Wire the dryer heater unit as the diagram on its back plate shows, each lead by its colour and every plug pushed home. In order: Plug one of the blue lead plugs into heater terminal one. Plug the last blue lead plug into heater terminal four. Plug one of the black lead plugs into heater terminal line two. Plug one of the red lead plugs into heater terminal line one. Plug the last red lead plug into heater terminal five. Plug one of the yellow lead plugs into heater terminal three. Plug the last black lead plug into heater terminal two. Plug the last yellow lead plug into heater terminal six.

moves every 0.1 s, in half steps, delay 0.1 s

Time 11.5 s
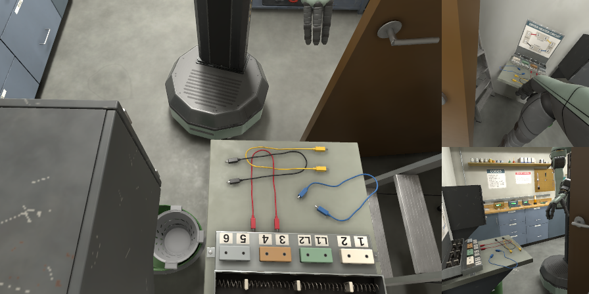C564 R573667428524597497486501401115t519487648i527625649m505626650r484626645e497658498

hold
Rm500498500
Ri497500500m500477498r500488501
Ri495500500m501448482r500451492
Ri493500499m502435455r502429465
Rm502452449r503438437
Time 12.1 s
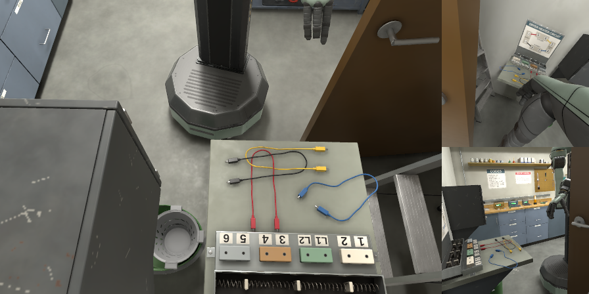C564 R573667428524597497486501401100t519487648i524625649m506587641r483594644e497658498

Rm502478463r503470443
Rm501495485
Rm501498492r500500491
Rm500500494r500500498
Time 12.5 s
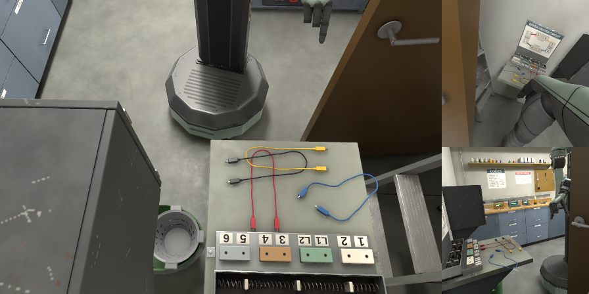C564 R573667428524597497486501401081t520487647i520621650m508553595r486548581e497658498

R500504500
R500514500m500500498e500514500
R500528500e502530500
R500540500e500540500
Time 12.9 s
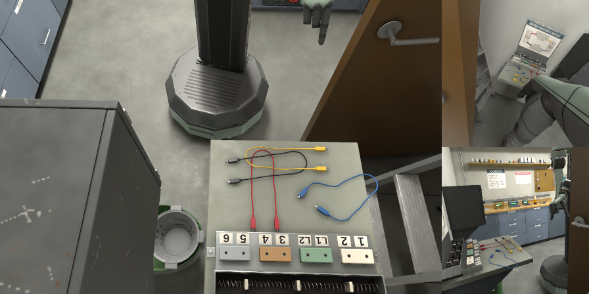C564 R573669428524597497486501401080t520487647i520621650m508553590r486548580e497659498

R500550500e496542502
R500550500e496542502
R500542500e498542500
R500540500e498540500
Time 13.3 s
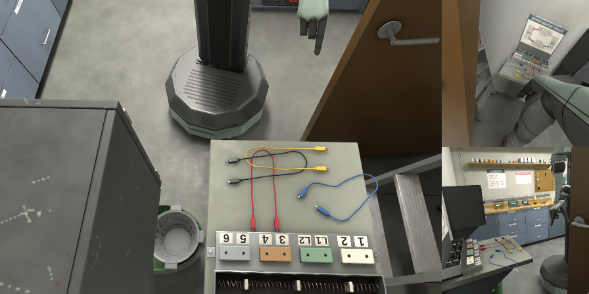C564 R573679428524597497486501401080t520487647i520621650m508553590r486548580e496668498

R500538500e500540500
R500540500e500540500
R500540500e500540500
R500538500e500540500
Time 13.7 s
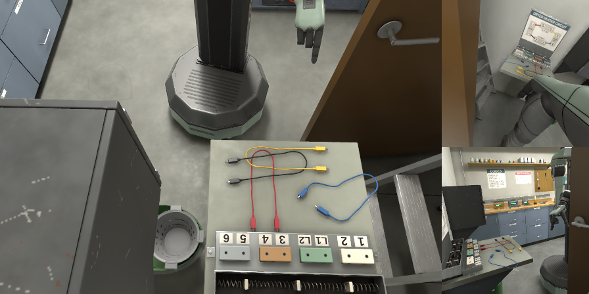C564 R573688428524597497486501401080t520487647i520621650m508553590r486548580e496677498

R500536500e500540500
R500538500e500540500
R500536500e502540498
R500526500e506538496
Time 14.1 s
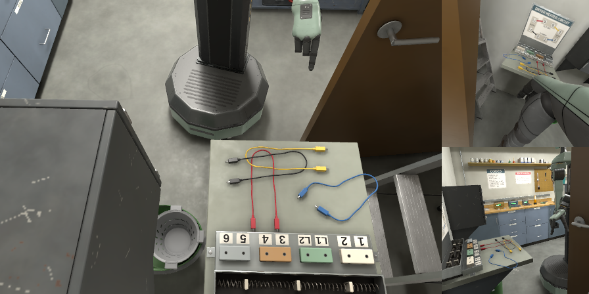C564 R573697428524597497486501401080t520487647i520621650m508553590r486548580e496686498

R500512500e506522498
hold
hold
hold
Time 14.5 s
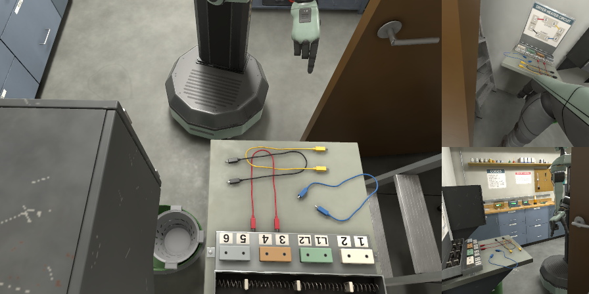C564 R573699428524597497486501401080t520487647i520621650m508553590r486548580e497691498

hold
R479494487500506498500t500501500i499500500
R456486473498512498500t500504501i500496500
R435480463496516496500t500507501i500493500
R425478455494518496500t500510501i500491500
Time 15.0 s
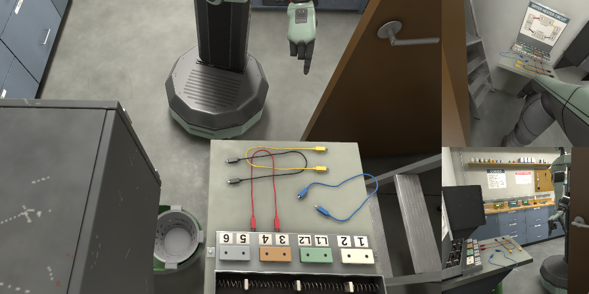C564 R568698425525597496481500402078t520488648i519619650m508553590r486548580e496691498

R418476452494520500500t500511501i500491500
R414474450494520502500t500511500i500490500
R414474450492520505500t500511500i500489500
R412474450492518507500t500510500i500489500
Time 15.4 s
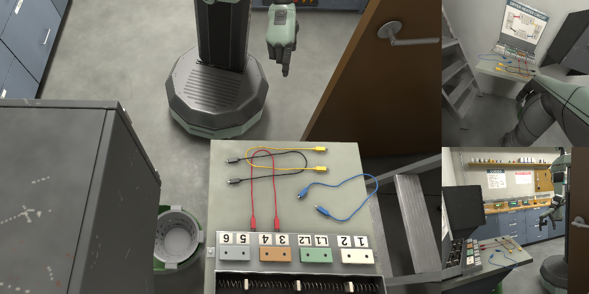C564 R551692415525596488468497405060t520501649i520607650m508553590r486548580e493691499

R412474452493518511500t500510500i500489500
R412472452495518512500t500510500i500489500
R414472454495516512500t500509500i500489500
R412474454495516512500t500509500i500489500
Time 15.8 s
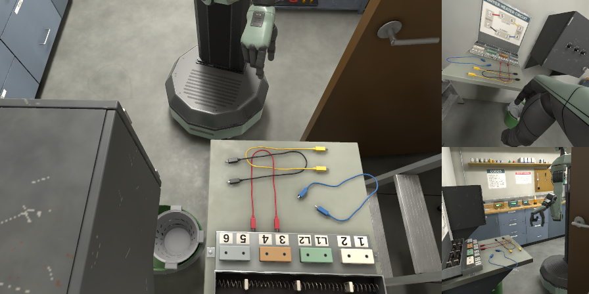C564 R531686404517597481456491411040t520513649i520593650m508553590r486548580e493691496

R411474456497518514500t500510500i501489500
R411472458497518514500t500510500i500494500
R411474458497516514500t500510500i501495500
R409474459499516514500t500500499i500498500
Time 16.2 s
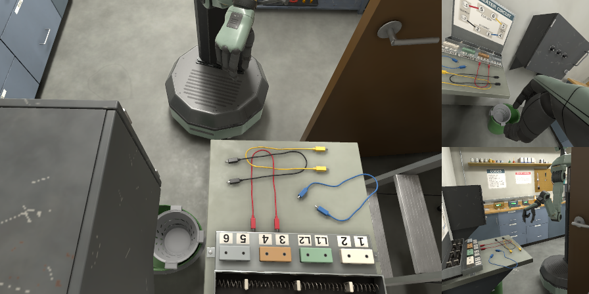C564 R511681395506597478447485417023t520525649i520581650m508552589r486548580e494691490

R409472461501518516500t500506498i501490498m500500499r500500498
R409472463503518516500t500501500i500499500m499500500r500501500
R407474463503516516500t500503500m500500501
R407474465505514516500t500502501m500500501r500500501
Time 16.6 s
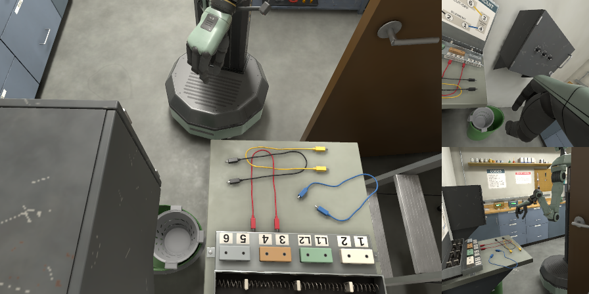C564 R490675386494598479438480424013t520531648i521574649m508552589r486548579e494689480

R407472467507516516500t500502500i500499500
R405474467509516515500t500509498i501491497m500500497r500500497
R405474467511514513500t500502500i500501500m500500499r501500500
R405474469513514513500r500500501
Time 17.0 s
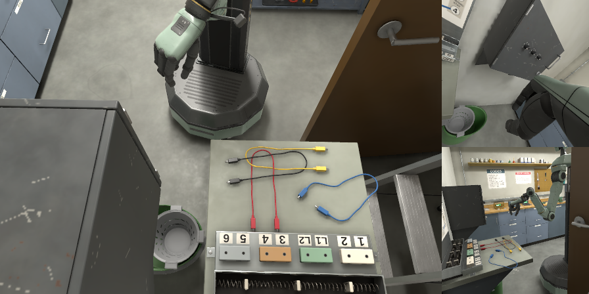C564 R469669379482597486432477430011t520533648i521575650m508552589r486549579e491685468

R404474471515514513500r500500502
R404474473515512513500m500500501
R402474475519512513500
R402474477521510511500
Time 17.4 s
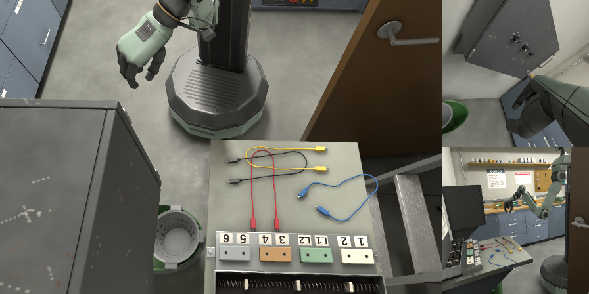C564 R447663374473596499427479434012t520534649i521578650m508552589r487549580e485679454

R400474477523510508500
R400476479525510508500
R401476483525512506500
R401476485522512502500
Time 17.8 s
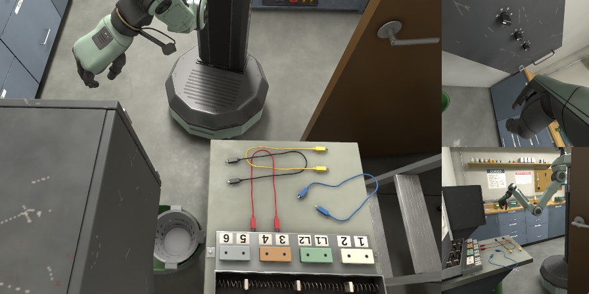C564 R425658370468593519423486437012t520534649i521578650m508552590r487549580e475669441

R401478487522512500500
R405478489520512499500
R421482492514510499500
R439486494510508499500
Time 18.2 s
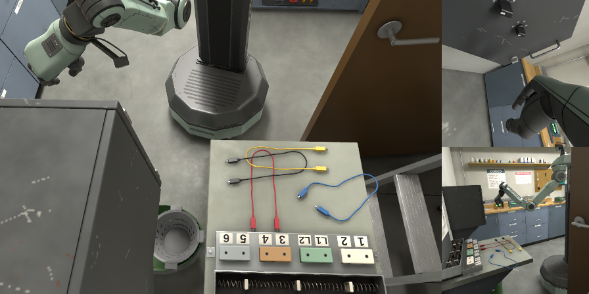C564 R404653368471588538417497444012t520534649i521578650m508552590r487549580e463656430

R470492498506504500500
R492496499
hold
hold
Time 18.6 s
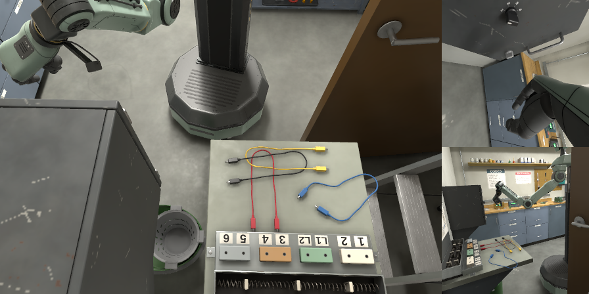C564 R395651368474586544415501447012t520534649i521578650m508553590r487549580e458650427

hold
hold
B500500502
B500500507
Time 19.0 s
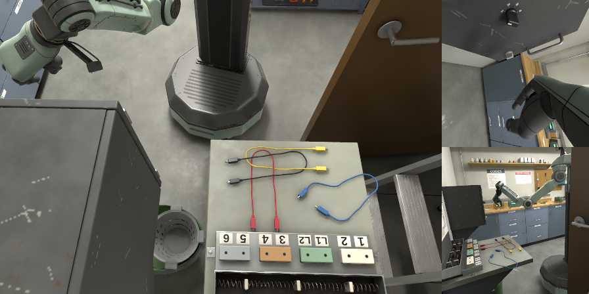C564 R395651368473586543415500447012t520534649i521578650m508553590r487549580e458650427

B500500515
B500500523
R504500500 B500500531
B500500538
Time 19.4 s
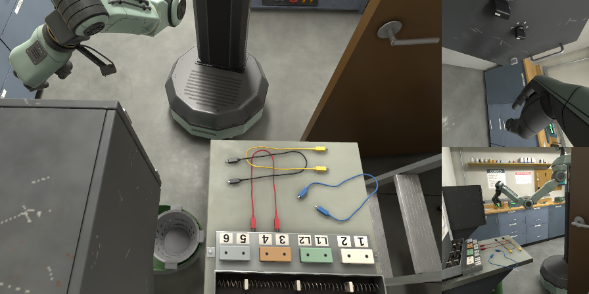C564 R404651363471586542418500442012t520534649i521578650m508553590r487549580e462650426

B500500544
R502500498 B500500550
B500500555
B500500559
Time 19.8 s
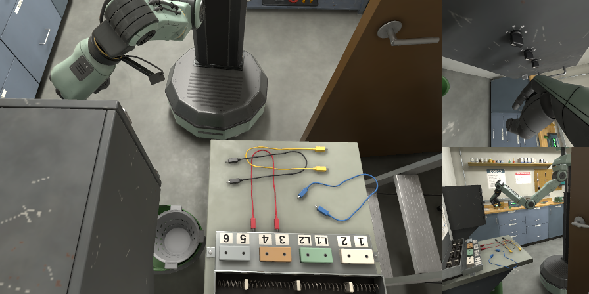C564 R428651352465586537427500432012t520534649i521578650m508553590r487549580e476651423

B500500562
B500500564
B500500566
B500500567
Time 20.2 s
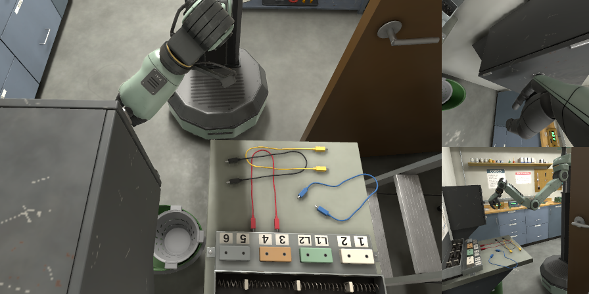C564 R462651342459586530442500419012t520534649i521578650m508553590r487549580e495650421

B500500566
B500500564
B500500562
B500500559
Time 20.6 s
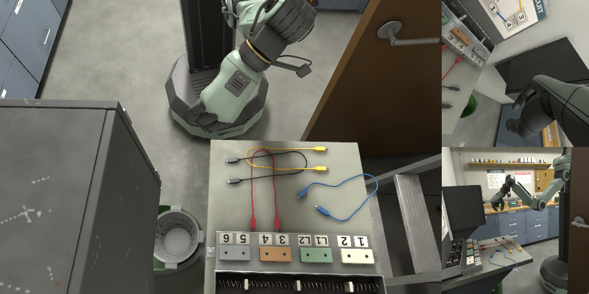C564 R498651340454586521459500409012t520534649i521578650m508553590r487549580e515650423

B500500555
B500500550
B500500544
B500500538
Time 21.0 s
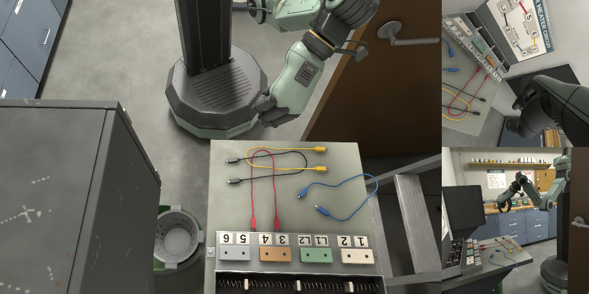C564 R528651343451586513474500403012t520534649i521578650m508553590r487549580e532650429

R498500500 B500500531
B500500523
R498500500 B500500516
R496500498 B500500508
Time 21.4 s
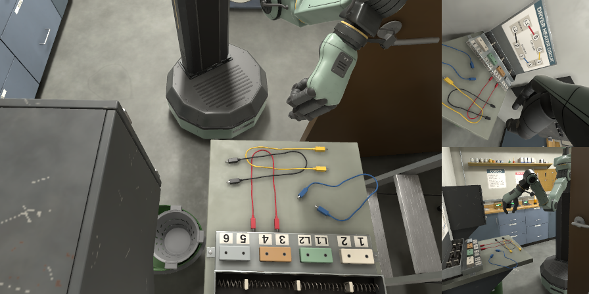C564 R544651347450586509483500401012t520534649i521578650m508552590r487549580e541651433

B503500502
B512500500
B524500500
R504504496 B536500500
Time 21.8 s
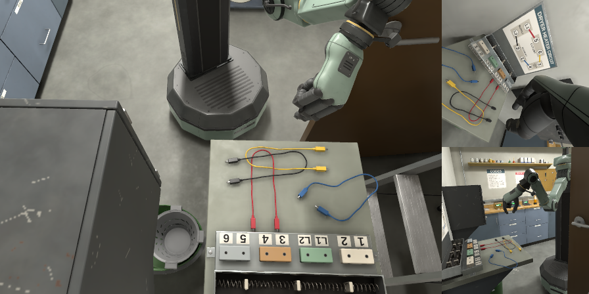C564 R546650345450586508484500401012t520534649i521578650m508552590r487549580e543651432

B545500501
B551500501
B554500501
B555500501
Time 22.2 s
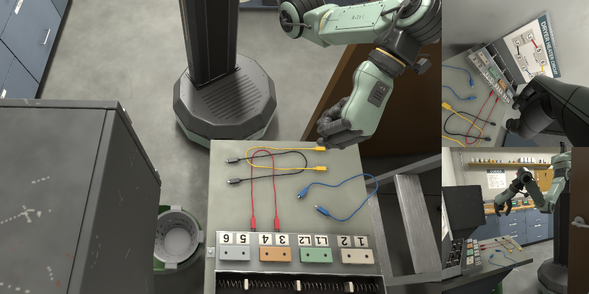C564 R558651327450586508484500401012t520534649i521578650m508553590r487549580e553651416

B554500502
B549500502
B541500501
B532500501
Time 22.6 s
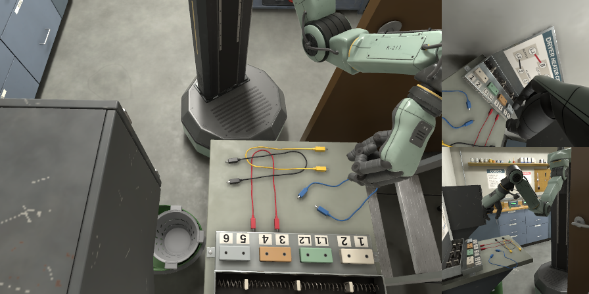C564 R571652308450586508485500401012t520534649i521578650m508553590r487549580e566651397

B521500501
B509500500
hold
hold
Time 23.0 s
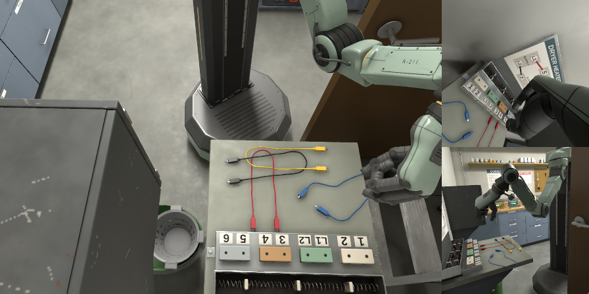C564 R575651302450586508485500401012t520534649i521578650m508553590r487549580e572651388

hold
hold
hold
hold
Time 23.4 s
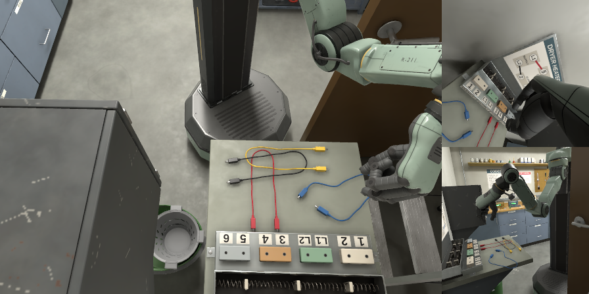C564 R575651302450586508485500401012t520534649i521578650m508553590r487549580e572651389

hold
R496512498500506500500
R492532495500514500500
R489556493500520500500
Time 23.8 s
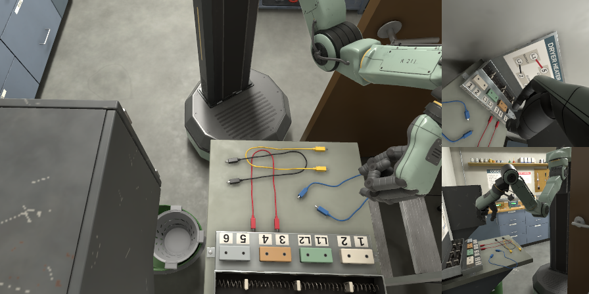C564 R574653302450586510481500402012t520534649i521578650m508553590r487549580e571651389

R490574495500526500500
R490590495500530500500
R492598495500530502500
R494604494500528502500
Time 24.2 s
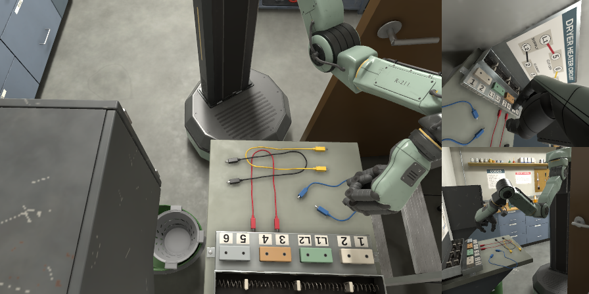C564 R572670301453586520462501408012t520534649i521578650m508553590r487549580e570652389

R494602496498526500500
R494596496498524498500
R496586496500520498500
R498566498500512500500
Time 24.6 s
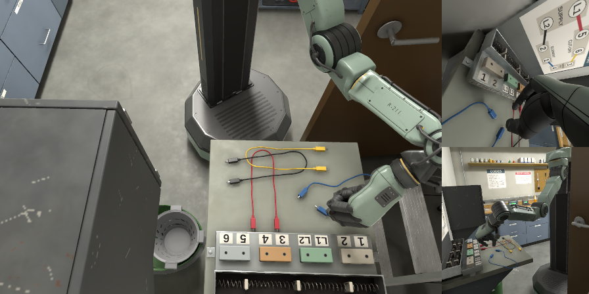C564 R571692301457586529444500417012t520534649i521578650m508553590r487549580e570651388

R498548500
R500524500
hold
hold
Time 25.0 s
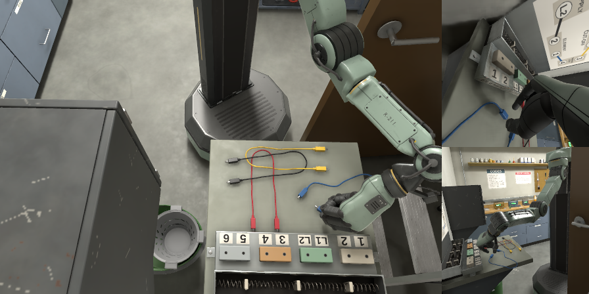C564 R571701301458585531441500419012t520534649i521578650m508552590r487549580e570649386

hold
R500518500500498500500t500501500i500499500
R500534500502496502500t500502500i500498500
R500534500t500505500i500495500
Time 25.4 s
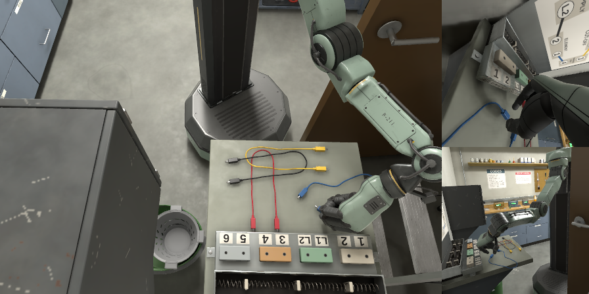C564 R570704301458585530442500418012t520534649i521578650m508552590r487549580e570649387

R502524500i500495500
R502512500t499504500i500495500
R500506502t500504500i501495500
R500506502500500500500t500504500i501493500
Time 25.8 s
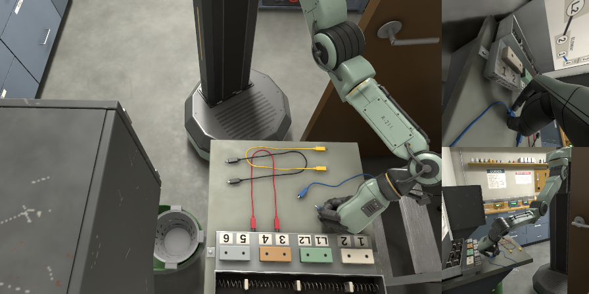C564 R571707300457585530443500418005t519539649i521574651m508552590r487549580e571648386

Rt500504500i501492499
Rt500504500i501491499
Rt500504500i502490499
Rt501506498i502489497m500500499r500500499
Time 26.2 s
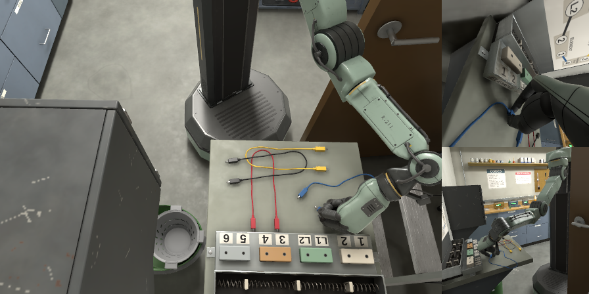C564 R571707300456585530443499418000t520543649i521571652m508552590r487549580e571648386

R500508502t501514495i503483493m500499496r500500496
Rt502520492i504477490
R500504502i504478491m500500496r500500496
R502486502t502520493i504477491m500500496r500500497
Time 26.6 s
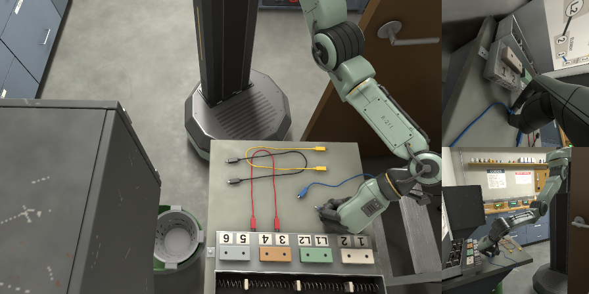C564 R570707300456585530443499418000t519544648i521569651m508552586r487549577e571648386

R502464500500500498500m500500496r500500497
R504436496494504494500t502513496i503483494m500500496r500500497
R506424494485508491500t502509498i502488497m500500496r500501497
R507434491479512487500t502510497i502487496m500500496r500501497
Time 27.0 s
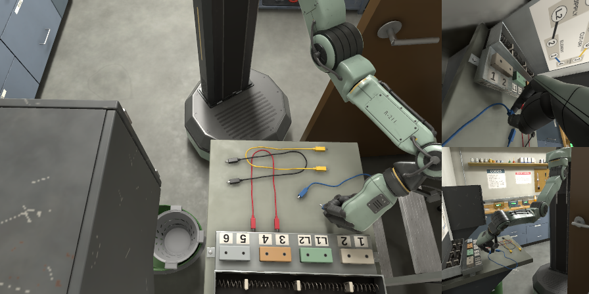C564 R572697300459587527441498419000t519544648i521569651m508552581r487549573e570649387

R508452493475514486500t502513496i502485495m500500496r500501497
R508464493473514486500t502516495i503484494m500501497r500501497
R508470493471514484500t502514495i502486495r500501497
R506472494471516484500t502512496i502489496m500501498r500501498
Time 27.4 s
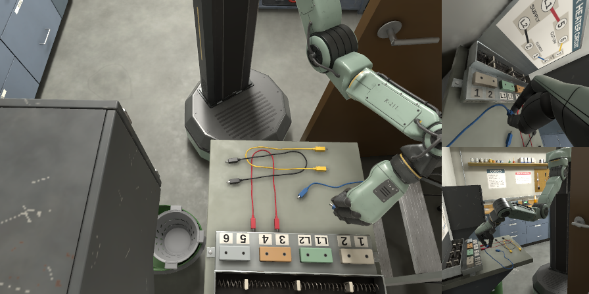C564 R574688297472595513433490427000t519543649i522568651m508553577r487550569e569653389

R508474493471516484500t502510497m500501499r500501499
R509478491471514484500
R509482491471514484500
R509484491473514484500
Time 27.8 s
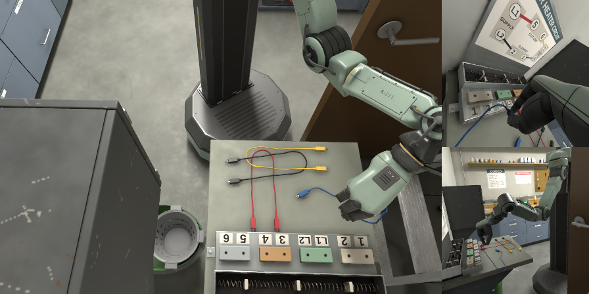C564 R576682295484599493423483438000t520543649i522569651m508554576r486551568e568657393

R509484491471514484500
R509486491471516484500
R509490491471516484500
R511492491471514484500
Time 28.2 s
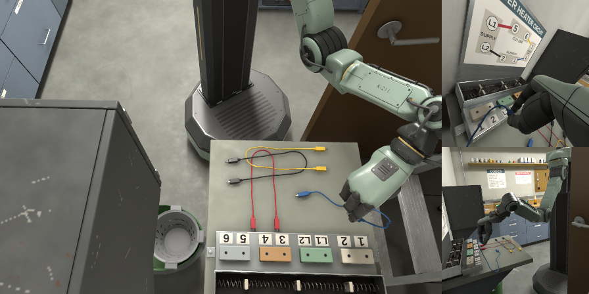C564 R579679292495596472415481451000t520543649i522569651m508554576r486551568e567661396

R511496491471514484500
R511496491471514484500
R511498489471514482500
R509502489471514482500
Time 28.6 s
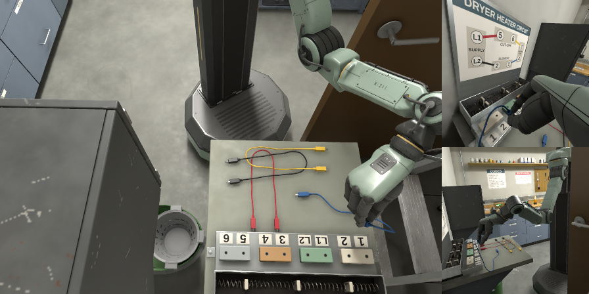C564 R582677289502588452408483465000t520543649i522569651m508554576r486551568e567664400

R509504489471514484500
R511506491471514484500t502511497i501490497
R511508491471514484500
R511510489471514484500
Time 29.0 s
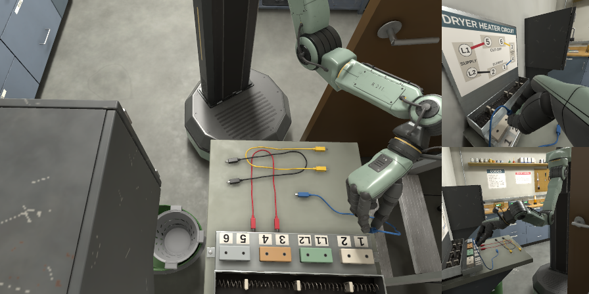C564 R584678286506574433403489479000t520543649i521569651m508554576r486551568e567667404

R511514487471514484500
R511522485473514484500
R511528483475512486500
R511534481483508491500
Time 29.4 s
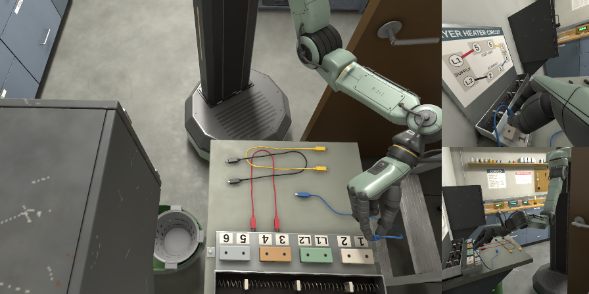C564 R586681282506557418400497491000t520543649i521569651m508554576r486551568e568668405

R507536483
R503522492t502511497i502488496
R500508498500500498500t502510497i502489497
hold
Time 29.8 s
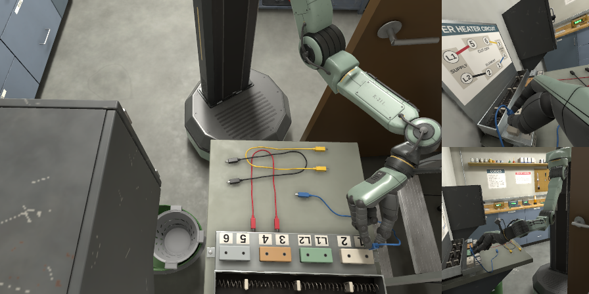C564 R588687279505553415400499493000t520543649i521569651m508554576r486551568e569666404

hold
hold
R499504492502500498500
R501510484504500496500
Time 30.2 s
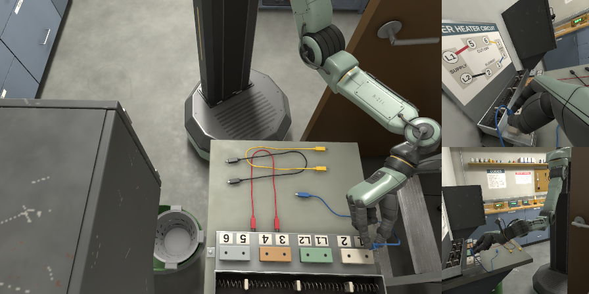C564 R588687279506553415400500493000t520543649i522569651m508554576r486551568e569666404

R501512484504500496500
R501514488504500496500
R499514492504500496500
R500516494502500496500
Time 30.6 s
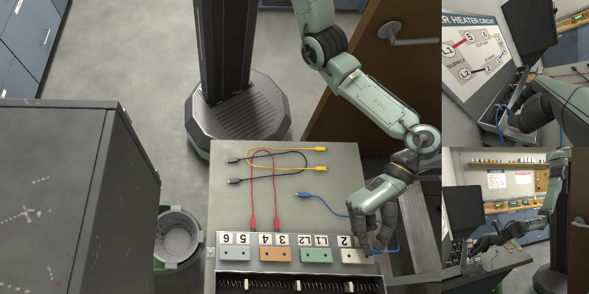C564 R588690276507555417400504494000t520543649i522569651m508554576r486551568e569664401

R500512496
R500510498
R500508500
R500508502
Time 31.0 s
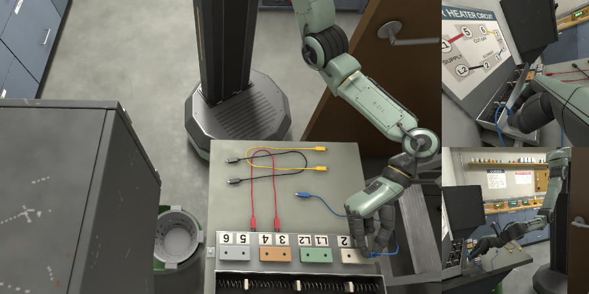C564 R588693275508555417400505494000t520543649i522569651m508554576r486551568e569663400

R500510502
R500512500t502512496i502487495
Rt502514495i502485494
Rt501516495i502483494
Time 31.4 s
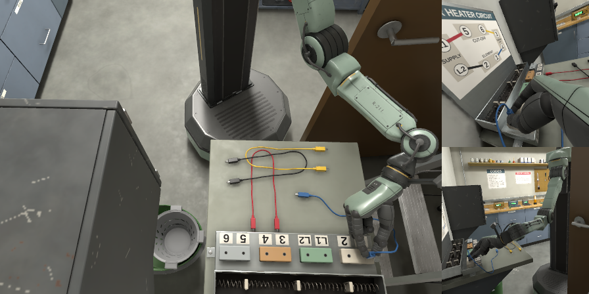C564 R588693275508555417400505494000t522543649i522569651m508554576r486551568e569663400

Rt501518494i503481494
Rt501520493i503479493
Rt502524491i505475490
R502514498t502527489i505472487
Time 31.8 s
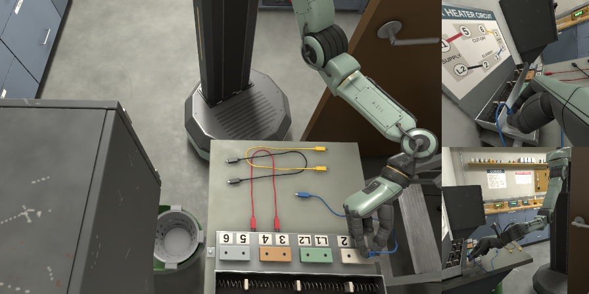C564 R588693275508555417400505494000t521544648i521569651m508554576r486551568e569663400

R504520498i504471487
R500522498i498471486
R500530498t504526489i503471487
R502534498
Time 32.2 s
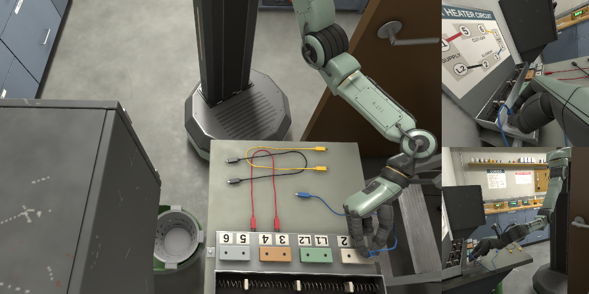C564 R588694275508554416400505494000t520544648i522568651m508554576r486551568e569663400

R502536498t502526489i504470486
R502536498
hold
hold
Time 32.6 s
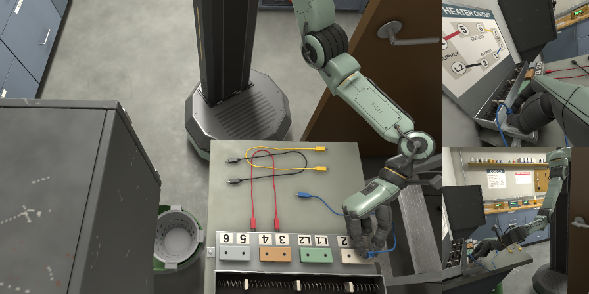C564 R588696275508553416400505494000t522544648i524568651m508554576r486551568e569663400

R502536498
R502538500
R502524500
R500508500t500520493i502477491
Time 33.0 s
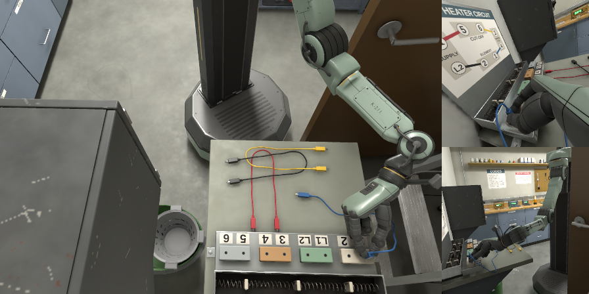C564 R588696275508553416400505494000t523544648i524568651m508554576r486551568e569663400

R500500500t500507498i500492497
R500496500t501500500i499500500
R498494500t500499500i497501500
Ri499500500
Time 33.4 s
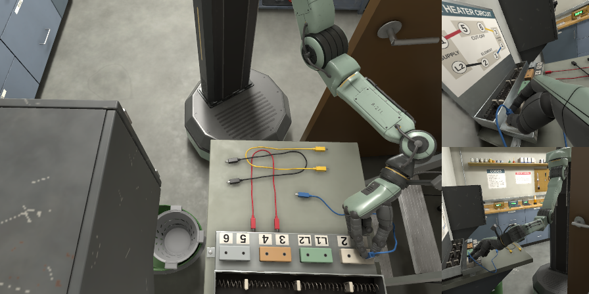C564 R588695275508555417400505494000t522543648i525570651m508554576r486551568e569664401

Rt501500499i500500499
Rt501498499i499502499
Rt500494500i498508499m500499504r500499503
Rt499490500i497509499m500499507r500497507
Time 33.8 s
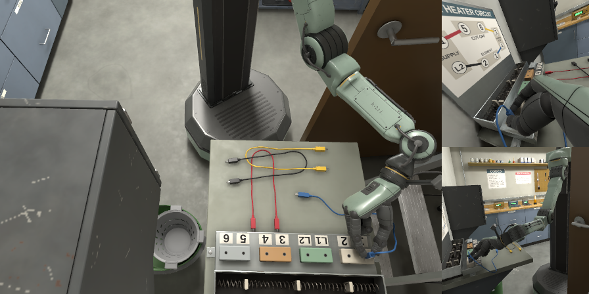C564 R588695275508555417400505494003t522540648i524571651m508554576r486551568e569664401

Rt498493501i497506500m500500507r500497508
R500498502t498498501i498501500m500500507r500498508
R499488510i499500500m500500506r500500505
R495474520502498500500m500498505r500500504
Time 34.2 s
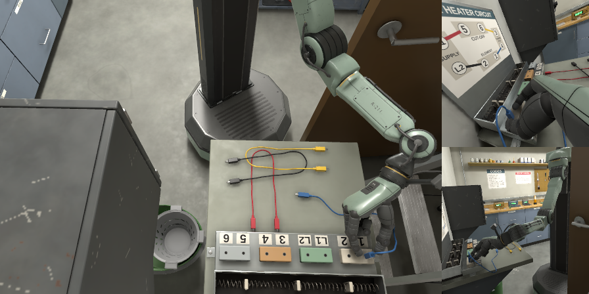C564 R588694276508555417400505494013t520533649i521578650m508553585r487548577e569664401

R487460535504496504500m500500504
R479456544509492509500
R479466538515488515500
R482476527520484521500
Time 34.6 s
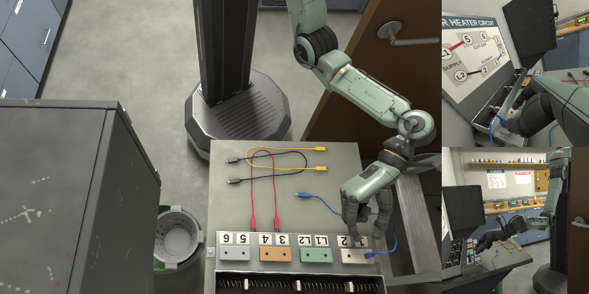C564 R584686284509560421401501489012t520534649i521579650m508553589r487548580e566670407

R485484519520482523500
R487486517520482523500
R487488517522482520500
R487490515522482520500
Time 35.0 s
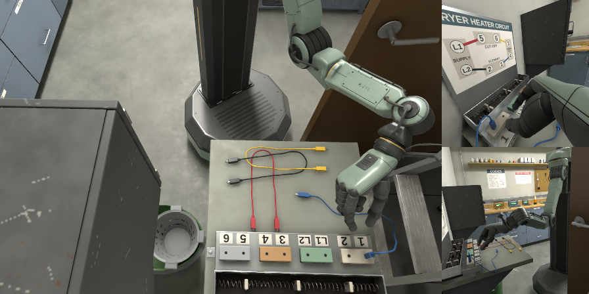C564 R581683289508573432404488475012t520534649i521579650m508553590r487548580e563673409

R487492515522482522500
R487492515522480522500
R487492515522482520500
R487494515520482521500
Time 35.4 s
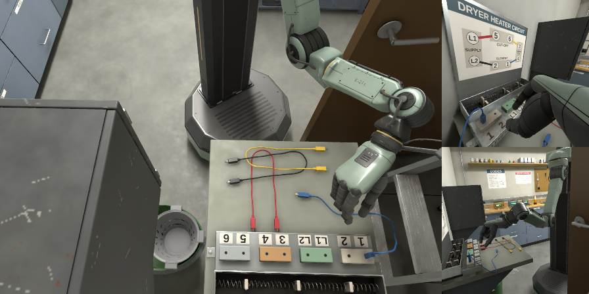C564 R578682293504584447412478458012t520534649i521579650m508553590r487548580e561673410

R487496515520482523500
R487498515522482522500
R489498515522482520500
R487498515522480520500
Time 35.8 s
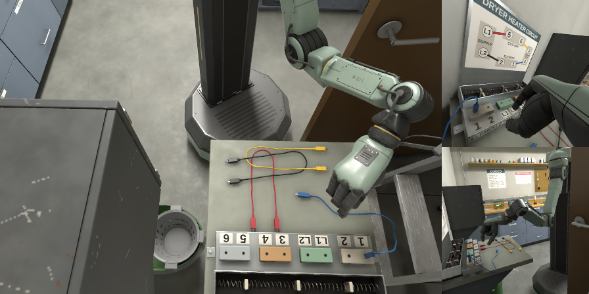C564 R575681297496592461423472443012t520534649i521579650m508553590r487548580e560673409

R487500515522480522500
R487502513522482522500
R487504513522482520500
R489506513522482520500
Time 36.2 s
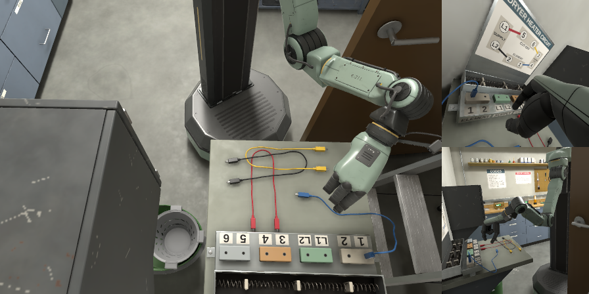C564 R572682301485596475437472428012t520534649i521579650m508553590r487548580e560673409

R489506513522482522500
R489508513522482522500
R489510513520482521500
R489510513520482521500
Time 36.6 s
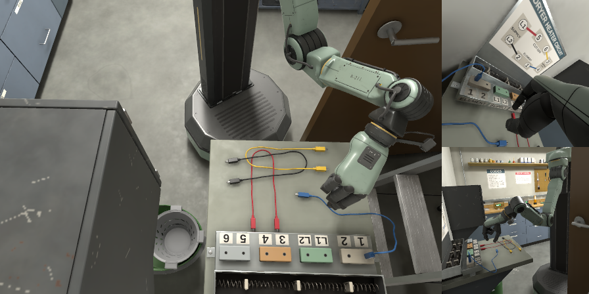C564 R569683304472595488453475415012t520534649i521579650m508553590r487548580e560673408

R489512513522482520500
R491512511522482520500
R493514511522480522500
R493518511522480522500
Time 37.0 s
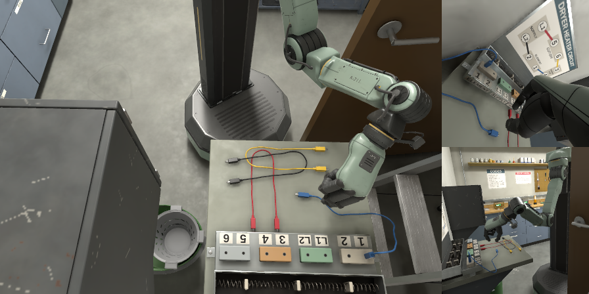C564 R566686307458591498469483406012t520534649i521579650m508553590r487548580e560673408

R491522511522482520500
R489524511520482521500
R485538513517484519500
R485552515515488515500
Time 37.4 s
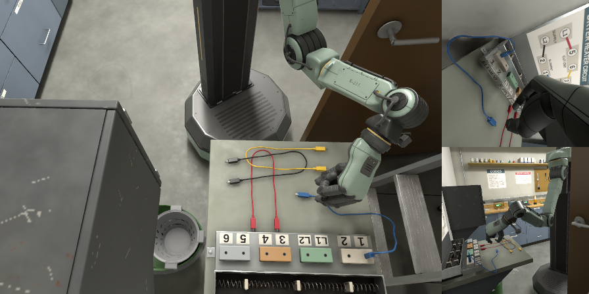C564 R563691310443582505485495401012t520534649i521579650m508553590r487548580e559673409

R487552511509492509500
R490542505
R496524502
hold
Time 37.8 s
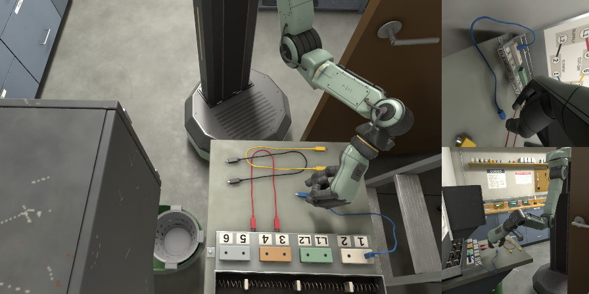C564 R560701312438578506490500401012t520534649i521579650m508553590r487548580e557676412

hold
hold
R496516500t500501500i500499500
R492532499500500498500t500503500i500498500
R492532499t499507499i500495500
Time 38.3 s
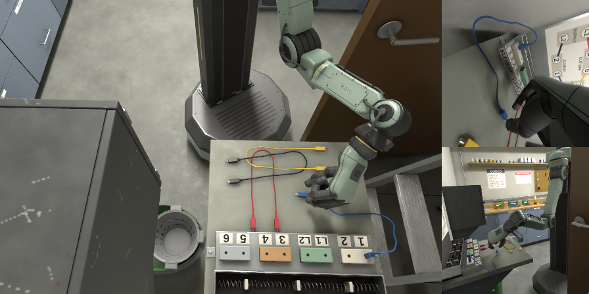C564 R560702312438578506490500401012t520534649i521579650m508553590r487548580e557677413

R496524500i500495500
R500514502t500506500i501495500
R500504500i500495500
R500504500t500503500i501494500
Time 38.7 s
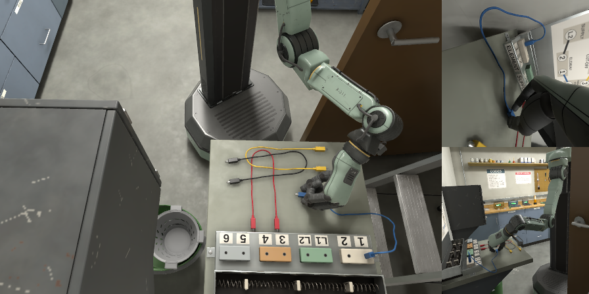C564 R559707312439579506489500401003t519541649i521574650m508553590r487548580e556677414

Rt500505500i501493500
Rt500505500i501492500
Rt500504499i501493498
Rt501511496i502486495m500500497r500501497
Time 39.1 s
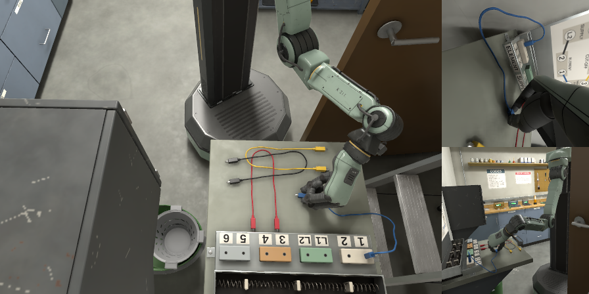C564 R559707312439579506490499401000t519544649i521571652m508553590r487548580e556677414

Rt503518492i504479491m500499496r500500496
Rt503520492i504478491
R500502502t503521492i504477491m500500496r500500497
R498484502m500500496r500500497
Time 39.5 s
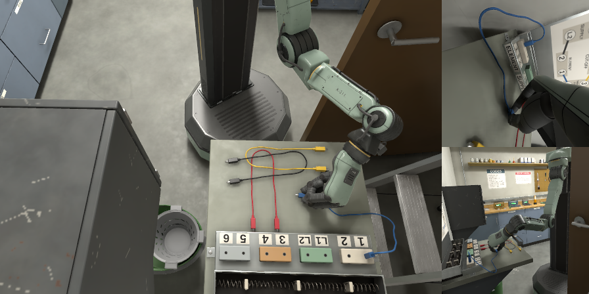C564 R559707312439579506490499401000t519545648i521570651m508552586r487548576e556677414

R496460498m500500496r500500497
R487436489495504492500t502514496i503484495m500500496r500501497
R481424485491510485500t502509498i502489497m500500496r500501497
R477432484486512479500m500500496r500501497
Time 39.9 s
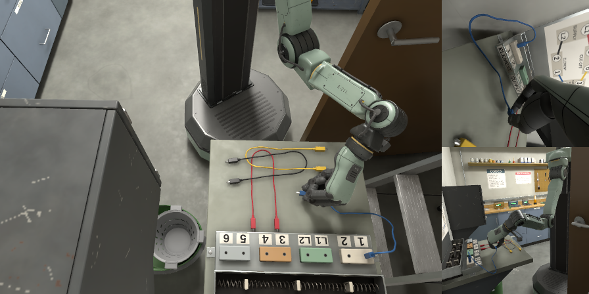C564 R558700311441580505489498401000t519545648i521569651m508552581r487549573e556677412

R477450484484514475500t502511497m500500497r500501497
R475464484482516473500t502512496i501488496m500501497r500501497
R477468484482516471500t502511497i501489497r500501498
R477472486482516471500r500502498
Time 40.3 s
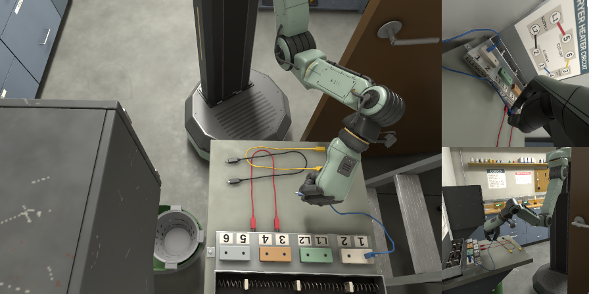C564 R553688307457590501477490403000t519544649i522570651m508553577r487550569e553675409

R475474484482516473500i502489496m500501499
R473478482482516473500
R473480482482516473500
R473482482482516473500
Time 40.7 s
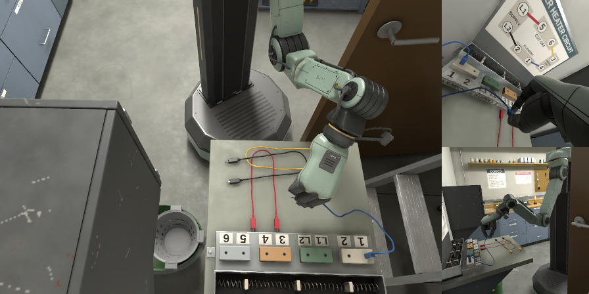C564 R549683303477597492463483409000t519544649i522569651m508554576r486552567e548676408

R473484482480516471500
R473486482480516471500
R473488482480516473500
R472490480482516473500
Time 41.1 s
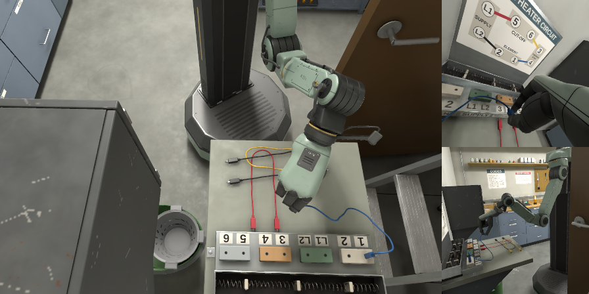C564 R543679299496598479448480417000t519544649i522569651m508554575r486552567e543677409

R472494480482514471500
R473496482480514471500
R475498482480516473500
R475498482482516473500
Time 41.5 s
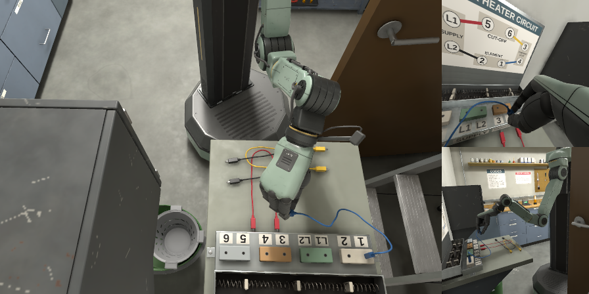C564 R538677294514593465435482427000t519544649i522569651m508554575r486552567e538678410

R475502482482516471500
R477506484480516471500t503511497
R479508484480516473500
R479510484480516473500
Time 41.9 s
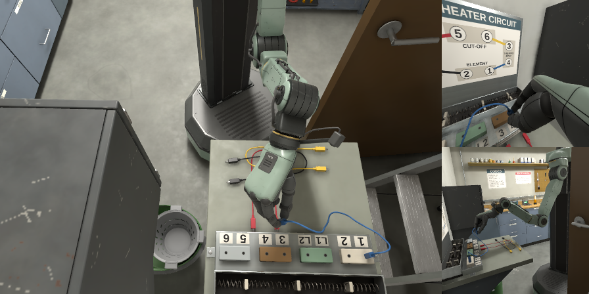C564 R533677289527582450423487438000t519544649i522569651m508554575r486552567e535680414

R479514484482516471500
R480522479482514473500t503513496
R478528476484514477500t503512496i501490497
R484536475491510485500i501489497
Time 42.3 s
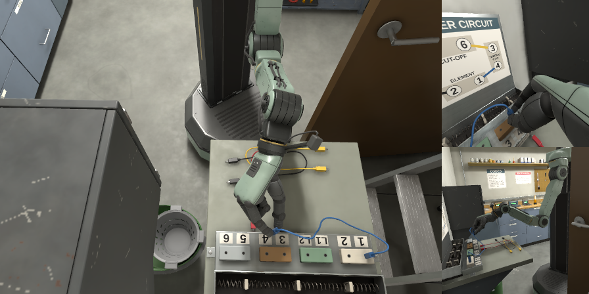C564 R529680284536567435415496448000t519544649i522569651m508554575r486552567e533682417

R493536480496504494500t503514496i502486496
R497522490t504515495i503483494
R498506498t503513496i502485495
Rt503510497i502489497
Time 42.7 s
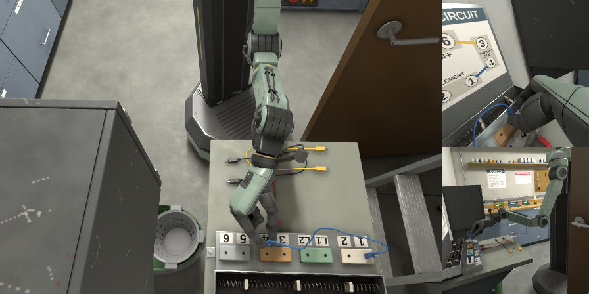C564 R527686280538562431412500452000t520544649i521570651m508554575r486552567e532682418

hold
hold
R501506490498500500500
R503510484
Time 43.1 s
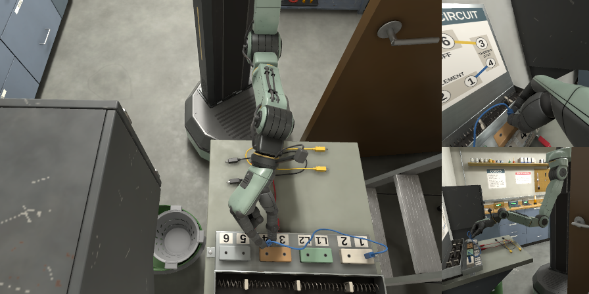C564 R527686280538562431412500452000t520544649i522570651m508554575r486552567e532682418

R503514484498500502500
R501516486496500502500
R501518490
R502518494496500500500
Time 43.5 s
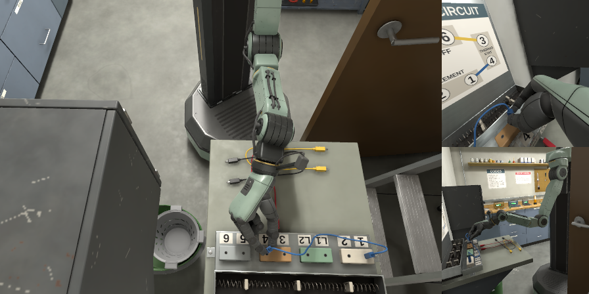C564 R527689276537561430412498452000t520544649i522570651m508554575r486552567e532682416

R500516498
R500512500
R500508500
R500508502
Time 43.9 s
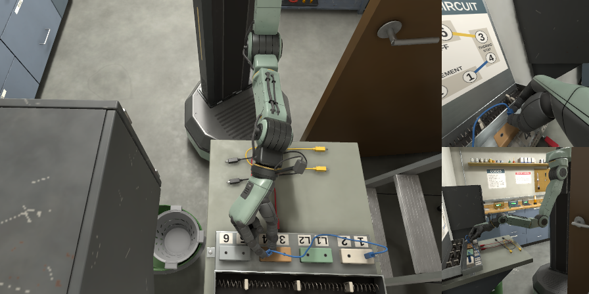C564 R527692275537559429412497452000t520544649i522570651m508554575r486552567e532682417

R500510502
R500512500t501512497i501488496
Rt501514496i502486495
Rt501516495i502484494
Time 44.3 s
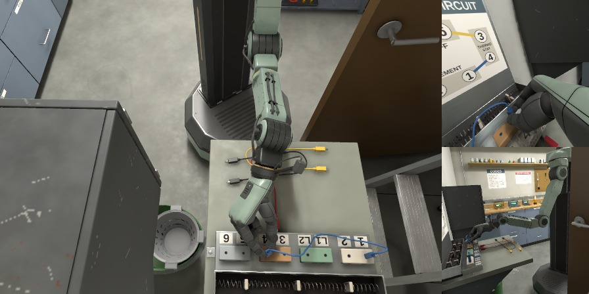C564 R527693275537559428412497452000t521544649i522570651m508554575r486552567e532682417

Rt502518493i503482493
Rt502520493i503480493
Rt502521492i504478492
R500504500
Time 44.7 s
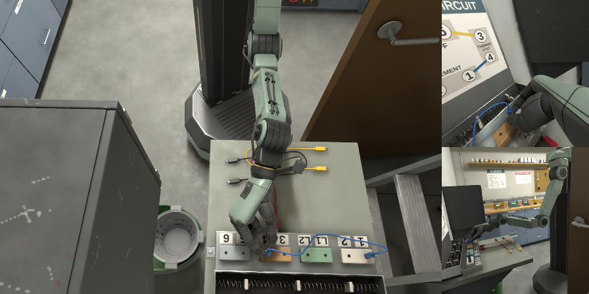C564 R527693275537559428412497452000t521545649i522570651m508554575r486552567e532682417

R500500502
R500500502
R498502502t502518494i502481493
R498506502t501512496i500487495
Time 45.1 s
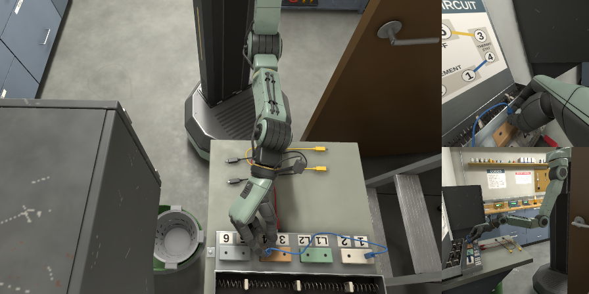C564 R527693276537559429412497452000t521545649i523570651m508554575r486552567e532682418

R500508500t501510497i500489496
Rt501512496i501487495
Rt501514495i502485495
Rt502516494i503483494
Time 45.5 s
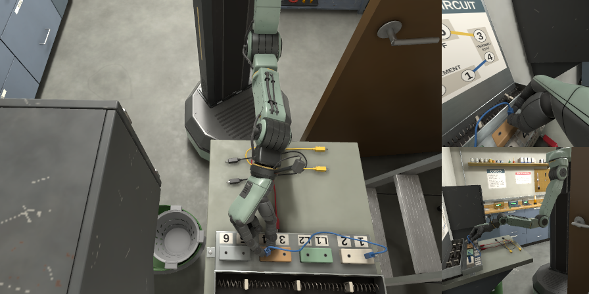C564 R527694276537559428412497452000t521544649i521570651m508554575r486552567e532682418

Rt502518494i503481494
Rt502521493i504478492
R502502500
R502496498t502521492
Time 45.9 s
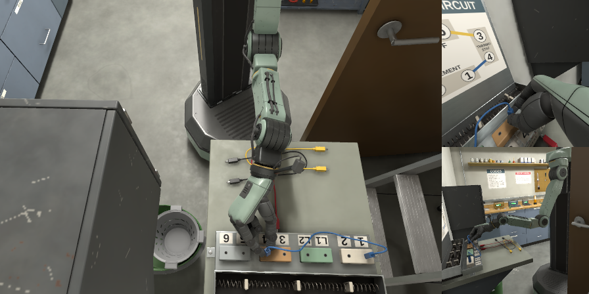C564 R527694276537559428412497452000t521545649i522569651m508554575r486552567e532682418

R500490498
R500486500t502518494i503481493
R500488500t501511496i501487495
R500494500t502509497i501489496
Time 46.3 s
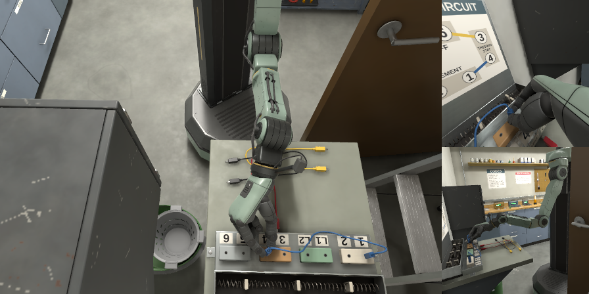C564 R527692276537560429412497452000t520545649i523570651m508554575r486552567e532682417

Rt502510497
hold
R500500500502500500500
R500500496512500499500
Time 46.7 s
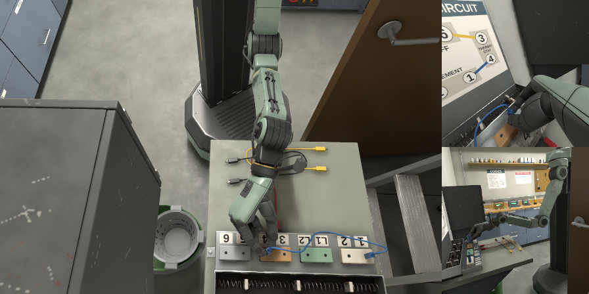C564 R527691276537560429412497452000t520544649i522569651m508554575r486552567e532682417

R502500494522500498500
R502502496516500499500t503512497
R500508500
R500510500t503511497
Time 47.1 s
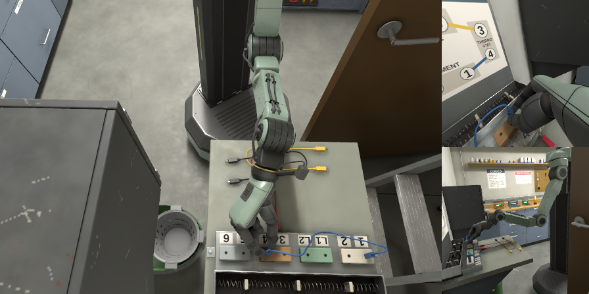C564 R527692275538567436412503452000t520544649i522570651m508554575r486552567e532680412

R500508500i501489497
R500510500t502512496i501488496
R500512500t502514495i502486495
Rt501516495i502484495
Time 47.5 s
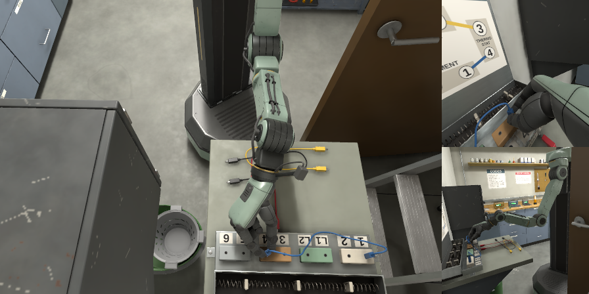C564 R527693275538566435412503452000t521544649i522570651m508554575r486552567e532680413

R502510500t501518494i503482494
Rt501520493i503480493
Rt502521492i504478491
Rt502524491i504475490
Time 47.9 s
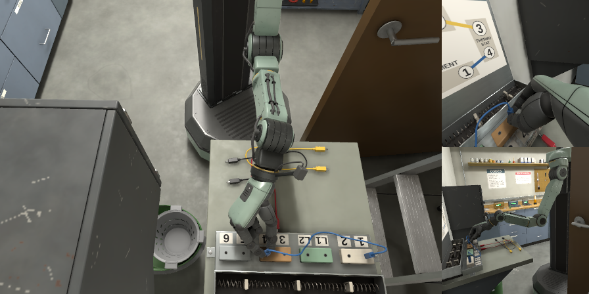C564 R527693275538566435412503452000t521545649i522570651m508554575r486552567e532680413

R504516500t502527489i505472488
R506522500t502528488i505472488
R506526502
R506530500
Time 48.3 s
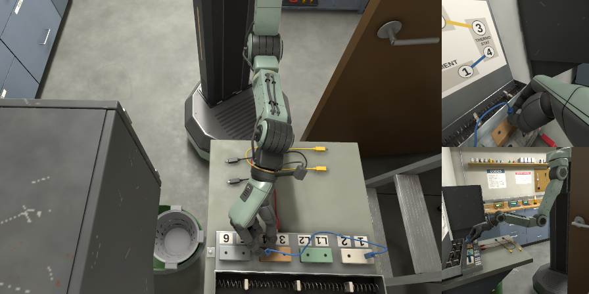C564 R527694276538566435412503452000t521545648i522569651m508554575r486552567e532680413

R506534500
R506538500t501527489i504470487
hold
R506536498
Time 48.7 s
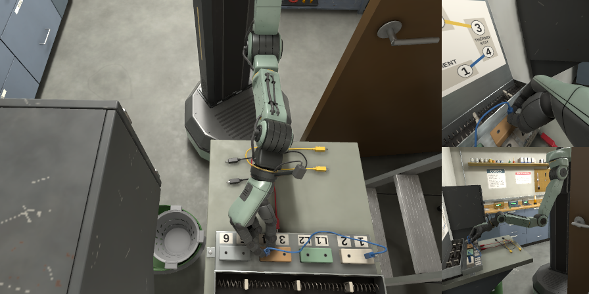C564 R527695276538565434412502452000t522545648i522569651m508554575r486552567e532680414

hold
hold
R512526495
R516516493
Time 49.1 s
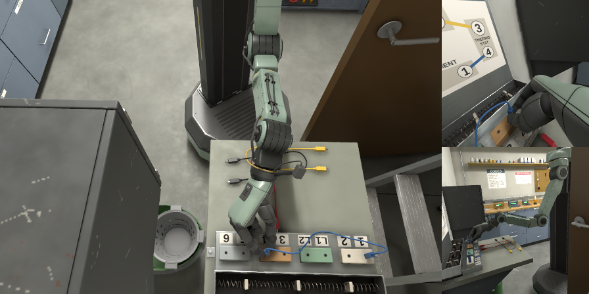C564 R527695276538565434412502452000t522545648i522569651m508554575r486552567e532680414

R515512491
R514510493
hold
hold
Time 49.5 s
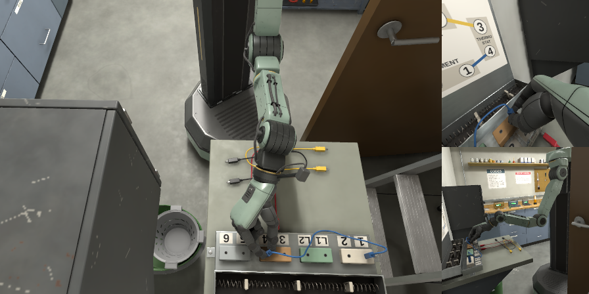C564 R528694275537566435412502452000t519546648i521570651m508554575r486552567e532680413

R510518497
R510524497
R508530499
R508536499
R510542497
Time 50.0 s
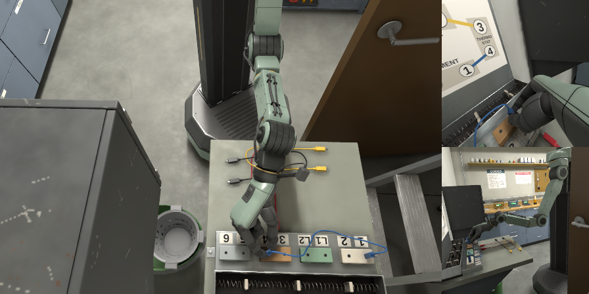C564 R528695275537566434412502452000t519546648i521570651m508554575r486552567e532680413

R510546499
hold
hold
R510552497
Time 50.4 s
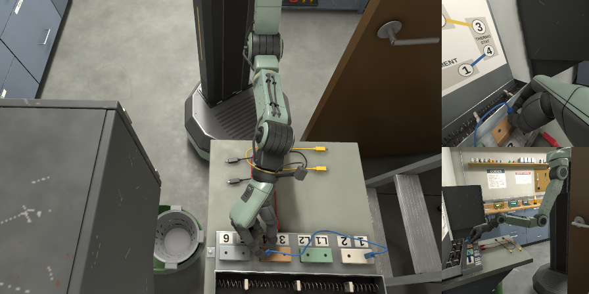C564 R527696275537565433412501452000t521546648i521570651m508554575r486552567e532680414

R510554499
R508536499
R504516500t501520492i504477491
R502504500t500507498i501492498
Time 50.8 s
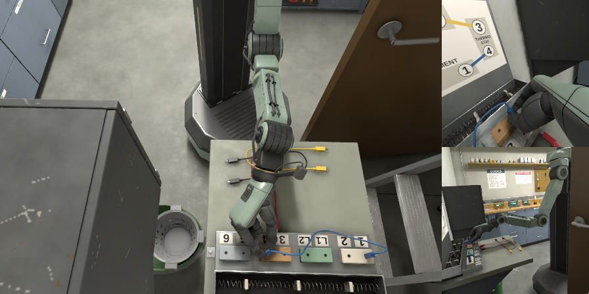C564 R527696275537564433412501452000t521546648i522570651m508554575r486552567e532680414

R500496500t501500500i499500500
R502494500t501500500i499501500
Rt501500500
Rt501499499i500500499
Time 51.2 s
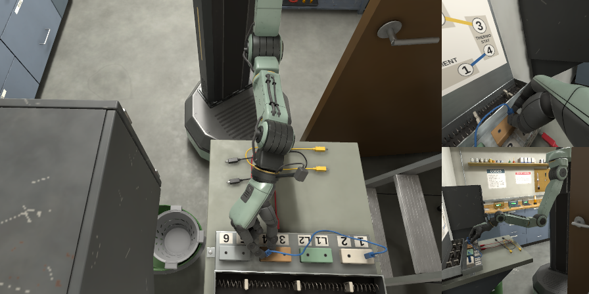C564 R527695275538567436412503452000t520544649i521572651m508554575r486552567e532680413

Rt501497499i500502499
Rt500492500i499505499m500498503r500498504
Rt499491501i499507499m500499505r500497507
Rt499494501i499505500m500499510r500497509
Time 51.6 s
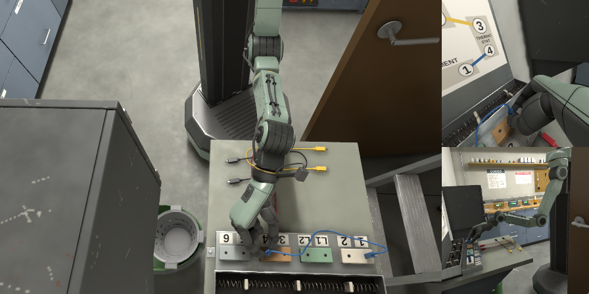C564 R528695275538567436412503452004t521541648i521574650m508554576r487552568e532680413

R498498502t499498500i500501500r500498508
R495486510t500499500i500499500m500500504
R489470521500500502500m499500503r500500503
R485458537503496508500t500499500m499500503r500500502
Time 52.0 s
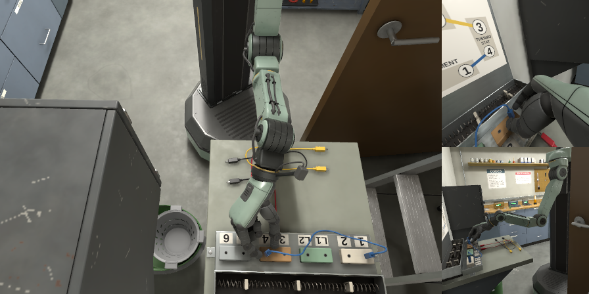C564 R527693276538566435412503452011t520535649i521579650m508553585r487548578e532680414

R484454549507490514500
R485462545509486519500m500500503
R491474535512482525500
R494486529514480529500
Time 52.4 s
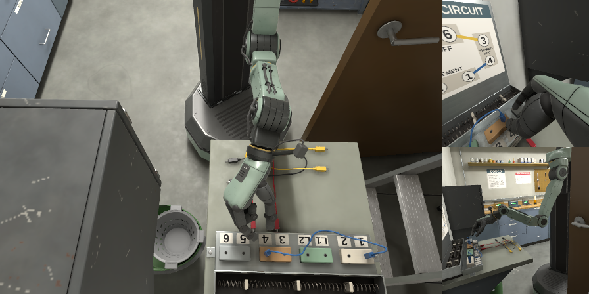C564 R523684286535572440415497447012t520534649i521578650m508552588r487548580e531682417

R494488525514480529500
R496488524514480527500
R496490524514480527500
R496492524514480529500
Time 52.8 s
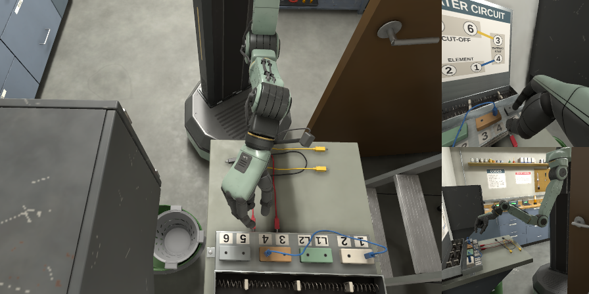C564 R522682292526585453426486434012t520534649i521578650m508552589r487548580e530682417

R496494526514480529500
R496496526514480529500
R496498526514480529500
R498498526514480529500
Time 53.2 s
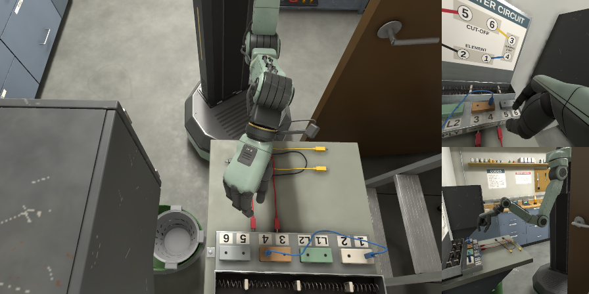C564 R520681298512593465441478422012t520534649i521578650m508552589r487548580e531682417

R498500526512480527500
R498502526512480527500
R498504526514480529500
R498506526514480529500
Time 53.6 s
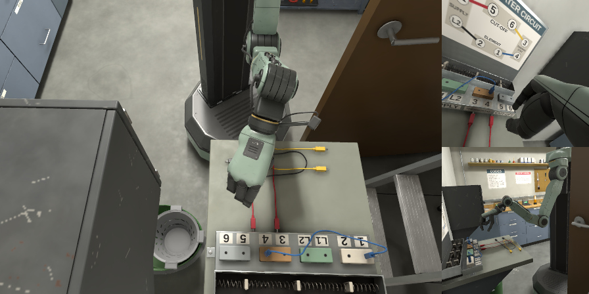C564 R519681305495597475459476412012t520534649i521578650m508552589r487548580e531682418

R498508524514480529500
R496510524514482529500
R498510524514482527500
R500514522512480527500
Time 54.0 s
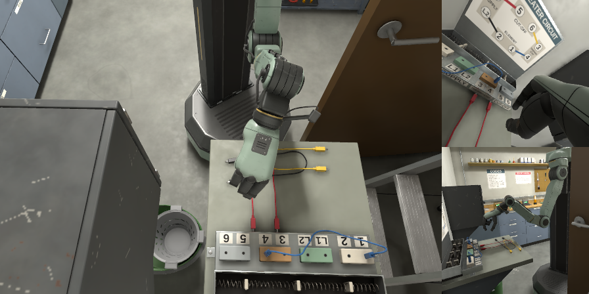C564 R517682311476596484478478405012t520534649i521578650m508552589r487548580e533683420

R498516522512480529500
R497516520514480529500
R499518520514480529500
R499522520514480527500
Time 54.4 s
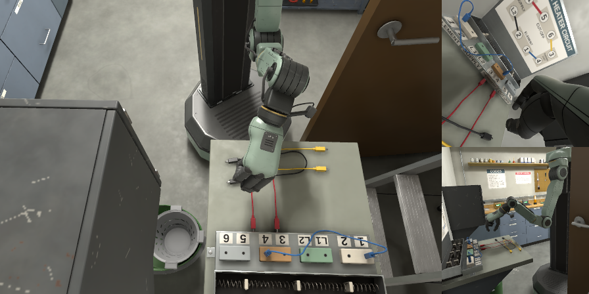C564 R516685316458590488497486401012t520534649i521578650m508552589r487548580e534685424

R497528520512482527500
R494542523512484525500
R492552523510484521500
R493554517505490514500
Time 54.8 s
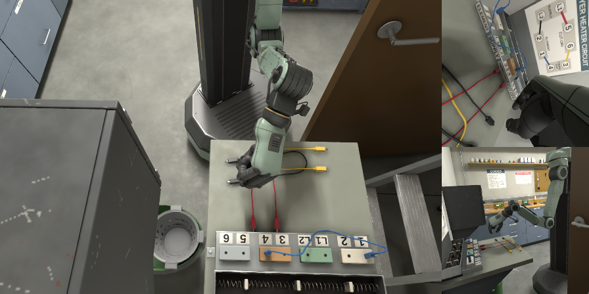C564 R515692320442581489513496401012t520534649i521578650m508552589r487548580e535687430

R495548508
R496526504
R498508502
hold
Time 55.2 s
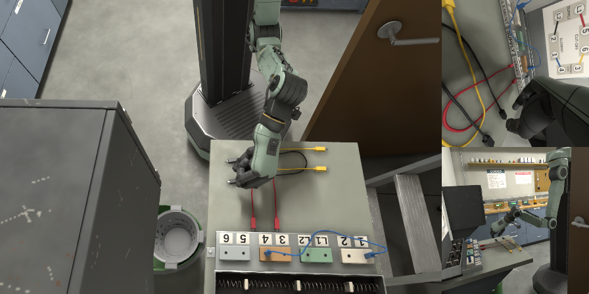C564 R513701323437577489518500402012t520534649i521578650m508552589r487548580e534689437

hold
R498516498502502498500t500501500i500499500
R494532496502502496500i500498500
R494532496t500505500i501495500
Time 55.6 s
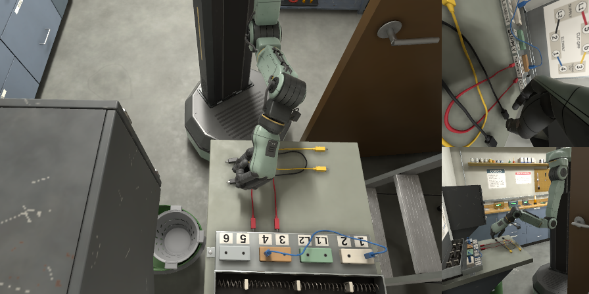C564 R513703323438578490517500401011t520535649i521578650m508552589r487548580e534689437

R496524500i500495500
R498512500i500495500
R500504500t499504500i500495500
Rt500504500i501494500
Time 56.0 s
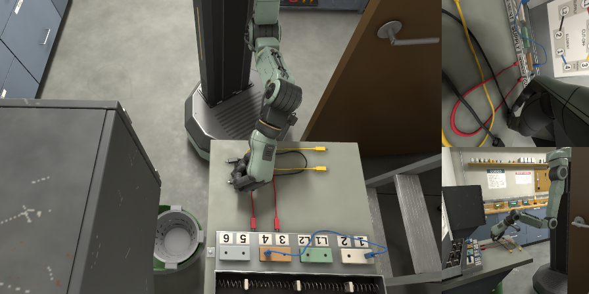C564 R512707322439578489517500401004t520539649i521573651m508552590r487548580e534689438

Rt500504500i501493500
R500504502t500504500i501493499
Rt500503499i501494498
Rt501511496i502487495m500500497r500500497
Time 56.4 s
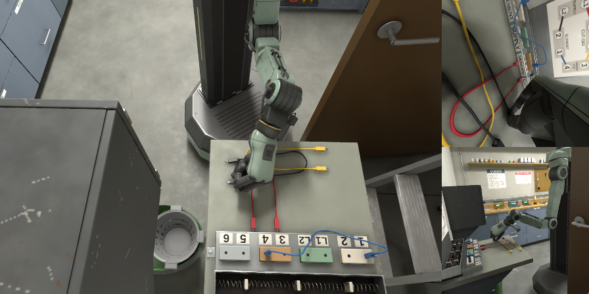C564 R512707322439578489517500401000t520542649i521570651m508552590r487548580e534689438

Rt502518493i504481492m500500496r500500496
Rt502520493i504479492
R500500502m500500496r500500496
R502484500m500500496
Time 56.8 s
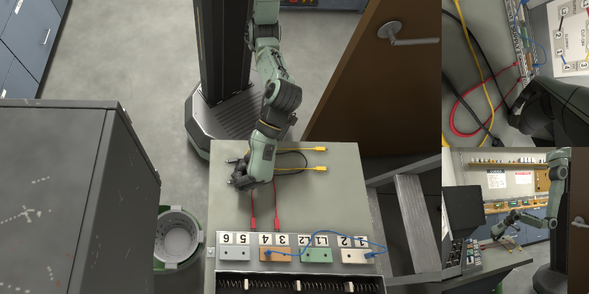C564 R512707322439578489517499401000t519544648i523569650m508552586r487548576e534689438

R506462496500500498500m500500496r500500497
R513436483497504490500t503513496i501486495m500500496r500501497
R520426472497508484500t503508498i500491497m500500496r500501497
R522434468494512476500t503509498i500490497r500501497
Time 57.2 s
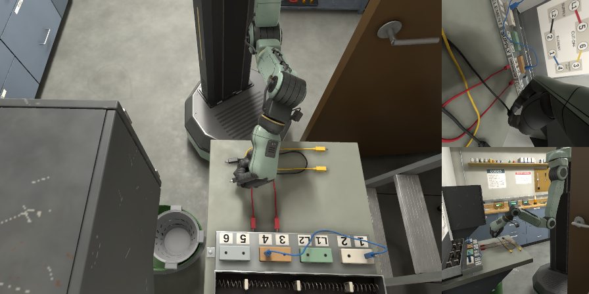C564 R514697320443581489515497401000t519543648i522568650m508553581r487549572e534688434

R522450468490514471500t503508498i501491497m500500497r500501497
R520462470490516469500m500501497
R520468472490516467500r500501498
R520472470490516467500
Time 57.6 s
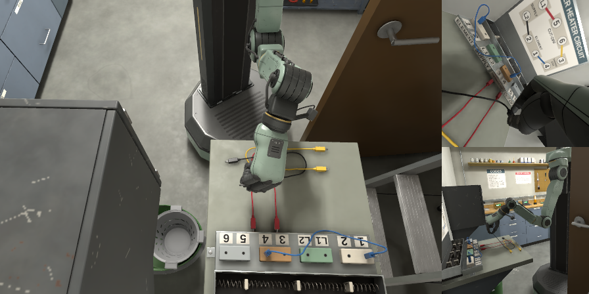C564 R520687313460591489502489401000t520542649i522568650m508553577r487550569e534684422

R520474468490516469500
R522476468490516469500
R524478468490516469500
R526480466488516467500
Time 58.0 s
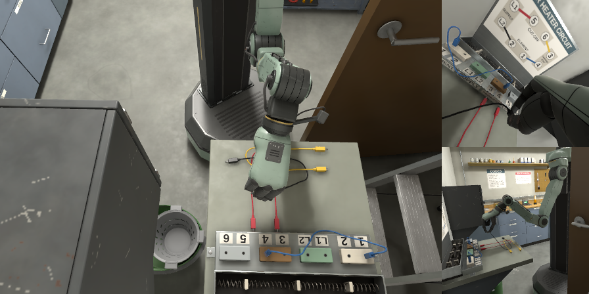C564 R525682306482597485486482403000t520542649i522568650m508554576r487551568e534681416

R526484466488516467500t501510497i501490497r500501500
R526486466490514469500t502512496i502488496
R526488466490514469500t502510497i502490497
R524492466490516469500t502509497i502491497
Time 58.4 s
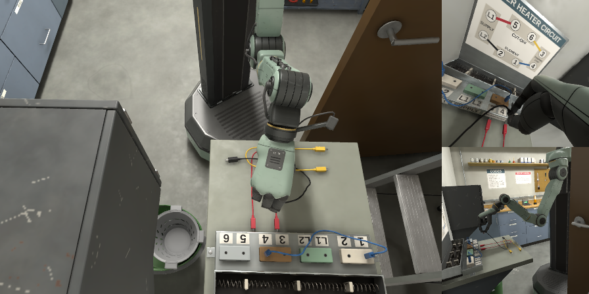C564 R532679298504597478471480407000t520543648i522569651m508554576r487551568e533679411

R526492466488516467500t502510497i501490497
R526494468488516467500t502509497i501491497
R524498468490516469500t502510497i501490497
R524500468490516469500t502509497i501491497
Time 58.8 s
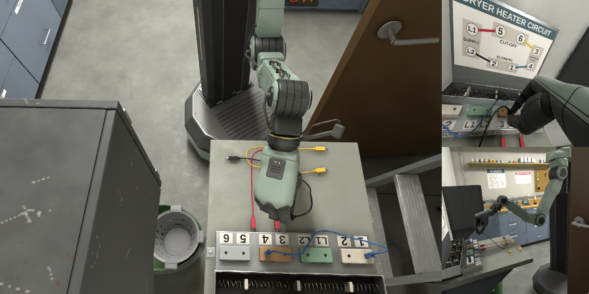C564 R539677290524592468454482413000t520543648i522569651m508554576r487551568e533678409

R524502470488516467500
R522504472488516469500
R522508474490516469500
R522510474490516469500
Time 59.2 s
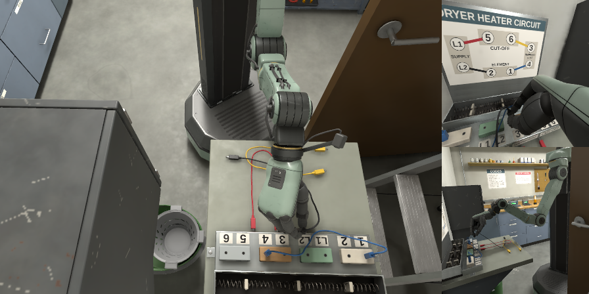C564 R544677283541581457440488421000t520542648i522568650m508554576r487551568e534678409

R520514474488516469500t502510497i501490497
R522520474488516469500i501491497
R524526472490514473500
R518534479495508482500i501490497
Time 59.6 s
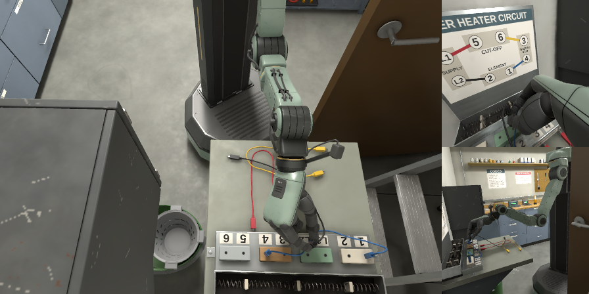C564 R550680277553565446430497429000t520542648i522568650m508554576r487551568e535679411

R511536485t502512496i502488496
R504524494t502510497i501490497
Rt502509498i501491497
R500500502
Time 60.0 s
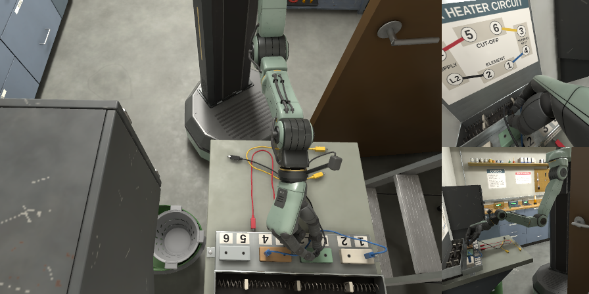C564 R552686273555562444428500430000t520543648i522569651m508554576r487551568e535679411

R500500502500502500500
hold
hold
hold
R496510500502500500500
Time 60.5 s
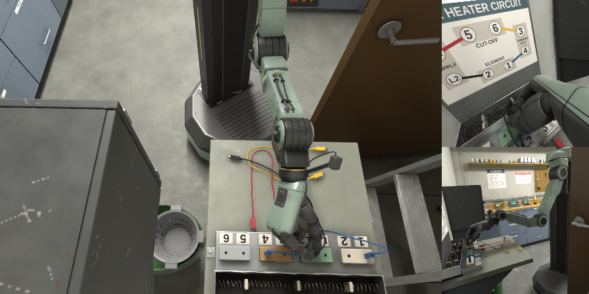C564 R552686274554562443428500431000t520542649i522568650m508554576r487551568e536679412

R492520503
R494524502504500500500t501509498i502489497
R496522500504500498500
R498514500
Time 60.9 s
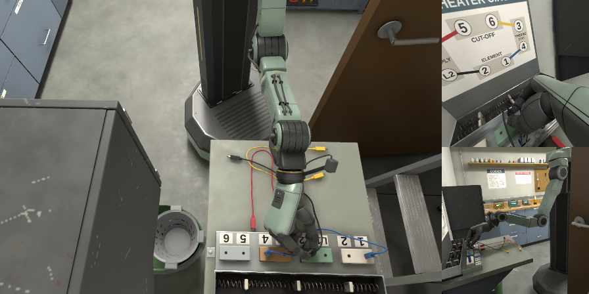C564 R551690274555563444428502431000t520542649i522568651m508554576r487551568e535679412

R500510500t501511497
R500508500
R500508500
R500510500
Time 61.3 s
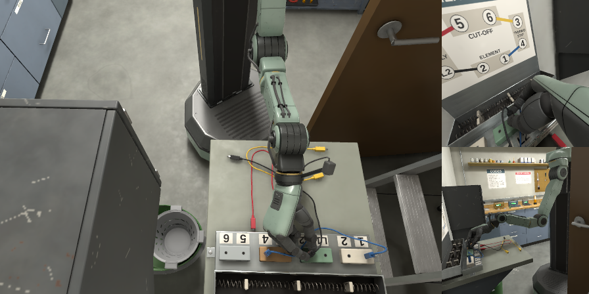C564 R551692274555562445428503431000t519542649i522568651m508554576r487551568e535679412

R500512500t501513496i502487495
Rt501515495i502485494
Rt501517495i502483494
Rt502519494i503481493
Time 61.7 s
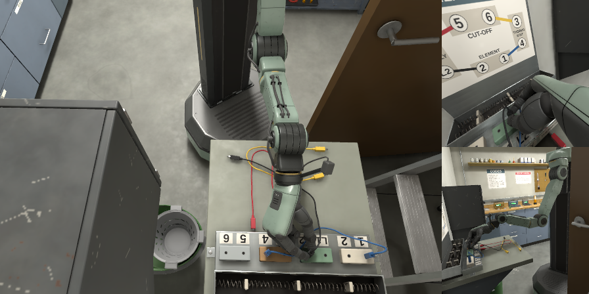C564 R551693274555562444428502431000t520542649i522567650m508554576r487551568e535680413

Rt502521493i504479492
R502512500t503525491i505475490
R502516498t503528489i504472488
R502522498t503529488i505472487
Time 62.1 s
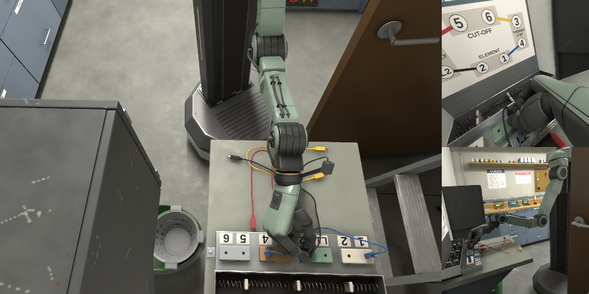C564 R550693274555562444428502431000t520542649i522567650m508554576r487551568e535680413

R502528498
R502532498i505472487
R502538498
R504542498
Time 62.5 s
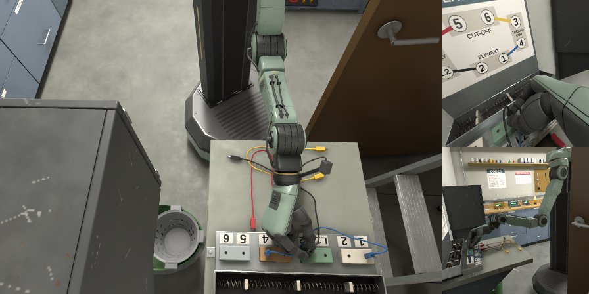C564 R550694274555561443428502431000t520542649i522566650m508554576r487551568e535680413

R504542498
hold
hold
hold
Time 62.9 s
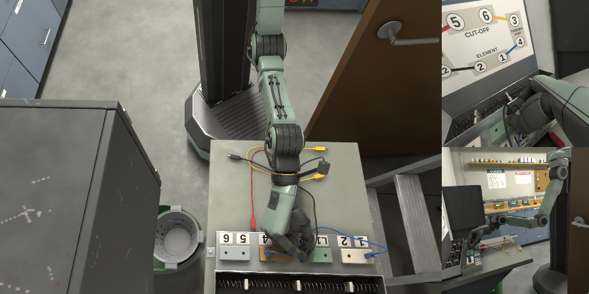C564 R550695274555561443428502431000t522542649i523566650m508554576r487551568e534680414

R514522493
R517512491
R517510491
R514508493
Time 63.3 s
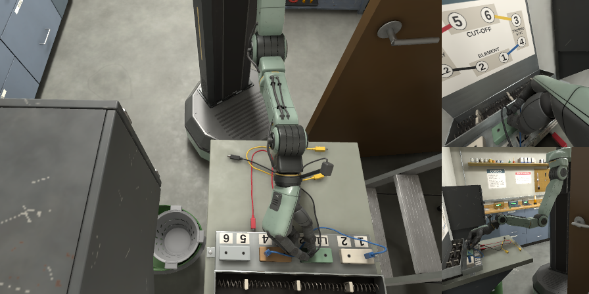C564 R551694274555562444427502431000t521542648i523566650m508554576r487551568e535680413

hold
R510512495
R508518497
R508524497
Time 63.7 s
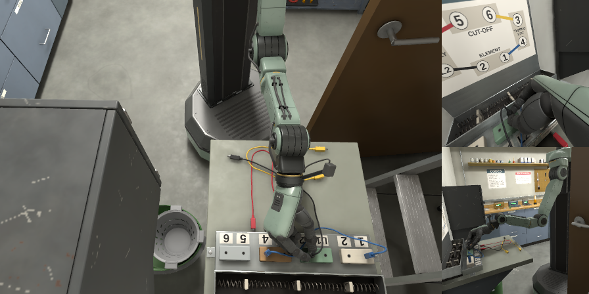C564 R551694274555562444427502431000t520543648i523567651m508554576r487551568e535679412

R508532497
R506538498
R506544498
R508550497
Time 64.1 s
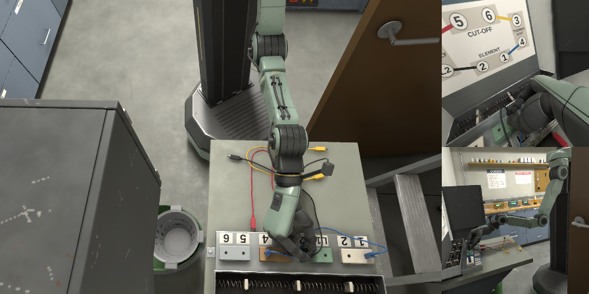C564 R551695274555561443428501431000t521543648i523567651m508554576r487551568e535680413

hold
hold
hold
R510550495
R510552497
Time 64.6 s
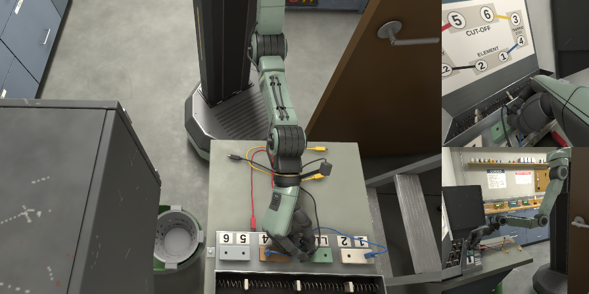C564 R551696274555561443428501431000t521543648i523567651m508554576r487551568e535680413

R508534497
R504514498t501528489
R502502498t500520493i502481491m500500503r500499502
R500496500t499504498i500498497m500498508r500499506
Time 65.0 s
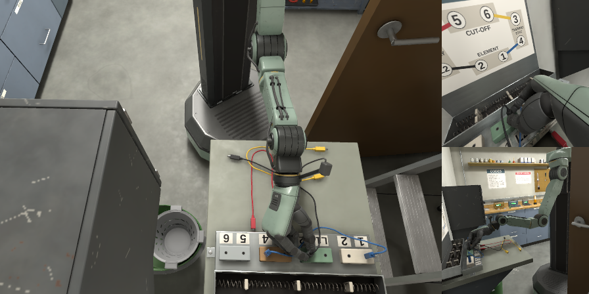C564 R551695274555561444428502431000t521543648i523567651m508554576r487551568e535680413

R500496500t499493500i498509499m500499511r500497511
Rt500491501i499510500m500500506
Rt500490501i498510501m500500503r500499506
Rt500495501i499505501m500500503
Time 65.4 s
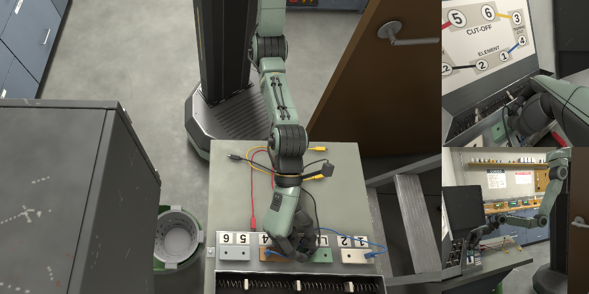C564 R551695274555563445428503431006t519538648i521574649m508552586r487548577e535680413

Rt500499500m500500503r500500501
Ri500499500m500500503
R498498502i500499500
R493486509
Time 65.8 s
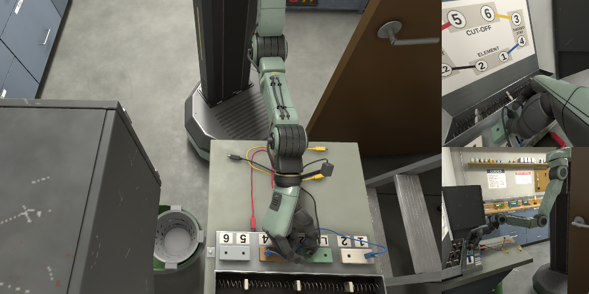C564 R550695274555563445428503431013t519534649i520579650m508552589r487548580e535680413

R487472519
R481460538500504502500
R476458556502510502500
R481466564506518502500
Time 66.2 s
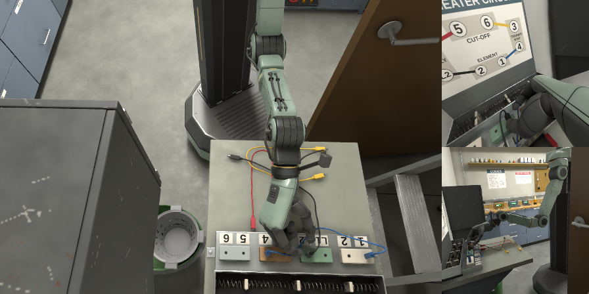C564 R548689279554563444427502432012t520534649i520578650m508552589r487548580e534681416

R485478565508528503500
R489488563508534505500
R490496561508534505500
R490504559508534503500
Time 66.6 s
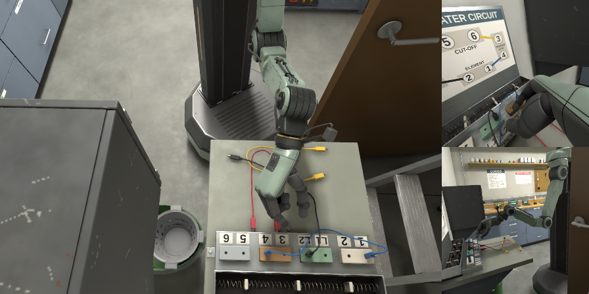C564 R543683293541567438415503448012t519534649i520578650m508552589r487548580e536685424

R492510555508534503500
R494516549508534505500
R495520542508536505500
R496528534508536505500
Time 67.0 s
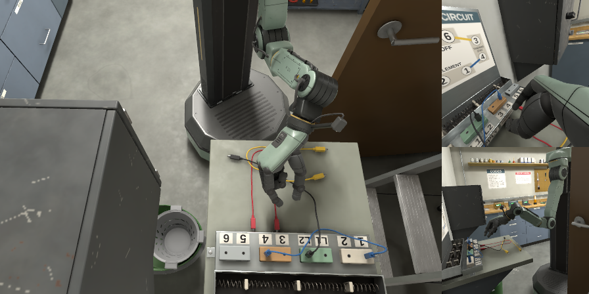C564 R540685305522571433404503471012t519534649i520578650m508552589r487548580e539686429

R498534524508534505500
R496546506508530503500
R497556492506524502500
R499552482504514502500
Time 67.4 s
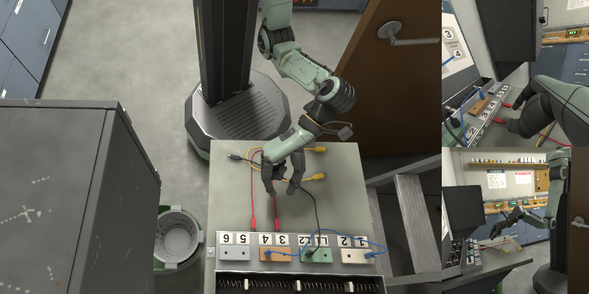C564 R538693310503575434400501496012t520534649i520578650m508552589r487548580e543686427

R500536478
R499518486
hold
hold
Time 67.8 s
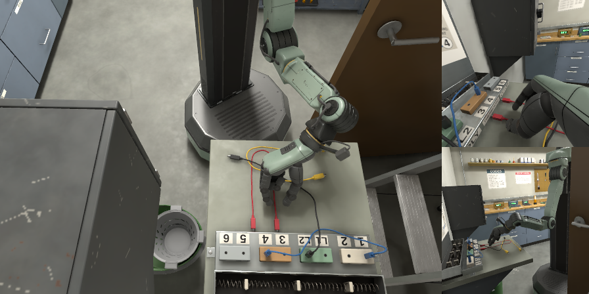C564 R538701306498576436400500503012t519534649i520578650m508552589r487548580e544684424

R500500500
R500502496t500501500
R499506482502498500500
R498512468504498500500
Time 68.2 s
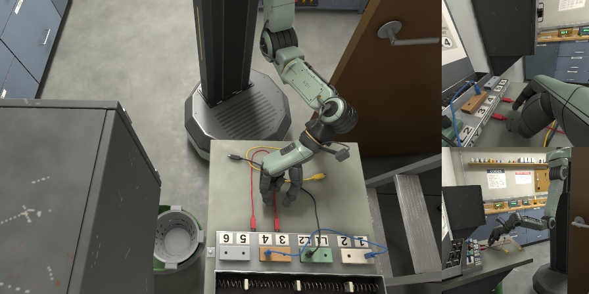C564 R538702305499577436400500502011t520534649i520578650m508552589r487548580e544684424

R499520458504496500500
R499526458504496500500t500502500i500497500
R498522468504498500500t500505500i501494500
R501516480i501494500
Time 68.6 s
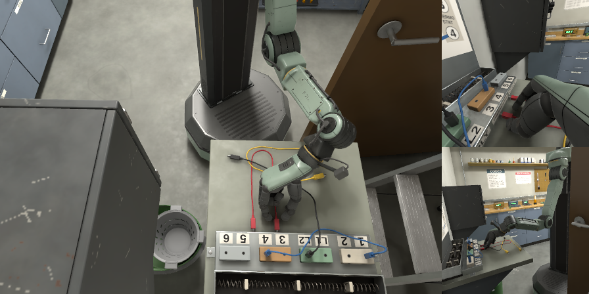C564 R537706297500579438400500500009t520536649i521577650m508552589r487548580e545681418

R501510492t500505500i501494500
Rt499504500i500494500
Rt499504500i501494500
Rt498505500i500497500
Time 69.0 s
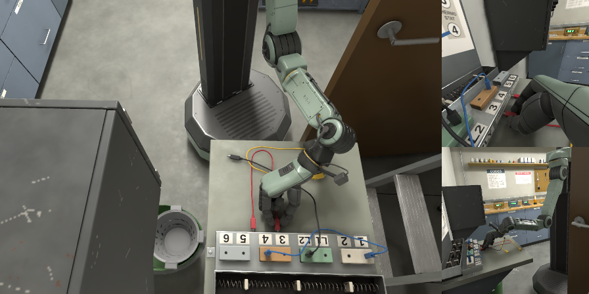C564 R538707295501579438400500500001t521541649i521570651m508552590r487548580e545680415

Rt499507498i501492497m500500499r500500499
Rt500514495i502485494m500500496r500500496
Rt501521492i504479491
Rm500500496r500500496
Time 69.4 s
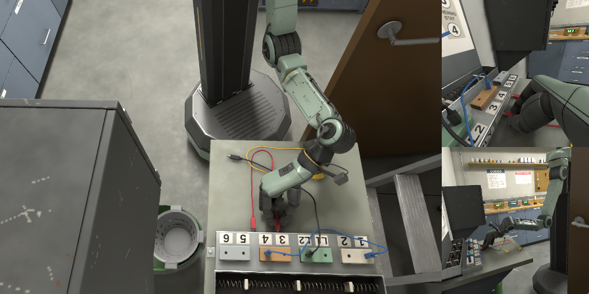C564 R538708295501579438400500500000t521542649i522567650m508552587r487548577e545680415

R498500500m500500496r500500497
R500484500m500500496r500500497
R502462498500498502500t500518494i502483494m500500496r500500497
R510440495505494508500t502512497i501490497m500500496r500501497
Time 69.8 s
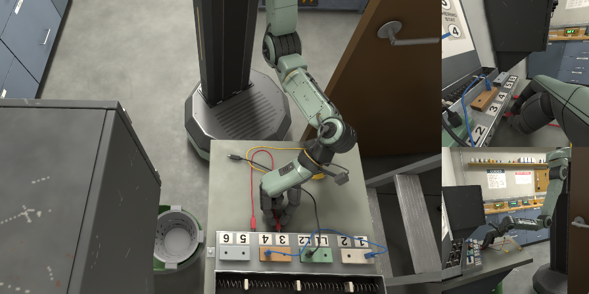C564 R538705295500579439400500499000t519542649i523567650m508552582r487549573e545680415

R516430493509488511500t503510497i501492497m500500496r500501497
R517440491511482517500t504511497i502490497m500500496r500501497
R517456491516480521500t503510497i501491497m500501497r500501497
R516468493516478523500t503510497
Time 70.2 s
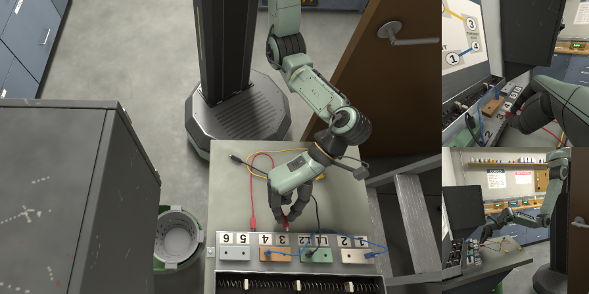C564 R540692293498583444401490489000t519542649i522568650m508553577r487550569e547678411

R514474493516478523500m500501499r500502498
R515476491516478523500
R517478491516476523500
R517480491516476523500
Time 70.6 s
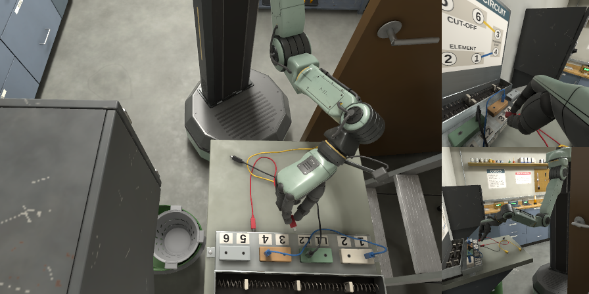C564 R544687292492589455408476470000t520542649i522568650m508554576r487552567e550675408

R517480491516478523500
R518482493516478523500
R518484493516478521500
R517484491514478521500
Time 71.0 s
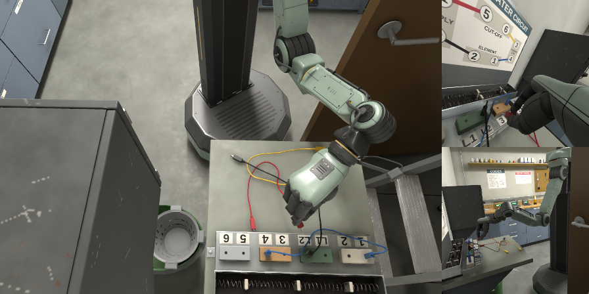C564 R547683291483592464420466451000t520542649i522568650m508554576r487552567e552673405

R519486491514476523500
R519488491516476523500
R519488491516478523500
R519490491516478523500
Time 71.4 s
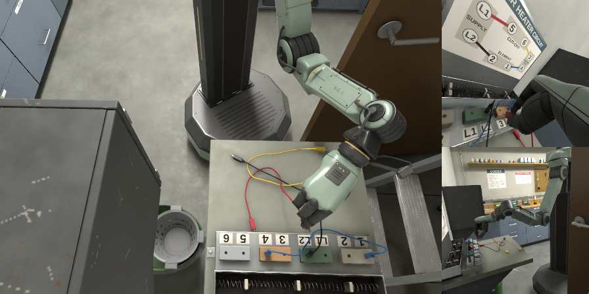C564 R551680289472592471437460434000t520542649i522568650m508554576r487552567e554672404

R519490491516476521500
R519492491516476521500
R519494491516478523500
R519496491516478523500t503511497i501491497
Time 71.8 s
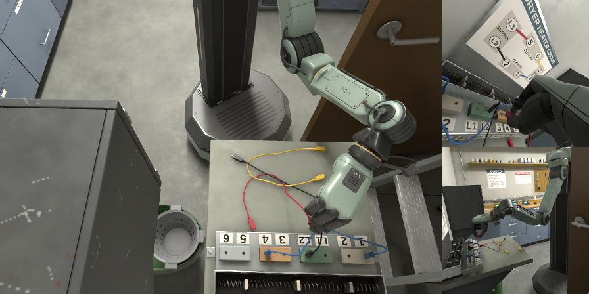C564 R554678287461589476457460419000t520542649i522568650m508554576r487552567e556670402

R519496491516478521500
R519498491516478521500
R517498491516476523500
R518500493516476523500
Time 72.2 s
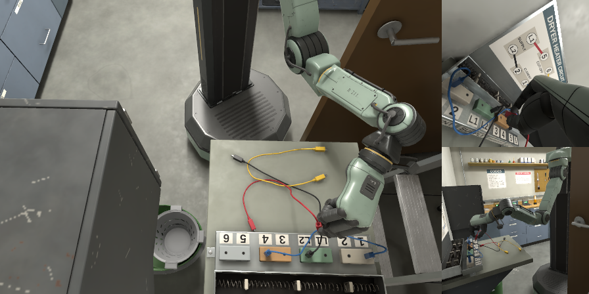C564 R558677285450584480478465409000t521542649i522568650m508554576r487552567e558668400

R518500493516478521500
R517502491516478521500
R517504491516476521500
R516506493516476523500
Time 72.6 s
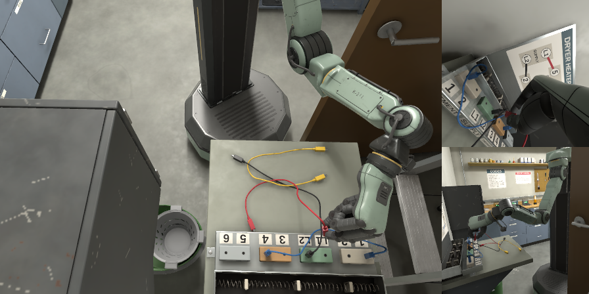C564 R562677283439577480500475403000t521542649i522568650m508554576r487552567e560666399

R514506493516478523500
R513508491516478521500
R513512491516478521500
R515518489516478521500
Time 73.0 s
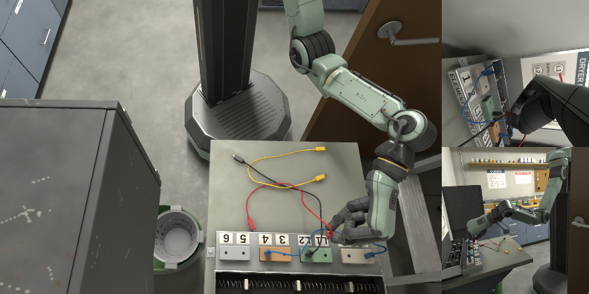C564 R564678281430568478520489403000t521542649i522568650m508554576r487552567e561665398

R515524487513480519500
R511532485507488512500
R507534485502494504500
R501522492
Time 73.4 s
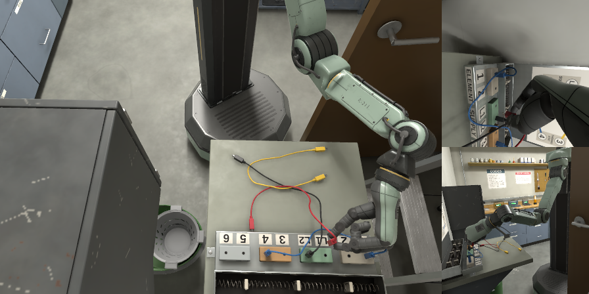C564 R567684278425561475532500405000t521542649i522568650m508554576r487552567e562663396

Rt501512496
Rt501511497
hold
R500500498
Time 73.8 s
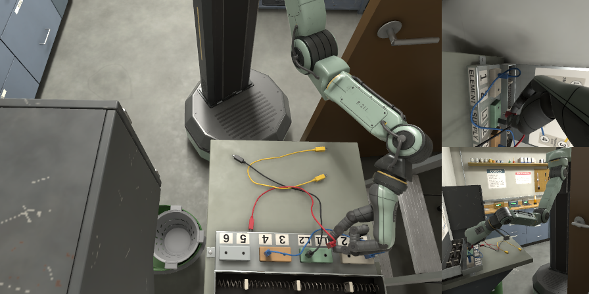C564 R567686277425562474533500405000t521542649i522568650m508554576r487552567e562663396

R499504492
R499508484498500500500
R499512484496500500500
R499514486496500500500
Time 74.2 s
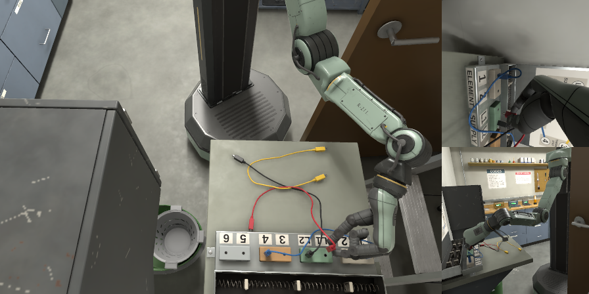C564 R567687275425561474532499405000t521542649i522568650m508554576r487552567e562662395

R499516492496500498500
R500516496496500498500
R498514498
R500510498498500500500
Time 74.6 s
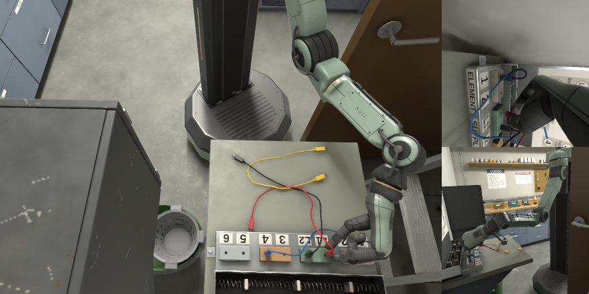C564 R567690273426561472532496405000t521542649i522568650m508554576r487552567e562662395

R500508498
R502508500
R500510500
R500512500t503512496i502489496
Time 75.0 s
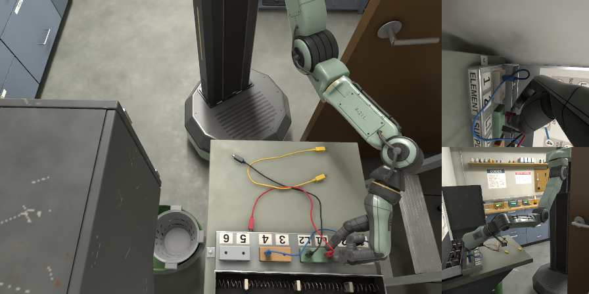C564 R567692273426561472532495405000t520542649i522568650m508554576r487552567e562662395

Rt503514495i502487495
Rt504516495i503485495
Rt504518494i503483494
Rt504520493i503481493
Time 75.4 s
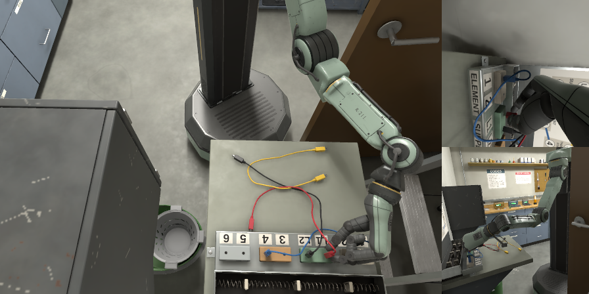C564 R567692273426560471532495405000t520543648i522568650m508554576r487552567e562662395

Rt504520493i503479492
R496510500t505523491i504476490
R494514502t505526490i505473489
R490520505t506527489i505473488
R490526507
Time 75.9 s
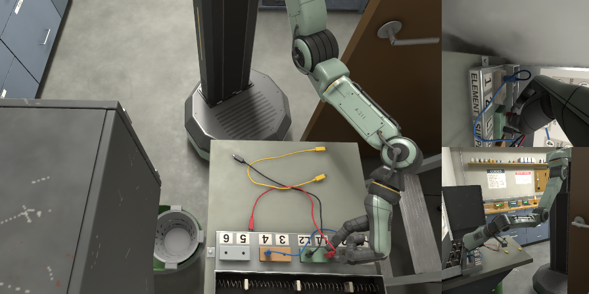C564 R567692273426560471532495406000t520544648i522568650m508554576r487552567e562662395

R490530507
R490532507
R490536507t503525490i505471487
R488536505
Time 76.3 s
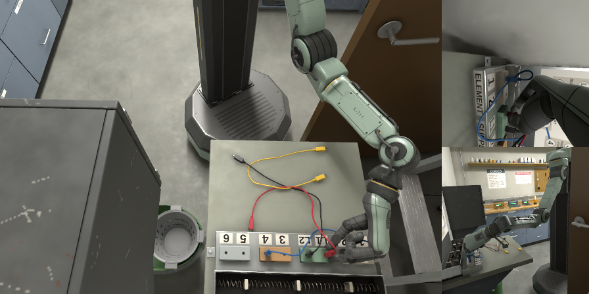C564 R567694274426560470533494406000t519545648i522569651m508554576r487552567e561663396

hold
hold
R480520499
R474512496
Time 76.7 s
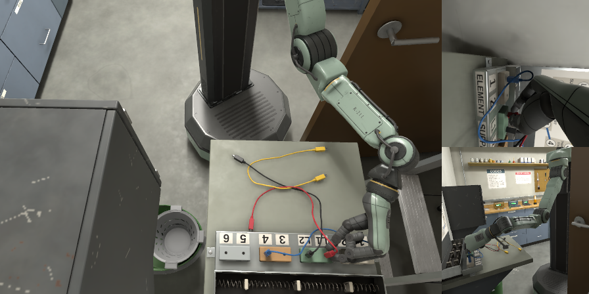C564 R568694274426560470533493406000t517545647i521569651m508554576r487552567e562664397

R474508496
R478508500
hold
hold
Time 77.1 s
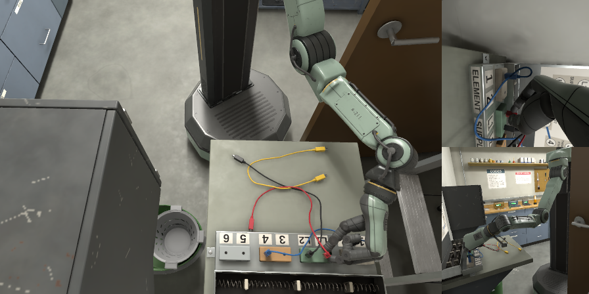C564 R565693273426561470533494406000t519544648i522568651m508554576r487552567e560663396

R488518503
R488526505
R488532507
R487538509
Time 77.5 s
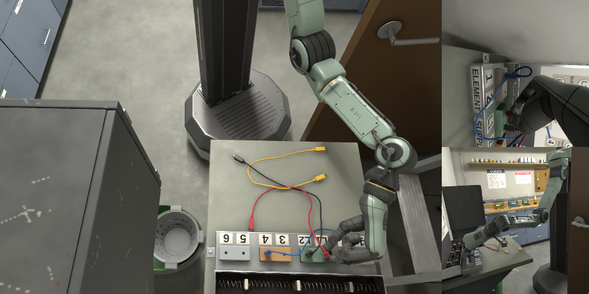C564 R565693273426561470533494406000t518545648i522568651m508554576r487552567e560663396

R487544509
R486550507
hold
hold
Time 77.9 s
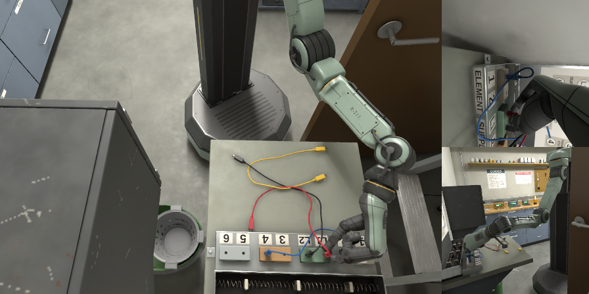C564 R566695273426560469533493406000t517545647i521569651m508554576r487552567e561664397

hold
hold
R482548503
R482550503
R486530503
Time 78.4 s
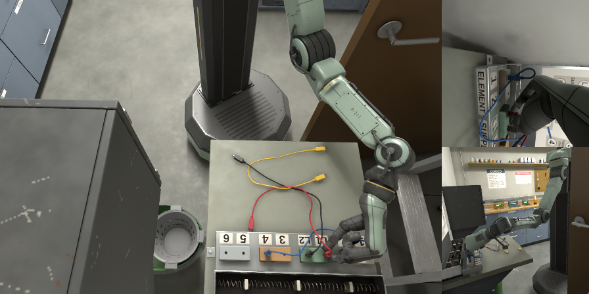C564 R566695273426560469533492406000t516545647i521569651m508554576r487552567e561664397

R490510501t507524491
R494502500t506516494i504479491m500500502r500499503
R498496500t503501499i501495497m500500505r500497507
R498494500t502491501i499507499m500497510r500499509
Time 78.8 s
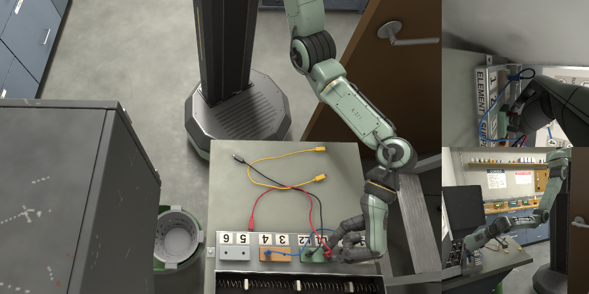C564 R566695273426561471532494406000t517545647i522569651m508554576r487552568e561664396

Rt501489501i498509500m500499510r500499507
R500496502t501489501i498509500r500499506
Rt500495501m500501504
Rt500499500i500501500r500499503
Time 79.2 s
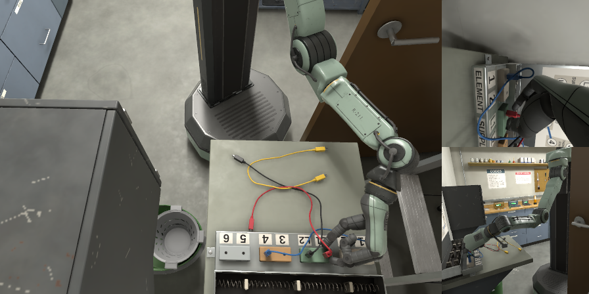C564 R566694274426561472532495405011t519535648i521577650m508552587r487549577e561663396

Rt500501500i500499500
R498498500i500499500
R502484504
R505470512
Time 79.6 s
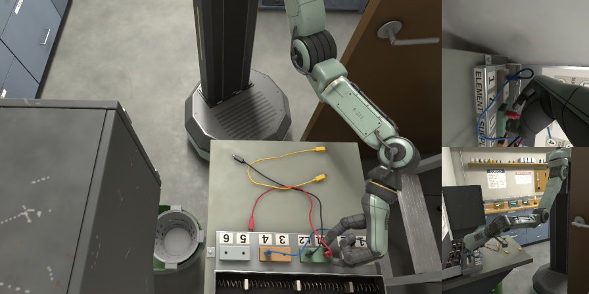C564 R566693274426561472532496405012t519534648i520578650m508552589r487548580e561663396

R495458520502492500500
R478454530504484500500
R464462533506478498500
R460476529508470495500
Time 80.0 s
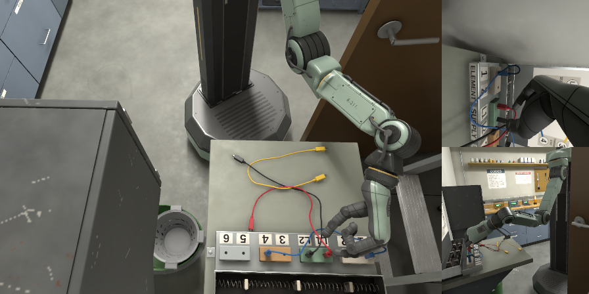C564 R564684279429562467540497408012t519534649i520578650m508552589r487548580e559667400

R454486525508466495500
R450490526508466497500
R448492526508466497500
R446496526508464495500
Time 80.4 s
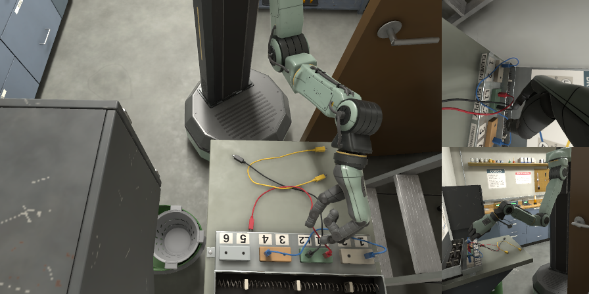C564 R555681284440566454562500421012t519534649i520578650m508552589r487548580e548675407

R442500524508464495500
R440504524508466495500
R441508522508466495500
R441512522508464495500
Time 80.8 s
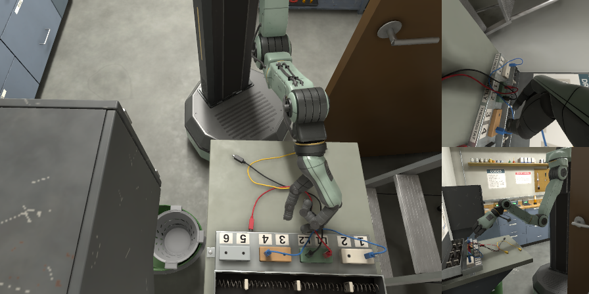C564 R543681289457570443581502441012t519534649i520578650m508552589r487548580e537679411

R441516520510464495500
R443520518510466495500
R447524516510466495500
R449532514508464495500
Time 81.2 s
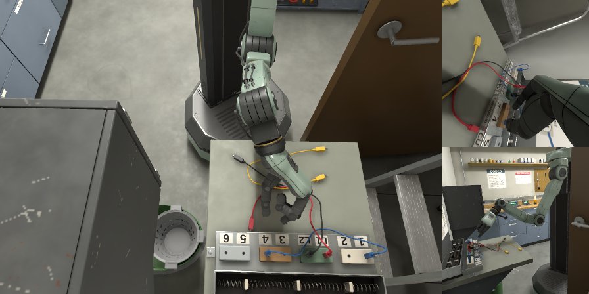C564 R532685293475574438593502464012t519534649i520578650m508552589r487548580e527679412

R451544512506468496500
R453558509506476496500
R466558504506486498500
R484548501
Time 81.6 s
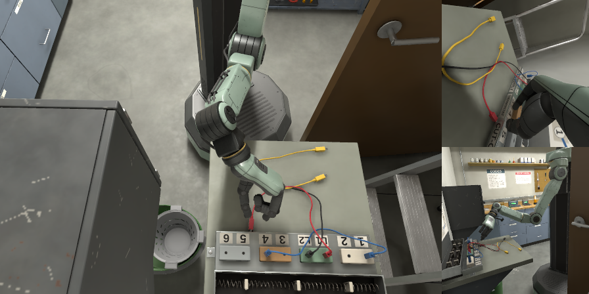C564 R522696296491577437599500485012t519534649i520578650m508552589r487548580e519677410

R496528498
R500512500
hold
hold
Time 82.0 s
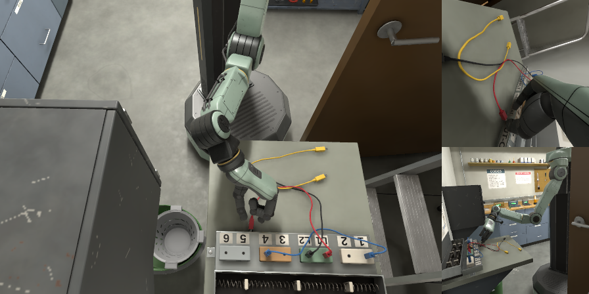C564 R521701296491578438599500486012t519534649i520578650m508552589r487548580e518677410

R500516496
R502532494502500500500t500502500i500498500
R502532496t501509498i501492498m500500498r500500497
R500522496t500502500i500498500m499500501r500500499
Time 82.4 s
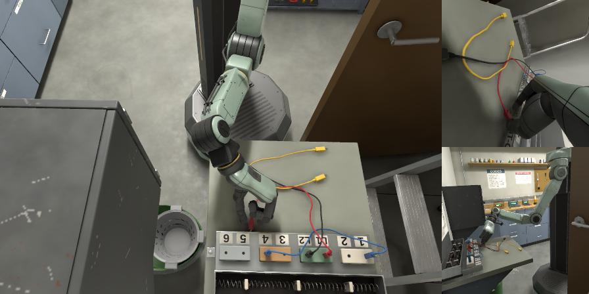C564 R521705295492579439599500486011t520535648i521578650m508552589r487548580e518677410

R500512500t500503500i500497500r500500501
R500504500r500500502
Rt499502501i500497501r500500501
Rt500503500i501497500
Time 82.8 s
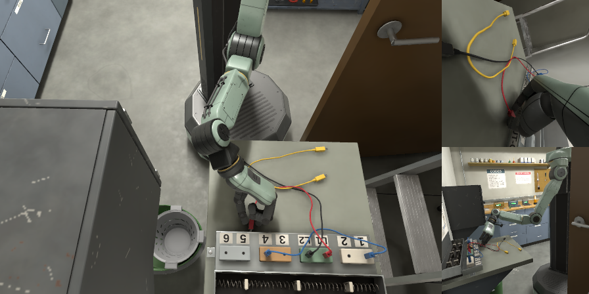C564 R521708295492579439599500486005t520539648i521574650m507552590r487548580e518677411

Rt500504500i501496500
Rt500505500i501494500
hold
Rt500501499i500498499
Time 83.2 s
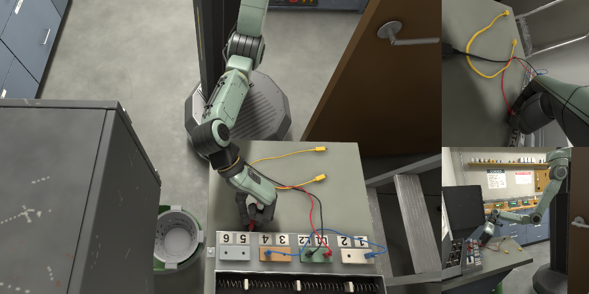C564 R521707295492578439599500486000t520542649i521571651m507552590r487548580e518677411

R498500500t501508497i502491496m501500498r500500498
R498482500t502516494i503484493m501499496r500500496
R500460498502502500500t501514495i502487495
R498438496504506494500t501508498i501493498m500500496r500500496
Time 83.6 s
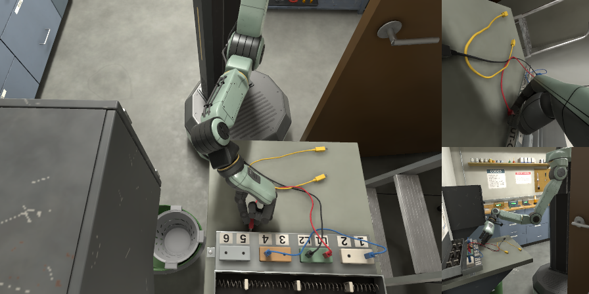C564 R521705295491579439599500486000t520543648i522569649m508552587r487548577e518677410

R495430492507512485500m500500496r500500497
R493440492511518479500m500500496r500500497
R493458492512522477500m500500496r500500497
R495468492512524475500m500500496r500501497
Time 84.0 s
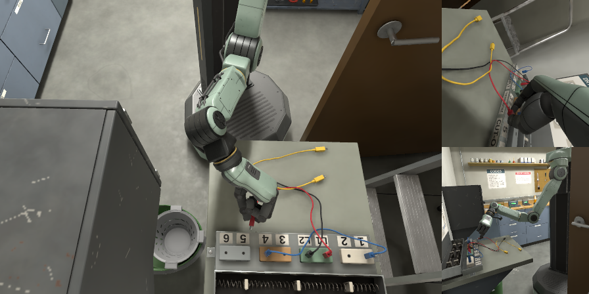C564 R520692294495583445596490475000t519543648i522570650m508552583r487548573e516674406

R495474492512524473500m500500496r500501497
R494476494512524475500m500500496r500501497
R493478492510524475500
R493480492510524475500m500501498r500501498
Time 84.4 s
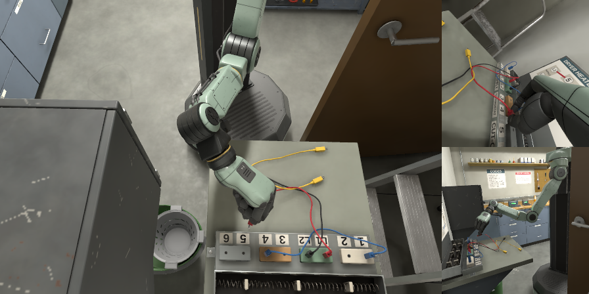C564 R519686292502588453586475456000t519543648i522570650m508552578r487549570e514673405

R493482492512522475500
R493482492512522475500
R491484493510524475500t502508498m500501499r500502499
R492486495510524475500
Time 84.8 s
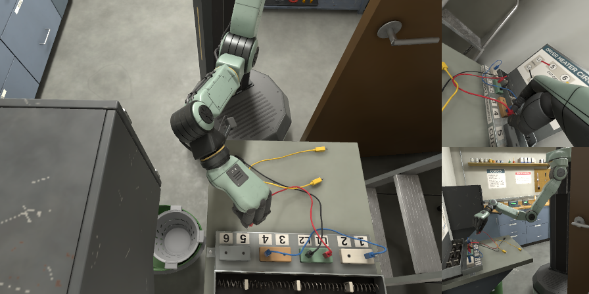C564 R518682291512591460571464439000t519543648i522570650m508553576r487550568e513672404

R494486494512524475500
R493488492512524475500
R493490490510524475500
R493490492510524475500
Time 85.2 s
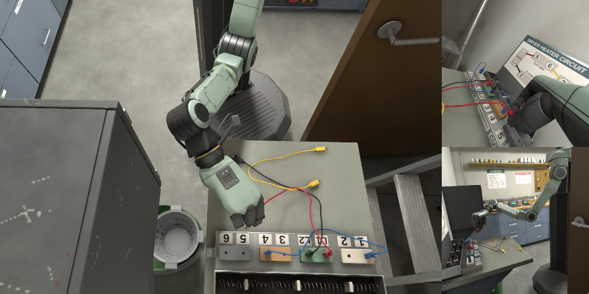C564 R517679289523591465551459425000t520543648i522570650m508554576r487552567e512672404

R493490492512524475500
R491492493512524475500
R491494493512522475500
R491496493510524475500
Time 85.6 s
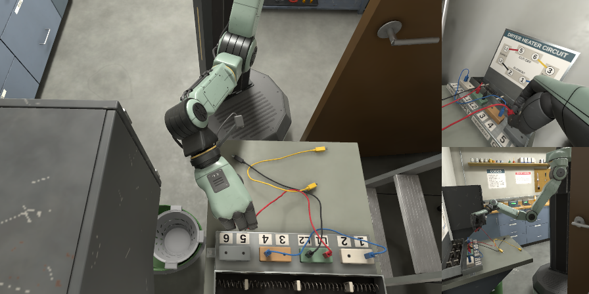C564 R516678288534588468528458413000t520543648i522570650m508554576r487552567e511672405

R491496493510524475500
R493498492512524475500
R493498492512524475500
R493500492512524475500
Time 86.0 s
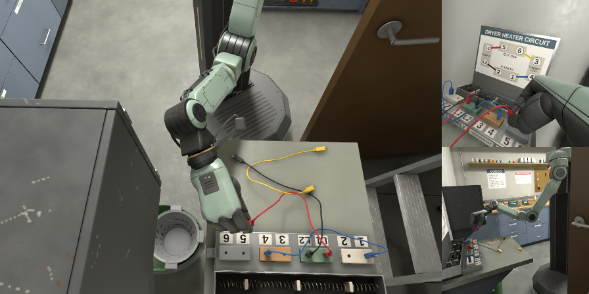C564 R515677286546583469503464407000t520543648i522570650m508554576r487552567e511673406

R493502492512522475500
R496504494512524475500
R494504494510524475500
R496506494510524477500
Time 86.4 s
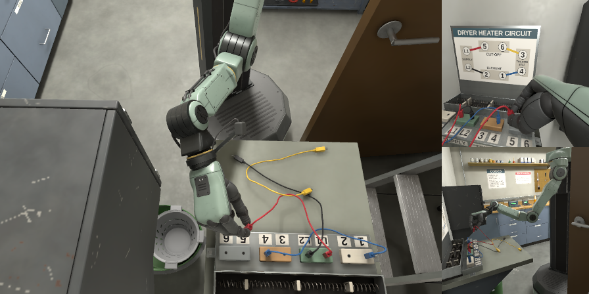C564 R514677285556576467480474406000t520543648i522570650m508554576r487552567e512674407

R493508492512524477500
R495508492512524475500
R495510492512524475500
R495516490512522477500t503508498i500493498
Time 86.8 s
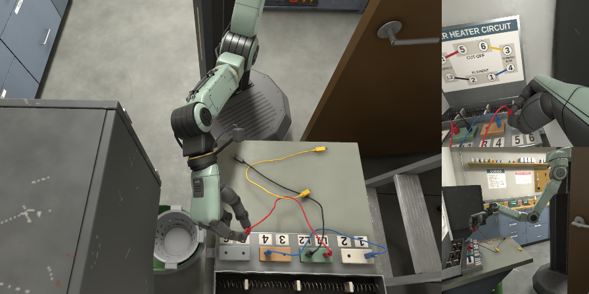C564 R513678283563568463460488409000t520543648i522570650m508554576r487552567e513675408

R495524488511520479500
R497532486505512486500
R499536486502506494500
R499524492
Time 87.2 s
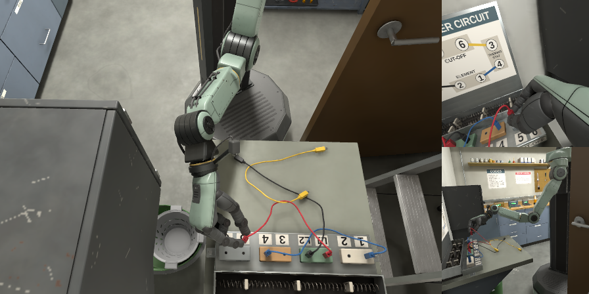C564 R512684280567562459448500414000t520543649i521570650m508554576r487552567e514676409

R500508498t502508497
hold
hold
R499504492498500500500
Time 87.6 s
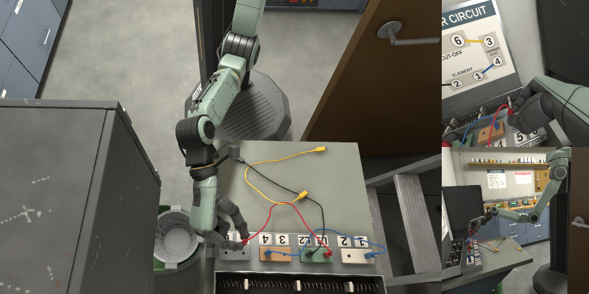C564 R512686279567562459448500415000t521544648i521570650m508554576r487552567e514676409

R501510484496500500500
R501512482494500500500
R499514486494500502500
R499516490494500502500
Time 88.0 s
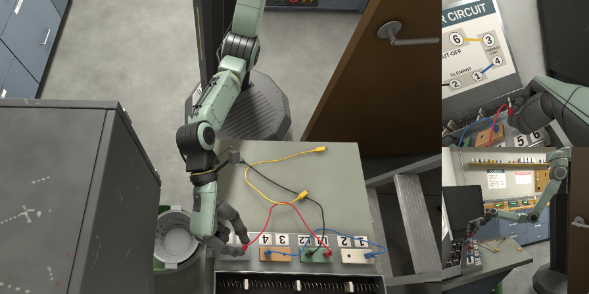C564 R512688276567561457448497415000t521544648i521570650m508554576r487552567e514675408

R500518494494500500500
R500516498
R500510500
R500508502
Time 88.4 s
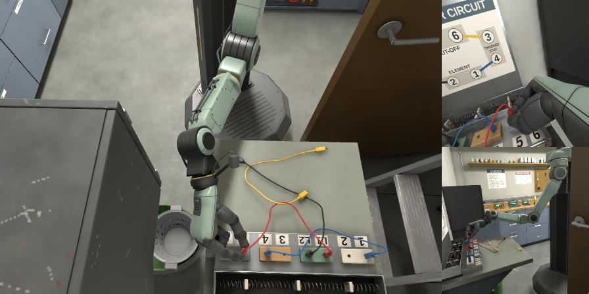C564 R512692275567560455448494415000t521544648i521570650m508554576r487552567e514675408

R500508502
R500510500
R500512500t500508498i501492498
Rt500509498i502490497
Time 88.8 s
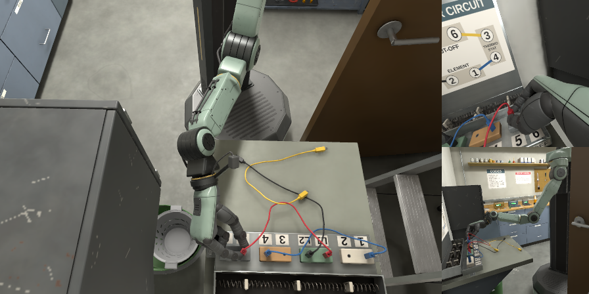C564 R512693275567559455448494415000t522544648i521570650m508554576r487552567e514675408

Rt499511497i502487496
Rt500513496i503485495
Rt500515495i503484494
Rt500517494i503482493
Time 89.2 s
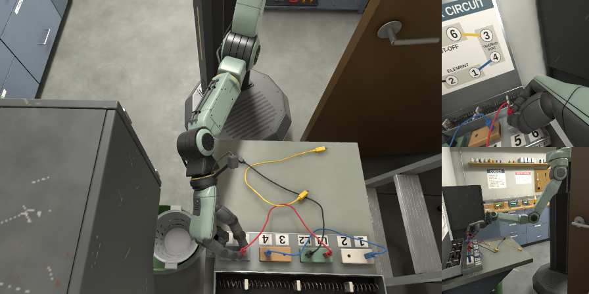C564 R511693275567559455448494415000t522544648i522570650m508554576r487552567e514675408

Rt500518493i502481492
R504508500t500521492i502479492
R506512498t501525490i504476490
R508518497i505475489
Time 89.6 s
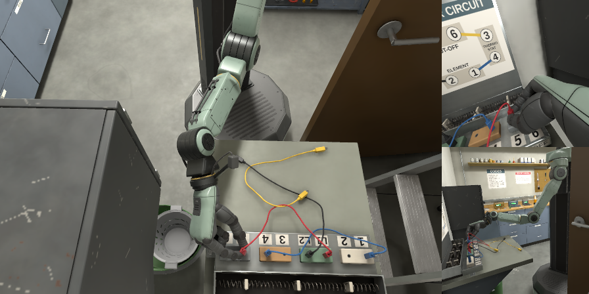C564 R511693275567559455448494415000t521544648i521569650m508554576r487552567e514675408

R510524499
R510530499
R510536499
R510536499
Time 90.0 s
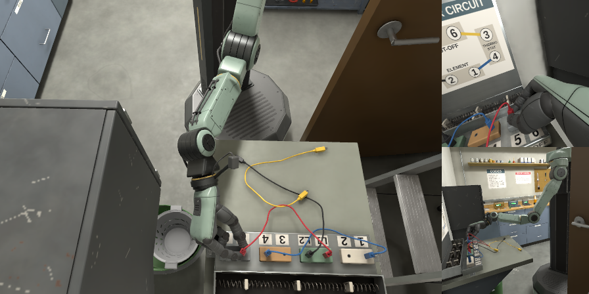C564 R511694275567559454448493415000t522545648i521569650m508554576r487552567e514675408

R510536499
hold
hold
hold
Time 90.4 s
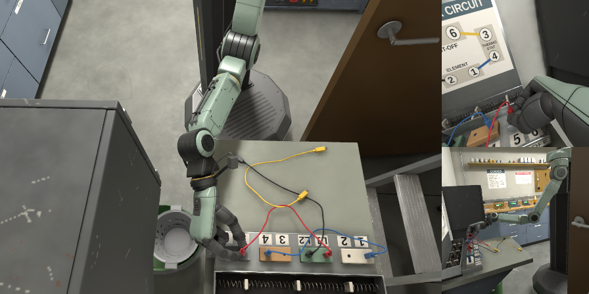C564 R511695275567558454448492415000t523545648i522570650m508554576r487552567e514675409

R518522497
R522512494
R522510494
R516508497
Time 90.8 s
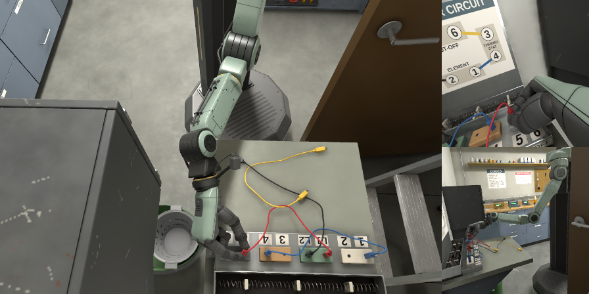C564 R513694274566559454448493415000t521545648i522570650m508554576r487552567e515675408

hold
R512512497
R512518497
R512524497
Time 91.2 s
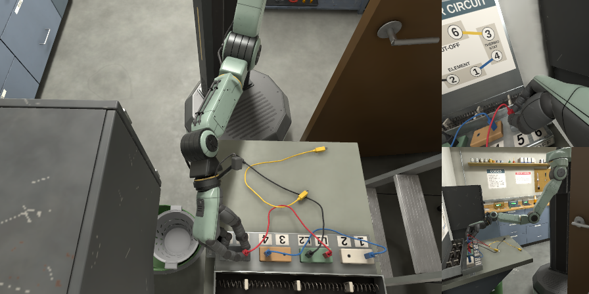C564 R513694274566559454448493415000t520545648i522570650m508554576r487552567e515675408

R510530499
R512538499
R512544499
R512548499
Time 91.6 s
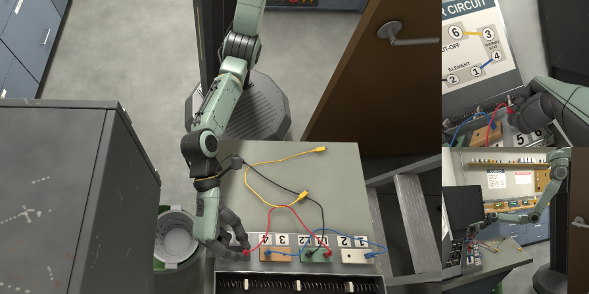C564 R513694274566559454448492415000t522545648i522570650m508554576r487552567e515675408

R512550499
hold
hold
R516548497
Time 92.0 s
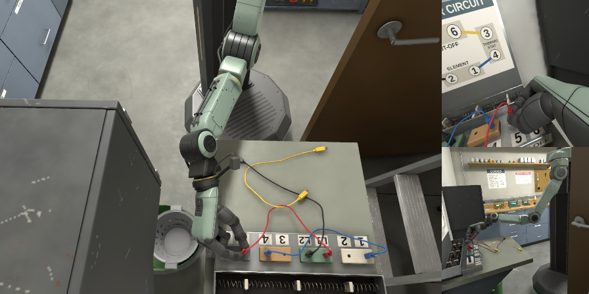C564 R512695275566558453448492415000t522545648i522569650m508554576r487552567e515676409

R514550497
R512532499
R508512499t500518493i503480492
R504502500t500506498i501493498
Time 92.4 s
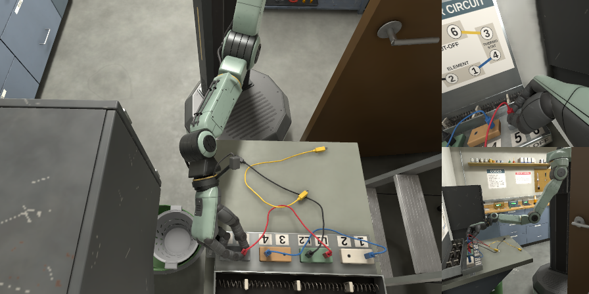C564 R512695275567559454448492415000t522545648i522570650m508554576r487552567e515676409

R500496502t501500500i500499500
R502494502t501500500i499500500
Rt501499500i499500500
Ri500500499
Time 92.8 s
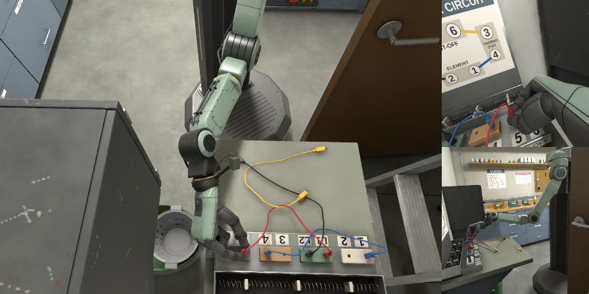C564 R512695275567560455448494415000t522544648i522572650m508554576r487552567e515676409

Rt501497500i500502499
R500498502t500493500i500505499m500499503r500498503
Rt498493501i499506500m500499505r500497507
Ri499504500m500499510r500497508
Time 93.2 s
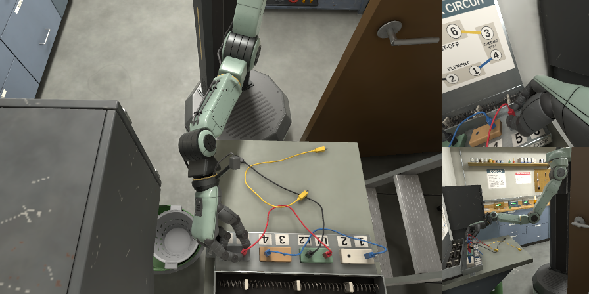C564 R512694275567560455448494415006t522539648i522575649m508553577r487551569e515676409

R498500502t498497501m500499509r500498508
R495490510t499498500r500499506
R493478521500498500500m499500504
R502478530500488504500t499499500
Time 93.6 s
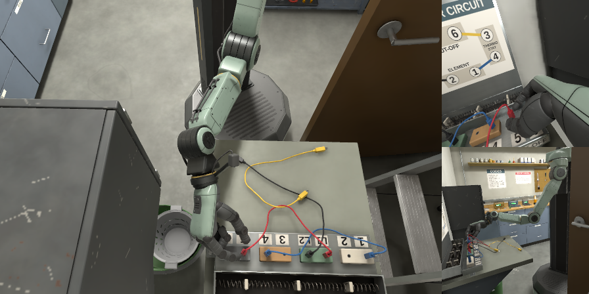C564 R511693277567560455448494415011t520535649i521578650m508552587r487548578e515676409

R516484533500476506500m500501502
R524492528501468508500
R524496520501464510500
R525498518503464510500
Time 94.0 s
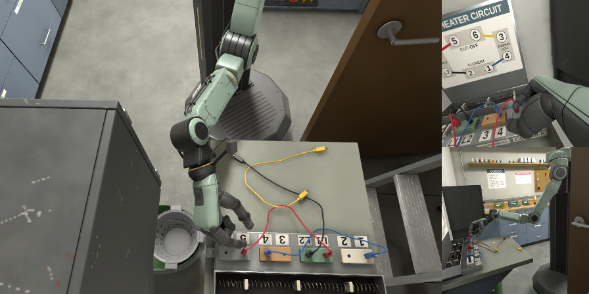C564 R515690284570563468465492407012t519534649i521579650m508553589r487548579e513676410

R530502520503464508500
R534504522501462508500
R536506521501462510500
R538506519503464510500
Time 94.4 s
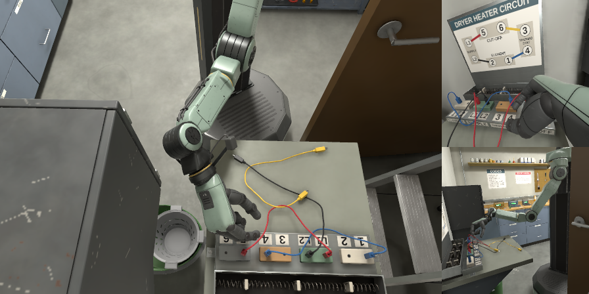C564 R522691289572569488492491401012t519534649i521579650m508553589r487548579e511673405

R538508519503464510500
R538508519503464508500
R539510519503464508500
R539512519501464510500
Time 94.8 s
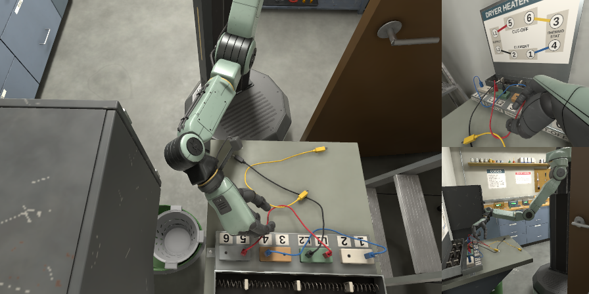C564 R530693294567574509520493402012t519534649i521579650m508553589r487548579e510668399

R539512519501464510500
R537512517503464510500
R537512515503466510500
R537514517501466508500
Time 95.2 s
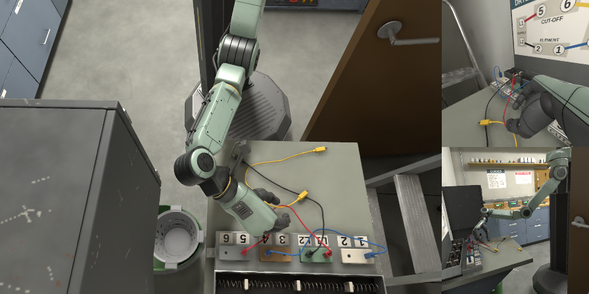C564 R538696299556578527546497411012t519534649i521579650m508553589r487548579e512662392

R539516519501470508500
R536518519500480506500
R531520518500490504500
R517514511
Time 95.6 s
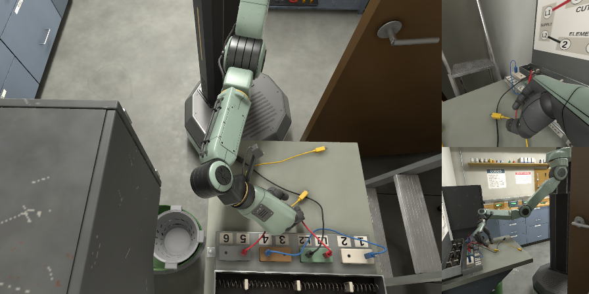C564 R546700304546581537562500422012t519534649i521579650m508553589r487548579e515659387

hold
hold
R500500500
R502500502t500501500
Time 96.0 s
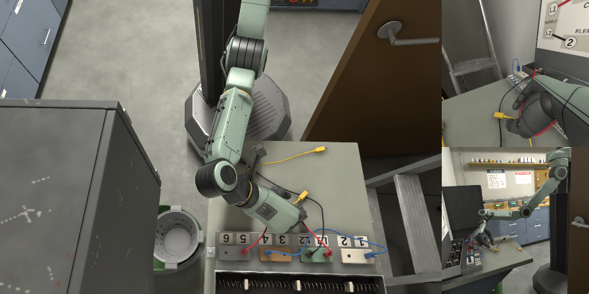C564 R547701304546581537563500422012t519534649i521579650m508553589r487548579e517660388

R515504509500496500500t500502499i499501500
R525510516498492502500t500506499i500497500m500500499r500500499
R532516522498492504500t500501500i500499501m500500501r500500501
R532520522498492504500t500502500i500499500m499500500r500501500
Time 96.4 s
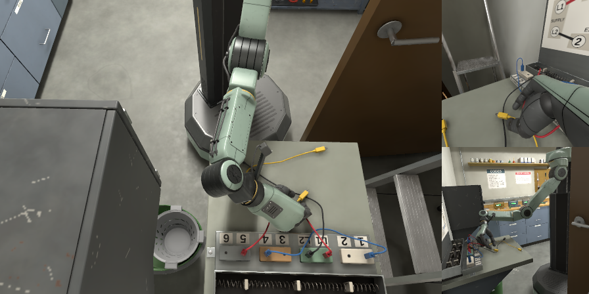C564 R551703307543582538566500424009t520538648i521578650m508553589r487548579e518661389

R523520516t501508498i501492498m500500498r500501498
R513514509498498500500t500501500i500497500m499500500r500500501
R506508506t500502501i500497501m500500501r500500501
R502504504t499500501i500499501
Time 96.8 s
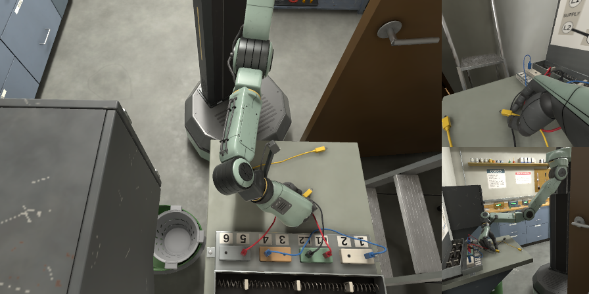C564 R555706310541583538568500427002t520541648i521573650m508553588r487549579e521664392

Ri501496500
Rt500505500i501494500
hold
Rt500504500i500495500
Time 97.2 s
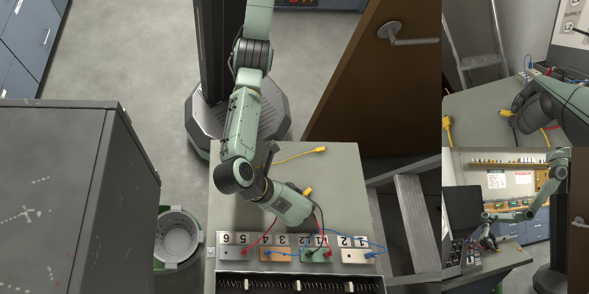C564 R555707310541583538568500427000t520543649i522570650m508553590r487549580e521665392

Rt500504500i500497500
Rt500502499i500496499
Rt500507498i501491497m500500498r500500498
Rt501507498m500499496r500500496
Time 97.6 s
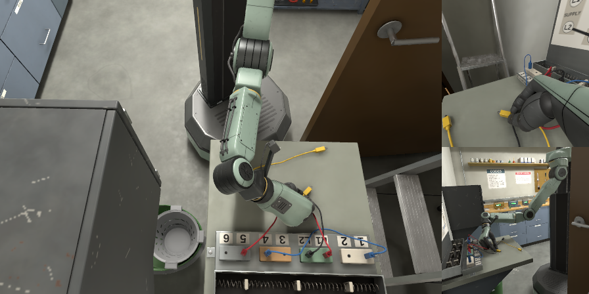C564 R555707310541583538568500427000t520546649i522567651m508553590r487549580e521665392

Ri501493498
Rm500500496r500500496
Rm500500496r500500497
R509498509m500500496r500500497
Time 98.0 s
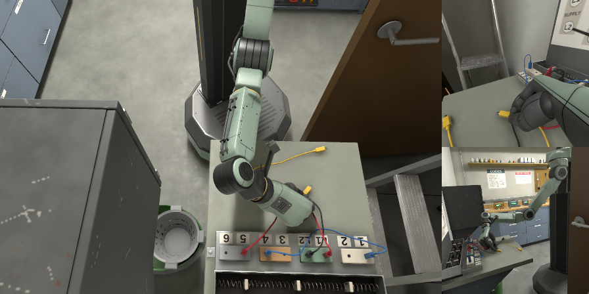C564 R555707310541583538568500427000t520547649i522565650m508552585r487549575e521665392

R524494524m500500497r500501497
R541490543
R557484560
R557476566494498502500
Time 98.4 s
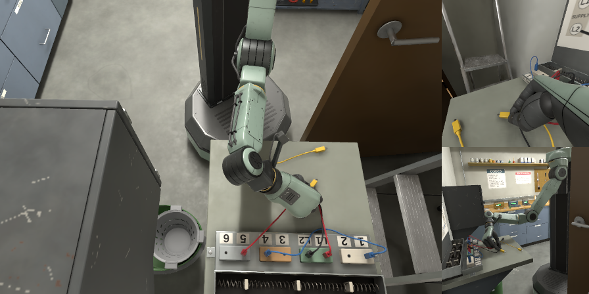C564 R561705316541583538568500426000t519547648i522564650m508553582r487550572e524669397

R553472566486492507500r500500501
R549474565481488511500m500499500
R542476557477484514500r500499501
R538478551473480516500m499498499r500499501
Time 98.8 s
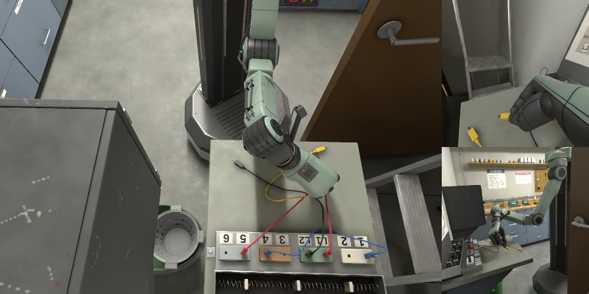C564 R569698326534589529570496429000t519549648i522563650m509553583r487550573e529677408

R513468515467484516500t501505498i501495498
R493470492469486516500t501507498i501494498r499500500
R487470483471488516500i501493497r500500499
R487466483471488516500t501509497i501492497m500500499
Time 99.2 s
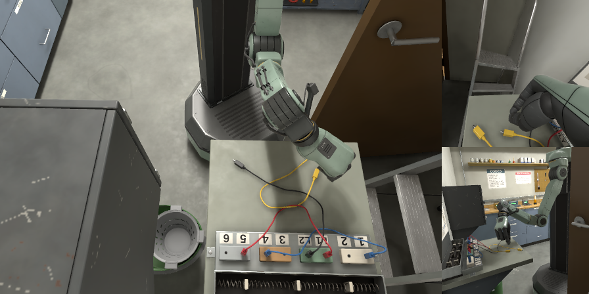C564 R571692328520598509579490439000t519549648i522563650m508552583r486550574e533680414

R487464481469488516500t502509497i502490497r500500498
R482468473469488516500t501508497i501492497m500500497r500501497
R475472466469488516500t501501500i500499500m500500496r500501497
R473472462469488516500m500501498r500501499
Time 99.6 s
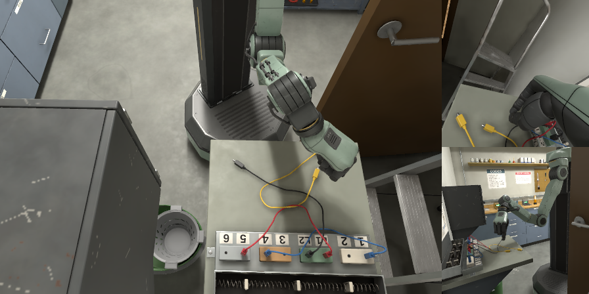C564 R567685322507599487585487449000t519549648i522563650m508552581r486550571e533679412

R471474460471488516500m500501500r500500501
R469476456469488516500t501501499i501498499m500500502r500499502
R466478452469488516500t501502499m500500502
R466482450469488516500
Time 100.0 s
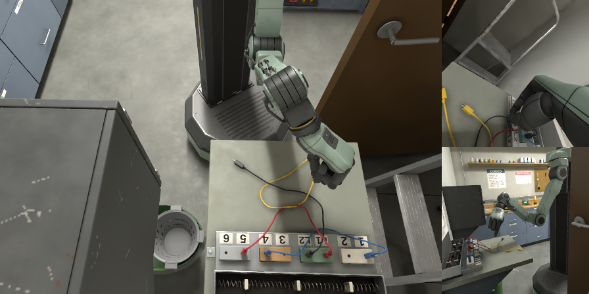C564 R560679312497593465591488461000t519548648i523564650m508553580r486550572e532678409

R464488450469488516500m500500501r500500501
R464494452469488516500
R464496452469488516500
R464502452469488516500
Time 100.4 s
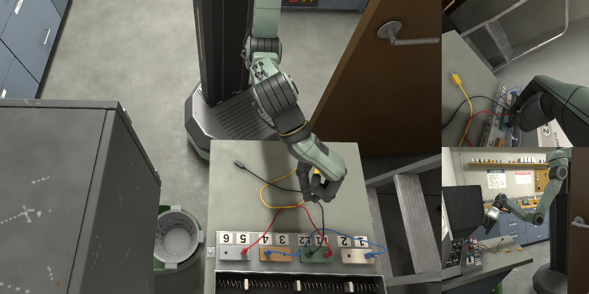C564 R552676300491582444596492472000t519548648i523564650m508553582r486550573e530677408

R464506450467488516500
R464518448471490516500
R460532443475492514500
R466540446483494509500i500498500
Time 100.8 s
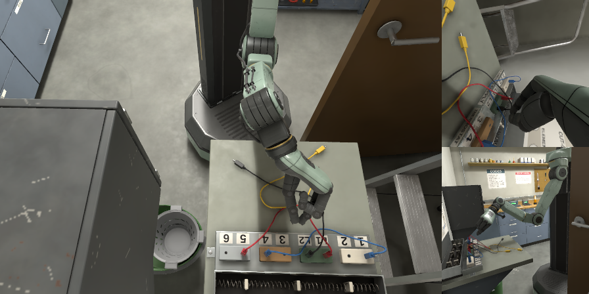C564 R544678288487566426598498482000t519548648i523564650m508553582r486550573e528677408

R479542461t501503500i500497500
R490532479i500497499
R499516492498500500500
R502504500t501504499i500497499
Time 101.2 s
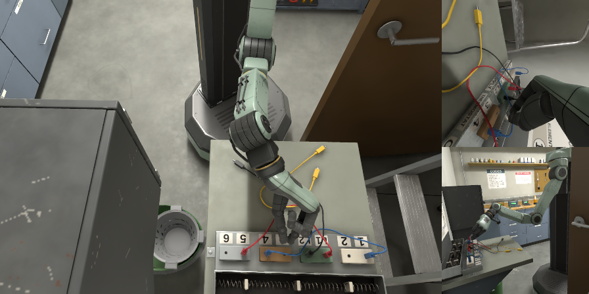C564 R539685280487562423599500483000t519548649i523563650m508553582r486550573e526676406

hold
hold
R503486510t501502499i501498499m500500501
R506470522502500500500t501495500i500504500m500500504r500499503
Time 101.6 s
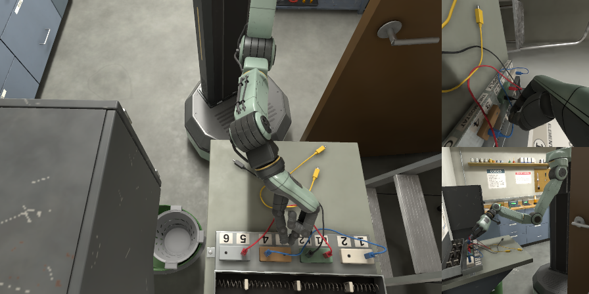C564 R539685280487561422599500484000t519548648i522564650m508553582r486550573e526676406

R512462531510500497500t500488500i498512500m500500506r500499506
R517462535518502495500t500487500i498514500m499500507r500499506
R516472529527504492500
R513484519533506490500t500495500
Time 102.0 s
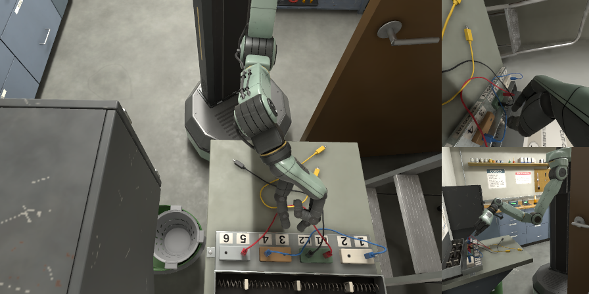C564 R542678287488568428598499483007t519537648i521575650m508553589r486549579e526676406

R511492513535506489500
R511496513537504489500
R513496513537504489500
R513498511535506489500
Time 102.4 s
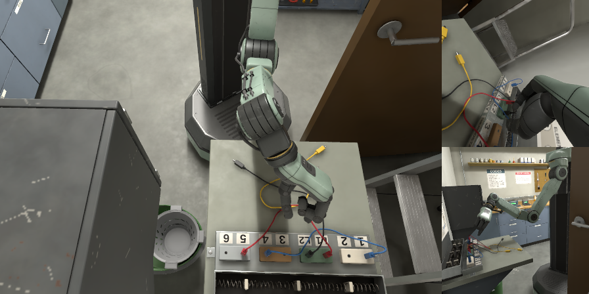C564 R545677292492586450598496478012t519534648i521578650m508553590r486549579e526670398

R513502511535506489500
R513506513535504489500
R513508513535504489500
R513508513535504489500
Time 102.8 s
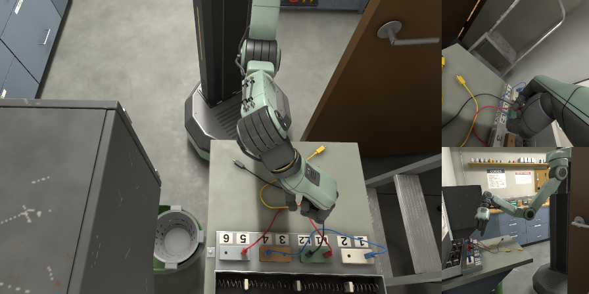C564 R548679295498597474596495473012t519534648i521578650m508553590r486549579e526663390

R513510513535506489500
R513514513533506490500
R513516513533504490500
R513516513535504487500
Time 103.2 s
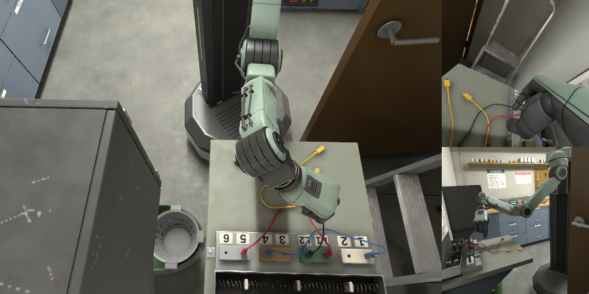C564 R551681299505600501595495468012t519534648i521578650m507553590r486549579e525657384

R511520513535506489500
R511522515533506490500
R513522515533506490500
R513524515533506490500
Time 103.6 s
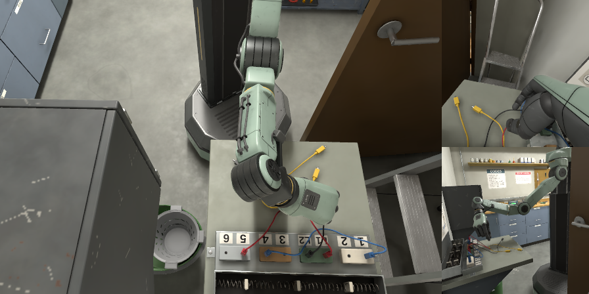C564 R555686304514595527593496463012t519534648i521578650m507553590r486549579e524651379

R515528517535504489500
R516532521533504490500
R518542529527504492500
R523552538522504492500
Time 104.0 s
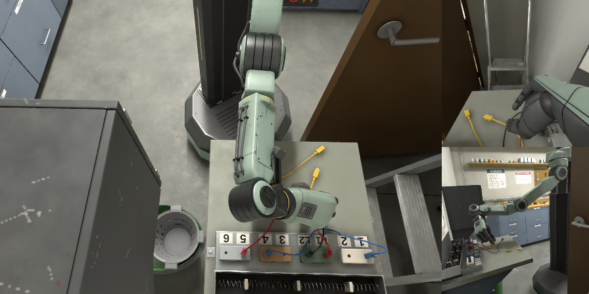C564 R558692309523584550591499460012t519534648i521578650m507553590r486549579e524644375

R521548539514502495500
R516536531
R507518516
hold
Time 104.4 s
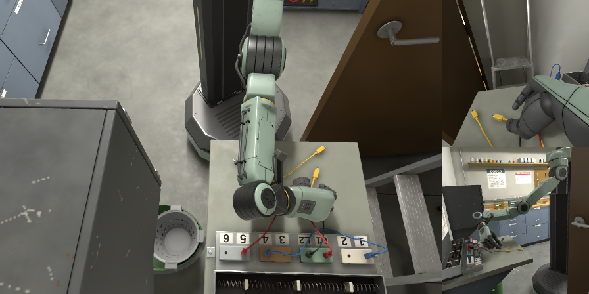C564 R563701317526578556591500458012t519534648i521578650m507553590r486549579e525649378

hold
R500500500
R502502502
R507508514t500504499i500496499m500500498r500500499
R512514527t500501500i500499500m500499500r500500501
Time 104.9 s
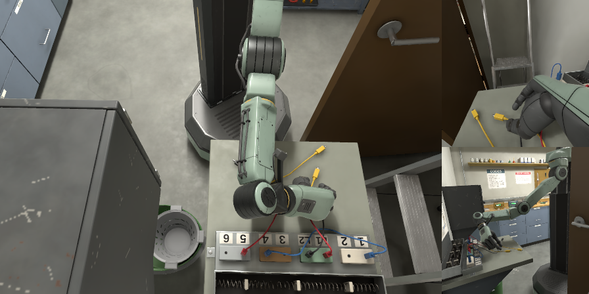C564 R563701317526579556591500458012t519534648i521578650m507553590r486549579e525650379

R515520535t500503500i500497500m500500499r500500499
R515524535t500499501i500501501m500500501r500500501
R512524525t500503500i500497500
R509518515t500504500i500496500
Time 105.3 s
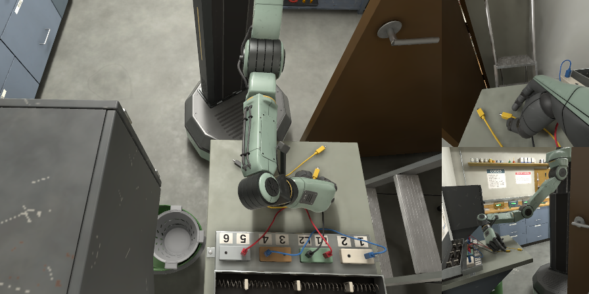C564 R566705324525579556591500458008t519536648i521575650m508553589r486549579e527659386

R505510508t500505500i500495500
Ri501495500
Rt499504500i500495500
Rt499504500i501495500
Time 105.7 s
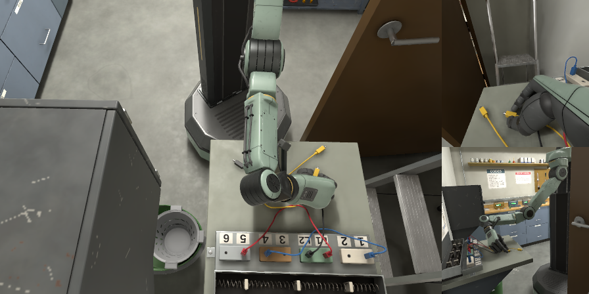C564 R566708326526579556591500458002t520540649i521571650m508553590r486549580e528661388

Rt499503499i500497499
Rt500510496i502490496m500500497r500500497
Rt501518494i503483493m500500496r500500496
Rt501520493i503482493
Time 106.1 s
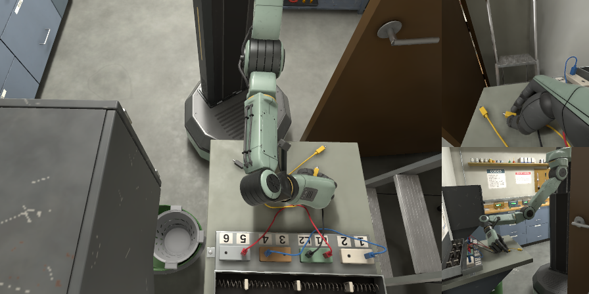C564 R566708326525579556591500458000t521541649i522568650m508553589r486549579e528661388

R500498500i503482493m500500496r500500496
R500482498m500500496
R498460494498500500500t501516495i502485495r500500497
R491436487492500503500t502510497i502491497m500500496r500501497
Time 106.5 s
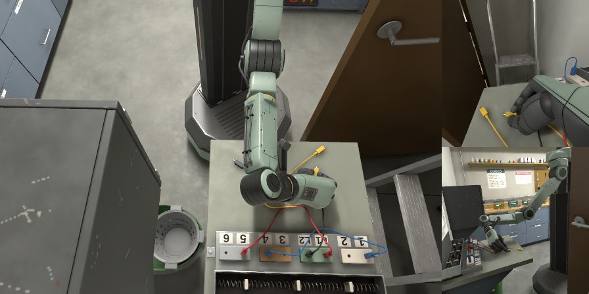C564 R567706326526579556591500458000t519542648i522567650m508553584r486549574e528661388

R487424481484498505500t502508498i501493498r500501497
R484430477476496506500t502510497i501491497m500500496r500501497
R484446477469494508500t502512496i501488496m500500497r500501497
R484458479467494510500t502515495i502486495m500500497r500501497
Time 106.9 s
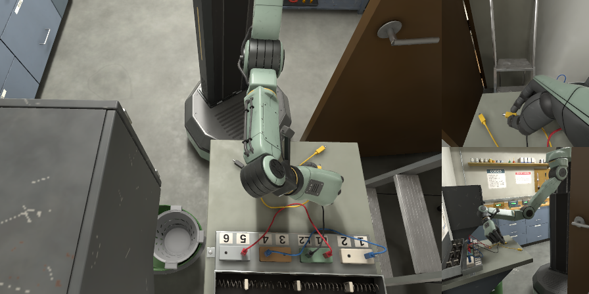C564 R564692321522586547591498460000t519542648i522568650m508553580r486550571e527660387

R484466479467494510500t503517495i503485494m500501497r500501498
R482470477467494508500t503519494i503483493r500501499
R482474475467494508500t503516495i503485494r500501499
R482476473467494508500t503510497i501491497
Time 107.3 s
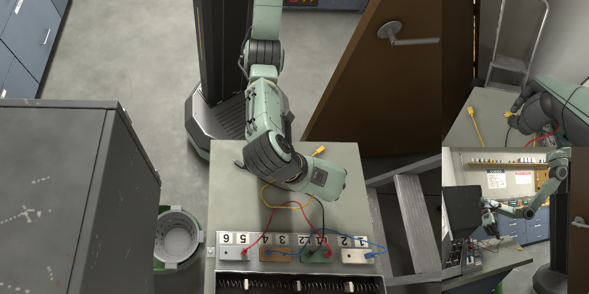C564 R560684315514596523593495465000t519542648i522567650m508554576r486551568e527662388

R482478473465494511500t503508498i501494498
R480482473465494511500
R480484471465494509500
R478486472467494508500
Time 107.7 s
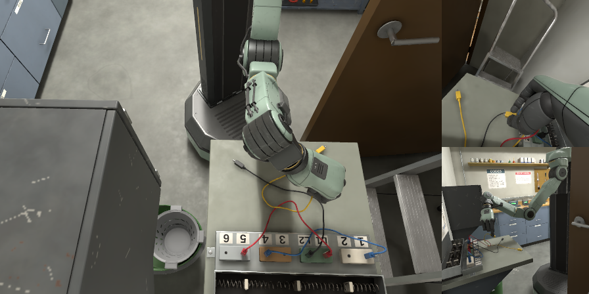C564 R555680308506600497595494470000t520542649i522568650m508554576r486552567e527663390

R478490472467494510500
R480494471465494511500
R482494471465494511500
R482498471465494511500
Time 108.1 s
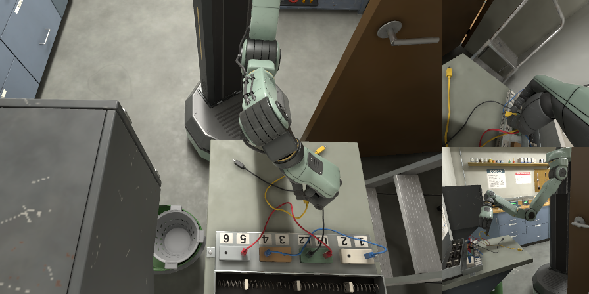C564 R550677301499596472597494477000t520542649i522568650m508554576r486552567e526666393

R480502471465494509500
R480504471465494509500
R482506473465494509500
R482508473465494511500
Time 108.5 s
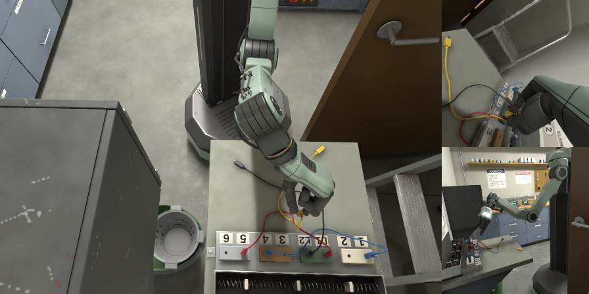C564 R546677293495585447598495483000t520542649i522568650m508554576r486552567e526670398

R482514473465496511500t502511497i501491497
R482524467467496508500t502509497i501493497
R483532463473496508500t502511497i501491497
R488536469482496505500t502513496i502489496
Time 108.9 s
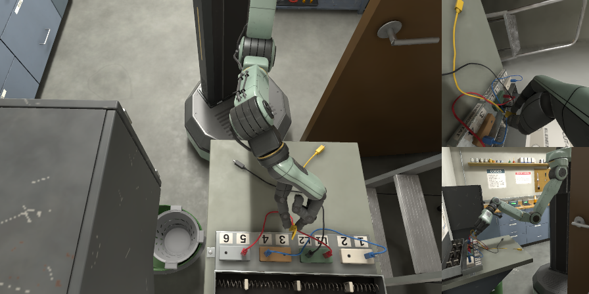C564 R541679286491568427599499487000t521542649i522568650m508554576r486552567e525674404

R492534476t502514495i502486495
R495522488t502512496i502488496
Rt502508498i501492498
hold
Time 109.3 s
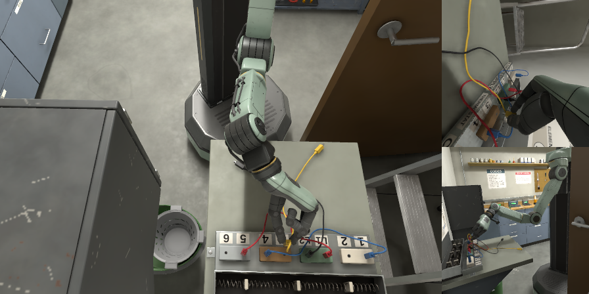C564 R539686280491562422599500489000t521543648i522568650m508554576r486552567e525675405

hold
hold
hold
hold
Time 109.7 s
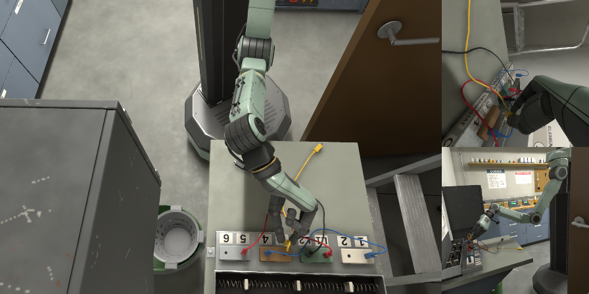C564 R539686280491562422599500489000t521542649i522568650m508554576r486552567e525675405

hold
R502488494498500496500
R501482486496500494500
R501494484494500494500
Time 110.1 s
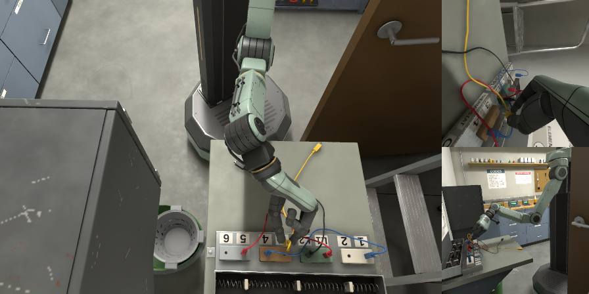C564 R539685280492561421599499489000t521542649i522568650m508554576r486552567e524675405

R501514488496500494500
R500526494496500494500
R498528498494500494500
R498526500494500494500
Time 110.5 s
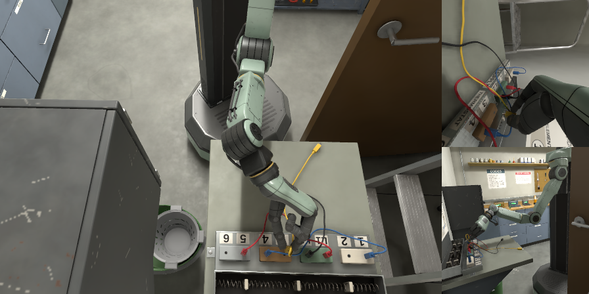C564 R539686277494559419599495489000t521542649i522568650m508554576r486552567e524674405

R500524500496500494500
R499516492498500496500t499509497i501490497
R499506484
R500500478
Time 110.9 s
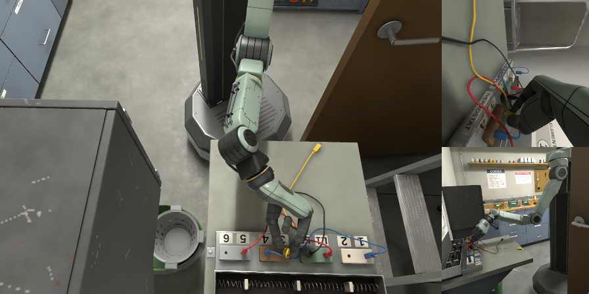C564 R539691276497556417599490489000t521542649i522568650m508554576r486552567e524676406

R501500480
R500496494
R501498510
R501496516
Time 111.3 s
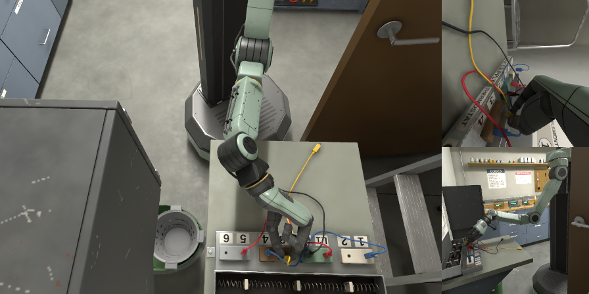C564 R539691272497556417599490489000t519542648i522568650m508554576r486552567e523674403

R501496516
R501496510
hold
hold
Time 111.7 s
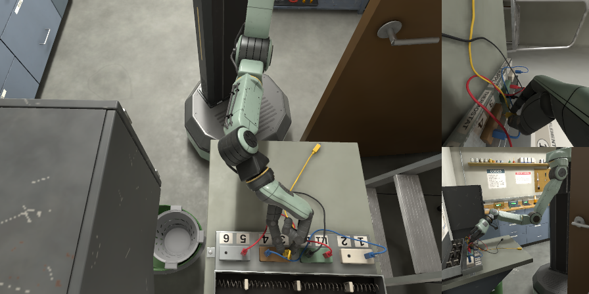C564 R539690275497556417599490489000t519542648i522568650m508554576r486552567e524675406

R498502500503500490500
R496502500507500481500
R496506500505500486500
R498508500
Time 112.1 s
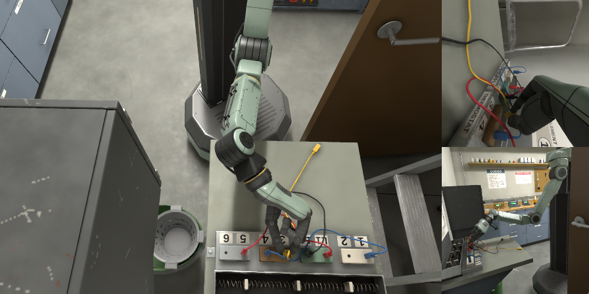C564 R539691276501558419598484489000t519542648i522568650m508554576r486552567e522675405

R502508500
R502508500
R502510500
R500512500t503512497i502489496
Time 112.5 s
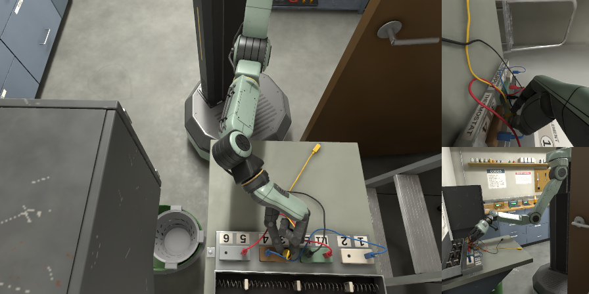C564 R539692276502559419598481489000t518542648i522568650m508554576r486552567e522675406

R500512500502500500500t503513496i502487495
Rt504515495i503485494
Rt504517495i503483494
Rt504519494i503481493
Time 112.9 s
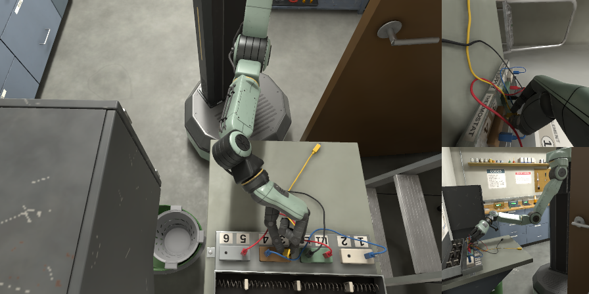C564 R539693276502559419598481489000t517543648i522568650m508554576r486552567e522675406

Rt505523492i504476490
R498516496t505525490i505473488
R496522494t506526490i505472488
R494526494
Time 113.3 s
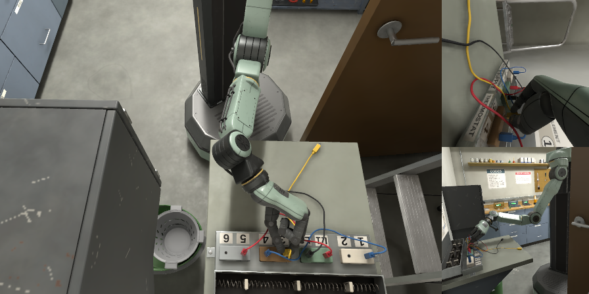C564 R539693276502559419598481489000t516545648i523568650m508554576r486552567e522675406

R491530493
R491536493
R491542493
hold
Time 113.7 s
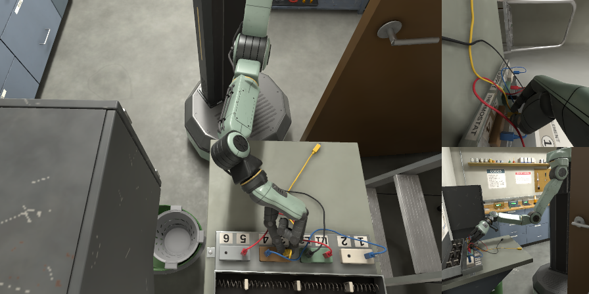C564 R539693276503558418597480490000t515547647i522569651m508554576r486552567e522675406

Rt507516493i504477489
Rt506511496i503481492m500500501r500500501
Rt505505499i502486495m500499502r500499502
R493518492t504501500i502489496m500500502
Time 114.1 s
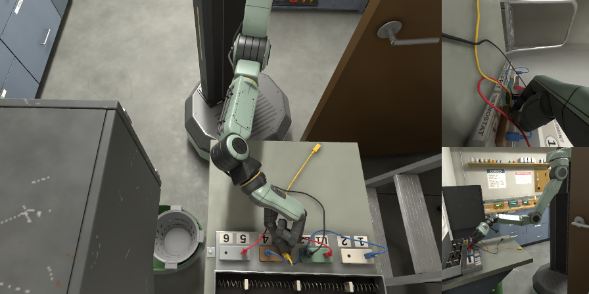C564 R539696276503558419597480490000t517556644i522564650m508554576r486552567e522675406

R496514498t502496501i499494497m500499504r500499504
R498504500t502487503i499505499m500499506r500498507
R500500502t501481504i498512500m500499510r500497508
R500496504t500483503i498513501r500498508
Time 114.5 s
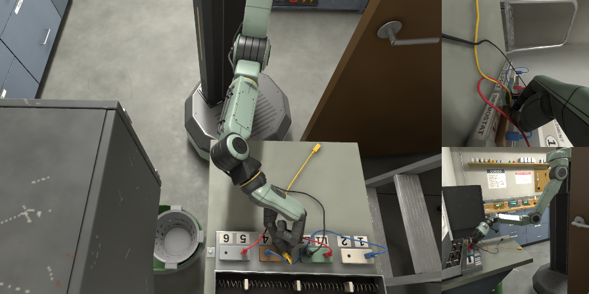C564 R538696276503559419598481489000t520552646i522565649m508553580r486550572e522675406

R500490506t500487502i498511501m500500506
R502488504t500492501
R502486502t500497500i500501500
R502486502t500501500i500499500
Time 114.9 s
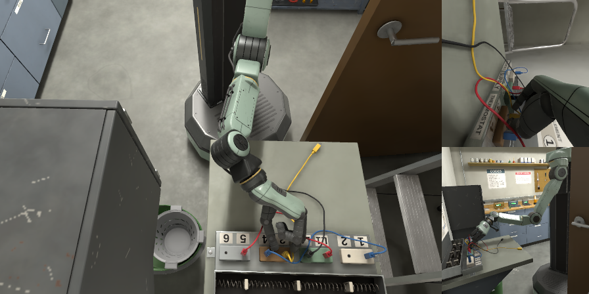C564 R538694277502559419598481489012t519534649i520579650m508553589r486548580e522676407

Ri500498500
hold
hold
hold
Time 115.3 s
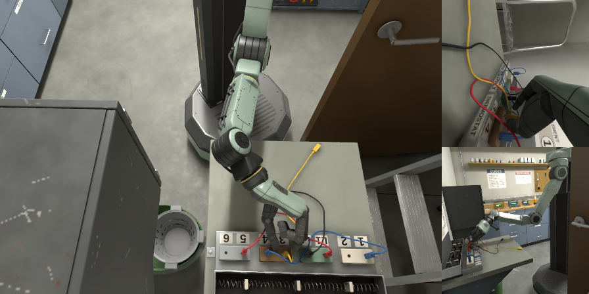C564 R539692277502559419598481489011t519535649i520578650m508552589r486548580e522676407

R504494496508512503500t500501500i500499500
R505486492516522505500t501505499i501495499m500500499r500501499
R507484487520526505500t500501500i500499500m500500501r500501500
R505488486522528504500t500505499i500495499m500500499r500500499
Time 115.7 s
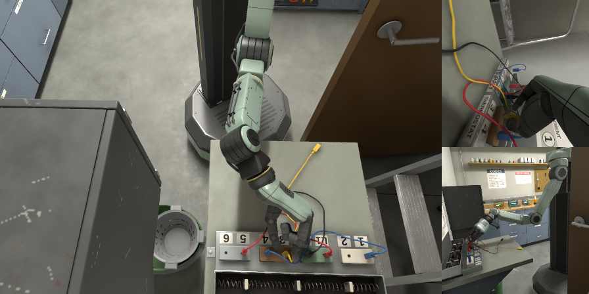C564 R539691276492565425596485477007t520537648i521575650m508552589r486548579e524675406

R505488484522530504500t500499500i500501500m500500501r500500501
R505490486520528505500
R505496486520526505500
R503502488518526505500
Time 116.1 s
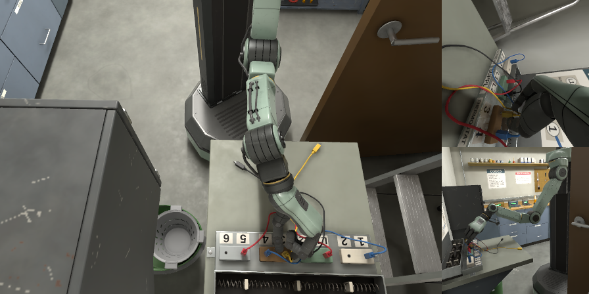C564 R539690274476576440589493455007t520537648i521575650m508552590r486549580e528672400

R503504492514520503500
R502510498510512503500
hold
R500502500500502500500i499501501
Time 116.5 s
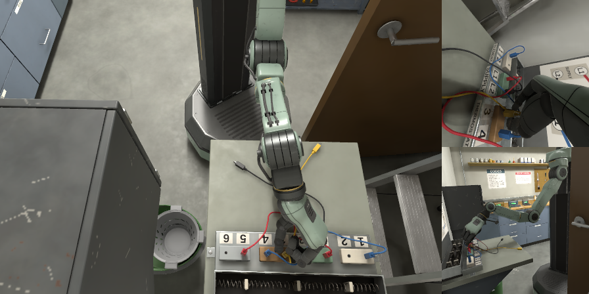C564 R539691273467581452583500444008t520537648i521575650m508552590r486549580e532668396

hold
Rt500502501i500499501
Rt500504501i501495500
Rt500504500i501494500
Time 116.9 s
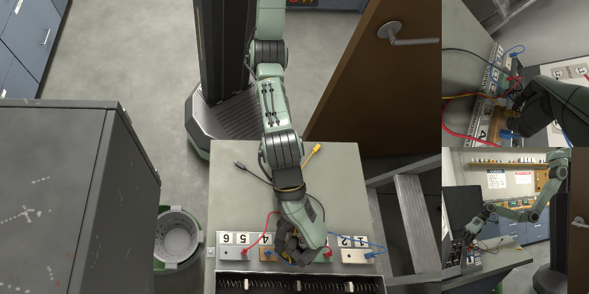C564 R539691273467581452582500443007t520538649i521575651m508552590r486549580e532668396

Rt500506500i501493500
Rt500506500i500498500
Rt500501500i500497499
Rt501509497i502488497m500500498r500500498
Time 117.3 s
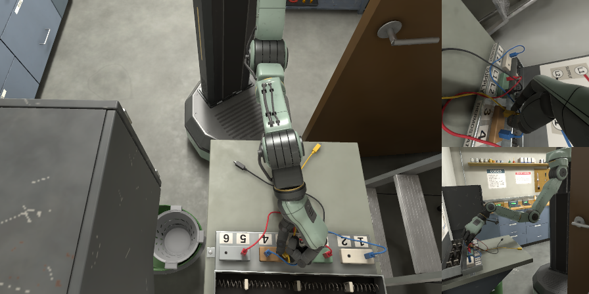C564 R539691273467581451582500443001t520542650i521571651m508552590r486549580e532668396

R500502500t501516494i503480494m500499496r500500496
Rt502522492i504476491
Ri504477491m500500496r500500496
Rm500500496r500500497
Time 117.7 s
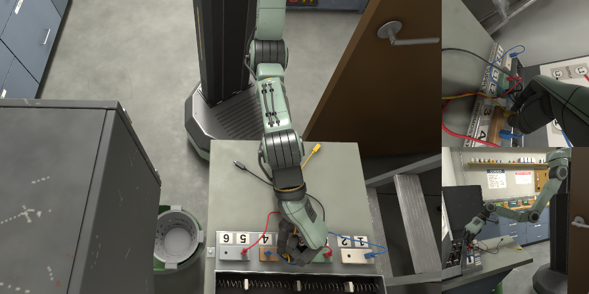C564 R539691272467581451582500443000t520543649i522568651m508552586r486549576e532668396

Rm500500496r500500497
Rm500500496r500501497
hold
Rm500500496r500501497
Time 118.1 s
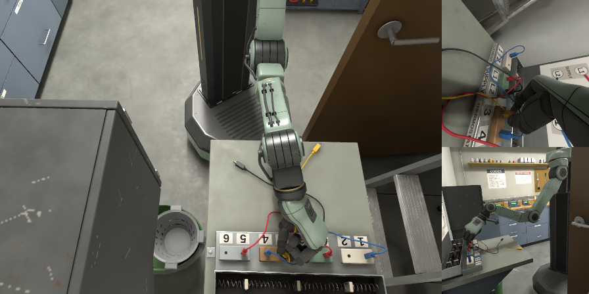C564 R540691272467581451582500443000t519543649i522568651m508552581r486549572e532668396

hold
Rm500500496r500501497
R498502502t503527490i505472488m500501497r500501497
R500506504t503528489i505471487
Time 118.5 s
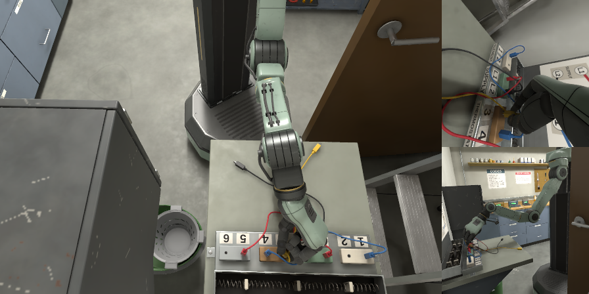C564 R539691273467581451582500443000t519543649i522568651m508552577r486550569e532668396

R500512506m500502499r500501499
R498518506t504528489
R496524506
R494530504
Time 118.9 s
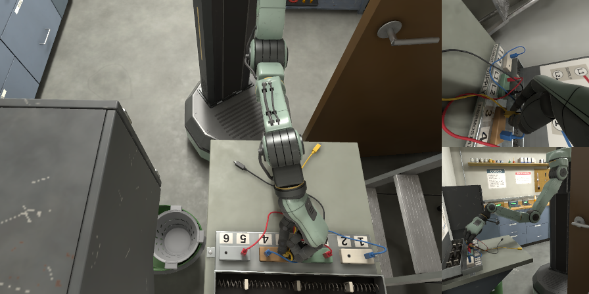C564 R540692273467580450582499443000t517544648i523568651m508554576r486551568e532669397

R492534505
R492538505
R490538503
R492532503
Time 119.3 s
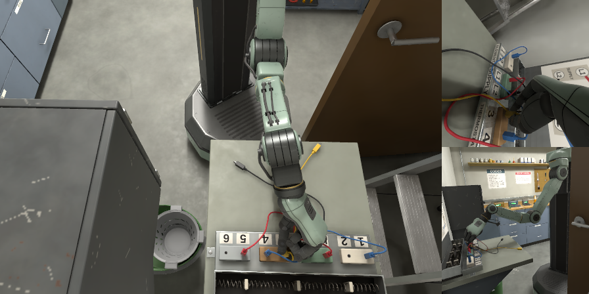C564 R540693273467580449583498444000t515545648i523568651m508554576r486552568e532670398

hold
hold
R492540505
R492544505
R494528502
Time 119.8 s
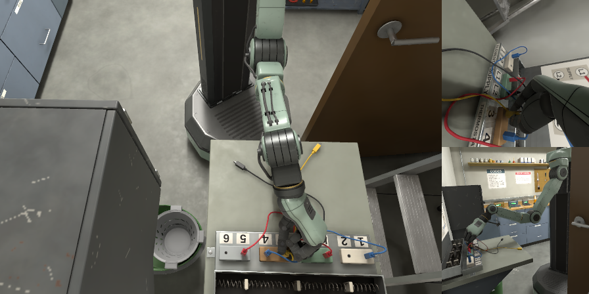C564 R540693274467580449583498444000t515545648i523568651m508554576r486552568e532670398

R496510502
R498500500t507518493i503479491m500500502r500499502
R498494502t505503498i500496497m500498509r500499506
R498494502t503492500i498508499m500500509r500497511
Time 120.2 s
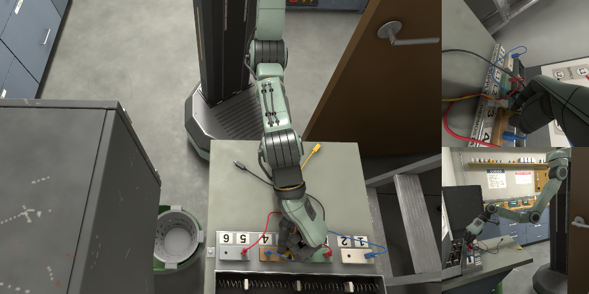C564 R540693273467581451582499443000t516544648i523568651m508554577r486551569e532670398

Rt503491501i498510500m500498510
Rt502490501i497510500m500499505r500499506
Rt501495500i498508500m500499504r500500502
Rt500499500
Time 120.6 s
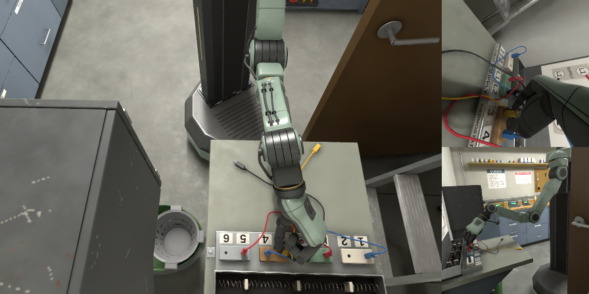C564 R540692274467581452582500443011t520534649i521577650m508552588r486549579e532670397

hold
Ri499503501
hold
R502492504t500504499i500499500
R505478510t499500500i500498500
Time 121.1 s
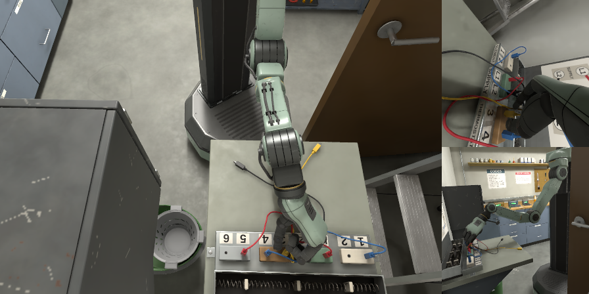C564 R540692274467581452582500443013t520534649i520580650m508552589r486549579e532669397

R504464526500502500500t500499500
R497454546500508500500
R492458553502518500500t500499500
R490468549502528502500
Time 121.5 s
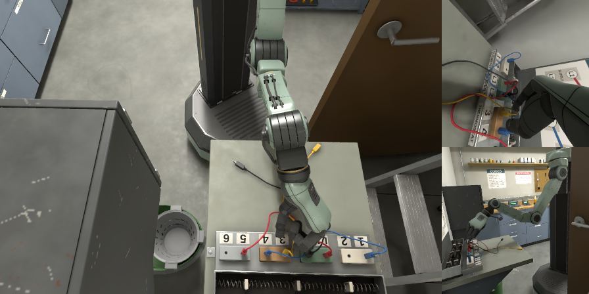C564 R540684281465581453580500440012t520534649i520579650m508552589r486549579e532671400

R489482541500534502500
R489488535500536502500
R489492535502536502500
R487492535500538502500
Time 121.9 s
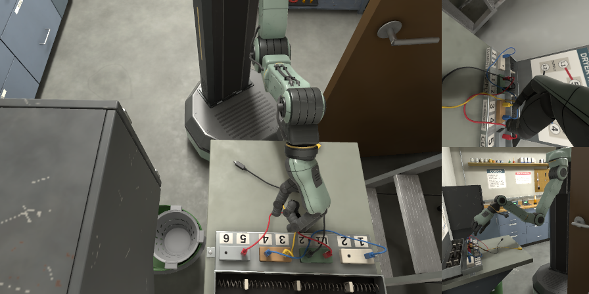C564 R537679290454581463563500422012t520534649i520579650m508552589r486549579e536675405

R487496537500538502500
R487498537500536502500
R485500535500536502500
R485502535500536502500
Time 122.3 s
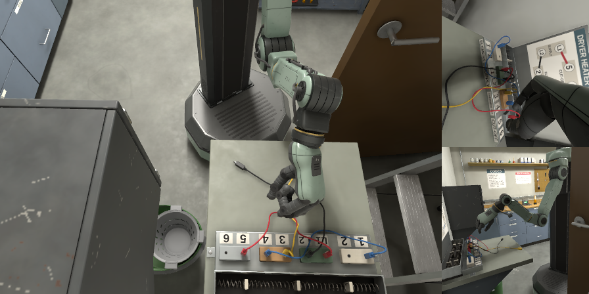C564 R533678299445580477539500408012t520534649i520579650m508552589r486549579e539677409

R485504535502536502500
R485504535502536502500
R483506535500536502500
R483508535500534502500
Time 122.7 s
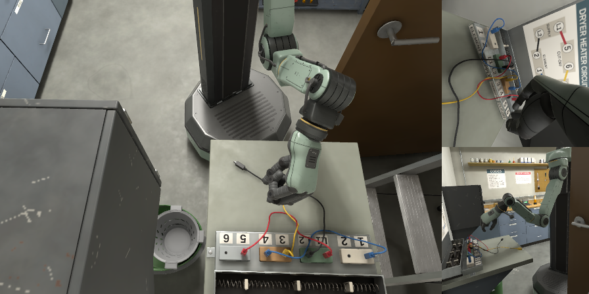C564 R530679308440580493513501401012t520534649i520579650m508552589r486549579e542678411

R482510533500534502500
R480512534500536502500
R482514531502536502500
R482516531502536502500
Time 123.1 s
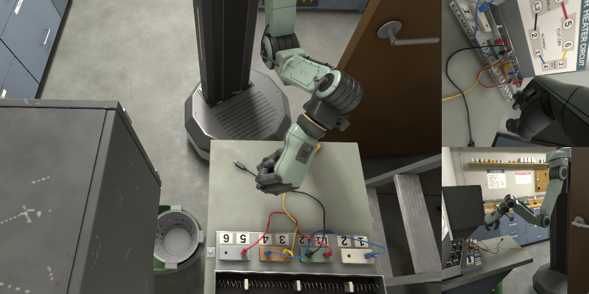C564 R525681316440580508486500401012t519534649i520579650m508552589r486549579e544679412

R482518529500536502500
R482520527500536502500
R484522525500536500500
R484524525502534500500
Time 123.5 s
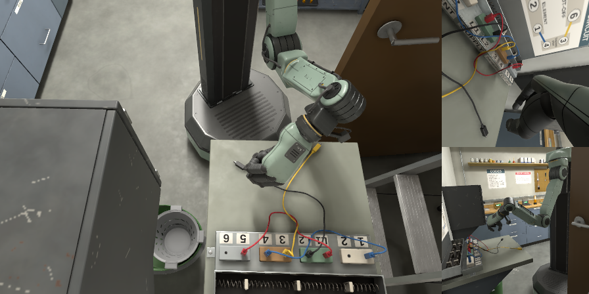C564 R522686323444579525460500409012t520534649i520579650m508552589r486549579e545678412

R480536528502532502500
R478552532500526502500
R482556527500518500500
R489548517500508500500
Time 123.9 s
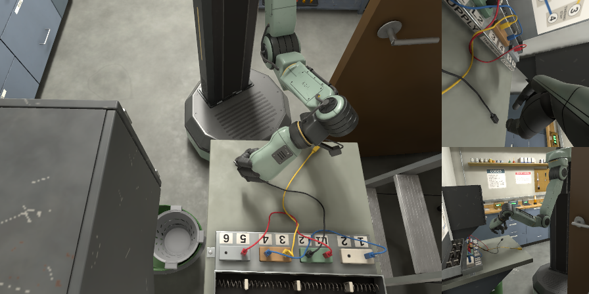C564 R518695330451579537440500420012t520534649i520579650m508552589r486549579e544679412

R495534508
hold
hold
R500500500
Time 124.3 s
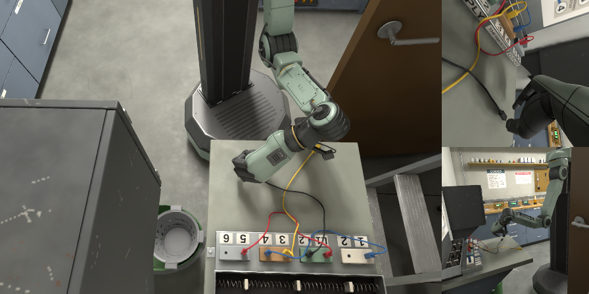C564 R517701332451579538439500421012t520534649i520579650m508552589r486549579e543681416

hold
R500508502t500502500i500498500
R499524508500498500500t500506499i501494499m500500498r500500498
R497532508500496500500t500503500i500497500m500500501r500500501
R498528504t500504500i501495500m500500501r500500501
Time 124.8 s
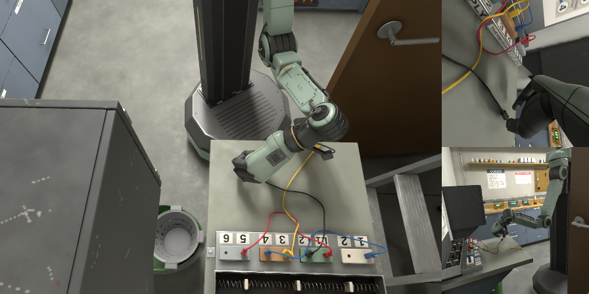C564 R516703332451579537439500420009t520536648i521577650m508552589r486549579e542681417

R498518502
R500510502t500503500i501495500
R500502500t500504500i500495500
hold
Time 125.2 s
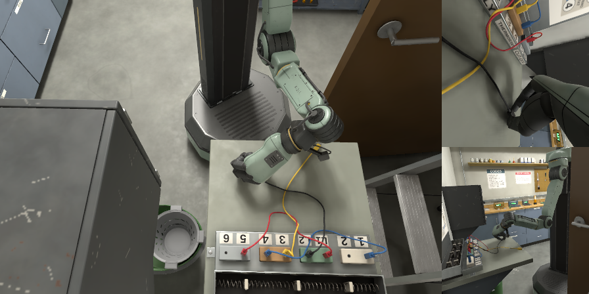C564 R516707333450579537440500420003t520540648i521572650m508552590r486549580e542682419

Rt500504500i501494500
Rt500503499i501495498r500500499
Rt501510497i502488496m500500497r500500497
Rt502518493i504481492m500499496r500500496
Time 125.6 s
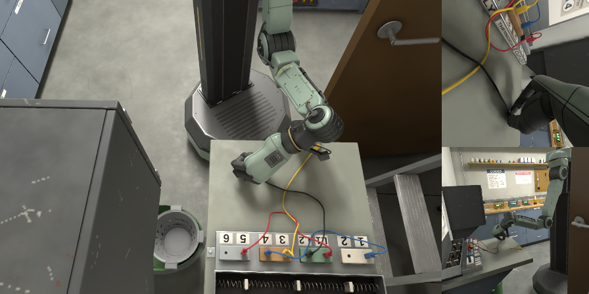C564 R516707333450579536440500420000t520542649i521570651m508552590r486549580e542682419

Rt502519493i504480492
R502492500t502519493m500500496r500500497
R504472498t502518494i503480492m500500496r500500497
R511448489498502498500t502515495i501483493m500500496r500500497
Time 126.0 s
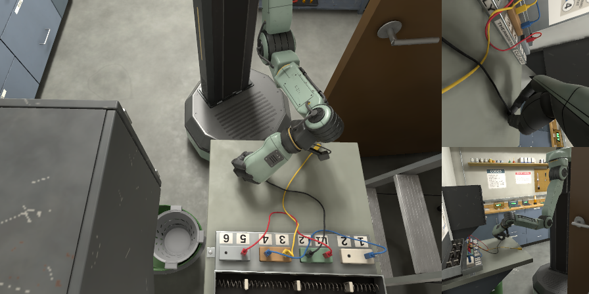C564 R516707333451579537440500420000t519544648i523569650m508552586r486549576e542682419

R522430478490506495500t502509497i500489496m500500496r500501497
R530428472481508489500t502507498i499491497m500500496r500501497
R532442470477512486500m500500496r500501497
R530456472473514484500m500500497r500501497
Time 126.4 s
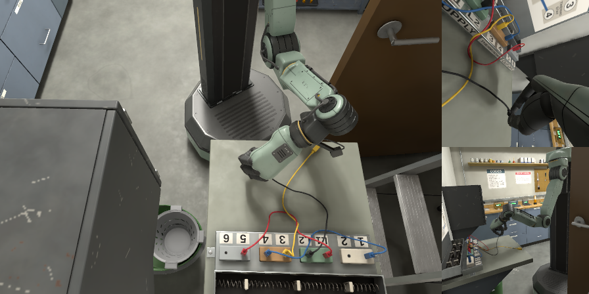C564 R521694329455584532438496422000t519543648i522569650m508552580r486549572e544679413

R530464472471514484500m500501497r500501497
R530470472471514484500
R532472472471514484500m500502499r500501498
R536476469471514484500
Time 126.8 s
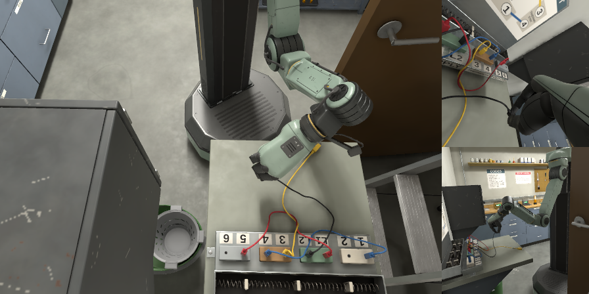C564 R528686322469593517429488431000t519543648i522569650m508553576r486551568e546676409

R536478467471516484500
R536480467471514484500
R538482467469514484500t502510497m500500499
R540486465469514482500t502509498
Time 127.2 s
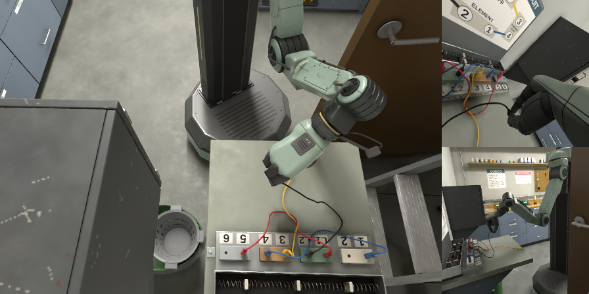C564 R536681314481598498420483443000t519543648i522569650m508554576r486551567e549674406

R540488465471514482500i502490497
R540490465471514484500
R542492465469514484500i501491497
R542494465469514484500t502510497i501490497
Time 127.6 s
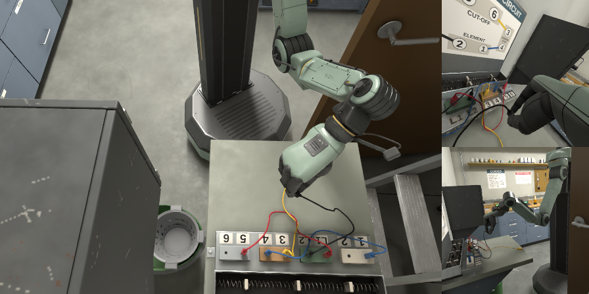C564 R546678305492597476412482456000t520542649i522569650m508554575r486551567e551673405

R540496465471514484500t503512496i502488496
R540498467471514484500t502509497i501491497
R538502467469514482500
R538504469469514482500
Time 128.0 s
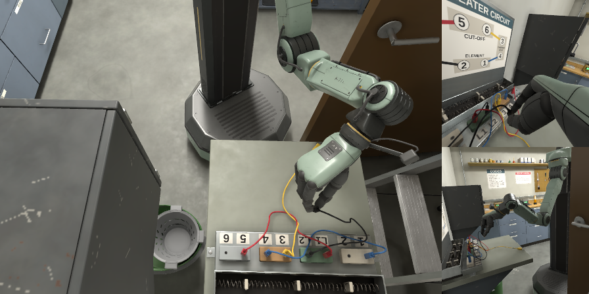C564 R555677296499590456406485470000t520543648i522569650m508554575r486551567e555672405

R536506469471514484500
R536508469471514484500
R536512469469512484500
R538518467471512484500
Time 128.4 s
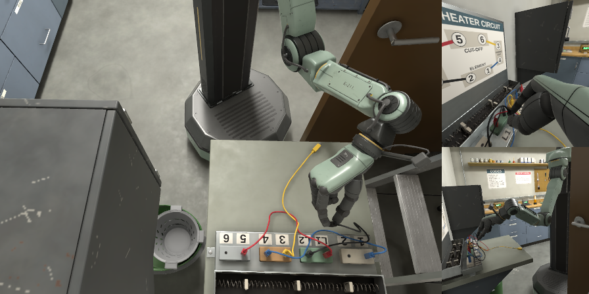C564 R563678288504577436402491484000t520542648i522569650m508554575r486551567e558672405

R544528465473512484500
R540532465479510489500t502511497i501489497
R528536474t502513496i502487496
R517526485498500498500t503515495i503485495
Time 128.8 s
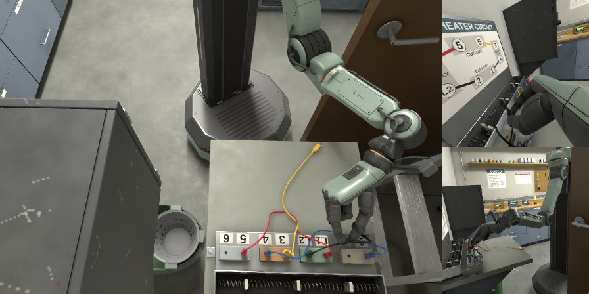C564 R572683280505562422400499494000t520543648i522569650m508554575r486551567e562669404

R506512496t503517494i503483493
Rt502515495i502485494
Rt502508498i501492497r500501500
hold
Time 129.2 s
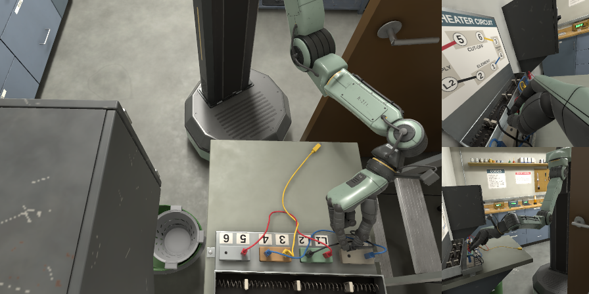C564 R574686278505561421400500494000t520543648i522568650m508554575r486551567e563668403

R502502496
R507508491
R511512489
R511516491
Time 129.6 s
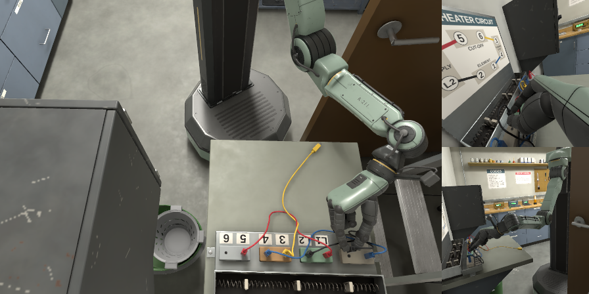C564 R575687277505562421400500494000t521542648i522569650m508554575r486552567e563667402

R510516493
R506518496
R502516498
R500512500
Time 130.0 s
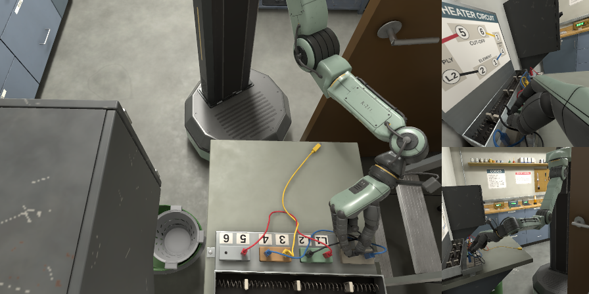C564 R577691275505562421400500494000t521542648i522569650m508554575r486552567e564666400

R500508500t500509498i501490497
R500508500
R500508500
R500512500t500510497i502489497
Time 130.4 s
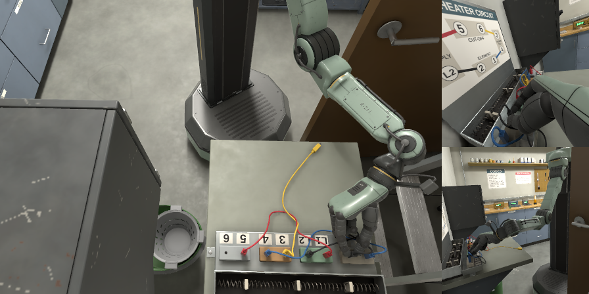C564 R577693275505561421400500494000t520542649i522569650m508554575r486552567e564666400

Rt500513496i502487496
Rt501515495i503485495
R500510498t501517494i503483493
Rt501519494i503481493
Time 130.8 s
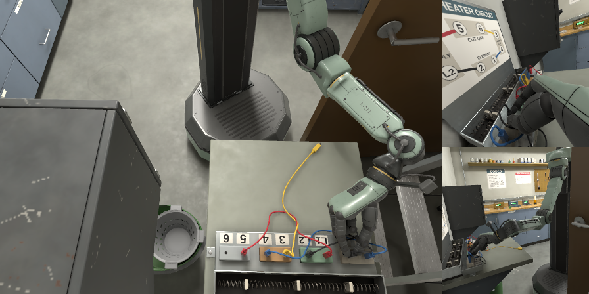C564 R577693275505561421400500494000t520543649i522568650m508554575r486552567e564666401

Rt501520493i503479492
hold
R500514498t502526490i504474489
R498518500t502527489i504472487
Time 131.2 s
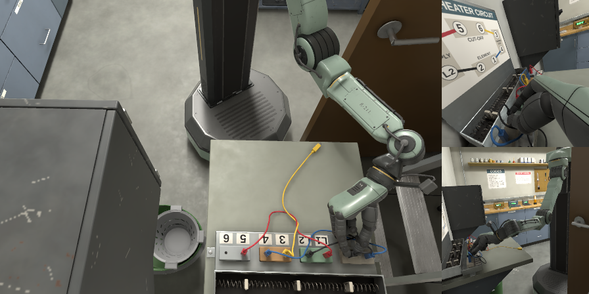C564 R577693275505561421400500494000t521543649i523568650m508554575r486552567e564666401

R498524500
R498528498t502527489
R498532498
R498536498
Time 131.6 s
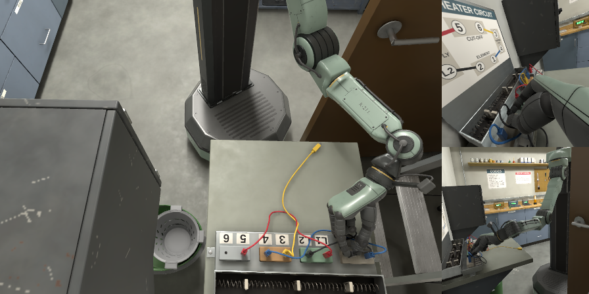C564 R577694275505560420400500493000t521543648i523567650m508554575r486552567e564666401

R500536498
R500534496
R500534496506500500500
hold
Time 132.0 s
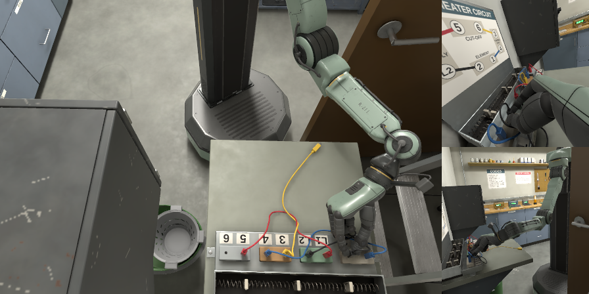C564 R577695276505560420400500494000t522544648i523568650m508554575r486552567e564666401

hold
R501538492
R501542490
R501544490
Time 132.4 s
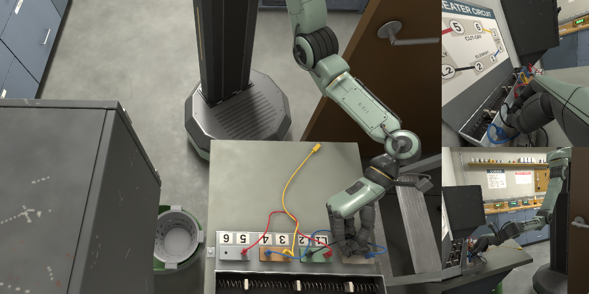C564 R577695276505560420400501494000t523544648i523568650m508554575r486552567e564666401

R502544494
R502544494
hold
hold
R502552494
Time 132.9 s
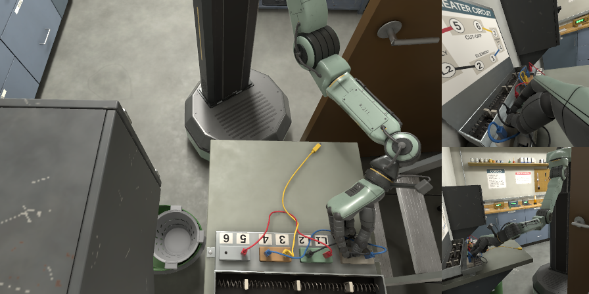C564 R577696275505559420400500494000t523544648i523568650m508554575r486552567e565665400

R500554496
R500536496
R500514496
R500502498t498519493i502481492m500499503r500498503
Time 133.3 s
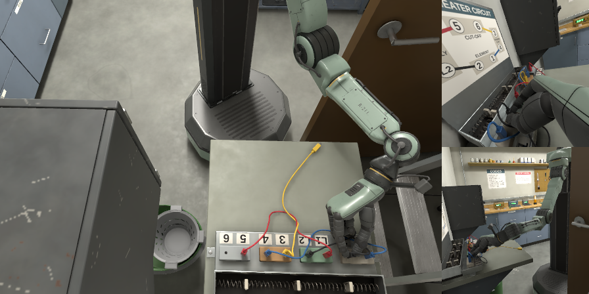C564 R577696275505559420400500493000t524544648i523568650m508554575r486552567e565666400

R498496500t498503498i500497497m500498509r500498506
R498494500t498492500i498508499m499500510r500496509
Rt498491501i498510500m499501509r500499507
Rt498491501i497510501m500500506r500499506
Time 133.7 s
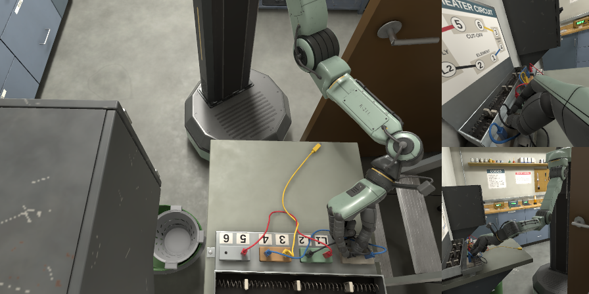C564 R577695275505562422400500493000t521542648i522570649m508552583r486550573e564666400

Rt499495501i498505501m500499504r500500504
Rt500499500i500501500m500500502
Ri500499500m500500501
R500498502
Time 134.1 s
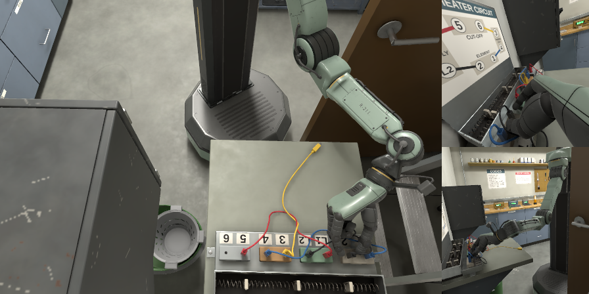C564 R577694275505562422400500494013t519534649i520579650m508552589r486549579e564666401

R499486512
R496474522
R489468537500494502500
R483464547500488502500
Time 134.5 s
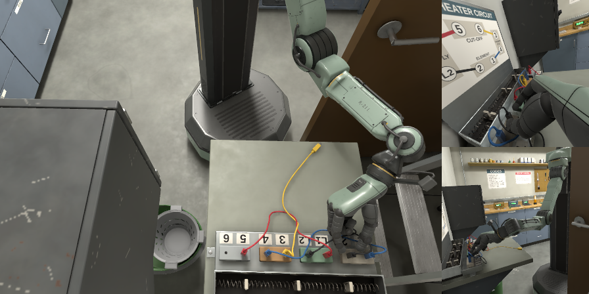C564 R577691278505562422400500494012t519534649i520578650m508553590r486549579e564668403

R479472548500480504500
R481480539502470506500
R482488531502464506500
R484490527500464506500
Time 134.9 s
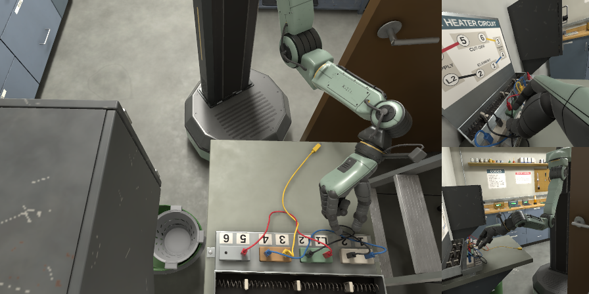C564 R573685288515563424402498478012t519534649i520578650m508553590r486549579e556677414

R484494525500464506500
R486494525502464506500
R484496525502464506500
R484496525500464506500
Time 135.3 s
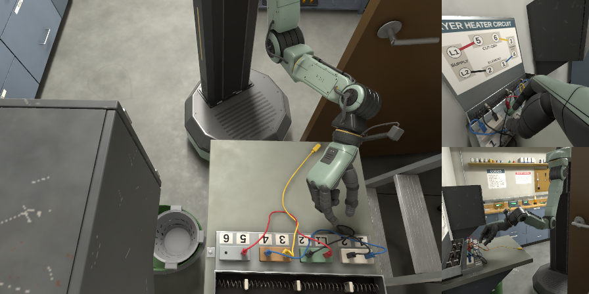C564 R571684294533566432412494452012t519534649i520578650m508553590r486549579e547684424

R486496525500464506500
R486496525502462506500
R486498525502462506500
R486500525502464506500
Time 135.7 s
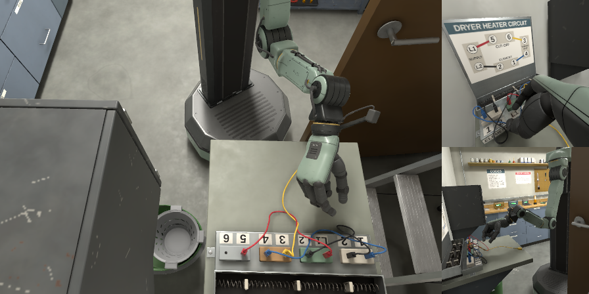C564 R568683300547568444430491430012t519534649i520578650m508553590r486549579e541687430

R486502525502464506500
R486502525502462506500
R488502525502462506500
R488502525502464506500
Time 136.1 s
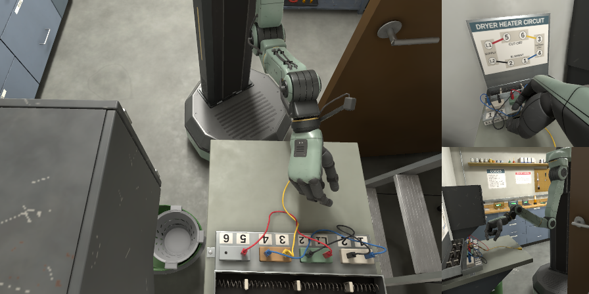C564 R566683306557572460452490413012t519534649i520578650m508553590r486549579e536688433

R488504525502464506500
R490504525502462506500
R490504525502462506500
R490506525503464508500
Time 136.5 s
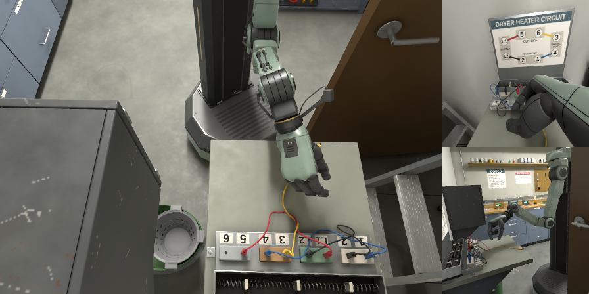C564 R563684313562575478479489403012t519534649i520578650m508553590r486549579e532687431

R492508525503464508500
R494508525504462506500
R494508523504462506500
R493508521502464506500
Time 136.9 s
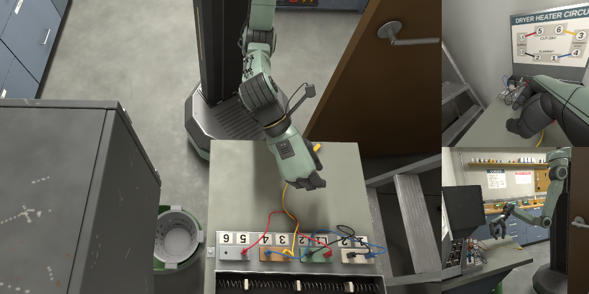C564 R562686319562579497507491401012t519534649i520578650m508553590r486549579e529686426

R496510522502464506500
R496510522504464506500
R497510520505464508500
R500512522503464508500
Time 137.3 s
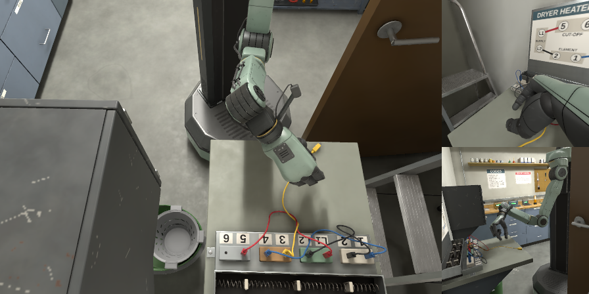C564 R560688325557581515534493406012t519534649i520578650m508553590r486549579e526683420

R502514524502462506500
R502518526502462506500
R504526532502466506500
R511536539502470506500
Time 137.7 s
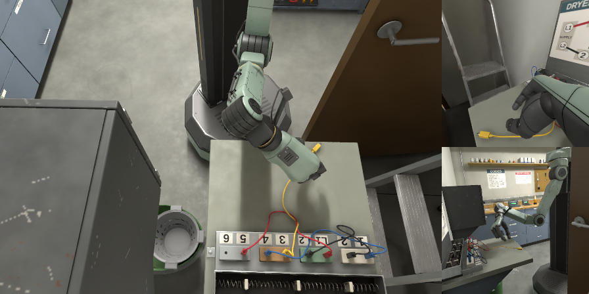C564 R560691331546583531560497420012t519534649i520578650m508553590r486549579e525680413

R515540541502480504500
R516538533502492502500
R511526519
R505512508
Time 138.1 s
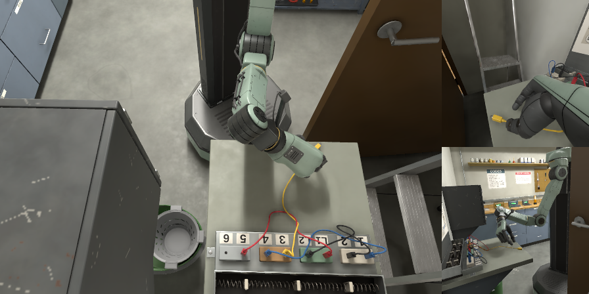C564 R562699339538584539571500430012t519534649i520578650m508553590r486549579e526681416

hold
hold
R502500502t500501500
R509506511
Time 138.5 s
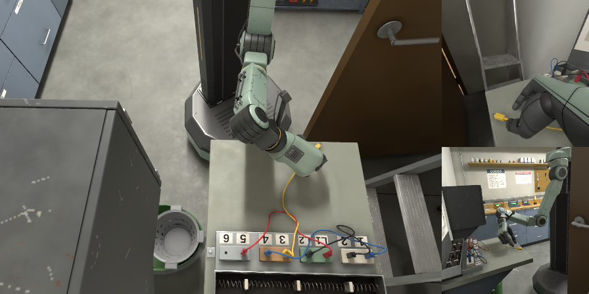C564 R563701340538584539571500430012t519534649i520578650m508553590r486549579e527682417

R517514519498500500500
R524522524498500502500
R524526524t500502500i500498500
R517524519t500505500i501494500
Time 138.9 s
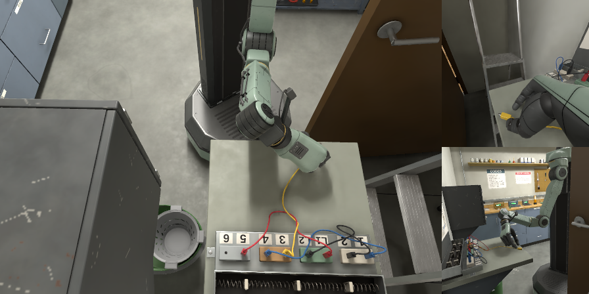C564 R567705344537585538571501430011t520535649i520578650m508553590r486549579e528684422

R511516509
R504508504t500505500i501494500
Rt499504500i500494500
Rt499505500i500495500
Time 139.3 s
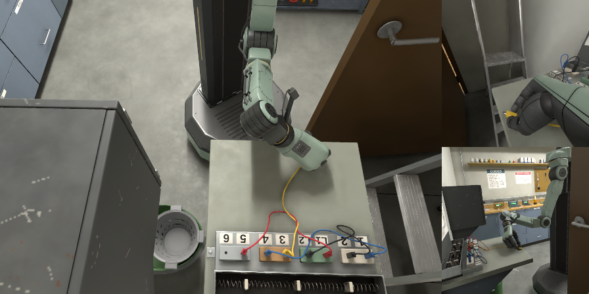C564 R569707346537585538571500430002t520540649i522571650m508553590r486549579e530685425

Rt499505500
Rt500505498i501495498
Rt500512495i502487495m500500497r500500497
Rt501519492i504480492m500499496r500500496
Rt501521492
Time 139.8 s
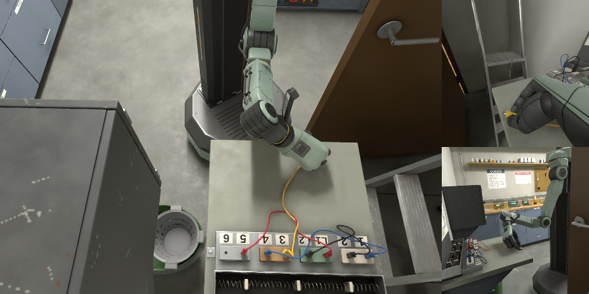C564 R569707346537585538571501430000t521542649i522568650m508553589r486549579e530685425

Rt501520493m500500496r500500497
Rm500500496r500500497
R500500500i502481492m500500496r500500497
R498484498m500500496r500501497
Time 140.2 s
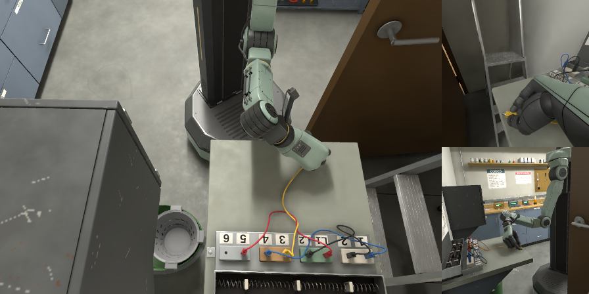C564 R569708346537585538571501430000t520543648i523568650m508552584r486549574e530685425

R494464494498500500500t502517494i501483493m500500496r500501497
R483442483494498502500t503511497i500490496m500500496r500501497
R474430472488496505500t503508498i500493498m500500497r500501497
R467434466481492509500t504510497i502490497m500501497r500501497
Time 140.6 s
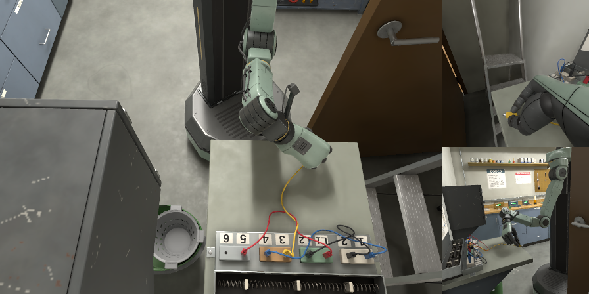C564 R567700345536586536571500430000t518543648i522568650m508552579r486550571e529684422

R463446465473490512500t503510497i501491497r500501498
R463458465471488514500t502509498i501492498m500502499r500502498
R465466466469488516500t502509498m500501499r500501499
R465472466469488514500i501492497
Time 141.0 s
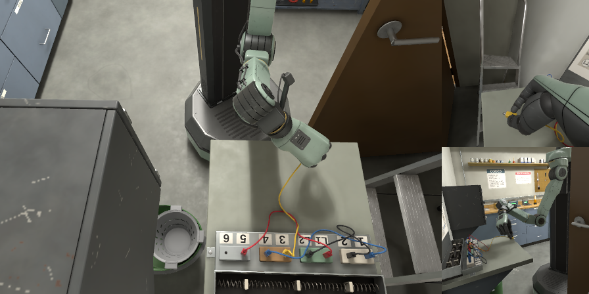C564 R559688336526594522576493436000t520542648i522568650m508553576r486551568e527680414

R463474465469490514500
R459476461471490514500
R457478459469488514500
R457480459469488514500
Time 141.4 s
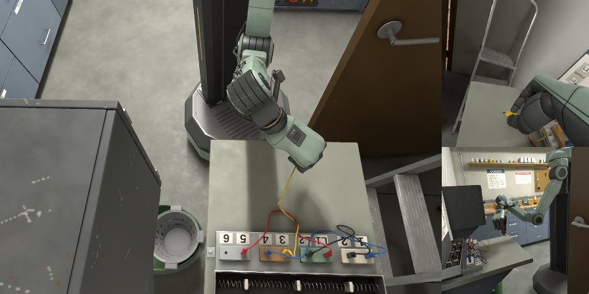C564 R550683328514599501582488445000t520542649i522568650m508554575r486552567e525678410

R457484459469490516500
R455486457469490516500
R455488457469488514500
R455490457469488514500
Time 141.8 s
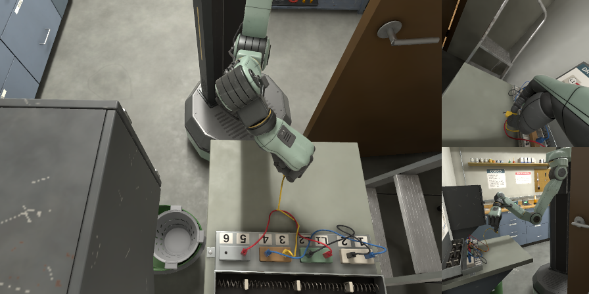C564 R540679317504598478588487455000t520542649i522568650m508554575r486552567e522676407

R455492457469490514500
R457496457469490514500
R455498457469490514500
R457500459469490514500t502511497i501490497
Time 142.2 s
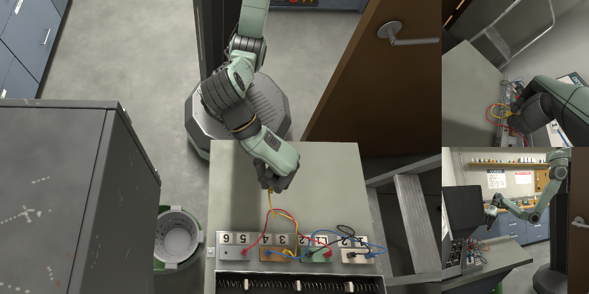C564 R529677307497590456593487466000t520542649i522568650m508554575r486552567e518675407

R457502459467490516500t502509497i501492497
R459506461467488516500t502511497i501490497
R461508463469488514500t502510497i501491497
R461510463469490514500t502509498i501492498
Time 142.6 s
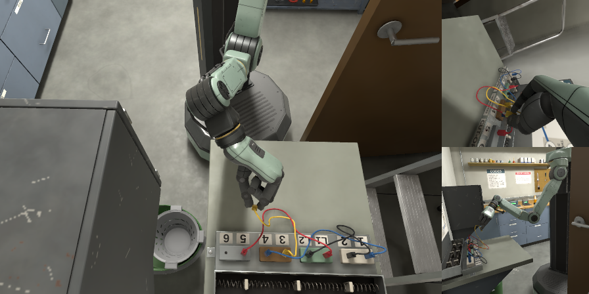C564 R520677296492576436597492477000t520542649i522568650m508554575r486552567e516675408

R461514463469490514500t502509497i502490497
R459522457471490514500
R458530453475492512500i501491497
R467534460484496507500t502510497i501491497
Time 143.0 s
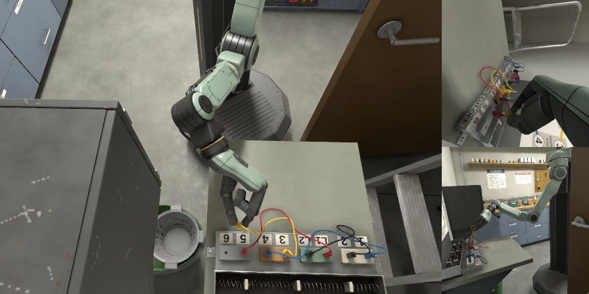C564 R511679287490559420599498487000t520542649i522568650m508554575r486552567e513675408

R480532473t502512496i501489496
R491520489t502514495i502487495
Rt502513496i502488496
Rt502510497i501490497
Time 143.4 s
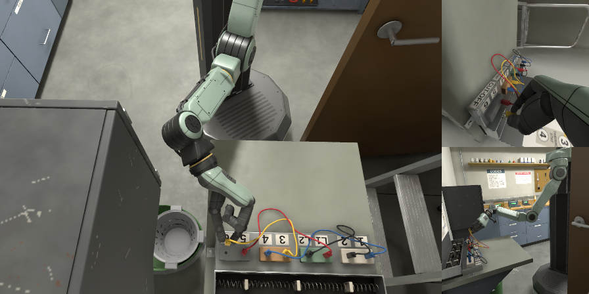C564 R505686280490553416599500489000t520542648i522568650m508554575r486552567e511673406

Rt502509498i501492498
R502502498
R499506492500500496500
R497510486500500494500
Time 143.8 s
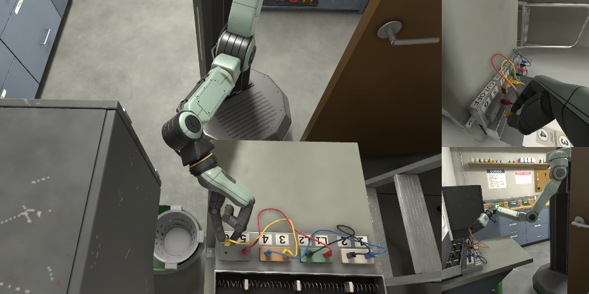C564 R505686280490553416599500488000t520542649i522568650m508554575r486552567e511673406

R495512484499500492500
R495516486499500492500
R495518490499500492500
R498518494499500492500
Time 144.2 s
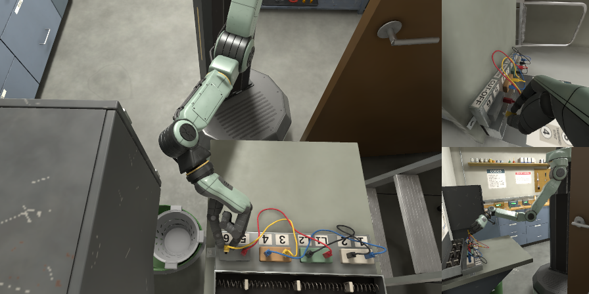C564 R505689277493553416599495489000t520542649i522568651m508554575r486552567e509672404

R498514498
R500510500
R502508500
R502508500
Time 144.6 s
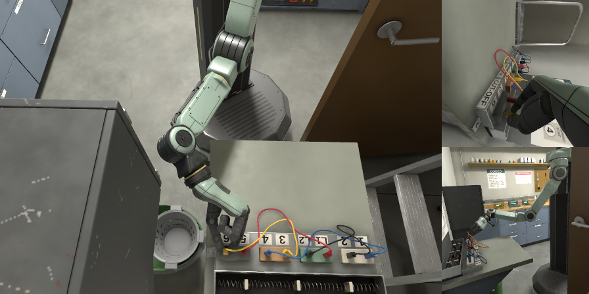C564 R504692276495553415599491489000t520542649i522568651m508554575r486552567e509671404

R502510500i502490496
R502512500t503512496i502488495
Rt503514496i502486495
R500510500t504516495i502485495
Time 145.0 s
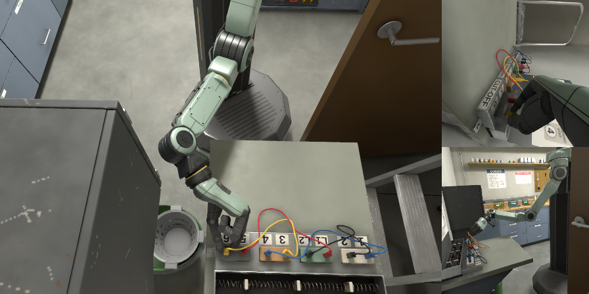C564 R505693276495553415599491489000t519543649i522568650m508554575r486552567e509671404

Rt505517494i503483494
Rt505519493i503480492
Rt506521492i504478491
R498514498t506525490i505474488
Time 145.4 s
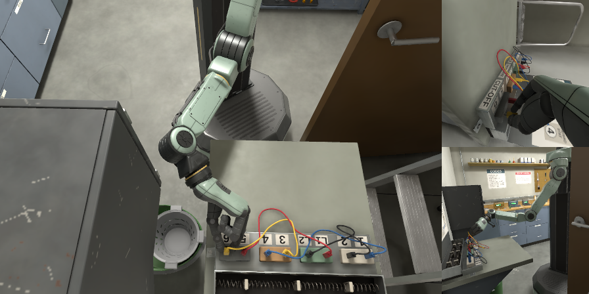C564 R505693276495552415599491489000t519544648i522568650m508554575r486552567e509671404

R496520496
R494526498
R494530498504500500500t507525490
R494532496
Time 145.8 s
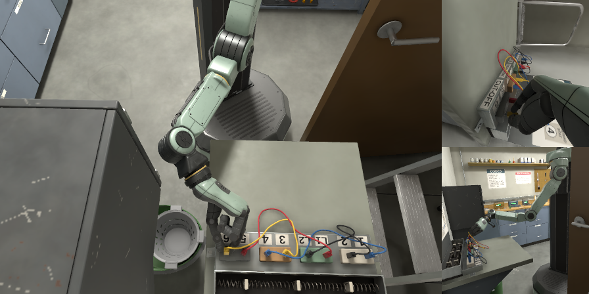C564 R504694277495552415599491489000t518544648i522568650m508554575r486552567e509671404

R494536496t505525490i505473488
R494536496
hold
hold
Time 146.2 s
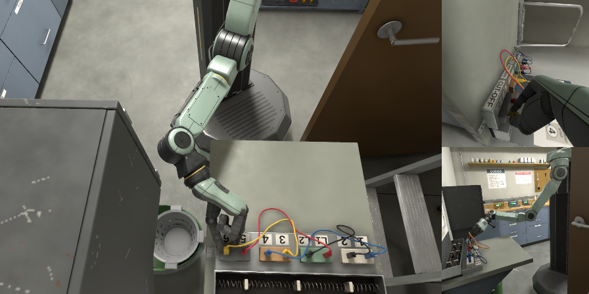C564 R504695277496552415599490489000t516546647i522569650m508554575r486552567e508671405

hold
R495520486
R495510480
R495508480
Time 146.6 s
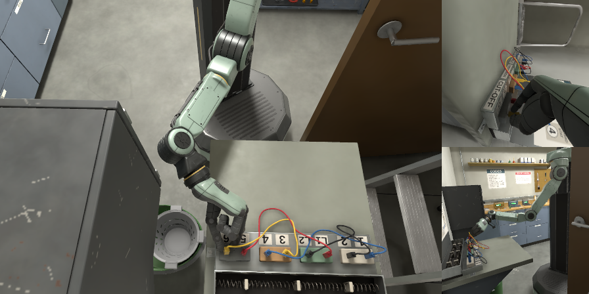C564 R504695277496552415599490489000t516546647i522569650m508554575r486552567e508671404

R497506486
hold
R495510490
R493516490
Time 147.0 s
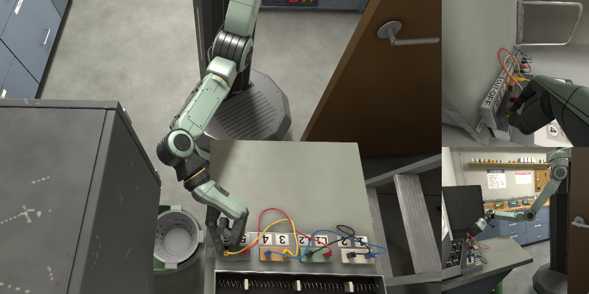C564 R504694275496554416599490489000t518545648i523568650m508554575r486552567e508670403

R491522493
R489528493
R489534493
R489540493
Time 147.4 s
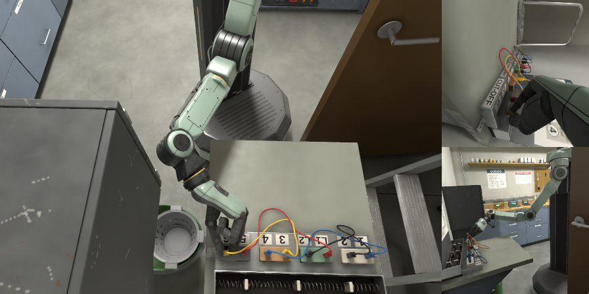C564 R504695276496553415599490489000t517545647i522569650m508554575r486552567e508670403

R491544493
R491542491
hold
hold
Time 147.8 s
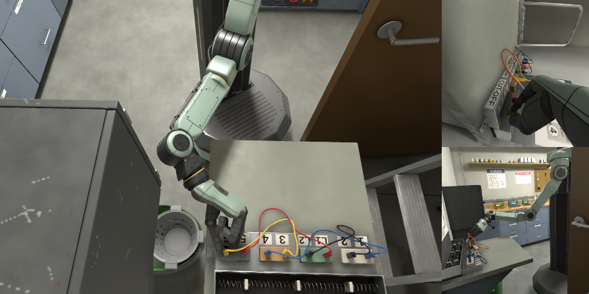C564 R504696276496552414599490490000t516546647i522569650m508554575r486552567e508670403

R493546490
R493548490
R494528494
R498508496t507517494i504478492
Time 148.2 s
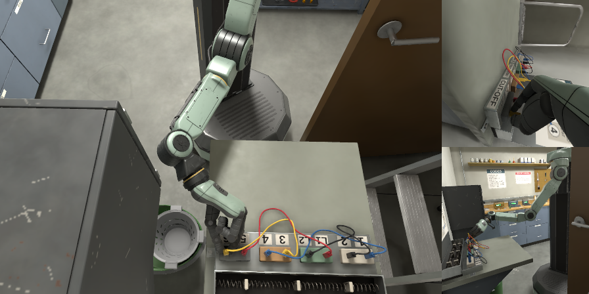C564 R503696276496551414599490490000t513547647i521570650m508554575r486552567e508671404

R498498498t502506499i501492498
R498492502t499500500i499500500
R498492502t498499500i499500500
R498492500i500500499
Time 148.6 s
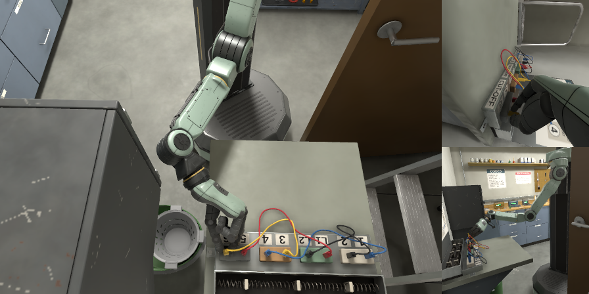C564 R503696277496554416599490489000t515545647i522571651m508554575r486552567e508671404

Rt499499499i500500499
R500496500t499497499i500502499
Rt501492500i499505499m500498503r500499504
Rt503492501i499506499m500499505r500497507
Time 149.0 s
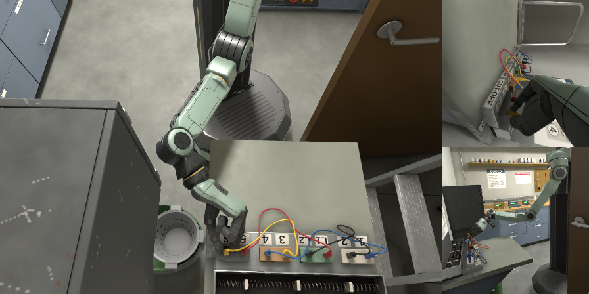C564 R503694277495554416599491489001t514544647i521573650m508554575r486552567e508671404

Rt505493502i499504500m500499510r500497509
Rr500498508
Rt503498501i500499501m500500504
R502502502m500500503r500500503
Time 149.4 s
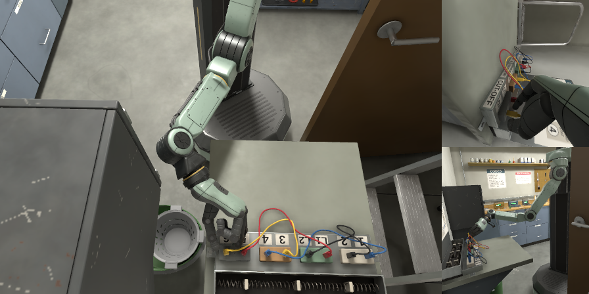C564 R503694277495554416599491489011t518535648i520579650m508552584r487548576e508671404

Ri500499500m500500503r500500502
hold
Rm500500503
hold
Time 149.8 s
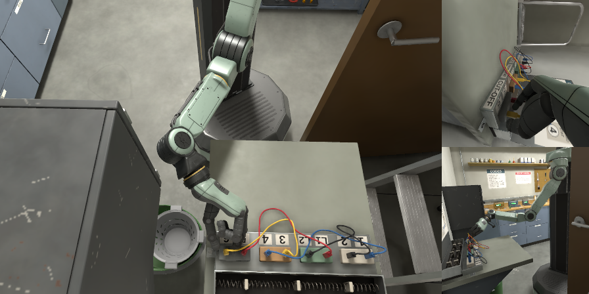C564 R504695277495554416599491489011t519535649i521578650m508552588r486548580e508671404

R500496506t500499500
R501488520
R501474536t500497500i499503500
R502458552i500503500
R503444562t501497500i500503500
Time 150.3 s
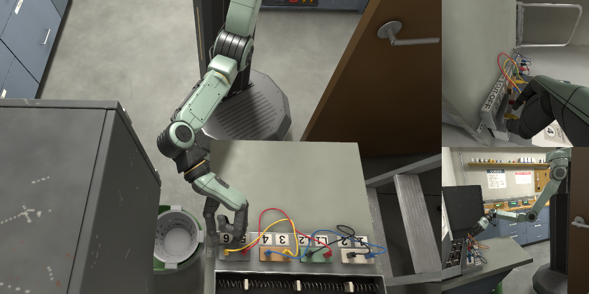C564 R504692281495554416599491489013t519533649i520578650m508552589r486548580e509674408

R503436568t501497500i500503500
R503432566
R502432560t500496500i499504500
R502442550t500498500
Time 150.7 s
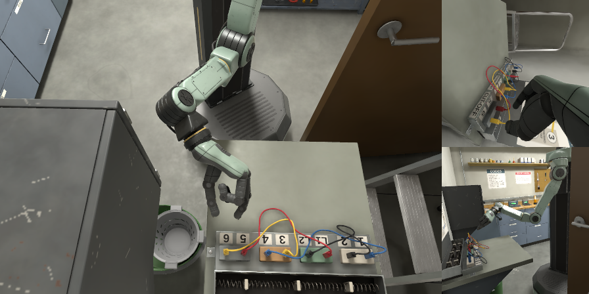C564 R504678295495553416599491488018t520530649i520582650m508552589r486548580e511679416

R501456538t500495500i499505500
R502472522
R501488508
hold
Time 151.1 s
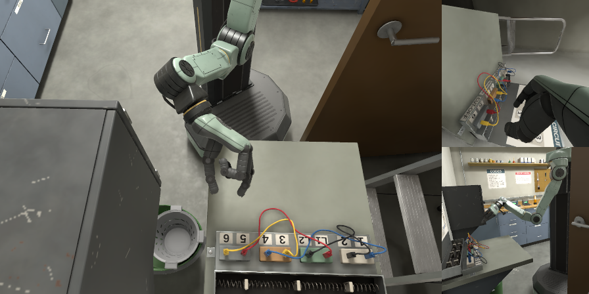C564 R505668304495554416599491488025t520526649i519587650m508552589r486548580e510680419

hold
hold
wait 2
R498498498
hold
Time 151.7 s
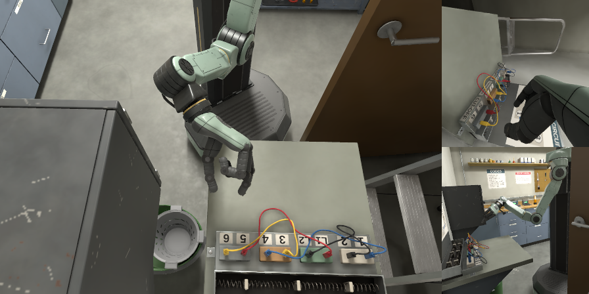C564 R505668304495554416599491489026t520525649i519588650m508552589r486548580e510680418

R500498500
hold
hold
hold
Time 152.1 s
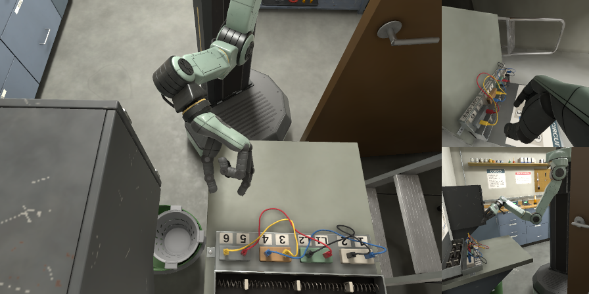C564 R505668304495554416599491489026t520525649i519588650m508552589r486548580e510680418

hold
hold
hold
hold
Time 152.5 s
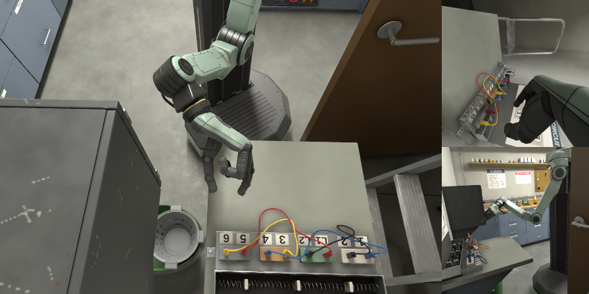C564 R505668304495554416599491489026t520525649i519588650m508552589r486548580e510680418

done
